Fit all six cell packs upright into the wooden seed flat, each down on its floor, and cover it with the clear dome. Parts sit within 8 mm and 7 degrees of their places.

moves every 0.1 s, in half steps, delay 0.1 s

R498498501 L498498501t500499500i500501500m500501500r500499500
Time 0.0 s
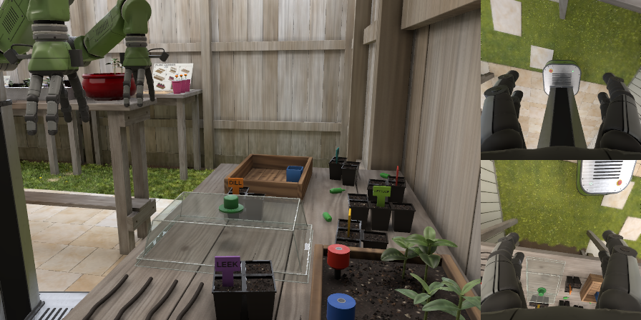C515 R418536447500600500503500600126t518426647i518574647m482574647r482426647e362501492 L432536552500600500497500400126t518574647i518426647m482426647r482574647e370501589

Rt500506500i500494500m500494500r500506500 Lt500494500i500506500m500506500r500494500
Rt500512500i500489500m500489500r500511500 Lt500488500i500512500m500512500r500488500
R496496502t500511500i500489500m500489500r500511500 Lt500489500i500511500m500511500r500489500
Rt500509499i500490499m500490499r500510499 Lt500491500i500511500m500511500r500489500
Rt500506500i500489500m500489500r500511500 Lt500494500i500511500m500511500r500489500
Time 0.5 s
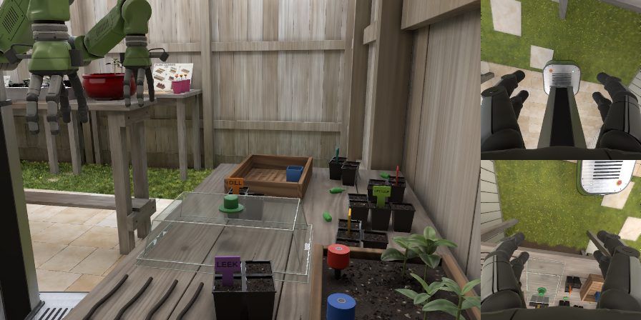C515 R417535446500600500503500600107t518438647i518562647m482562647r482438647e362501492 L432536551500600500497500400107t518561647i518439647m482439647r482561647e370501589

Rt500505500i500489500m500489500r500511500 Lt500495500i500511500m500511500r500489500
Rt500505500i500488500m500488500r500512500 Lt500495500i500511500m500511500r500489500
Rt500507500i500489500m500489500r500511500 Lt500493500i500511500m500511500r500489500
Rt500508500i500489500m500489500r500511500 L497498504t500492500i500511500m500511500r500489500
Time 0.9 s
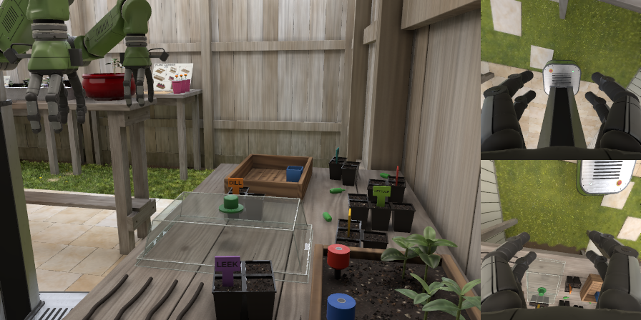C515 R417535447500600500503500600086t518446647i518548647m482548647r482452647e362501492 L432536551500600500497500400086t518554647i518452647m482452647r482548647e370501589

R497498504t500508500i500488500m500488500r500512500 L495496504t500492500i500511500m500511500r500489500
Rt500509500i500488500m500488500r500512500 Lt500491500i500512500m500512500r500488500
Rt500509500i500488500m500488500r500512500 Lt500491500i500512500m500512500r500488500
Rt500509500i500488500m500488500r500512500 Lt500492500i500512500m500512500r500488500
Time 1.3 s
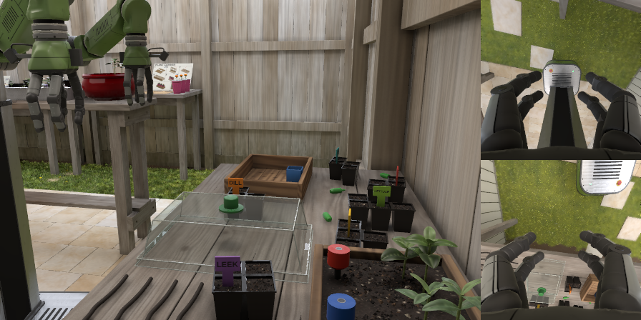C515 R417535447500600500503500600061t518457647i518534647m482534647r482466647e362501492 L431535552500600500497500400061t518543647i518466647m482466647r482534647e370500590

R498498501t500511500i500488500m500488500r500512500 L498500501t500489500i500512500m500512500r500488500
Rt500512500i500494500m500494500r500506500 Lt500488500i500506500m500506500r500494500
Rt500512500i500495500m500495500r500505500 Lt500487500i500505500m500505500r500495500 B502500500
Rt500506500 Lt500494499i500502499m500502499r500498499 B508500499
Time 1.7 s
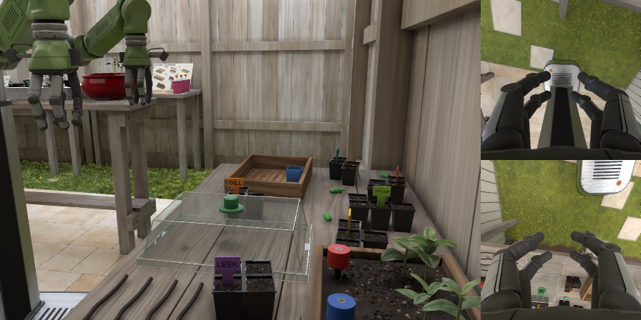C515 R417535447500600500503500600035t518471647i518522647m482522647r482478647e362501492 L431535552500600500497500400036t518529647i518477647m482477647r482523647e370500590

Rt500508497i500485495m500485495r500515495 Lt500492497i500515495m500515495r500485495 B516501497
Rt500502500i500499500m500499500r500501500 Lt500497500i500501500m500501500r500499500 B525501496
Rt500504500i500496499m500496499r500504499 Lt500495499i500506498m500506498r500494498 B533501495
Rt500513496i500486494m500486494r500514494 Lt500485495i500518492m500518492r500482492 B540501494
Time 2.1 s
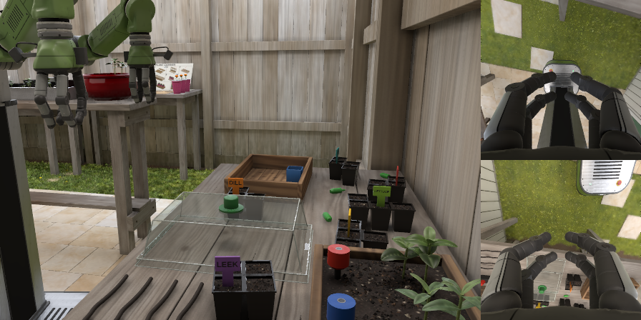C515 R423535446500600500504500600021t518478646i518515645m482515645r482485645e372501492 L438535551500600500496500400021t518521646i518484645m482484645r482516645e381500589

Rt500502500i500504501m500504501r500496501 Lt500501501i500497501m500497501r500503501 B546501493
Lt500504503i500490504m500490504r500510504 B551501492
Lt500507503i500486505 B554502492
Rt500498501 B556502492
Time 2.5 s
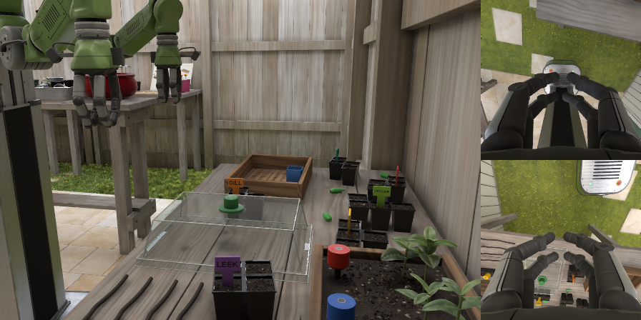C515 R443535444500600500506500600019t518481646i518517646m482517646r482483646e392501491 L460535548500600500494500400019t518519647i518484646m482484646r482516646e403500588

B557502491
Lm500499500r500501500 B557501491
B556501492
B552501492
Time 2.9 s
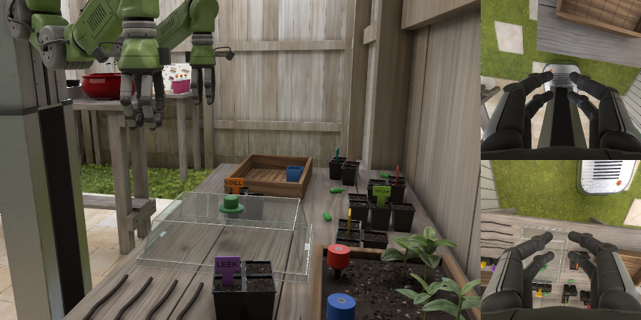C515 R465535441500600500508500600023t518480646i518519646m482519646r482481646e415501490 L485535545500600500491500400024t518520646i518480647m482480647r482520647e429500586

B548502492
B543502493
B537501495
B530501496
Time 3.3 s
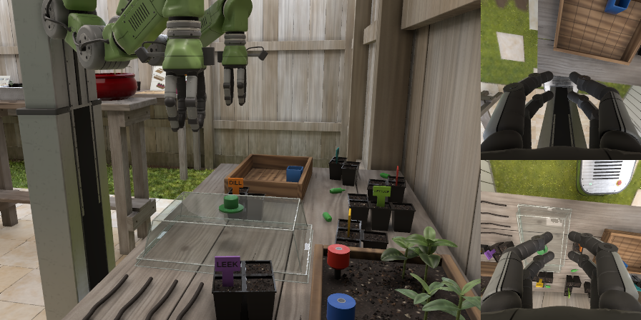C515 R483535438500600500511500599023t518480646i518519647m482519647r482481646e433500488 L506535542500600500489500401024t518520646i518480647m482480647r482520647e449500584

B521501497
B513500498
hold
hold
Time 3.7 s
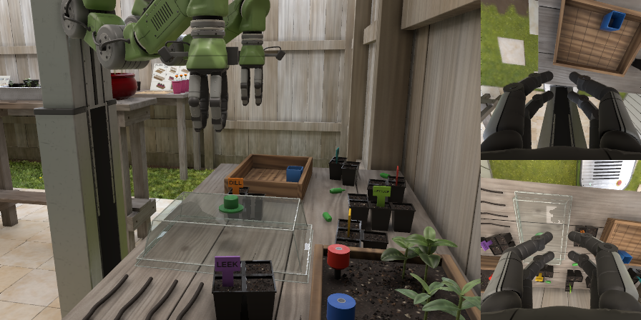C515 R491535437500600500511500599023t518480646i518519647m482519647r482481646e439500488 L514536540500600500488500401024t518520646i518480647m482480647r482520647e455500584

hold
hold
hold
hold
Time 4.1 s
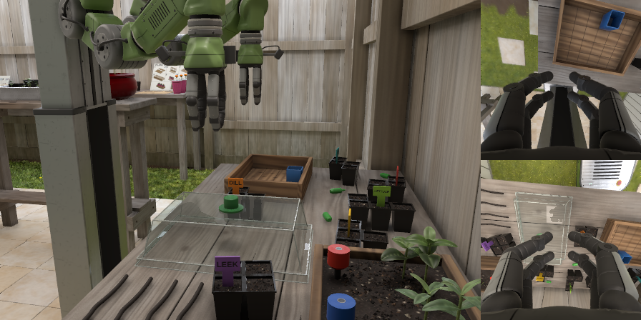C515 R490535437500600500511500599023t518480646i518519647m482519647r482481646e439501487 L512535540500600500489500401024t518520646i518480647m482480647r482520647e455500583

hold
hold
hold
R496498500 L496498500
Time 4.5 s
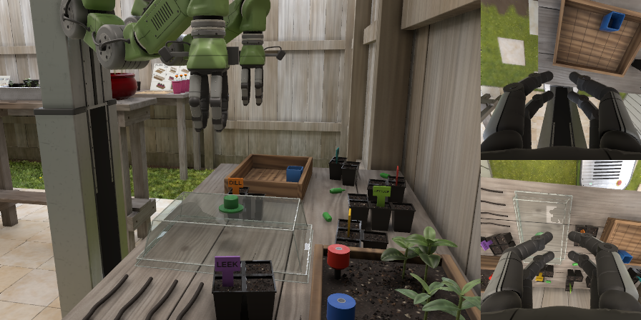C515 R491535437500600500511500599023t518480646i518519646m482519646r482481646e439501487 L514535540500600500489500401024t518520646i518480647m482480647r482520647e456500583

R491498493 L495500491
R484498481500498500500 L495500475
R465500453500496500500 L489498442499502498500
R442500425500494500500 L483498408500502496500
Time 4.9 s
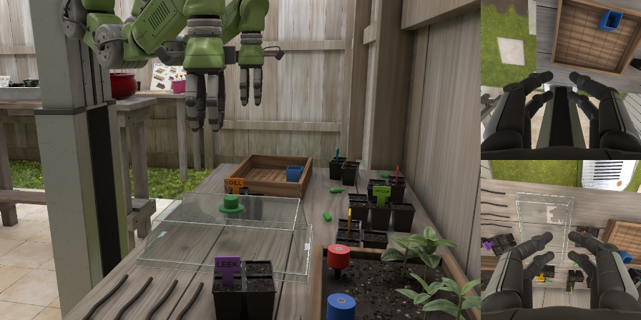C515 R488535434500600500510500599023t518480646i518519647m482519647r482481646e439500486 L513535536500600500488500401024t518520646i518480647m482480647r482520647e457501580

R428500406500494500500 L478500385499502494500e522498443
R423498397499494498500 L474498374499504494500e520486435
R419502395499492498500 L472498370498504492500e518480429
R418510397498492501500 L472502370496502493500e513484425
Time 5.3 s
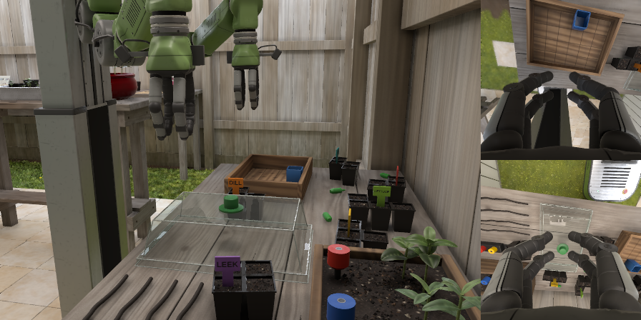C515 R473536413501600501506499600023t518480646i518519647m482519647r482481647e440498476 L508535511504600501486501401024t518520646i518480647m482480647r482520647e462498566

R425530405498492501500 L473518372496502493500
R434548416498494501500 L476536373496504493500
R455544443 L476558373494504494500
R475530470496498500500 L474578374494504494500
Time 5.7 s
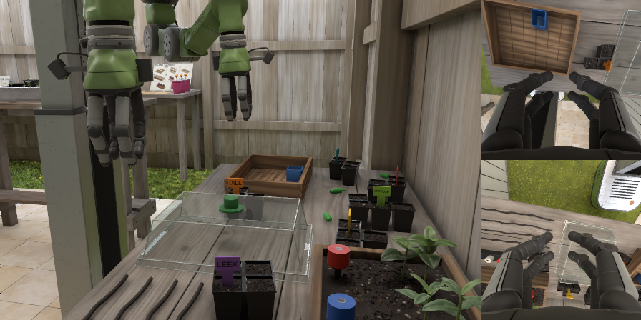C515 R458543393500600502501498600023t518480646i518519647m482519647r482481647e439501464 L503541482508600500484501401024t518520646i518480647m482480647r482520647e464498547

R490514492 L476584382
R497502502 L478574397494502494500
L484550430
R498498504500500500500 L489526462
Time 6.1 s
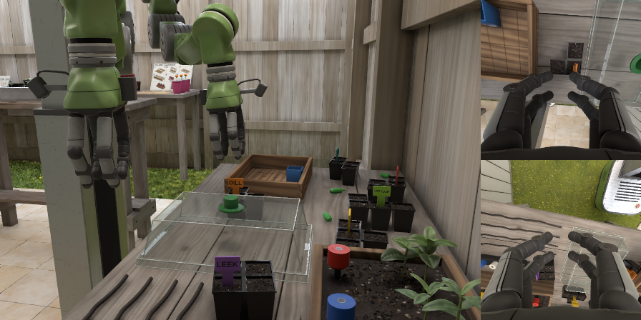C515 R456546390500600500500500600023t518480646i518519647m482519647r482481647e438503464 L498558458511599500482502402024t518520647i518480647m482480647r482520647e464495530

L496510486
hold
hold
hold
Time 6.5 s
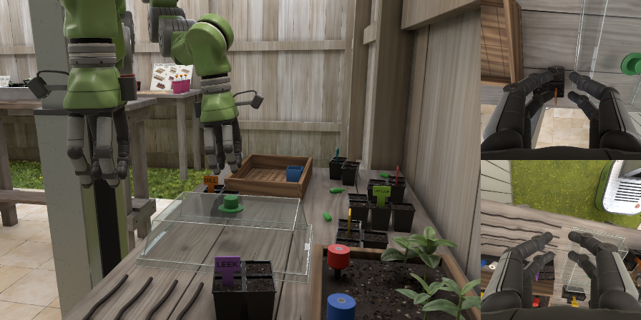C515 R456546390500600500500500600023t518480646i518519647m482519647r482481647e438503464 L497560455512599498482500402024t518520646i518480647m482480647r482520647e464494529

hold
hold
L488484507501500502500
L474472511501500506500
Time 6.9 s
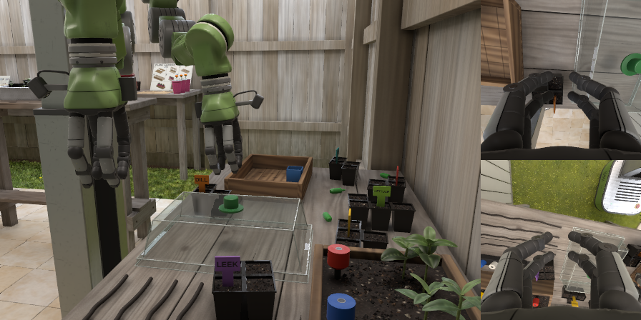C515 R456546390500600500500500600023t518480646i518519647m482519647r482481647e438503464 L497560455512599498482500402024t518520646i518480647m482480647r482520647e464495530

L456476519502500511500
L445492525504500514500
L454510520504500514500
L470522513503498510500
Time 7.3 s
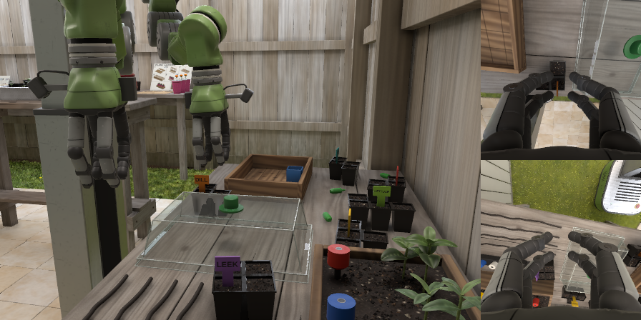C515 R456546391500600500500500600023t518480646i518519647m482519647r482481647e438503464 L488557458504600499482500402024t518520646i518480647m482480647r482520647e462497533

L485518506
hold
hold
L498498504
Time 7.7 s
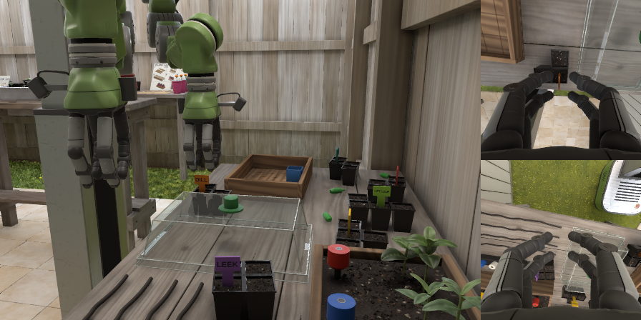C515 R456547390500600500500500600023t518480646i518519647m482519647r482481647e438503464 L485560459501600501483501401024t518520646i518480647m482480647r482520647e461498533

hold
hold
hold
L498498504
hold
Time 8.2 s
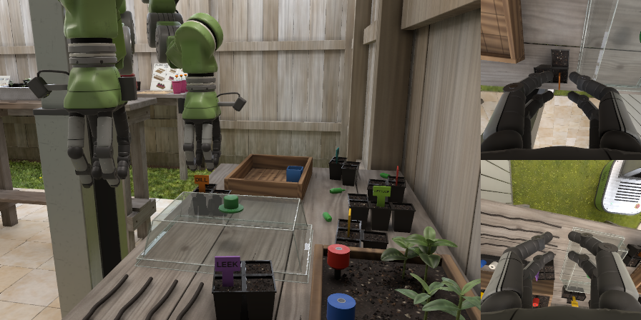C515 R456546390500600500500500600023t518480646i518519647m482519647r482481647e438503464 L485560459501600501483501401024t518520646i518480647m482480647r482520647e461498533

hold
hold
L496486505498500501500
L491476505
L484480507500502500500
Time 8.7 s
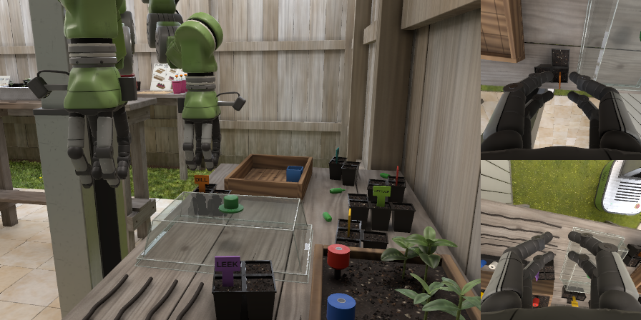C515 R456546390500600500500500600023t518480646i518519647m482519647r482481647e438503464 L485558460500600500483500401024t518520646i518480647m482480647r482520647e461498534

L478494511
L480510510
L487520505498500501500
L493514504
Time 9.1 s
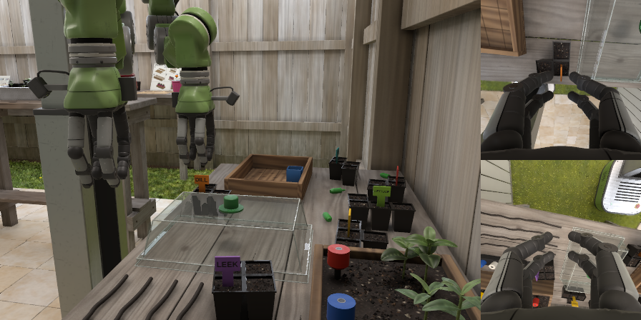C515 R456546390500600500500500600023t518480646i518519647m482519647r482481647e438503464 L481558461500600500482500402024t518520646i518480647m482480647r482520647e459500535

hold
hold
hold
L499510503t500495500i500505500m500505500r500495500
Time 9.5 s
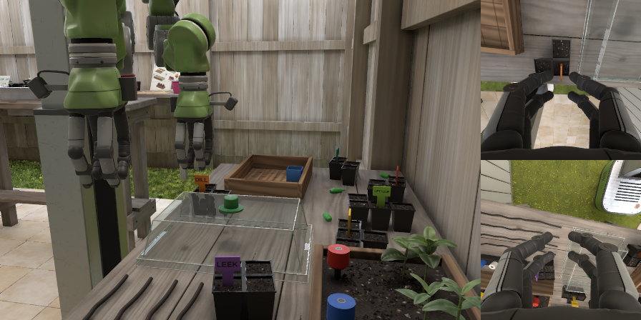C515 R456546390500600500500500600023t518480646i518519647m482519647r482481647e438503464 L481560461500600499482499402024t518520646i518480647m482480647r482520647e459500536

L499522503
L499530503503500501500t500495500i500505500m500505500r500495500
L498532501t500495500i500505500m500506500r500494500
L498530501t500495500i500505500m500505500r500495500
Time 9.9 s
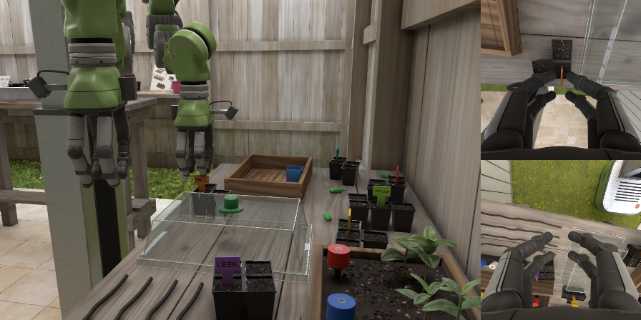C515 R456546391500600500500500600023t518480646i518519647m482519647r482481647e438503464 L481565461499600501482501402013t518514646i518485647m482485647r482515647e459501535

L497522502t500495500i500505500m500506500r500494500
L498512504t500495500i500505500m500506500r500494500
L499504503t500495500i500505500m500506500r500494500
Lt500495500i500505500m500505500r500495500
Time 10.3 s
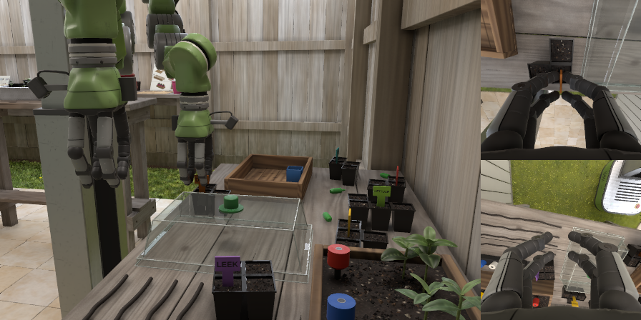C515 R456546390500600500500500600023t518480646i518519647m482519647r482481647e438503464 L481569461499600501482501402001t518508647i518491647m482493647r482507647e459502535

Lt500495497i500509496m500509496r500491496
Lt500483490i500526484m500525484r500475484
Lt500473481i500540470m500538470r500462470
Lt500470479i500541467m500541466r500459466
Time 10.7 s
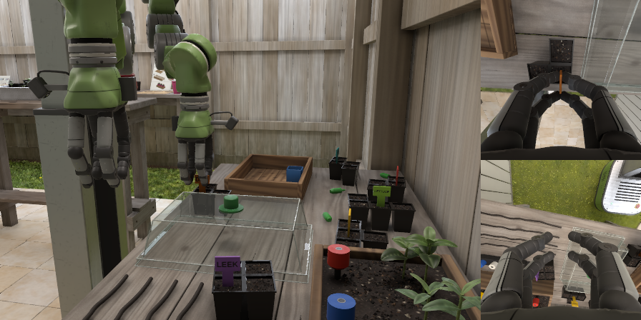C515 R456546390500600500500500600023t518480646i518519647m482519647r482481647e438503464 L481570461499600501482501402000t518506646i518493646m482495646r482505646e459502535

Lt500471480i500541468m500540467r500460467
Lr500460468
hold
Lm500540468
L498492504
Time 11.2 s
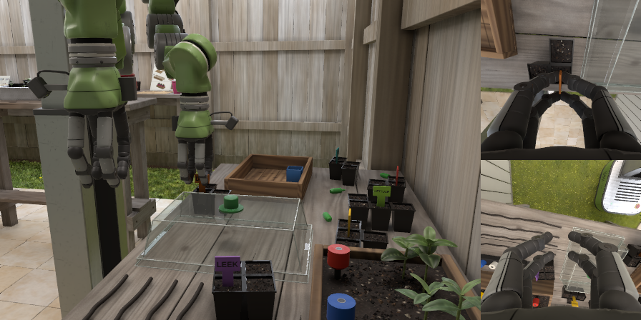C515 R456546390500600500500500600023t518480646i518519647m482519647r482481647e438503464 L481569461499600501482501402000t518505645i518493646m482496645r482505645e459502535

L498480504
L499456503
L502438508
L515432526500502500500
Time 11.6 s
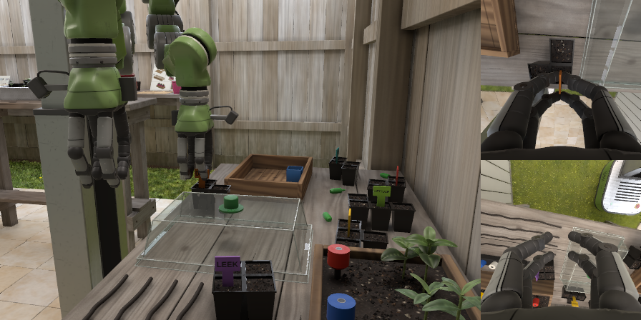C515 R456546390500600500500500600023t518480646i518519647m482519647r482481647e438503464 L481563461499600500482500402000t518505645i518493646m482496645r482505645e459501536

L531438549502504499500
L552460576501506497500
L566482596502508499500
L565494598502508499500
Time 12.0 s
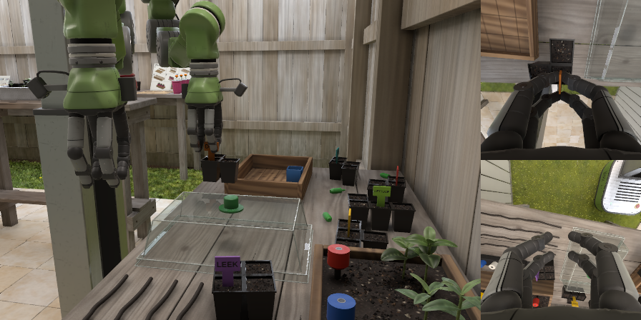C515 R456546390500600500500500600023t518480646i518519647m482519647r482481647e438503464 L490553473500600500478500402000t518505645i518493646m482496645r482505645e462502547

L559498588503508498500
L541500562
L521500532
L508500514502502499500
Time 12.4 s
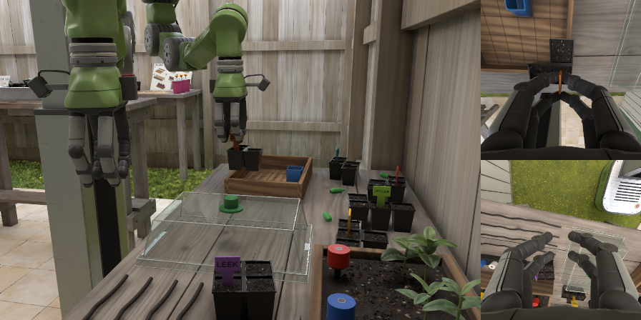C515 R456546391500600500500500600023t518480646i518519647m482519647r482481647e438503463 L501552489501600500474501403000t518505645i518493646m482496645r482505645e463504555

hold
hold
hold
L499506503503500498500
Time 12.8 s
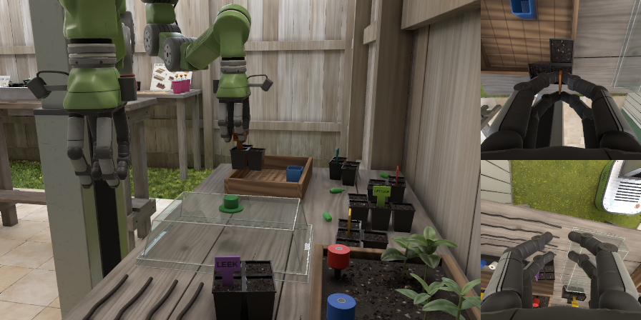C515 R456546390500600500500500600023t518480646i518519647m482519647r482481647e438503463 L501552490501600501473501404000t518505645i518493646m482496645r482505645e463504555

L499518503508502498500
L498530501
L498538501
L497542502
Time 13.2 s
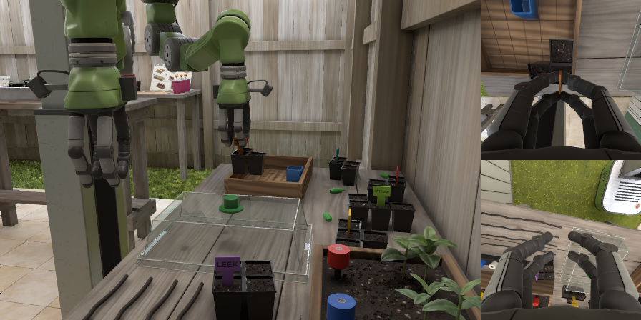C515 R456546391500600500500500600023t518480646i518519647m482519647r482481647e438503463 L502556490502600505473505404000t518505645i518493646m482496645r482505645e464505554

L498542504
L498534504
L497524502
L498516501
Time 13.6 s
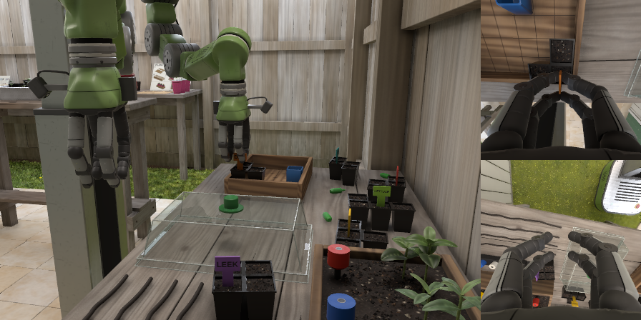C515 R456546391500600500500500600023t518480646i518519647m482519647r482481647e438503463 L501566490502600505473505404000t518505645i518493646m482496645r482505645e463509555

L498510501
hold
hold
R506498499 Lt500478487i500534477m500532478r500468478
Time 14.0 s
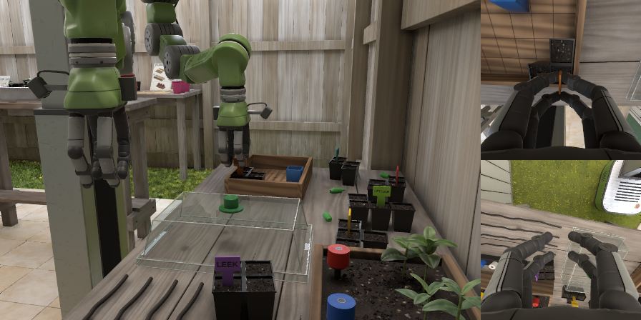C515 R456546390500600500500500600023t518480646i518519647m482519647r482481647e438503463 L501568490502600505473505404000t518505645i518493646m482496645r482505645e463510555

R521498492499500498500 L499498503t500492496i500513494m500512494r500488494
R548498479500500496500 Lt500501500i500500501m500499500r500501500
R575498465500500493500 L499496503t500501500i500499500
R596498454500500493500 L498490501t500501500i500499500m500499500r500501500
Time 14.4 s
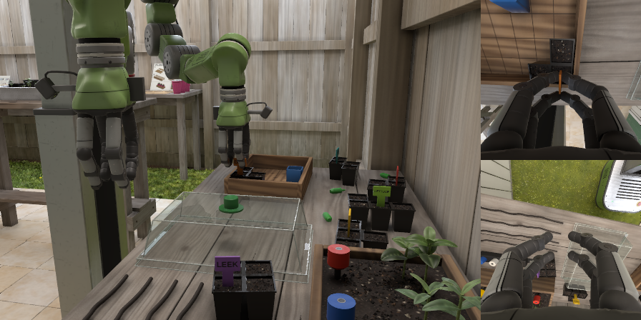C515 R463546387502600500500500600023t518480646i518519647m482519647r482481647e442502457 L501568490502600505473505404000t518507646i518491647m482494646r482507646e463509555

R608500450499500491500 L498482501500498500500t500501499i500498499m500499499r500501499
R611510448498500489500 L502460508500496500500t500505500i500495499m500494500r500506500
R608524450497500490500 L507438524500494500500t500512500i500489499m500488500r500512500
R599542455498500492500 L520424558498484501500t500510501i500491500
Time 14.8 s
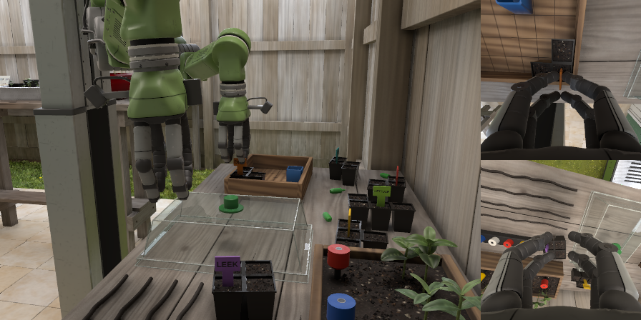C515 R487549375507600501499499600023t518480646i518519647m482519647r482481647e454499444 L502561491502600504475505403007t518511646i518488646m482490646r482510646e463507556

R589552461498500492500 L535424591498474501500
R560542476498502492500 L546444612500468500500i500498501
R531524489 L549466622500466500500
R510510497 L551484625500466500500t500501500
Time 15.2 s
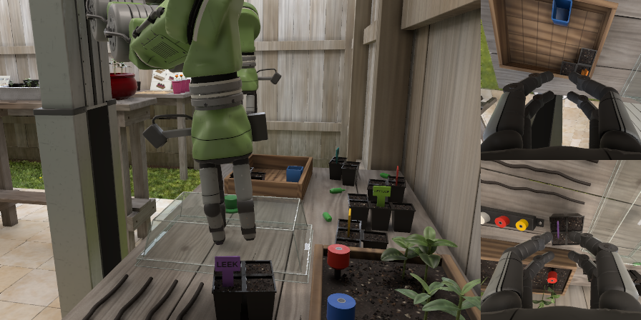C515 R504559368511599502500498600023t518480646i518519647m482519647r482481647e461495436 L510548510501600502494503400023t518519646i518480646m482481646r482519646e462505569

R500500500496500498500 L551494625500464500500
R497498502 L550500624500464500500
L550500624500464500500
L551500625502464499500
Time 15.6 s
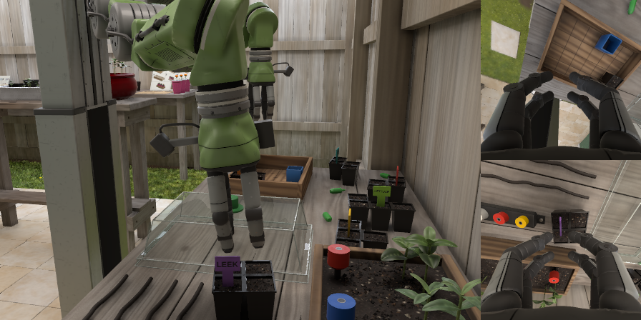C515 R504559368512599500500500600023t518480646i518519647m482519647r482481647e461496436 L522547536501600501520501402024t518520646i518480647m482481646r482519646e461506581

L551500625502466499500
L551502625500466500500
L550502624500464500500
L545500615500466500500
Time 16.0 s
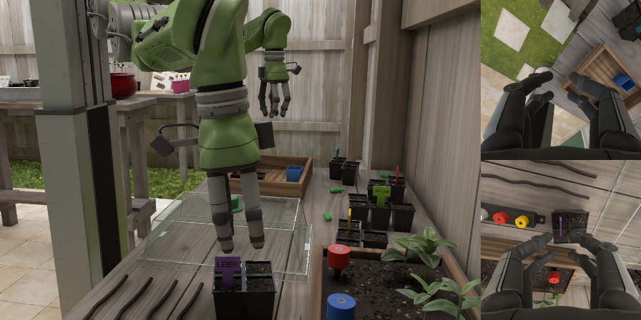C515 R504560367512599500500500600023t518480646i518519647m482519647r482481647e461496436 L533547563500600500545500411024t518520646i518480647m482481646r482519646e463506587

L540500602500472500500
L528500571502480499500
L515500540502488499500
L504500519
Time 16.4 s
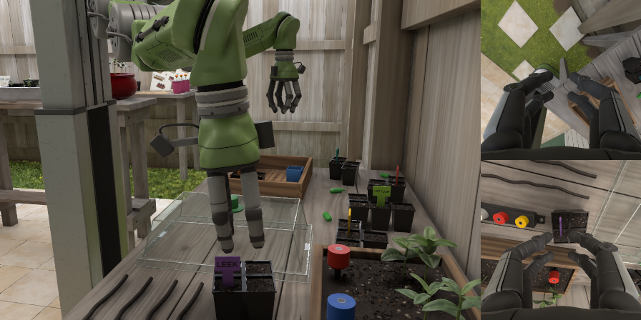C515 R504559368512599500500500600023t518480646i518519647m482519647r482481647e461496436 L541547580500600499561499420024t518520646i518480647m482481646r482519646e467505591

hold
hold
hold
hold
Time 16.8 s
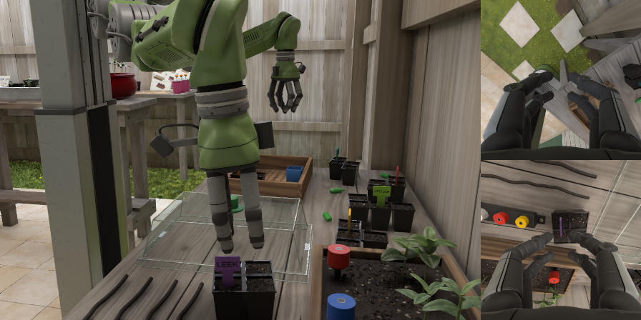C515 R504559367512599500500500600023t518480646i518519647m482519647r482481647e461496436 L541547582500600500561500421024t518520646i518480647m482481646r482519646e467505591

hold
L500500500
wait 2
R499496503
hold
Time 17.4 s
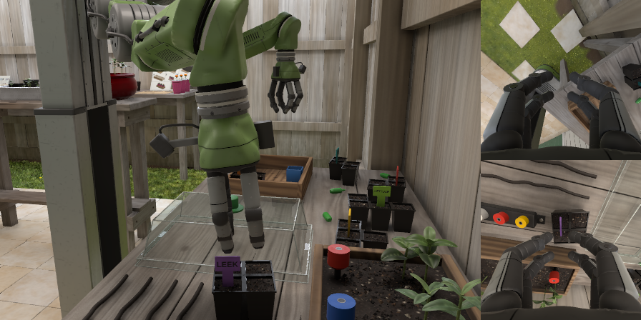C515 R504559367512599500500500600023t518480646i518519647m482519647r482481647e461496436 L541547581501600500561500421024t518520646i518480647m482481646r482519646e467506591

hold
R499508503t500505500i500495500m500495500r500505500
R502518503
R504526502t500505500i500495500m500495500r500505500
R501528502t500505500i500495500m500495500r500505500
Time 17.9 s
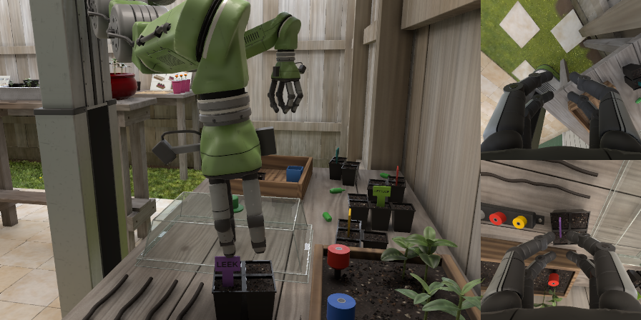C515 R505563367512599500500500600014t518485646i518515647m482515647r482485647e462496436 L541547582501600500561500421024t518520646i518480647m482481646r482519646e467506591

R499526503t500504500i500495500m500495500r500505500
R499518503t500505500i500495500m500495500r500505500
R499508503t500505500i500495500m500495500r500505500
R498504504t500505500i500495500m500495500r500505500
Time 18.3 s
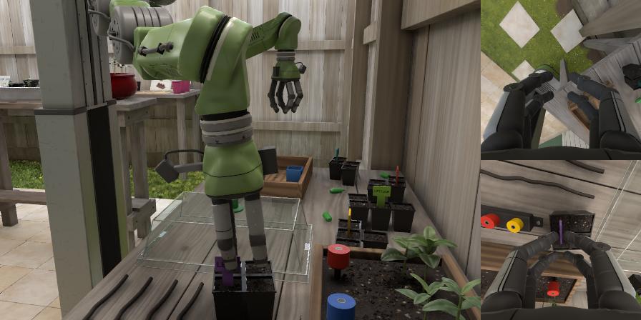C515 R505568367512599500500500600002t518491646i518509647m482509647r482491647e462497436 L541547581501600500561500421024t518520646i518480647m482481646r482519646e467506591

Rt500505500i500495500m500495500r500505500
Rt500511495i500483492m500484492r500516492
Rt500521486i500467478m500469479r500531479
Rt500529479i500457465m500460467r500540467
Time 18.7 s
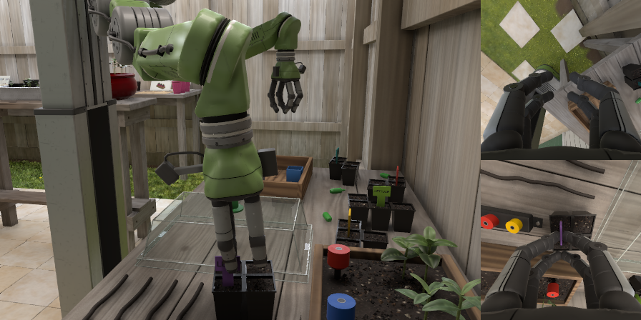C515 R505568368512599500500500600000t518494646i518507647m482505646r482495646e462497436 L541547582501600500561500421024t518520646i518480647m482481646r482519646e467506591

hold
Rt500529480i500458467m500460468r500540468
hold
hold
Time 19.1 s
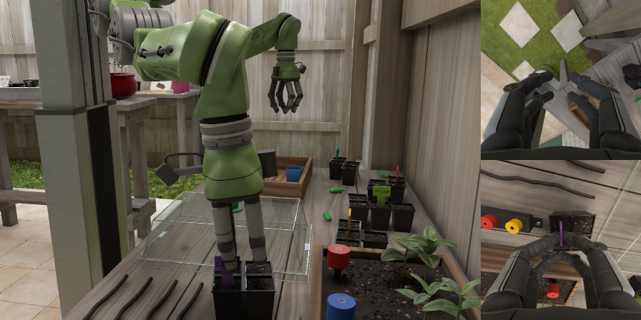C515 R505568368512599500500500600000t518495645i518507646m482504645r482495645e462497436 L541547581501600500561500421024t518520646i518480647m482481646r482519646e467506591

R499490503
R499480503
R499456503
R498432504500502500500e500478500 Le502502499
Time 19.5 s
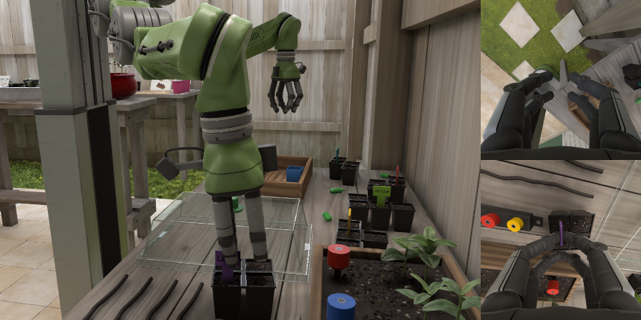C515 R505564368512599500500500600000t518495645i518507646m482504645r482495645e462497436 L541547581500600500561500421024t518520646i518480647m482481646r482519646e467506591

R502414511500506500500
R507410524500510500500
R521418555503526501500
R537432585504544502500
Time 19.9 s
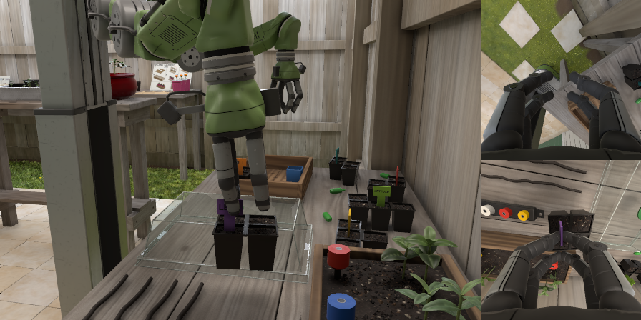C515 R508546373513599498511500599000t518495645i518507646m482504645r482495645e462495441 L541547581500600500561500421024t518520646i518480647m482481646r482519646e467506591

R549456606504554502500
R552478615504560502500
R553492620504562502500
R551496621504562502500
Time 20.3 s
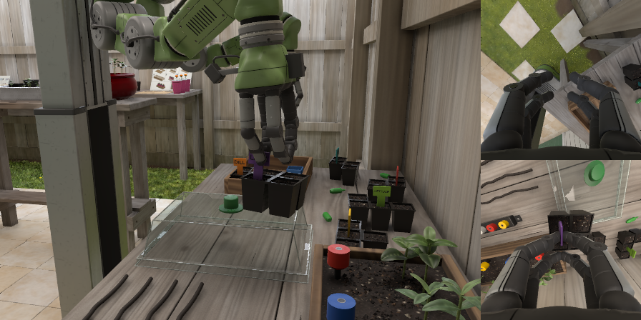C515 R519540397510599495551499586000t518495645i518507646m482504645r482495645e465501456 L541547582500600500561500421024t518520646i518480647m482481646r482519646e467506591

R546498624504562502500
R540500625503562501500
R533500627502560499500
R527500628502558499500
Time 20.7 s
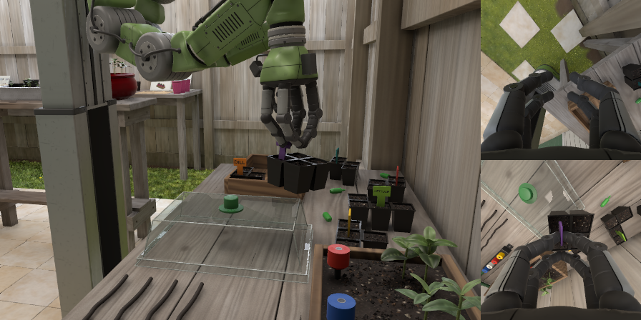C515 R528540423507599492584499554000t518495645i518507646m482504645r482495645e466508470 L541547581500600500561500421024t518520646i518480647m482481646r482519646e467506591

R519500630502556499500
R510500631500554500500
R503498631500552500500
R496500630502550499500
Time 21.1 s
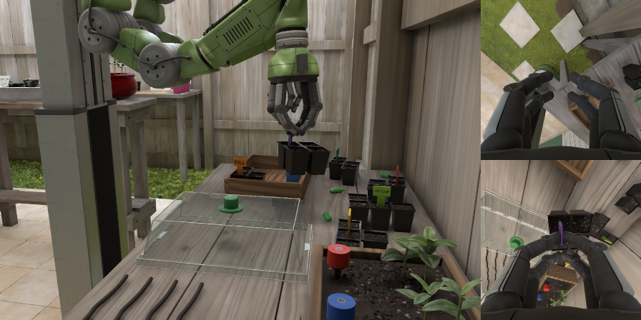C515 R531540447504599489598498521000t518495645i518507646m482504645r482495645e464510480 L541547582500600500561500421024t518520646i518480647m482481646r482519646e467506591

R487502631501548497500
R478510627499544498500
R474530618499540498500
R475548603500534500500
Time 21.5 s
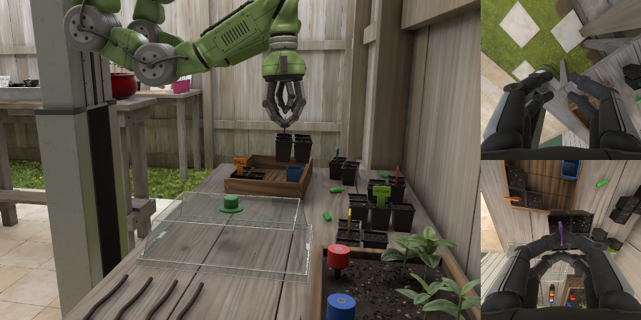C515 R527543478502599486599496484000t518495645i518507646m482504645r482495645e456512493 L541547582500600500561500421024t518520646i518480647m482481646r482519646e467506591

R481546570500522500500
R489534537502510499500
R495518515502504499500
hold
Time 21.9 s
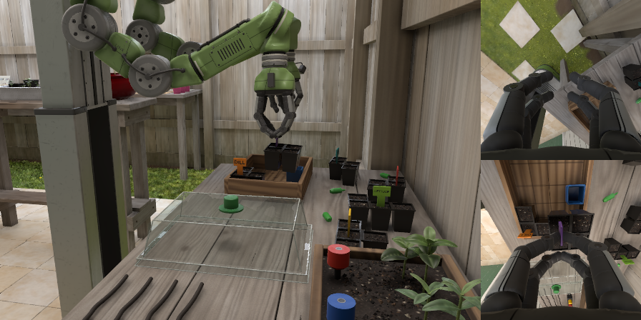C515 R525551488501599486596496473000t518495645i518507646m482504645r482495645e453517496 L542547582500600500561500421024t518520646i518480647m482481646r482519646e467506591

hold
hold
hold
hold
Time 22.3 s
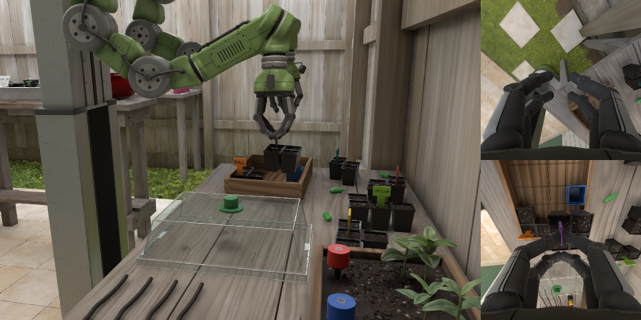C515 R525551488501599486596496473000t518495645i518507646m482504645r482495645e453517496 L541547582501600500561499421024t518520646i518480647m482481646r482519646e467506591

R499498498
hold
Rt500528482i500457466
hold
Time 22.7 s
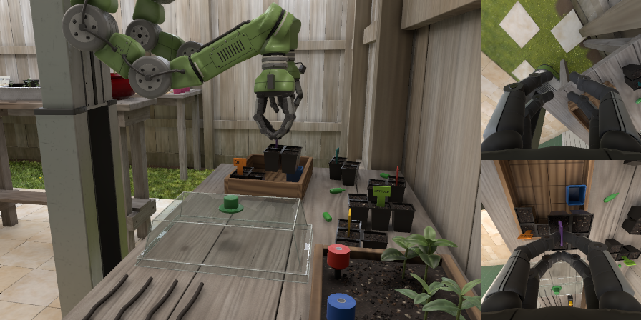C515 R525551488501599486596496473000t518495645i518507646m482504645r482495645e453517496 L541547582500600500561500421024t518520646i518480647m482481646r482519646e467506591

hold
R497500502496500498500
R497502502494498494500
R497510502494498494500
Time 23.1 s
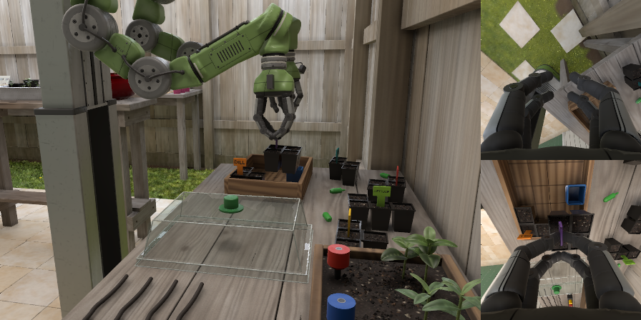C515 R525551488503599484596493474000t518495645i518507646m482504645r482495645e452518496 L541547582500600500561500421024t518520646i518480647m482481646r482519646e467506591

R497518499e491514501
R497528499499498498500e489510502
R497538499
R498542501
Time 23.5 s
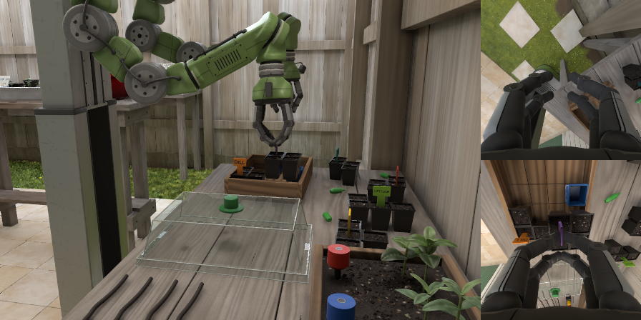C515 R525557488504598483596492475000t518495645i518507646m482504645r482495645e449522496 L541547582501600500561499421024t518520646i518480647m482481646r482519646e467506591

R498538501
R497532499 L498500501
R497524499
R497516502
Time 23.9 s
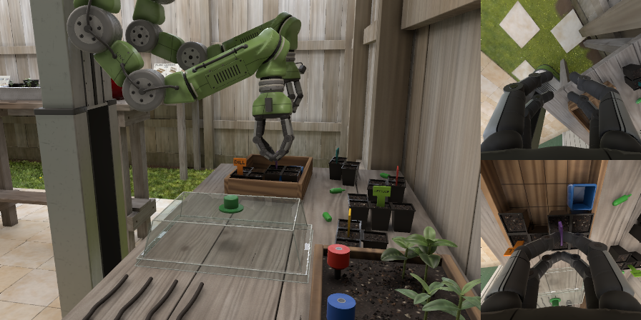C515 R525565488504598483596492475000t518495645i518507646m482504645r482495645e448525496 L541547582500600500561500421024t518520646i518480647m482481646r482519646e467506591

R498508501
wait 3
Rt500515492i500475486m500477487r500523487
R497498499t500499500i500499500m500499500r500501500
R497496499i500501500m500501500r500499500
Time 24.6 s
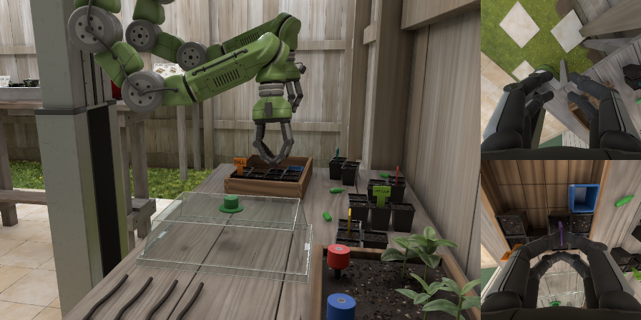C515 R525566488505598483596491475000t518494646i518507646m482505646r482495646e448526496 L541547582500600500561500421024t518520646i518480647m482481646r482519646e467506591

Rt500499500i500501500
R498496501t500499499i500501499m500501499r500499499
Rt500498499i500502499m500502499r500498499
R497496499t500491500i500509499m500509500r500491500
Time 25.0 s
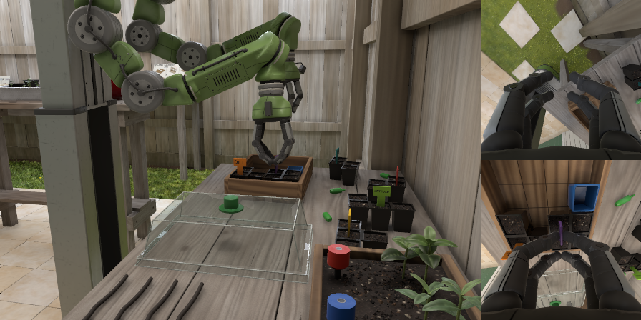C515 R525566488505598483596491475002t518492645i518510647m482507646r482493646e448525496 L541547582500600500561499421024t518520646i518480647m482481646r482519646e467506591

R497494499t500489501i500510500m500511501r500489501
R497488502m500510501r500490501
R498480501
R505464481
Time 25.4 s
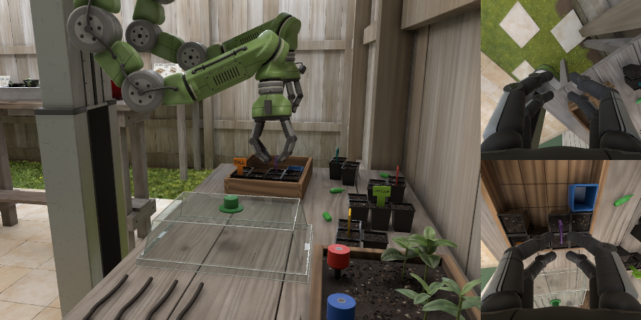C515 R525564488505598483596491475022t518481646i518519646m482518646r482482646e448525496 L541547582500600500561500421024t518520646i518480647m482481646r482519646e467506591

R510454454501502502500
R519466419
R527484389502500503500
R530494375502500503500
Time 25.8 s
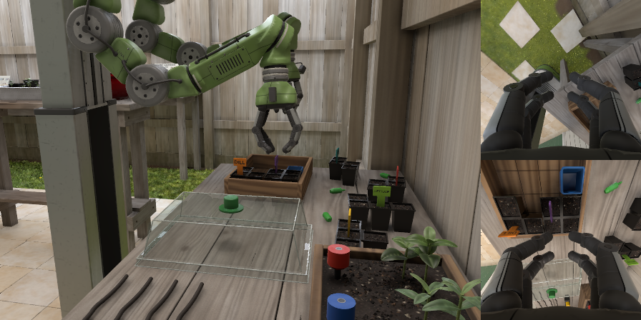C515 R528557475503599484596492474023t518480646i518520646m482520646r482480646e455521492 L541547582501600500561499421024t518520646i518480647m482481646r482519646e467506591

R533498371501502502500
R532498374501502502500
R530496375499500503500
R530498375499500503500
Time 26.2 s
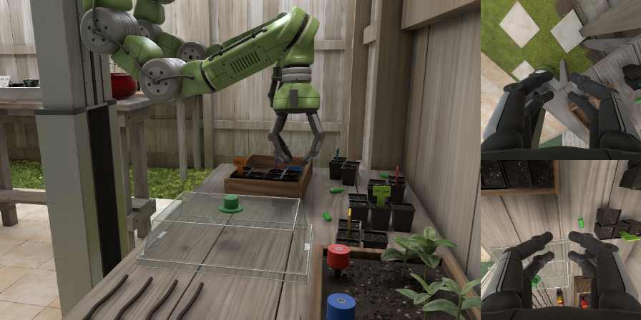C515 R534556451501599486596496473023t518480646i518520646m482520646r482480646e464518484 L542547582501600500561499421024t518520646i518480647m482481646r482519646e467506591

R530498375
R530498375500502500500
R531498379501502502500
R529496388
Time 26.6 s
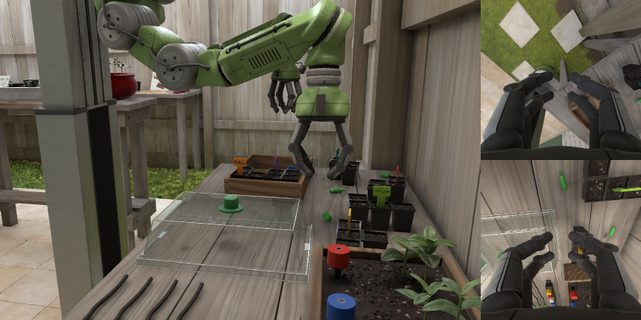C515 R542557420498599487596499472023t518480646i518520646m482520646r482480646e480506465 L541547582501600500561499421024t518520646i518480647m482481646r482519646e467506591

R525498401500500500500
R515510435
R508518467
R504514491
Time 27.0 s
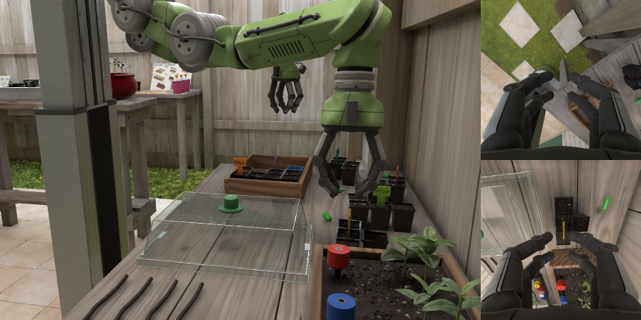C515 R547558402496599489596501472023t518480646i518520646m482520646r482480646e487496454 L542547581501600500561500421024t518520646i518480647m482481646r482519646e467506591

hold
hold
R498498504
R498500504t500502500i500498500m500498500r500502500
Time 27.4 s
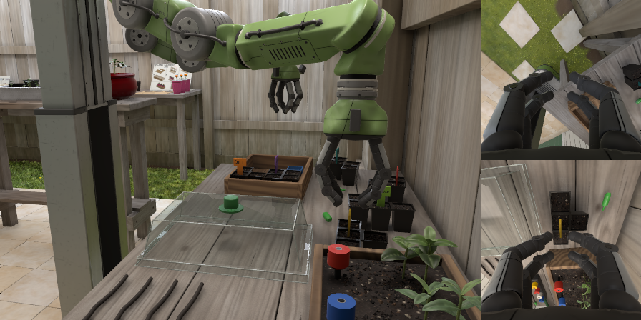C515 R547560401497599488596500472023t518480646i518520646m482520646r482480646e487496454 L541547582501600500561500421024t518520646i518480647m482481646r482519646e467506591

R498508501500502500500t500504500i500495500m500496500r500504500
R498518501t500504500m500496500r500504500
R497526502499502498500t500504500i500495500m500496500r500504500
R497528502t500504500i500495500m500496500r500504500
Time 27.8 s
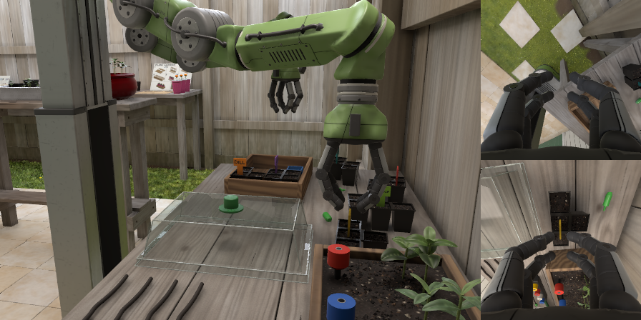C515 R547563401497599488596500471015t518484646i518516646m482516646r482484646e487497454 L541547582501600500561500421024t518520646i518480647m482481646r482519646e467506591

R497524502t500504500i500495500m500496500r500504500
R499518503t500504500i500495500m500495500r500505500
R498512504t500504500i500495500m500495500r500505500
Rt500504500i500495500m500495500r500505500
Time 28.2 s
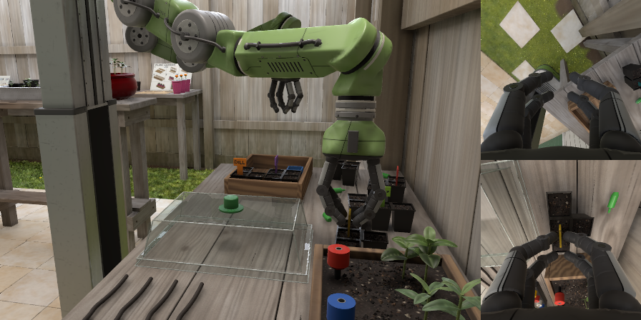C515 R547568401497599488596499471004t518489646i518510647m482511646r482489646e487497454 L541547582501600500561500421024t518520646i518480647m482481646r482519646e467506591

R498498501t500504500i500495500m500495500r500505500
Rt500499500i500500499m500495500r500505500
Rt500511494i500483491m500485492r500515492
Rt500523487i500467479m500470480r500530480
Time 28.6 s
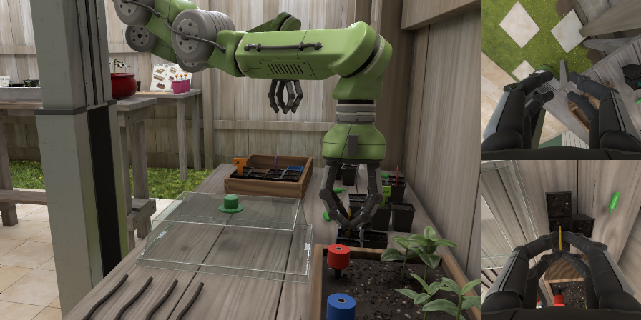C515 R547569401497599488596499471001t518491647i518508647m482507647r482493647e487497454 L541547582501600500561500421024t518520646i518480647m482481646r482519646e467506591

Rt500531480i500458468m500460467r500540467
hold
Rm500461469r500539469
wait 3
R498494504
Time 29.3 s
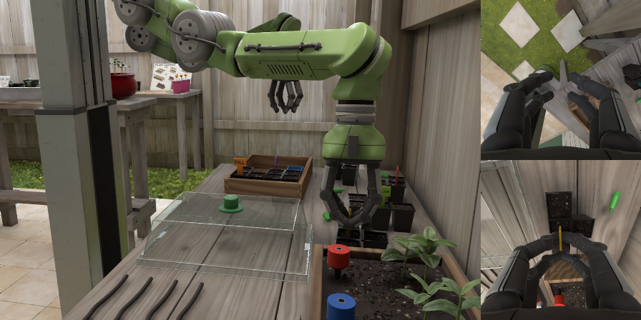C515 R547569401497599488596499471000t518494645i518506646m482505645r482495645e487497454 L541547582501600500561500421024t518520646i518480647m482481646r482519646e467506591

hold
R496494505
hold
hold
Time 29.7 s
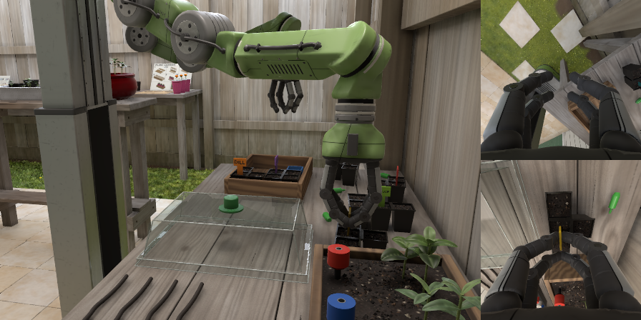C515 R547568401497599488596499471000t518494645i518506646m482505645r482495645e486497454 L541547582501600500561500421024t518520646i518480647m482481646r482519646e467506591

hold
R498490504
R498478504
R499454510500492500500
R500430523501482502500
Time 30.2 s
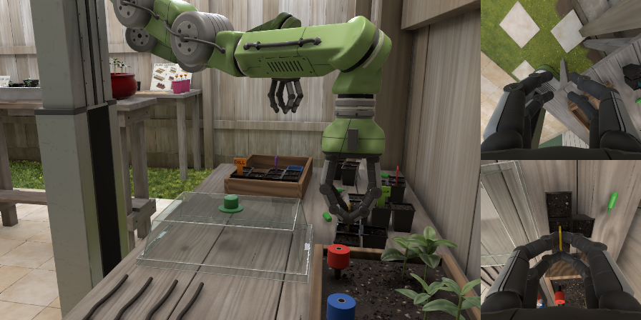C515 R547564402498599488596499473000t518494645i518506646m482505645r482495645e486498455 L542547581500600500561500421024t518520646i518480647m482481646r482519646e467506591

R501414548503458505500
R502410573507434508500
R500418591509418507500
R498434599509410507500
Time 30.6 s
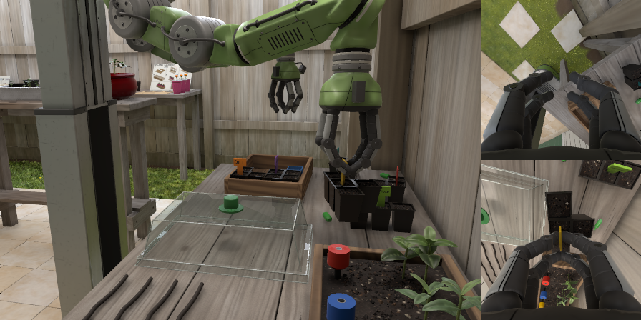C515 R548548413498599490600502508000t518494645i518506646m482505645r482495645e485499460 L541547582500600500561500421024t518520646i518480647m482481646r482519646e467506591

R493460602509410507500
R490482601509412507500
R486494601508412505500
R483498601509414504500
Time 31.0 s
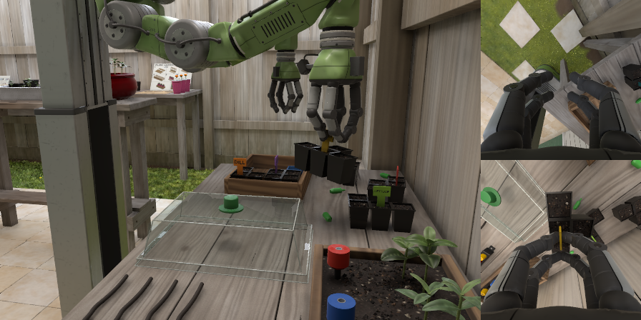C515 R546541434500600494573504568000t518494645i518506646m482505645r482495645e481500469 L541547582500600500561500421024t518520646i518480647m482481646r482519646e467506591

R479498601508416502500
R476498600507416500500
R472500598507418500500
R471500596507420500500
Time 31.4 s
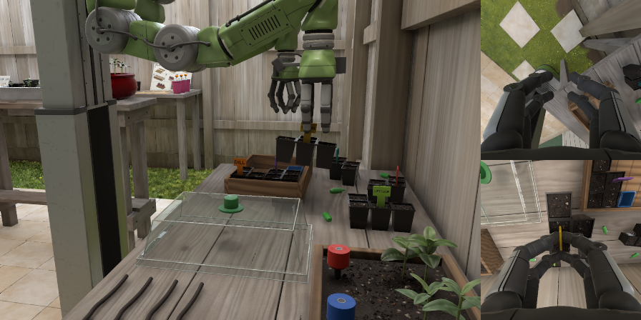C515 R541541458502600500512500599000t518494645i518506646m482505645r482495645e471502482 L541547582500600500561500421024t518520646i518480647m482481646r482519646e467506591

R469500597506422499500
R467498597505424497500
R465498593505424497500
R462500592505426497500
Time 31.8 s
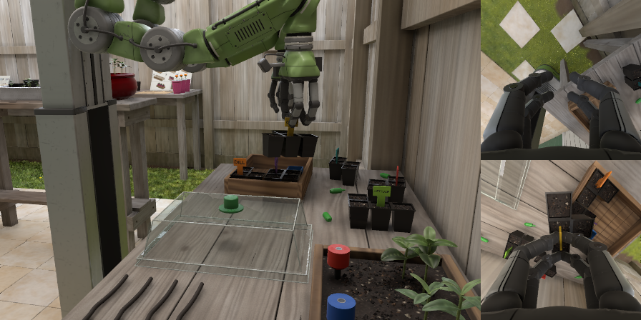C515 R536541476502600504462498592000t518494645i518506646m482505645r482495645e463502488 L541547582500600500561500421024t518520646i518480647m482481646r482519646e467506591

R459500592507428496500
R459500592507430496500e453486523 Le502502499
R458502590506432494500e456496519
R458508586505436492500e461512516 L498498501500500500500
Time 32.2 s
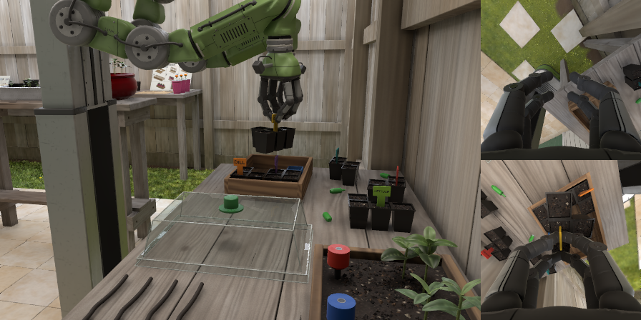C515 R526541499503600509416498554000t518494645i518506646m482505645r482495645e450501495 L541547582500600500561500421024t518520646i518480647m482481646r482519646e467506591

R464530568504448495500e467520510
R473548549502464496500e474520506
R484546528502480499500
R493530511
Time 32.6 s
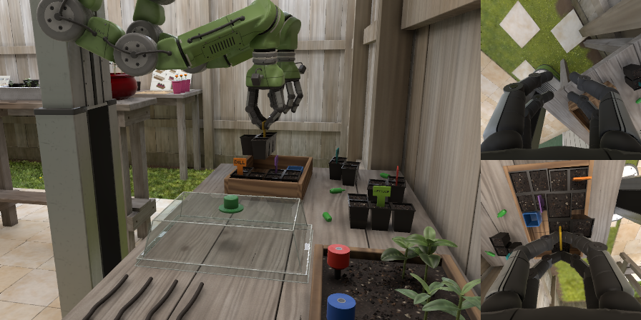C515 R521549510503599511404500528000t518494645i518506646m482505645r482495645e445505496 L541547582500600500561500421024t518520646i518480647m482481646r482519646e468507591

R498514501
hold
hold
hold
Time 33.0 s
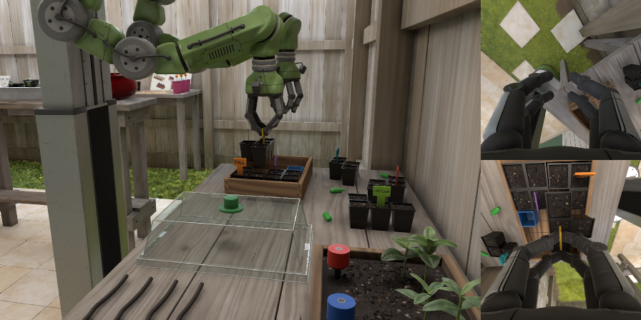C515 R520551510503599512404500527000t518494645i518506646m482505645r482495645e444507497 L541547582500600500561500421024t518520646i518480647m482481646r482519646e468507591

hold
R497500499
R498502497
hold
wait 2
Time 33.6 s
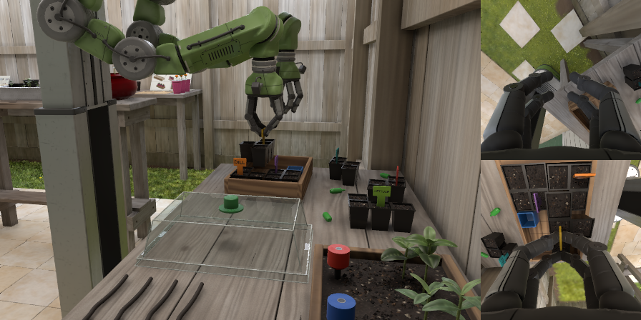C515 R520552510503599512404499527000t518494645i518506646m482505645r482495645e444507496 L541547582500600500561500421024t518520646i518480647m482481646r482519646e468507591

R500506500499498503500
R499516498499498505500
R499530498
R499538498
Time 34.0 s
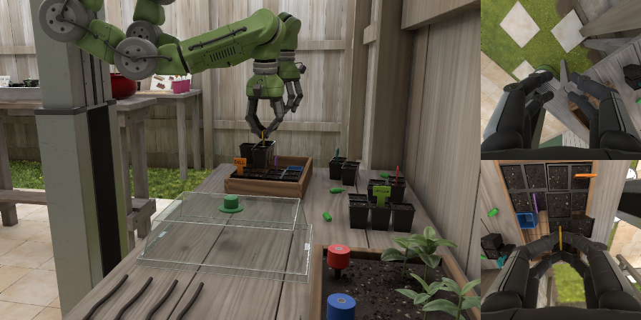C515 R521554510500599511404497526000t518494645i518506646m482505645r482495645e445508497 L541547582500600500561500421024t518520646i518480647m482481646r482519646e468507591

R497542499
R497540499 L497498499
R497534499
R497526499
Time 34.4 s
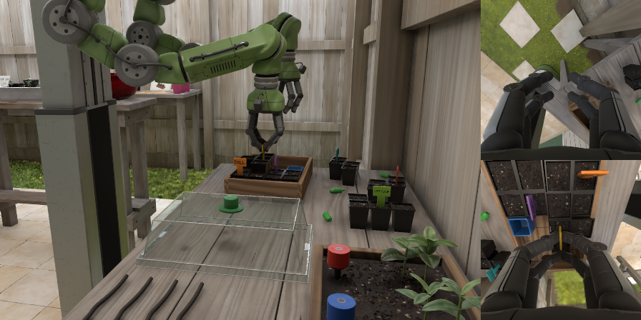C515 R521564510500599511404497526000t518494645i518506646m482505645r482495645e444512497 L541547582500600500561500421024t518520646i518480647m482481646r482519646e468507591

R497516499
R498508501
R497504499
hold
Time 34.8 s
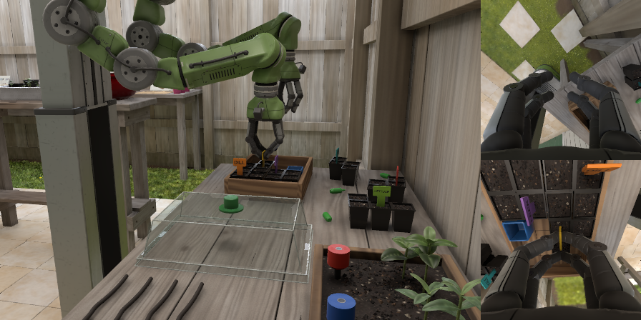C515 R521567510500599511404497526000t518494645i518506646m482505645r482495645e444513496 L541547582500600500561500421024t518520646i518480647m482481646r482519646e468507591

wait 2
Rt500516491i500477487m500478487r500522487
Rt500499500i500499500m500499500r500501500
R498498501i500501500m500501500r500499500
R498496501t500499500i500501500m500501500r500499500
R499488498t500499499i500501499m500501499r500499499
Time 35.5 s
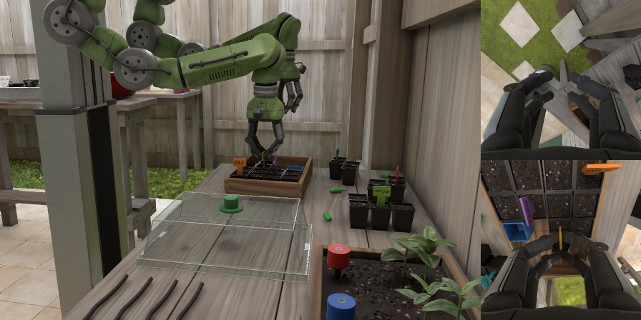C515 R521567510500599511404497526001t518492646i518508646m482507646r482493646e444513496 L541547582500600500561500421024t518520646i518480647m482481646r482519646e468507591

R500476496t500498499i500502499m500502499r500498499
R503458486499494498500t500491500i500509500m500509500r500491500
R510448473499486498500t500490501i500512500m500511501r500489501
R530462449499468498500i500509501m500510501r500490501
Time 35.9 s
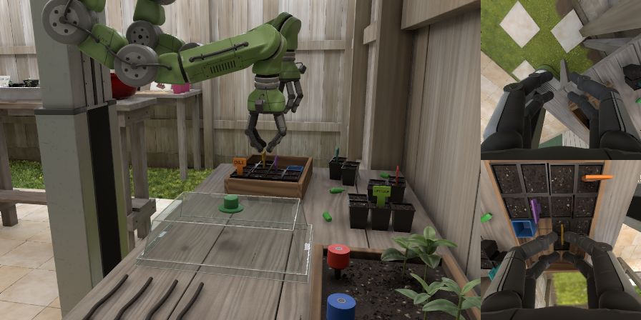C515 R522559506501599511402498522016t518484646i518516646m482514646r482486646e445509496 L541547582500600500561500421024t518520646i518480647m482481646r482519646e468507591

R550480424497450495500
R563492407496438493500
R566498400494432494500
R568498395494430494500
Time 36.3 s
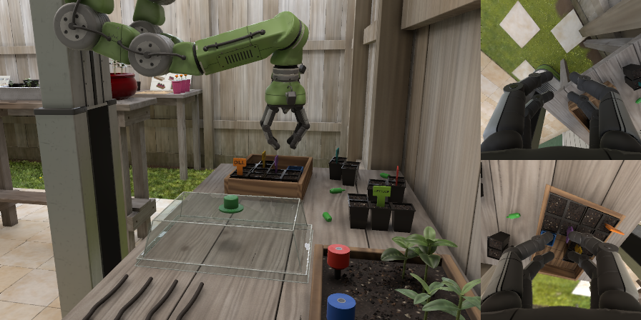C515 R535557488499600508402501478023t518481646i518520647m482520646r482480646e459503492 L542547582500600500561500421024t518520646i518480647m482481646r482519646e468507591

R568498395494428494500
R568498395494428494500
R569498394494428494500
R569498394494428494500
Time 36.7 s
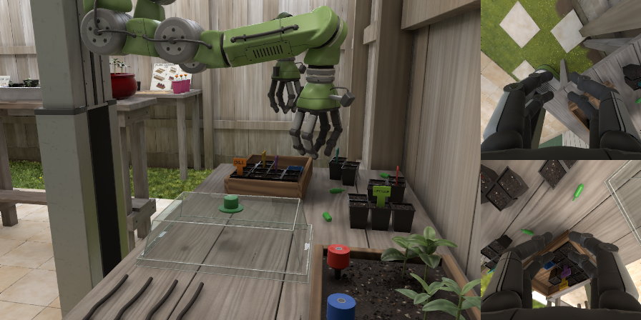C515 R550557464498600505427502431023t518481646i518520647m482520646r482480646e476495482 L541547582500600500561500421024t518520646i518480647m482481646r482519646e468507591

R568498395494430494500
R563498402494434494500
R557500412495442496500
R537512441495460496500
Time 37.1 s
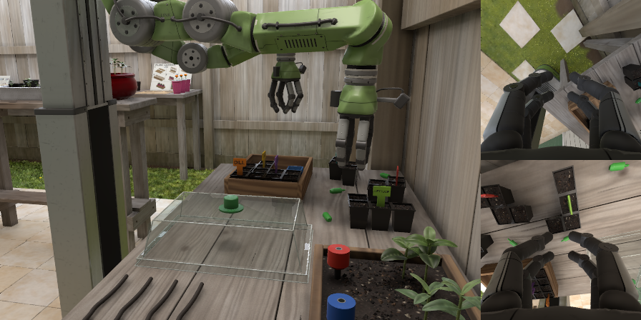C515 R562557445498600502464501407023t518481646i518520647m482520646r482480646e489487473 L542547582500600500561500421024t518520646i518480647m482481646r482519646e468507591

R519522470497478495500
R506518490498490497500
R500504500
hold
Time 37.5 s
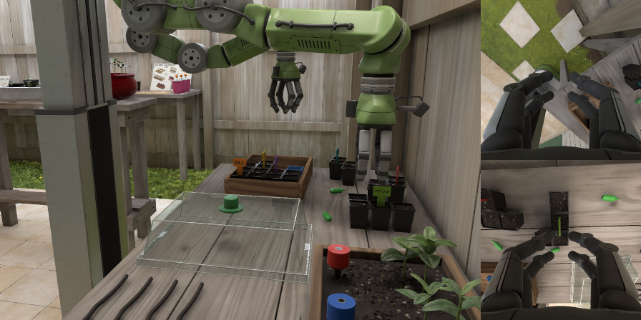C515 R567560438499600500478500402023t518481646i518520647m482520646r482480646e497483468 L541547582500600500561500421024t518520646i518480647m482481646r482519646e467507591

hold
hold
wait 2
R498498504
hold
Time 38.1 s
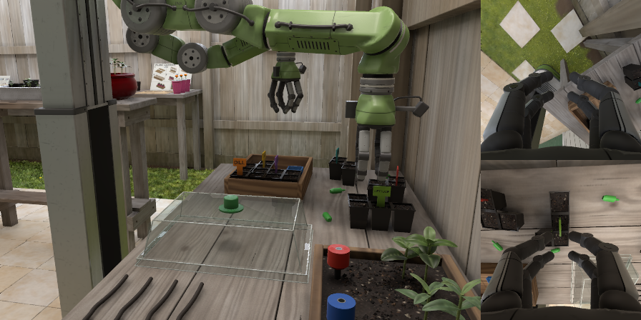C515 R567561439500600500478500402023t518481646i518520647m482520646r482480646e496483468 L541547582500600500561500421024t518520646i518480647m482481646r482519646e467507591

hold
hold
R497508502t500504500i500495500m500496500r500504500
R497518502
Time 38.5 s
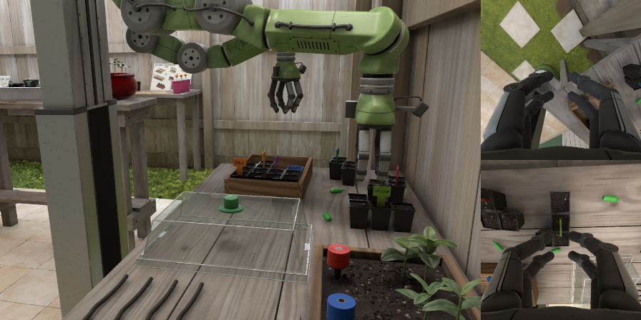C515 R567561439500600500478500402021t518482646i518519647m482519646r482481646e496483468 L541547582500600500561500421024t518520646i518480647m482481646r482519646e467507591

R497524502t500504500i500495500m500496500r500504500
R497528502t500504500i500495500m500496500r500504500
R495526503t500504500i500495500m500496500r500504500
R497516502t500504501i500495500m500496501r500504501
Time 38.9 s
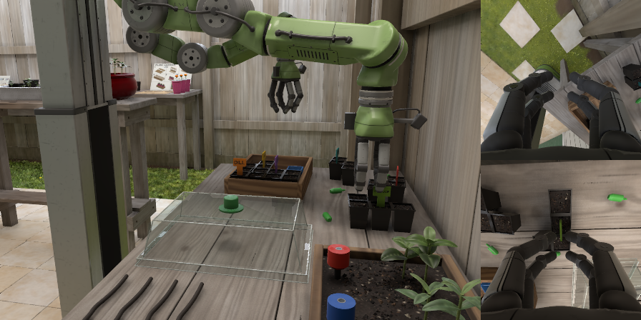C515 R566567439499600500478500402011t518487646i518514647m482515646r482485646e497485468 L541547582500600500561500421024t518520646i518480647m482481646r482519646e467507591

R498508501t500504501i500495500m500496501r500504501
R497504502t500504500i500495500m500495500r500505500
Rt500506500i500495500m500494500r500506500
Ri500500499m500494500r500506500
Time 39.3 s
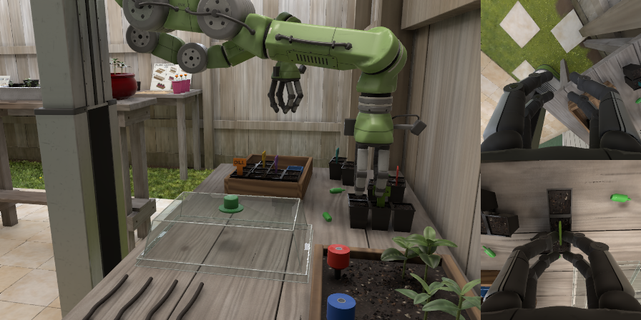C515 R567569439500600500478500402001t518492647i518508647m482509647r482491647e497486468 L541547582500600500561500421024t518520646i518480647m482481646r482519646e467507591

R497498502t500506497i500489495m500491496r500509496
Rt500518489i500472483m500475484r500525484
Rt500527481i500459470m500463471r500537471
Rt500529479i500458466m500461468r500539468
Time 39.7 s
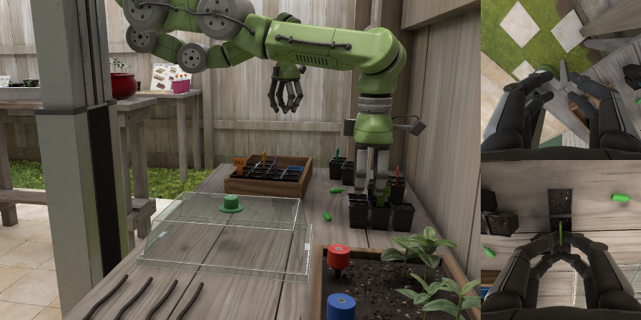C515 R567569439500600500478500402000t518494646i518507646m482505645r482495645e497486468 L541547582500600500561500421024t518520646i518480647m482481646r482519646e467507591

Rt500529480i500457467m500461469r500539469
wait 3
R497496502
R497494502
hold
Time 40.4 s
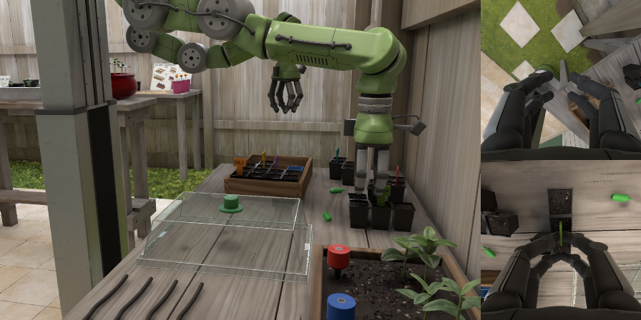C515 R567569439500600500478500402000t518495646i518507646m482505645r482495645e497486468 L541547582500600500561500421024t518520646i518480647m482481646r482519646e467507591

hold
hold
R497490502
R495480503500502500500
R492458510500504500500e487510510
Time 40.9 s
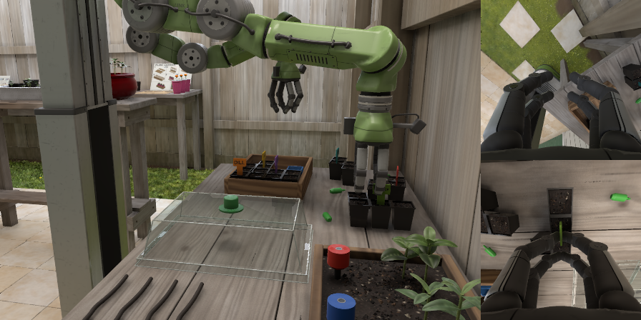C515 R566567439500600500478500403000t518495646i518507646m482505645r482495645e497486468 L541547582500600500561500421024t518520646i518480647m482481646r482519646e467507591

R487436522500510500500e478514518
R473420549500522500500
R459412576500536500500
R447418599501546502500
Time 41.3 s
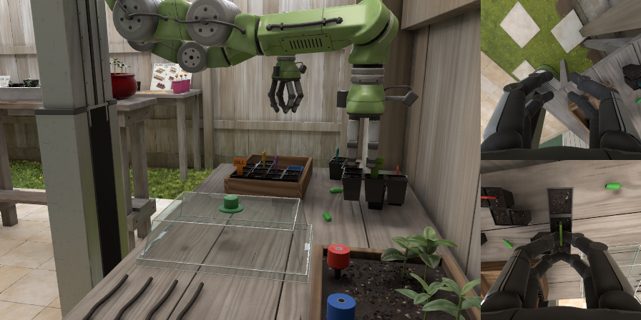C515 R561552449501600500462500407000t518495646i518507646m482505645r482495645e488490475 L542547582500600500561500421024t518520646i518480647m482481646r482519646e467506591

R442426609501552502500
R440450615501556502500
R440472615502556503500
R439490613502554503500
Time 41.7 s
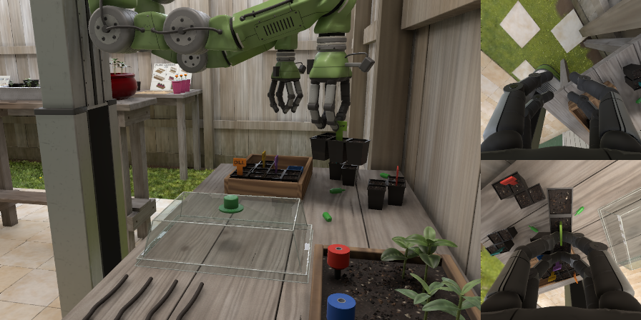C515 R549540473501600500429501429000t518495646i518507646m482505645r482495645e474494487 L541547582500600500561500421024t518520646i518480647m482481646r482519646e468506591

R441498612502554503500
R441500612502556503500
R439500613502556503500
R439500613504556502500e453514530
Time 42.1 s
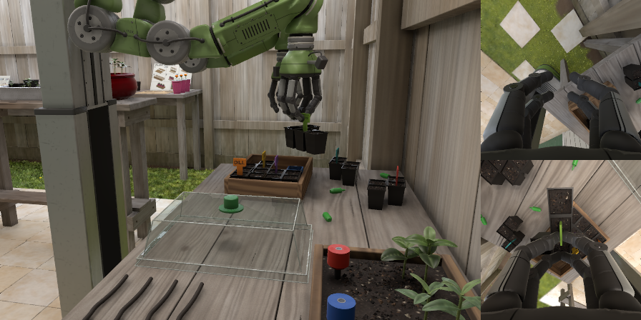C515 R536540497501600500407501464000t518495646i518507646m482505645r482495645e462500496 L541547582500600500561500421024t518520646i518480647m482481646r482519646e468506591

R439500613503554501500e455512527
R439500613501554502500e461510525
R440500610502554503500e468508524
R445506603502550503500e474508518
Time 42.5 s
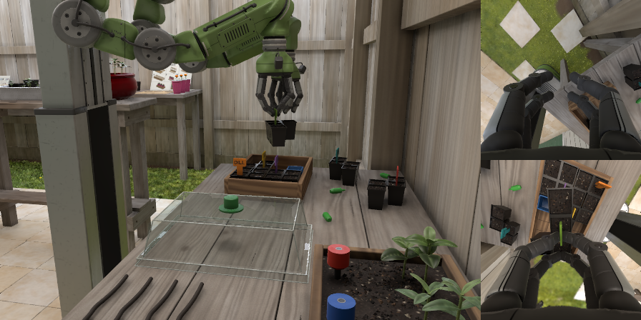C515 R524540521501600501400501503000t518495646i518507646m482505645r482495645e452502501 L541547582500600500561500421024t518520646i518480647m482481646r482519646e468506591

R452514587501544502500e479510515
R467534559503530501500e484518507 Le502500499
R482552532503516501500
R493546511
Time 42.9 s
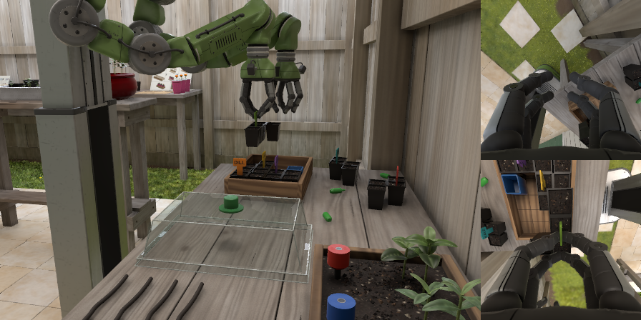C515 R517546534501600501403500525000t518495646i518507646m482505645r482495645e449504503 L541547582500600500561500421024t518520646i518480647m482481646r482519646e468506591

R497528502
R497512499
hold
hold
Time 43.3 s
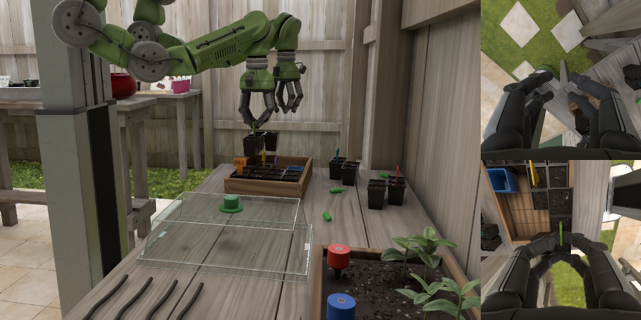C515 R517551535500600502404500527000t518495646i518507646m482505645r482495645e448509503 L542547582500600500561500421024t518520646i518480647m482481646r482519646e468506591

hold
hold
R501500497
R500502496
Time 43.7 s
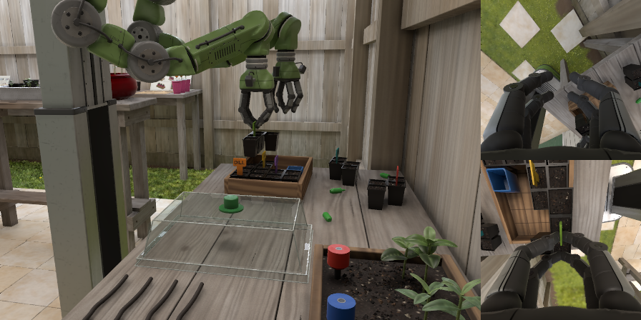C515 R517551535501600502404500527000t518495646i518507646m482505645r482495645e448509503 L541547582500600500561500421024t518520646i518480647m482481646r482519646e468506591

hold
hold
hold
R498506501
R500516500497500499500
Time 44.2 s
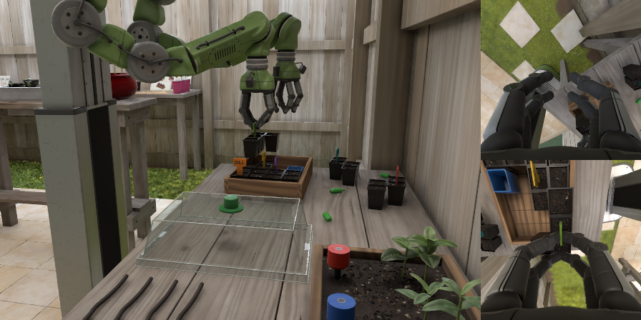C515 R517552534501600502404500527000t518495646i518507646m482505645r482495645e448509503 L541547582500600500561500421024t518520646i518480647m482481646r482519646e468506591

R500528500
R499538498
R497542499
R497540499
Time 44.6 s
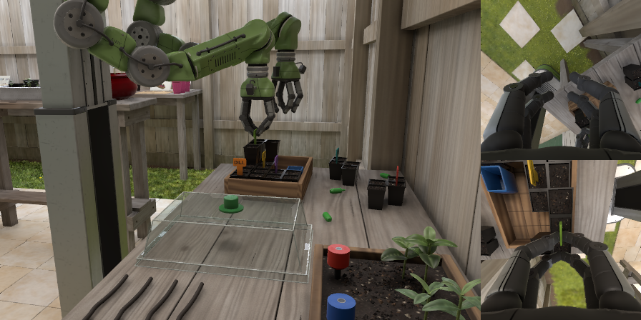C515 R517559534500600501404500527000t518495646i518507646m482505645r482495645e447513503 L541547582500600500561500421024t518520646i518480647m482481646r482519646e468506591

R497534499
R497526499
R497516499
R497508499
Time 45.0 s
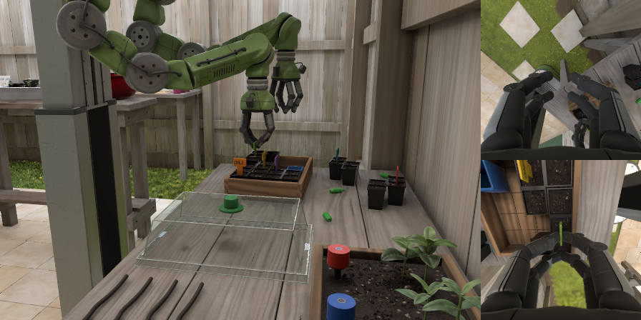C515 R517566534501600501404500527000t518495646i518507646m482505645r482495645e447516503 L541547582500600500561500421024t518520646i518480647m482481646r482519646e468506591

R497504499
hold
hold
Rt500516491i500475486m500478487r500522487
Rt500501500i500499500m500499500r500501500
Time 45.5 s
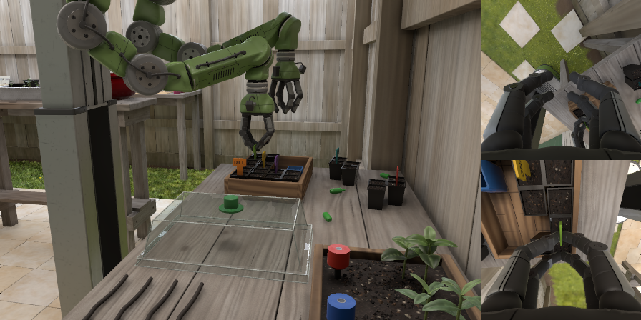C515 R517567534501600501404501527000t518495646i518507646m482505645r482495645e447516502 L541547582500600500561500421024t518520646i518480647m482481646r482519646e468506591

R499496498t500499500i500501500m500501500r500499500
R499494498t500499500i500501500m500501500r500499500
R498488501t500499499i500501499m500501499r500499499
R503480501t500498499i500501499m500502499r500498499
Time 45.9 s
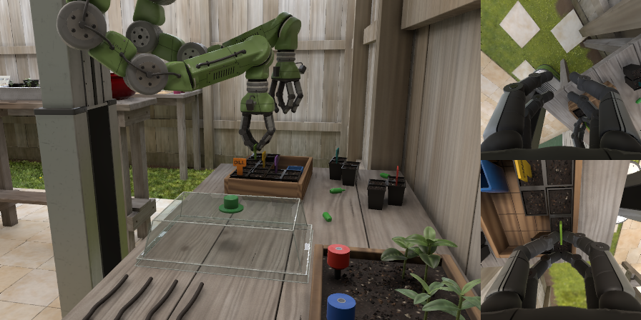C515 R517566534501600501404501527001t518492646i518510647m482507646r482493646e447516503 L541547582500600500561500421024t518520646i518480647m482481646r482519646e468506591

R520464495500502500500t500491500i500508500m500508500r500492500
R544450492500504500500t500489501i500512500m500511501r500489501
R576458490500504500500m500510501r500490501
R601474486500506500500i500505500r500494501
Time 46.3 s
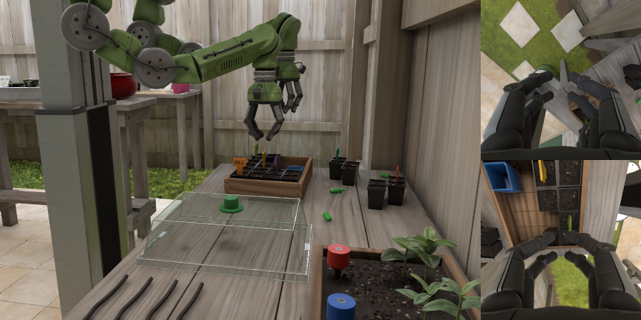C515 R527558533501600501404500529022t518482647i518520646m482517646r482483646e456511505 L541547582500600500561500421024t518520646i518480647m482481646r482519646e468506591

R614488484500508500500i500501500
R615494483500508500500t500499500i500499500
R615498483499508498500r500499500e603452513
R615498483499508498500
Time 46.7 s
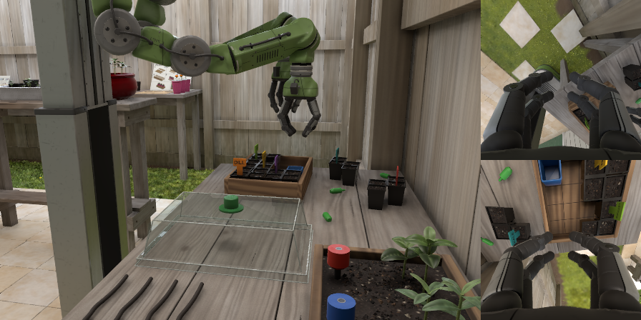C515 R552557529499600500406499534024t518480647i518520646m482520646r482481647e478502509 L542547582500600500561500421024t518520646i518480647m482481646r482519646e468506591

R606498483499508498500
R590502486500508496500
R558514491
R527522495501502497500
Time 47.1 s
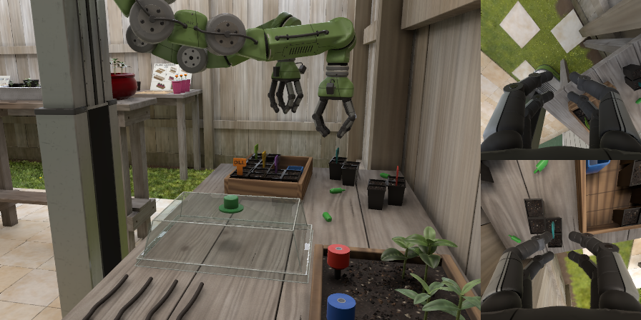C515 R571558527499600500408499539024t518480647i518520646m482520646r482480647e496492510 L542547582500600500561500421024t518520646i518480647m482481646r482519646e467506591

R508518498
hold
R497500499
hold
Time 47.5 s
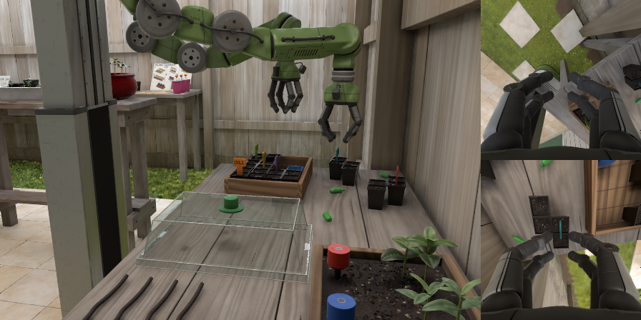C515 R573560526500600500408500539024t518480647i518520646m482520646r482480647e498492510 L541547582500600500561500421024t518520646i518480647m482481646r482519646e467506591

R499500498t500503500i500498500m500498500r500503500
R497510499t500505500i500496500m500496500r500505500
R497520499501500497500t500505500
R497528499t500505500i500496500m500496500r500505500
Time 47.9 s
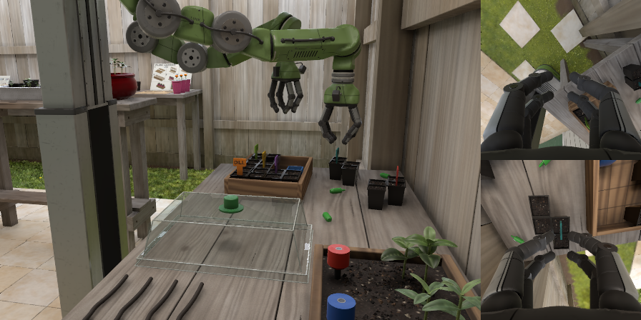C515 R573563527500600500408500539016t518484647i518517646m482517646r482484647e497493510 L542547582500600500561500421024t518520646i518480647m482481646r482519646e467506591

R497530499t500505500i500496500m500496500r500505500
R497526499t500505500i500496500m500496500r500505500
R497520499t500505500i500496500m500496500r500505500
R497510499t500505500i500496500m500496500r500505500
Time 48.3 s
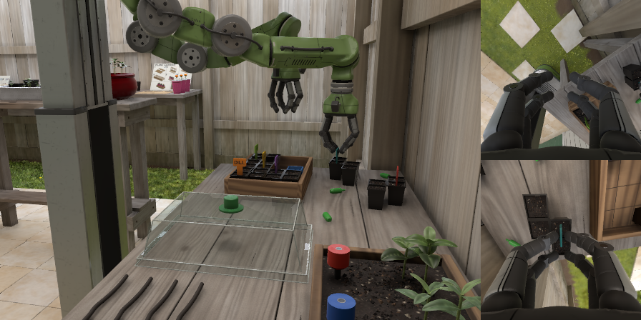C515 R573568527501600500408500539007t518490647i518513646m482513646r482489647e498494510 L541547582500600500561500421024t518520646i518480647m482481646r482519646e467506591

R497504499t500505500i500496500m500496500r500505500
Rt500504500i500496500m500496500r500505500
Rt500499500i500501500m500496500
Rm500495500
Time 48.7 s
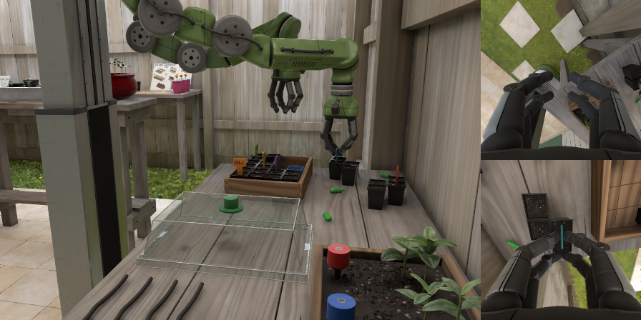C515 R573569527501600500408501539001t518494647i518510647m482509647r482494647e498494510 L541547582500600500561500421024t518520646i518480647m482481646r482519646e467506591

Rt500509496i500490496m500491496r500510495
Rt500521489i500472485m500475484r500527483
Rt500530481i500460472m500462471r500540469
Rt500531479i500458468m500460468r500541466
Rt500530479m500461469
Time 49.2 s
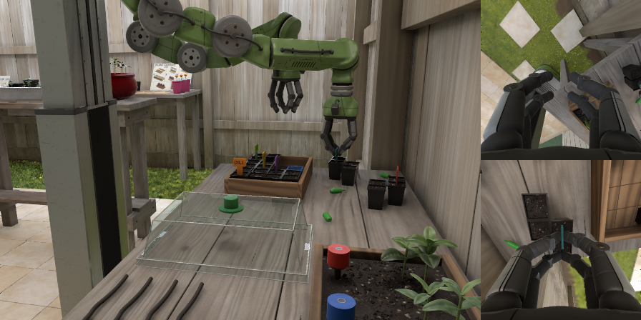C515 R573569527501600500408501539000t518497646i518509646m482505645r482496646e498494510 L541547582500600500561500421024t518520646i518480647m482481646r482519646e467506591

hold
hold
R496496498
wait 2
R497496499
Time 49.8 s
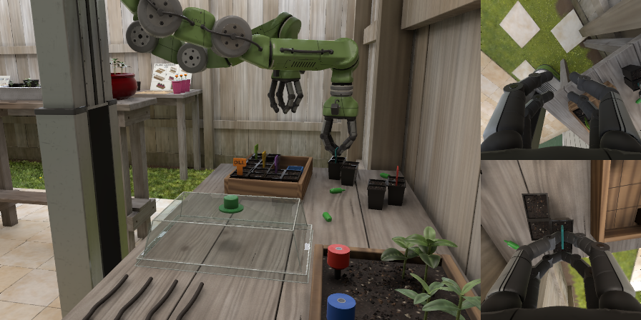C515 R573569526501600500408501539000t518497646i518509646m482505645r482496646e498494510 L541547582500600500561500421024t518520646i518480647m482481646r482519646e467506591

hold
hold
R497490499
R496480500500502500500
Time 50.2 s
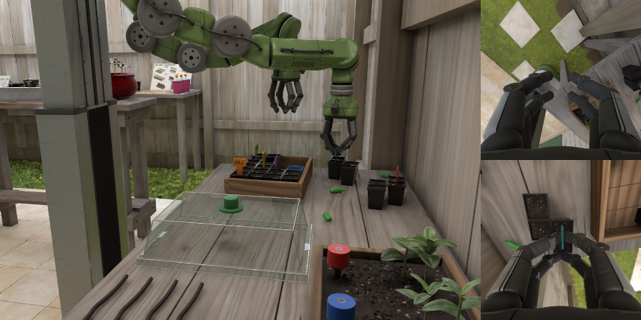C515 R573569527501600500408501539000t518497646i518509646m482505645r482496646e498494510 L542547582500600500561500421024t518520646i518480647m482481646r482519646e467506591

R493458500500506500500
R487436501500514500500
R472424503498532501500
R456424505498552501500
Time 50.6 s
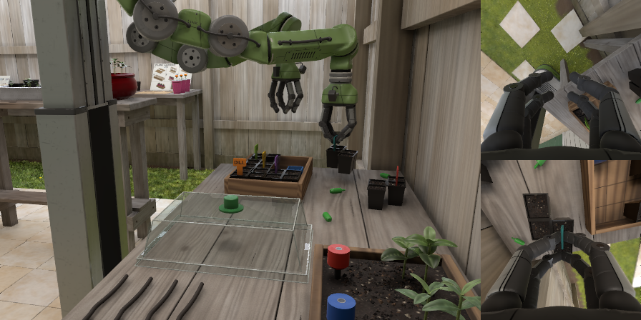C515 R570557527501600500414501550000t518497646i518509646m482505645r482496646e494494510 L542547582500600500561500421024t518520646i518480647m482481646r482519646e467506591

R446442507498566501500
R441464510497574502500
R440484508497578502500
R440494508497578502500
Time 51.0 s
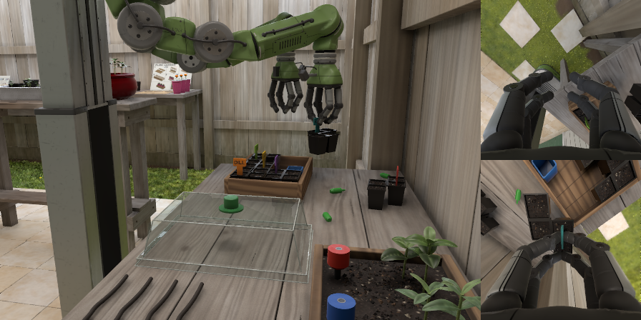C515 R559548529501600498451502587000t518497646i518509646m482505645r482496646e484499510 L541547582500600500561500421024t518520646i518480647m482481646r482519646e467506591

R440500508497578502500
R441500510498578501500
R444500508498572501500
R450504506497562502500
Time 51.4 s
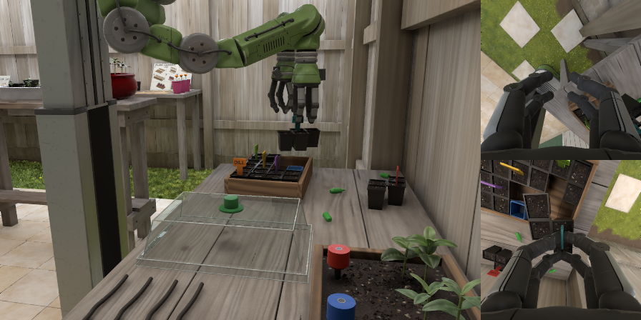C515 R546548530500600497506503600000t518497646i518509646m482505645r482496646e475505510 L541547582500600500561500421024t518520646i518480647m482481646r482519646e468506591

R465514504498542501500
R480524502498522501500
R491518501498510501500
hold
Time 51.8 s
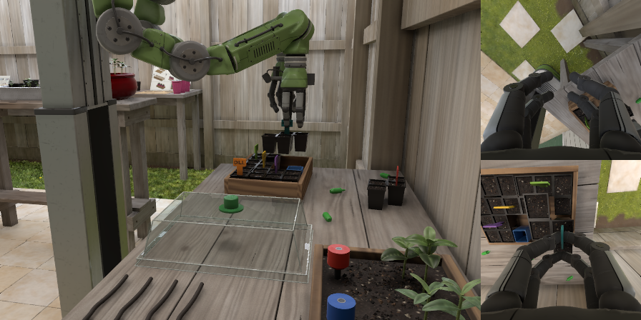C515 R542552531499600495527505596000t518497646i518509646m482505645r482496646e472509510 L541547582500600500561500421024t518520646i518480647m482481646r482519646e468506591

hold
hold
R499506498
R501518497500498500500
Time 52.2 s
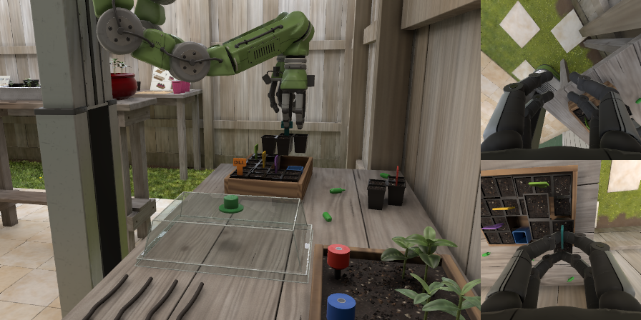C515 R542553531499600495527505596000t518497646i518509646m482505645r482496646e472509510 L541547582500600500561500421024t518520646i518480647m482481646r482519646e468506591

R502530499
R502538499
R497544499
R495542499
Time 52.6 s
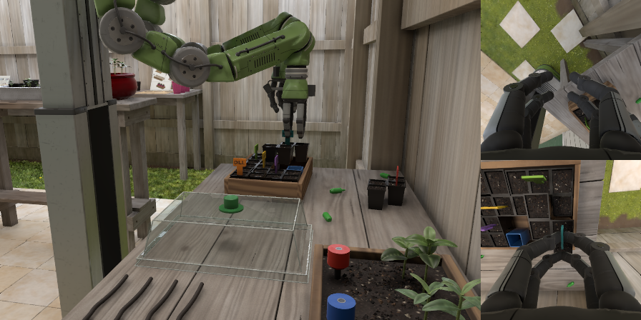C515 R542561531498600495526505596000t518497646i518509646m482505645r482496646e471513509 L542547582500600500561500421024t518520646i518480647m482481646r482519646e468506591

R496534500
R497526499
R497516499
R497508499
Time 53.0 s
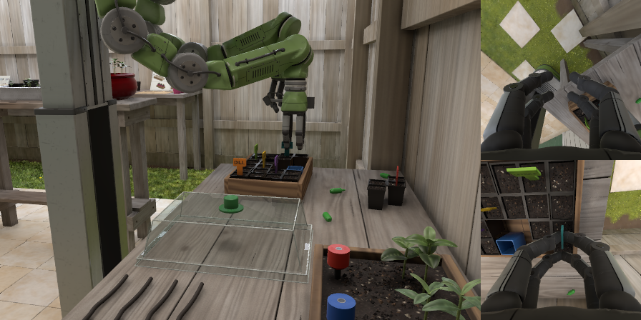C515 R542567531499600495526505596000t518497646i518509645m482505645r482496646e471516509 L541547582500600500561500421024t518520646i518480647m482481646r482519646e467506591

R497504499
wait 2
Rt500516491i500476487m500478487r500523486
Rt500499500i500499500m500499500r500501500
R497498499i500501500m500501500r500499500
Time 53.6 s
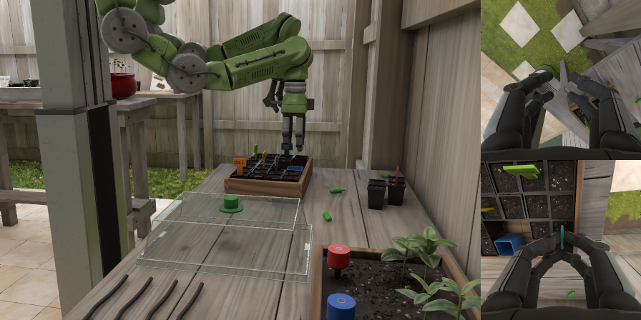C515 R542568531499600496526505596000t518496646i518509646m482506645r482496646e470516509 L541547582500600500561500421024t518520646i518480647m482481646r482519646e468506591

R497496499t500499500i500501500m500501500r500499500
R499488498t500499499i500502499m500501499r500499499
R503476493499504498500t500498499m500502499r500498499
R516458476500520496500t500490500i500509500m500508500r500491500
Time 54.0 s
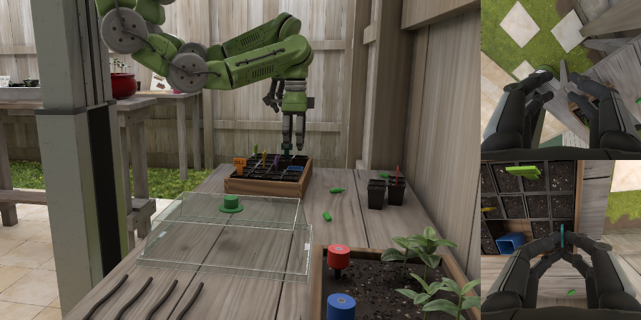C515 R542565531499600495527505596003t518493646i518512645m482509645r482493646e471515509 L542547582500600500561500421024t518520646i518480647m482481646r482519646e468506591

R533446455499536491500t500487501i500513501m500511501r500488501
R552456427500554488500i500510501r500489501
R565478406501570486500i500504500
R573492396501578483500i500498500
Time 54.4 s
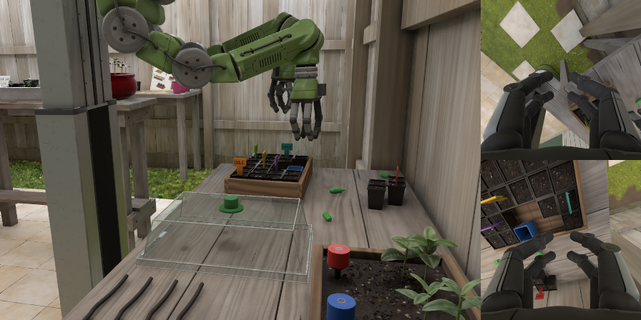C515 R553557516505600495562501578026t518481647i518523646m482519646r482481647e477513505 L541547582500600500561500421024t518520646i518480647m482481646r482519646e468506591

R574498393501578483500
R572498394505578481500m500501500
R572498394507578480500
R573498396508578479500
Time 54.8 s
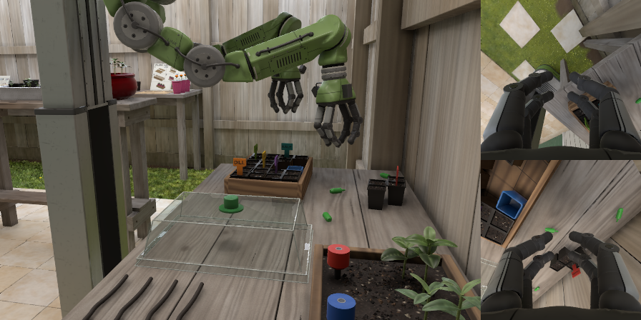C515 R570557493514599492595489530024t518480647i518520646m482520646r482480647e485510496 L542547582500600500561500421024t518520646i518480647m482481646r482519646e467506591

R573498396510578478500
R569500401511572479500
R559504416512562481500
R541514443508542486500
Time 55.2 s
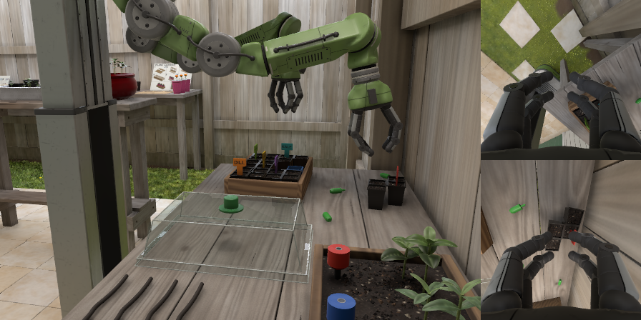C515 R586557472523597491594476477024t518480647i518520646m482520646r482480647e495503487 L542547582500600500561500421024t518520646i518480647m482481646r482519646e467506591

R520524472504524491500
R506518490501510495500
hold
hold
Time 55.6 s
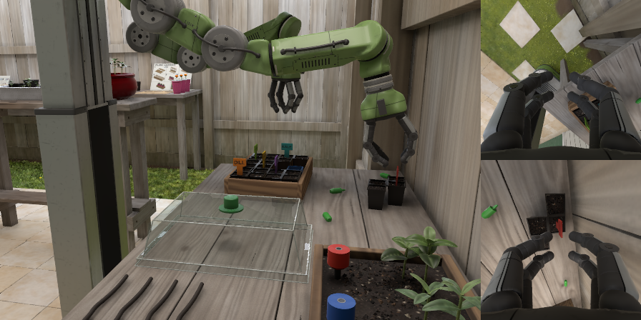C515 R589561468526596490590473466024t518480647i518520646m482520646r482480647e496502485 L541547582500600500561500421024t518520646i518480647m482481646r482519646e467506591

R498500504
R499502503t500503500i500498500m500498500r500503500
R504510500t500505500i500496500m500495500r500505500
R509518499t500505500r500505500
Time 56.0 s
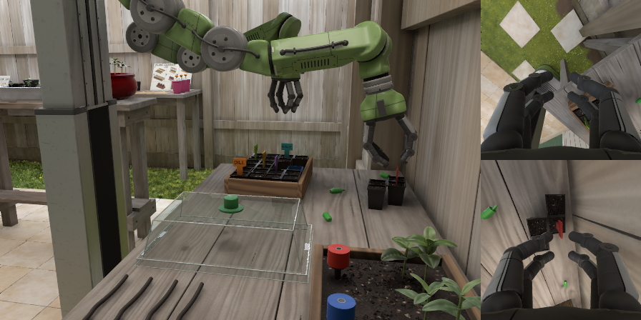C515 R589562468526596490590472466019t518483647i518519646m482518646r482482647e497501486 L541547582500600500561500421024t518520646i518480647m482481646r482519646e467506591

R509524499t500505500i500496500m500495500r500505500
R506526499501500497500t500505500i500496500m500495500r500505500
R502522499t500505500i500496500m500495500r500505500
R497516499t500505500i500496500m500495500r500505500
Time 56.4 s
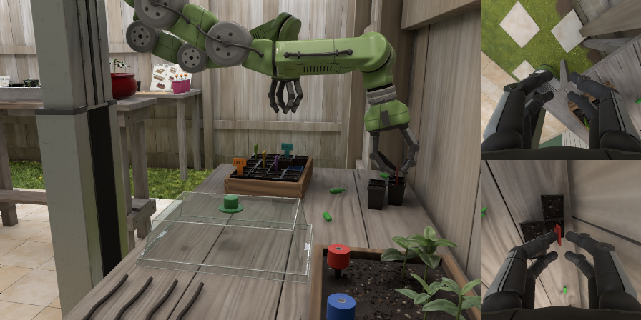C515 R591568467526596490590472466008t518489647i518514646m482512647r482488647e499499485 L542547582500600500561500421024t518520646i518480647m482481646r482519646e467506591

R496508500t500505500i500496500m500495500r500506500
R496504500t500499500i500496500m500495500r500506500
Ri500496500m500495500
R498500501t500507497i500493497m500492497r500508496
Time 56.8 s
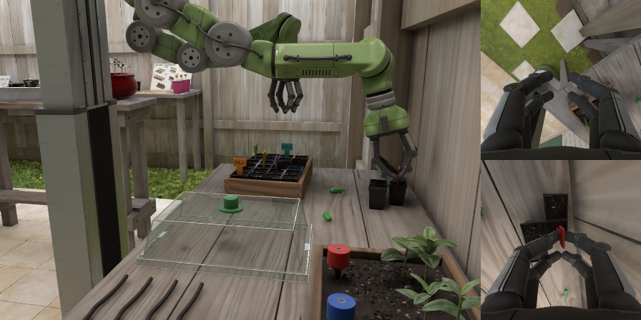C515 R591569467527596490590472466003t518491647i518510647m482508647r482494647e499500485 L541547582500600500561500421024t518520646i518480647m482481646r482519646e467506591

Rt500520490i500476487m500476486r500525485
Rt500530482i500464474m500463472r500538471
Rt500530480i500460469m500460468r500540467
Ri500459468r500540467
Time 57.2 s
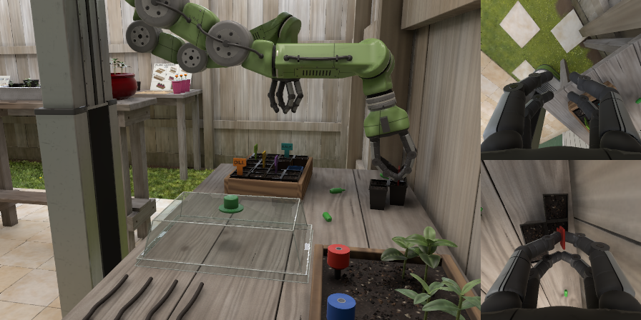C515 R592570467526596490590472466000t518496645i518509646m482505645r482496645e499499485 L541547582500600500561500421024t518520646i518480647m482481646r482519646e467506591

Rr500540468
Rt500527481
hold
hold
R497498502
hold
hold
R497498502
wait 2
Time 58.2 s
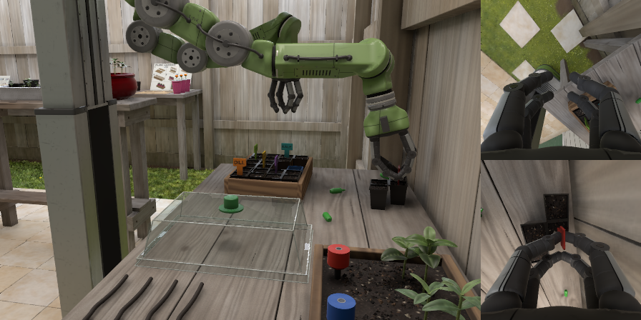C515 R591569468527596490590472466000t518496645i518509645m482505645r482496645e499499485 L541547582500600500561500421024t518520646i518480647m482481646r482519646e467506591

R494492501
R490482503500498500500
R482460508498494501500
R475436513497488502500
R466420520493472504500
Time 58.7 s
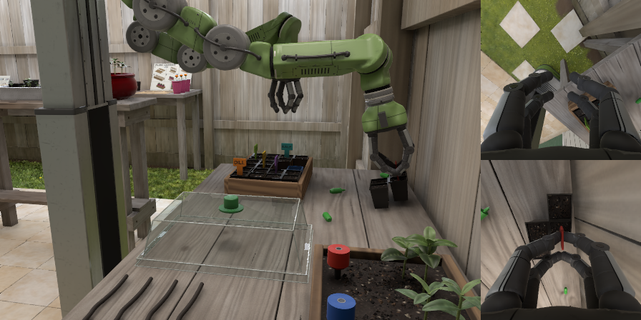C515 R590566469526596490590472468000t518496645i518508645m482505645r482496645e496502486 L542547582500600500561500421024t518520646i518480647m482481646r482519646e467506591

R461412528489452509500
R458416534486438511500
R458424539484430512500
R456448540483426515500
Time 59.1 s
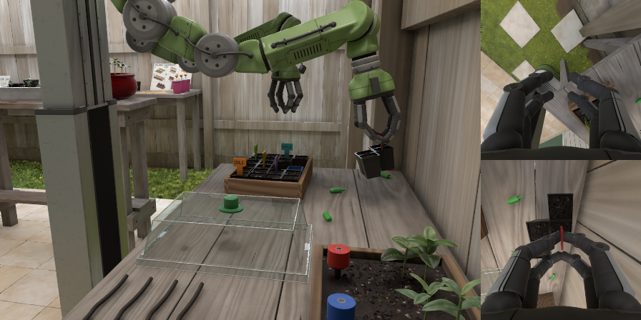C515 R581547475525597491597476507000t518496645i518508645m482505645r482496645e490506489 L541547582500600500561500421024t518520646i518480647m482481646r482519646e467506591

R458470539485426514500e484490516 Le504502500
R458486539485426514500
R457494537487426513500
R455500538487426513500
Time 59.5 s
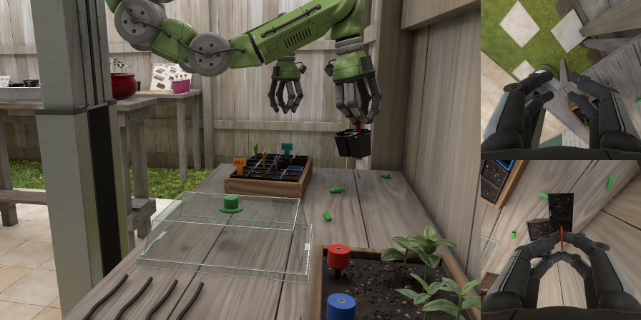C515 R572541484520598492579489560000t519496645i518508645m482505645r482496645e485506493 L541547582500600500561500421024t518520646i518480647m482481646r482519646e468506591

R456498540488426512500
R456498540488426512500
R455498538491426512500
R455498538491426512500
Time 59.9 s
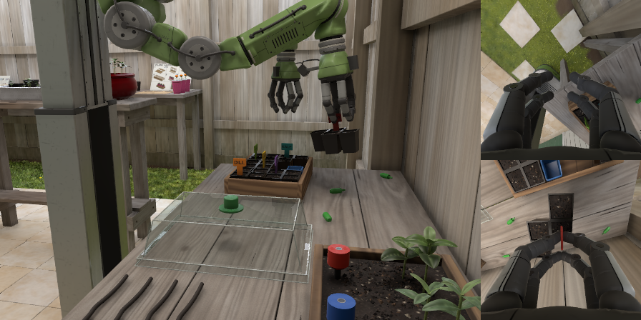C515 R562541492516598493536501593000t519496645i518508645m482505645r482496645e479507496 L541547582500600500561500421024t518520646i518480647m482481646r482519646e468506591

R455498538490426511500
R455498538492426510500
R455498538493424511500
R454498539494424510500
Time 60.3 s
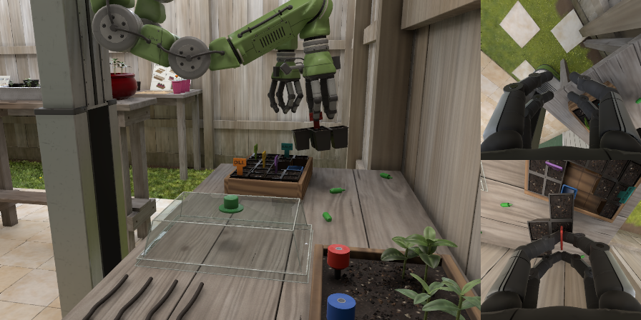C515 R553541501512599494481508598000t519496645i518508645m482505645r482496645e472506499 L541547582500600500561500421024t518520646i518480647m482481646r482519646e468506591

R454498539494426510500i500460470
R454500539494426510500
R455500538496426509500
R454504539498426508500
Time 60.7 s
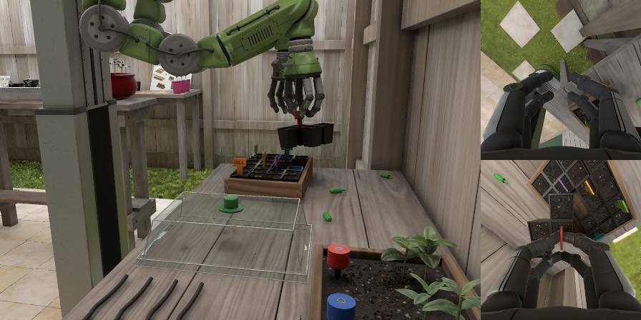C515 R543541509508600496431508572000t519496645i518508645m482505645r482496645e465504501 L541547582500600500561500421024t518520646i518480647m482481646r482519646e468506591

R457514537498430508500
R464536529497444507500
R473550521499460505500
R486544511501478502500
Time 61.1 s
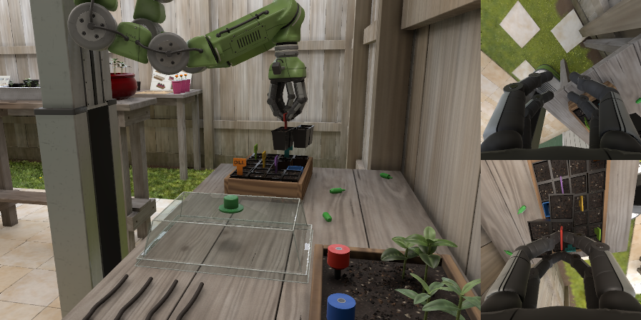C515 R535547517504600496406505532000t519496645i518508645m482505645r482496645e459506502 L541547582500600500561500421024t518520646i518480647m482481646r482519646e468506591

R495528503501492502500
R497512499
hold
hold
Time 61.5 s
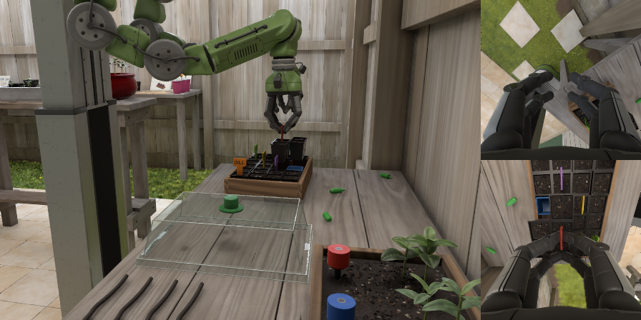C515 R534552518503600497404503526000t519496645i518508645m482505645r482496645e459508502 L542547582500600500561500421024t518520646i518480647m482481646r482519646e468506591

hold
hold
hold
R499498498
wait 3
R497506499500498496500
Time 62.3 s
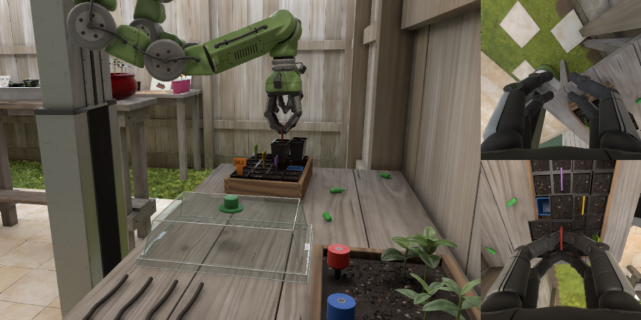C515 R534552517503600497404503526000t519496645i518508645m482505645r482496645e459508502 L541547582500600500561500421024t518520646i518480647m482481646r482519646e468506591

R497518499
R497530499
R497538499
R497542499499500498500
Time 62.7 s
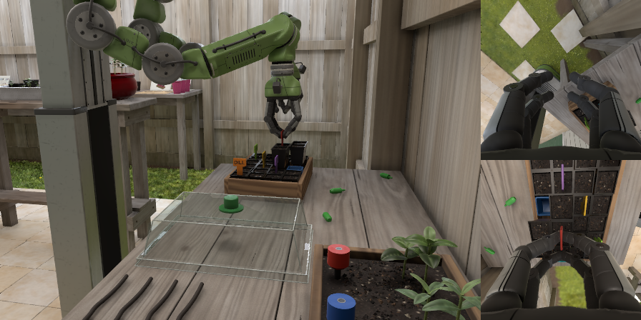C515 R534557517504600497403505525000t519496645i518508645m482505645r482496645e457511502 L541547582500600500561500421024t518520646i518480647m482481646r482519646e468506591

R498540501
R498532501
R497526499
R499516498
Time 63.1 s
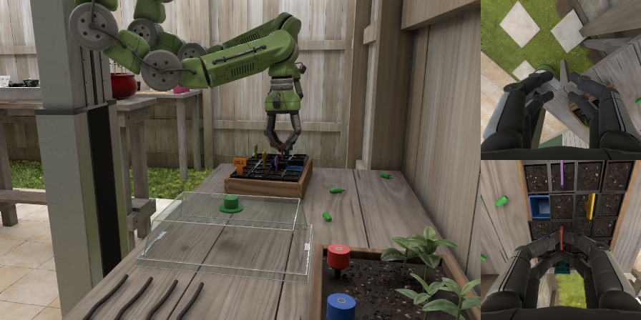C515 R534566517505600496403506525000t519496645i518508645m482505645r482496645e456515502 L541547582500600500561500421024t518520646i518480647m482481646r482519646e468506591

R497508499
R497502499
hold
hold
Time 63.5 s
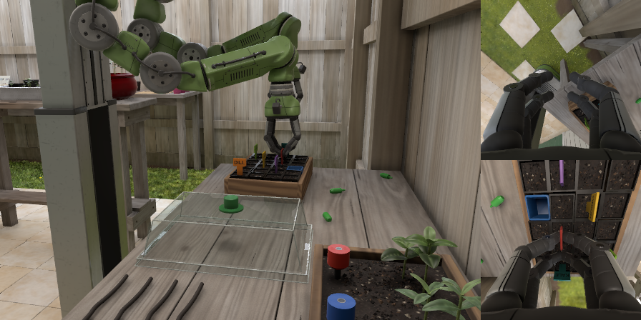C515 R534568517505600496403506525000t519495645i518508645m482505645r482496645e456515502 L541547582500600500561500421024t518520646i518480647m482481646r482519646e468506591

hold
Rt500522487i500469480m500468479r500532478
R497498499t500508496i500488495m500488494r500512494
R497496499t500499500i500500501m500501500r500499500
R497494499i500501500
R497488499t500499499i500502499m500501499r500499499
R497478495t500499499i500502499m500501499r500499499
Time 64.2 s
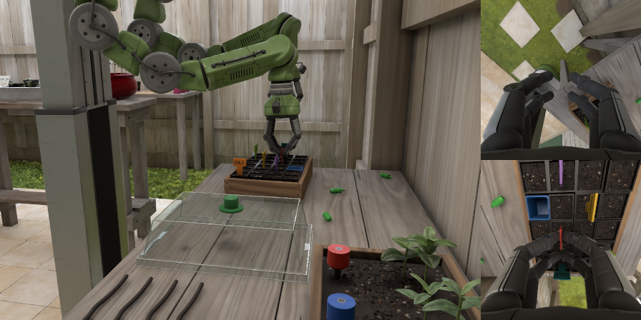C515 R534567517505600496403506525001t519493646i518510645m482508646r482493646e456515502 L541547582500600500561500421024t518520646i518480647m482481646r482519646e468507591

R495460475500504500500t500494500i500505500m500505500r500494500
R489450451501508502500t500488501i500514501m500512501r500487501
R484458419503512501500t500484501i500517501m500517501r500482501
R480474391501514502500t500482501i500519501m500519501r500481501
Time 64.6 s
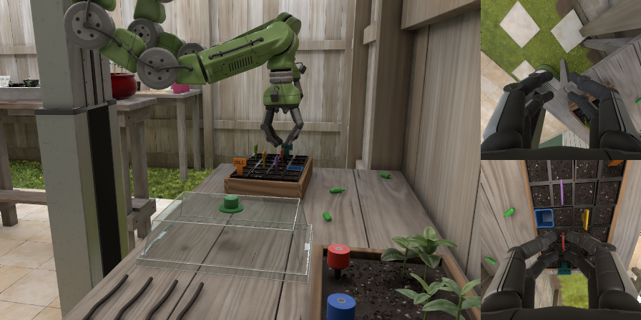C515 R532558507505600497405505531025t519481646i518522646m482518646r482482646e454512498 L541547582500600500561500421024t518520646i518480647m482481646r482519646e468506591

R477488379501516502500t500486500m500515500r500485500
R476496377501516502500i500507500m500509500
R471500377501518502500i500502500
R465500379501518502500m500502500r500498500
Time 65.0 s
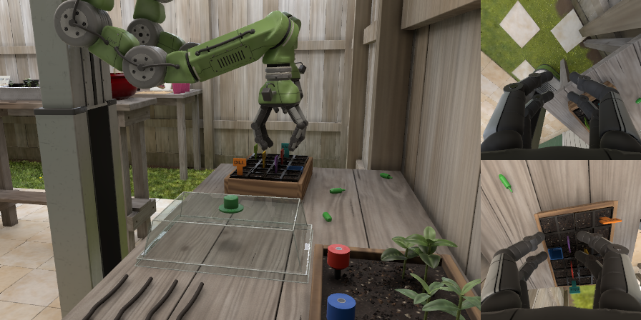C515 R527556480504600499409504542050t519467646i518534646m482532646r482468646e450511492 L541547582500600500561500421024t518520646i518480647m482481646r482519646e468506591

R462500381499518503500
R459500380499518503500
R457500381499516503500
R454500383499516503500
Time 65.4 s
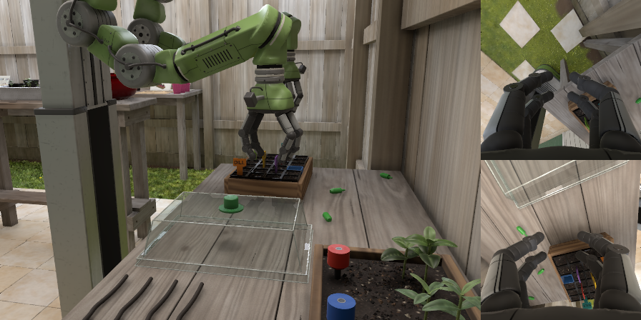C515 R518556455502600500416502554051t519467646i518534646m482533646r482467646e449510487 L541547582500600500561500421024t518520646i518480647m482481646r482519646e468507591

R450500385499518503500
R449498386499518503500
R449498395499516503500
R454500411498514501500
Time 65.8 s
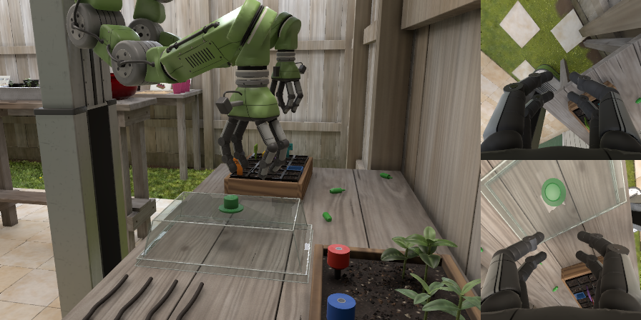C515 R509556433500600501422500563051t519467646i518534646m482533646r482467646e449509481 L541547582500600500561500421024t518520646i518480647m482481646r482519646e468507591

R467504441498508501500
R482508469500504500500
R492506491
hold
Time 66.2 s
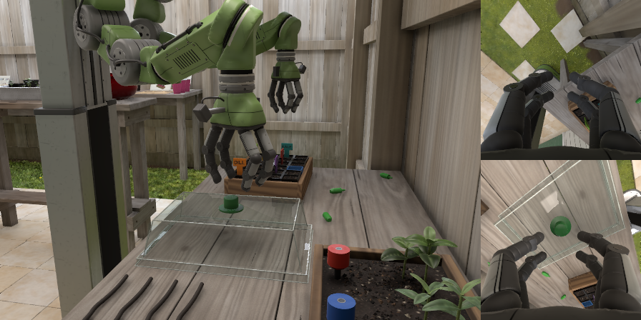C515 R503558422500600501426499567051t519467646i518534646m482533646r482467646e450509475 L541547582500600500561500421024t518520646i518480647m482481646r482519646e468507591

R499498503498500501500
hold
R498500501t500503500i500498500m500497500r500502500
R498508501t500508500i500492500m500492500r500508500
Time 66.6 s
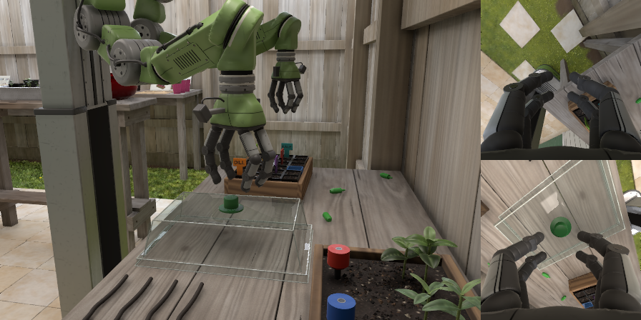C515 R503558422500600501426499567050t519467646i518533646m482533646r482467646e450509476 L541547582500600500561500421024t518520646i518480647m482481646r482519646e468506591

R498518504497500499500t500512500i500488500m500488500r500512500
R498526504t500512500i500488500m500488500r500512500
R498530504498500501500t500512500i500488500m500488500r500512500
R498524501t500505500i500489500m500489500r500511500
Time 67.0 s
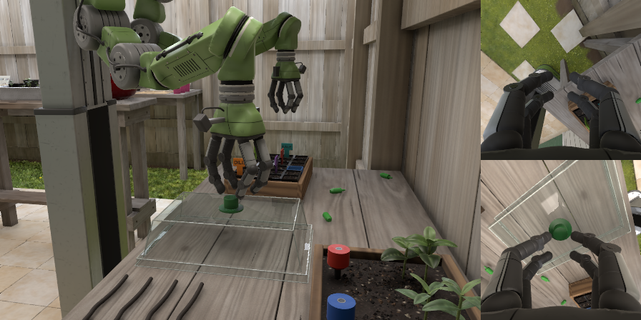C515 R503563422499600499426500567022t519482647i518520646m482519647r482481647e449511477 L541547582500600500561500421024t518520646i518480647m482481646r482519646e468506591

R498520501t500499500i500495500m500495500r500505500
R498514501t500502499i500498499m500499499r500501499
R498506501t500516494i500482492m500484492r500516492
Rt500528486i500466481m500468481r500532481
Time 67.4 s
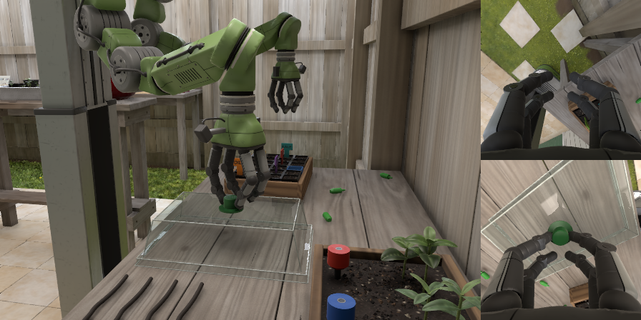C515 R503566422499600499426500567020t519482647i518518647m482511645r482489644e449512477 L541547582500600500561500421024t518520646i518480647m482481646r482519646e468506591

Rt500535480i500455470m500462473r500538473
R498500501t500533481m500468478r500531478
Rm500469478
Ri500455471
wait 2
R498492501
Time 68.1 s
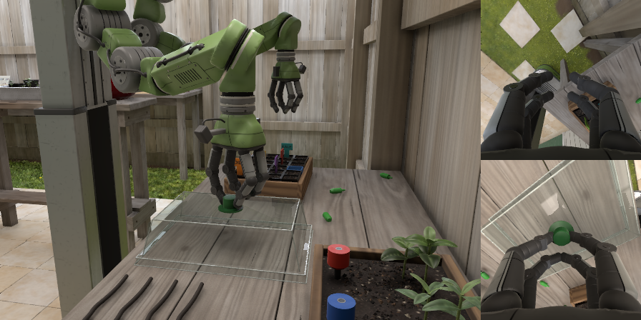C515 R503566422499600499426500567017t519484646i518518646m482505642r482495642e449512477 L541547582500600500561500421024t518520646i518480647m482481646r482519646e468506591

R499480503
R504456507499504498500
R511432514500510500500
R526416536500522500500
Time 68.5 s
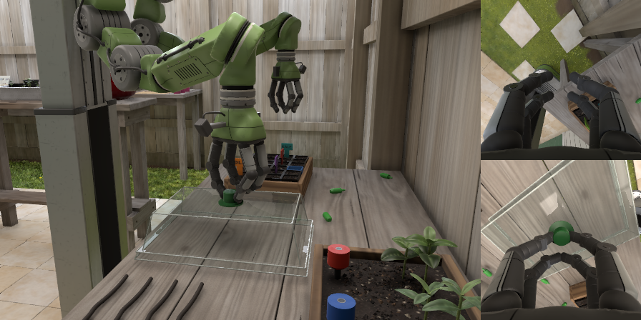C515 R504562422500600499427500568017t519484646i518518646m482505642r482495642e449511477 L541547582500600500561500421024t518520646i518480647m482481646r482519646e468506591

R544410558500534500500
R550416573500544500500
R552428581500550500500
R551452586502552499500
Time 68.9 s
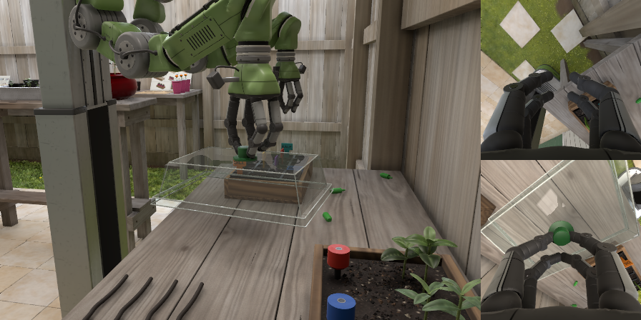C515 R513542435500600498449501586017t519484646i518518646m482505642r482495642e454503480 L541547582500600500561500421024t518520646i518480647m482481646r482519646e468506591

R546476589503552501500
R540490590503552501500
R535496591502550499500
R529498592502550499500
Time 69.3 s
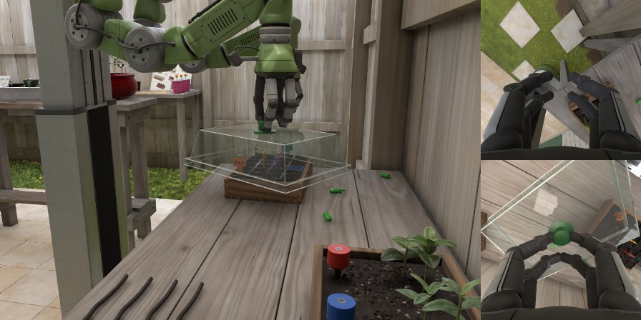C515 R523538454499600499485501599017t519484646i518518646m482505642r482495642e458503484 L541547582500600500561500421024t518520646i518480647m482481646r482519646e468506591

R524500595500552500500
R519498598500552500500
R513498597502550499500
R509498597502550499500
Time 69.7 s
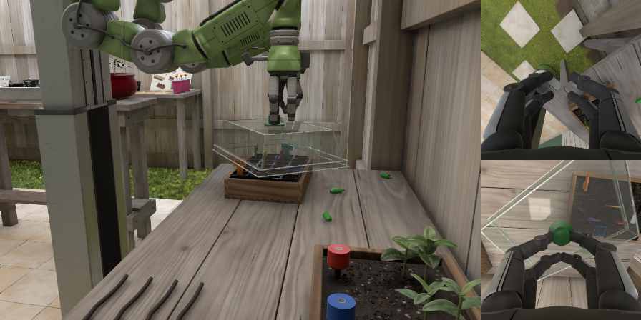C515 R528538475499600499524501597017t519484646i518518646m482505642r482495642e458503491 L541547582500600500561500421024t518520646i518480647m482481646r482519646e468506591

R504498597502550499500
R499502596503548501500
R496512591503546501500
R494534576502538499500
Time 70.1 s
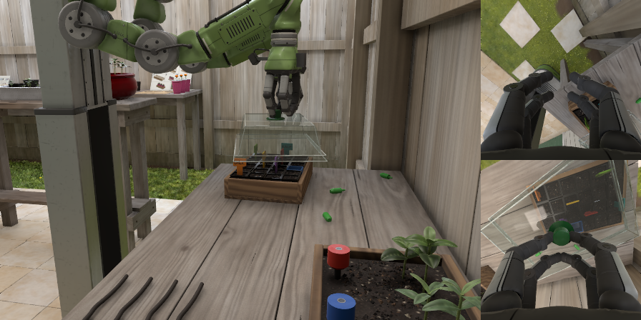C515 R529539496499600499557501582017t519484646i518518646m482505642r482495642e458504496 L541547582500600500561500421024t518520646i518480647m482481646r482519646e468506591

R493550555502528499500
R494546529502516499500
R496530509
R498514501
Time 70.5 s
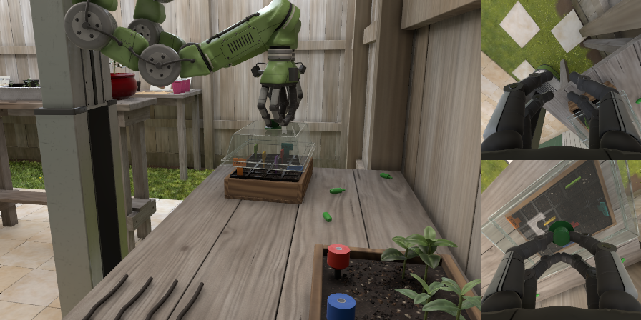C515 R529548506500600500571500571017t519484646i518518646m482505642r482495642e457513498 L542547582500600500561500421024t518520646i518480647m482481646r482519646e468506591

hold
hold
hold
R497504499
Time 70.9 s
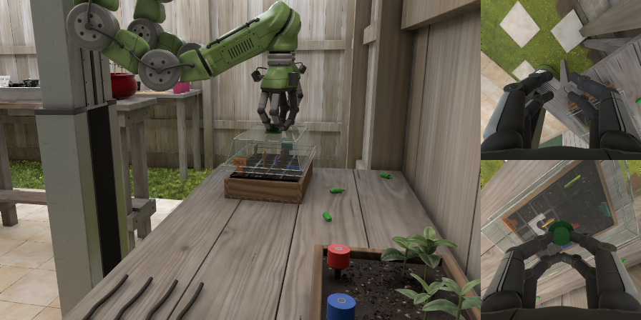C515 R529549506500600500571500571017t519484646i518518646m482505642r482495642e457513498 L541547582500600500561500421024t518520646i518480647m482481646r482519646e468506591

R496510498500498500500
R496516498
R496520498499500498500e493510500
R497522499e493506500
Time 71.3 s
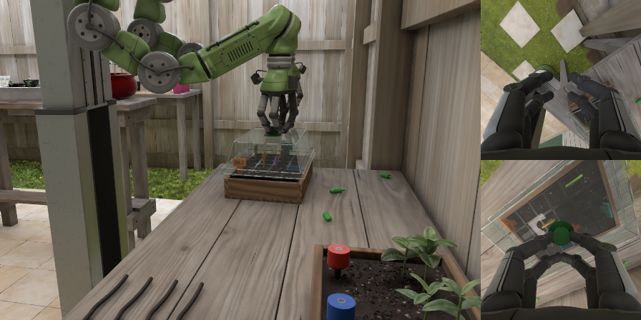C515 R529552506500600500570500571017t519484646i518518646m482505642r482495642e456516498 L541547582500600500561500421024t518520646i518480647m482481646r482519646e468506591

R498518501e496504500
R498512501e497502499
R497508499e499502498
Re499500498
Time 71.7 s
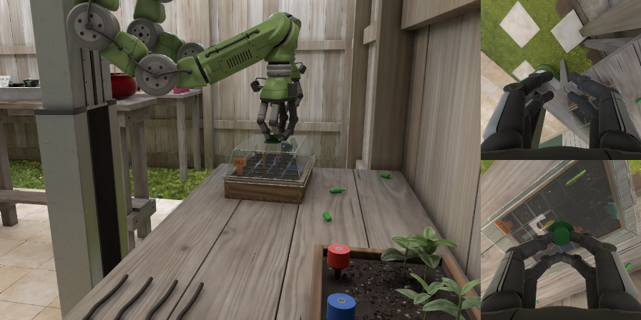C515 R529556506500600500570500571017t519484646i518518646m482505642r482495642e455516498 L541547582500600500561500421024t518520646i518480647m482481646r482519646e468506591

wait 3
Rt500517493i500474489m500483491r500517491
Rt500499500i500499500m500499500r500501500
R498496501i500501500m500501500r500499500
Rt500499500i500501500
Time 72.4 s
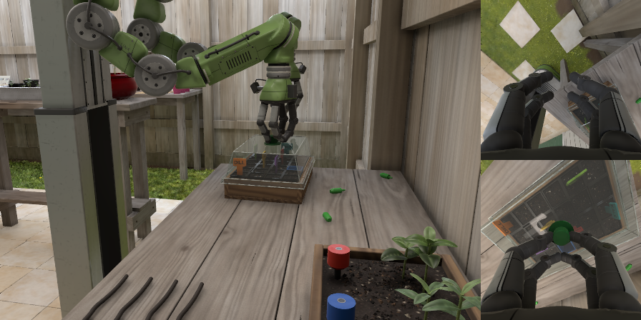C515 R529556506501600500570500571021t519482647i518519647m482506643r482494643e455516498 L541547582500600500561500421024t518520646i518480647m482481646r482519646e468506591

R497496499t500499499i500501499m500501499r500499499
R499494498t500498500i500502500m500502500r500498500
R499492498t500492500i500508499m500513502r500487502
R497488499t500487500i500513499m500521503r500479503
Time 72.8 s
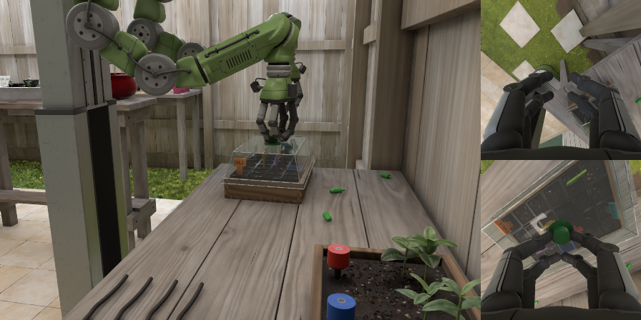C515 R529555506501600500570500571025t519480646i518522647m482508643r482491643e455515498 L541547582500600500561500421024t518520646i518480647m482481646r482519646e468506591

R492474498t500483500i500516500m500525503r500475503
R485456495t500483500i500517500m500524502r500476502
R475438489t500489500i500510500
R467428484i500505500m500509500
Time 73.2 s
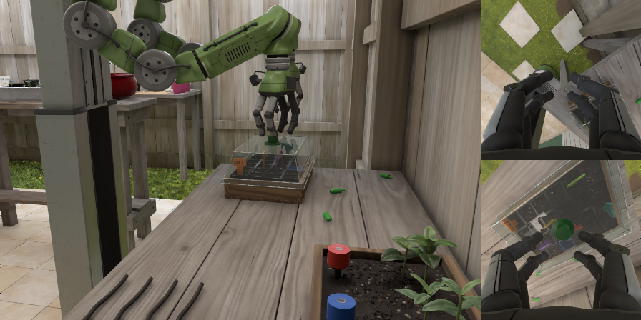C515 R527548505501600500570500571064t519460646i518540646m482537646r482463646e453510498 L542547582500600500561500421024t518520646i518480647m482481646r482519646e468506591

R466432483m500504500r500496500
R472446484501500502500
R481466488
R490482494
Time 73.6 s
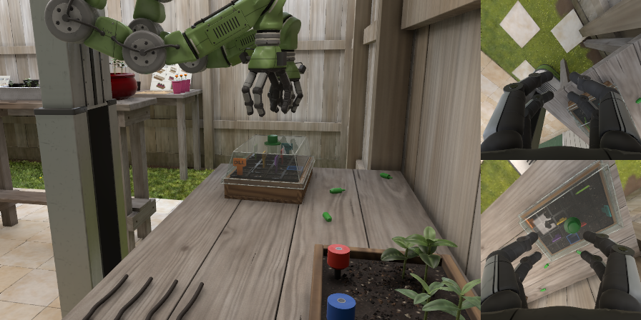C515 R521535502501600500570499571069t519457646i518543646m482542646r482458646e448501497 L541547582500600500561500421024t518520646i518480647m482481646r482519646e468506591

Re496482500 Le502502499
hold
hold
hold
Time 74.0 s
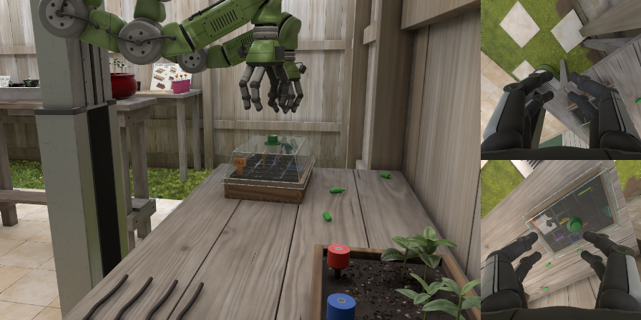C515 R520534501500600500570500571069t519457646i518543646m482542646r482457646e448498496 L542547582500600500561500421024t518520646i518480647m482481646r482519646e468507591

hold
hold
hold
hold
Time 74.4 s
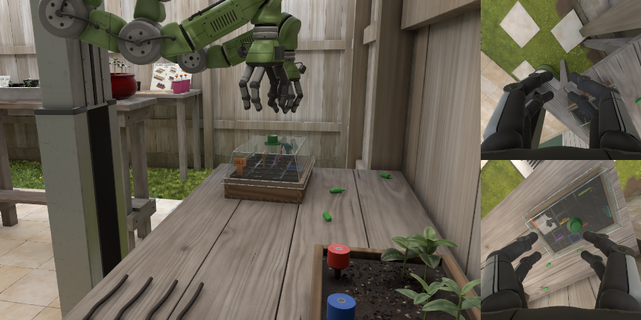C515 R520534501500600500570500571069t519457646i518543646m482542646r482457646e448498496 L541547582500600500561500421024t518520646i518480647m482481646r482519646e468507591

hold
hold
hold
hold
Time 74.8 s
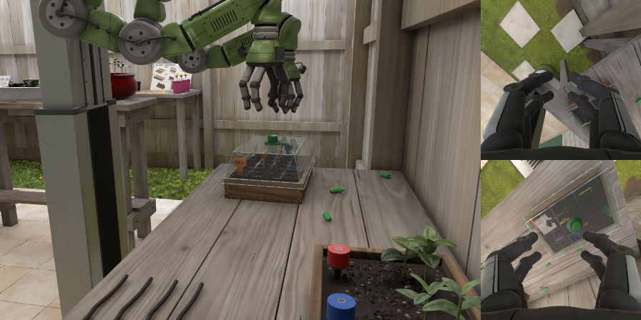C515 R520534501500600500570500571069t519457646i518543646m482542646r482457646e448498496 L541547582500600500561500421024t518520646i518480647m482481646r482519646e468507591

done
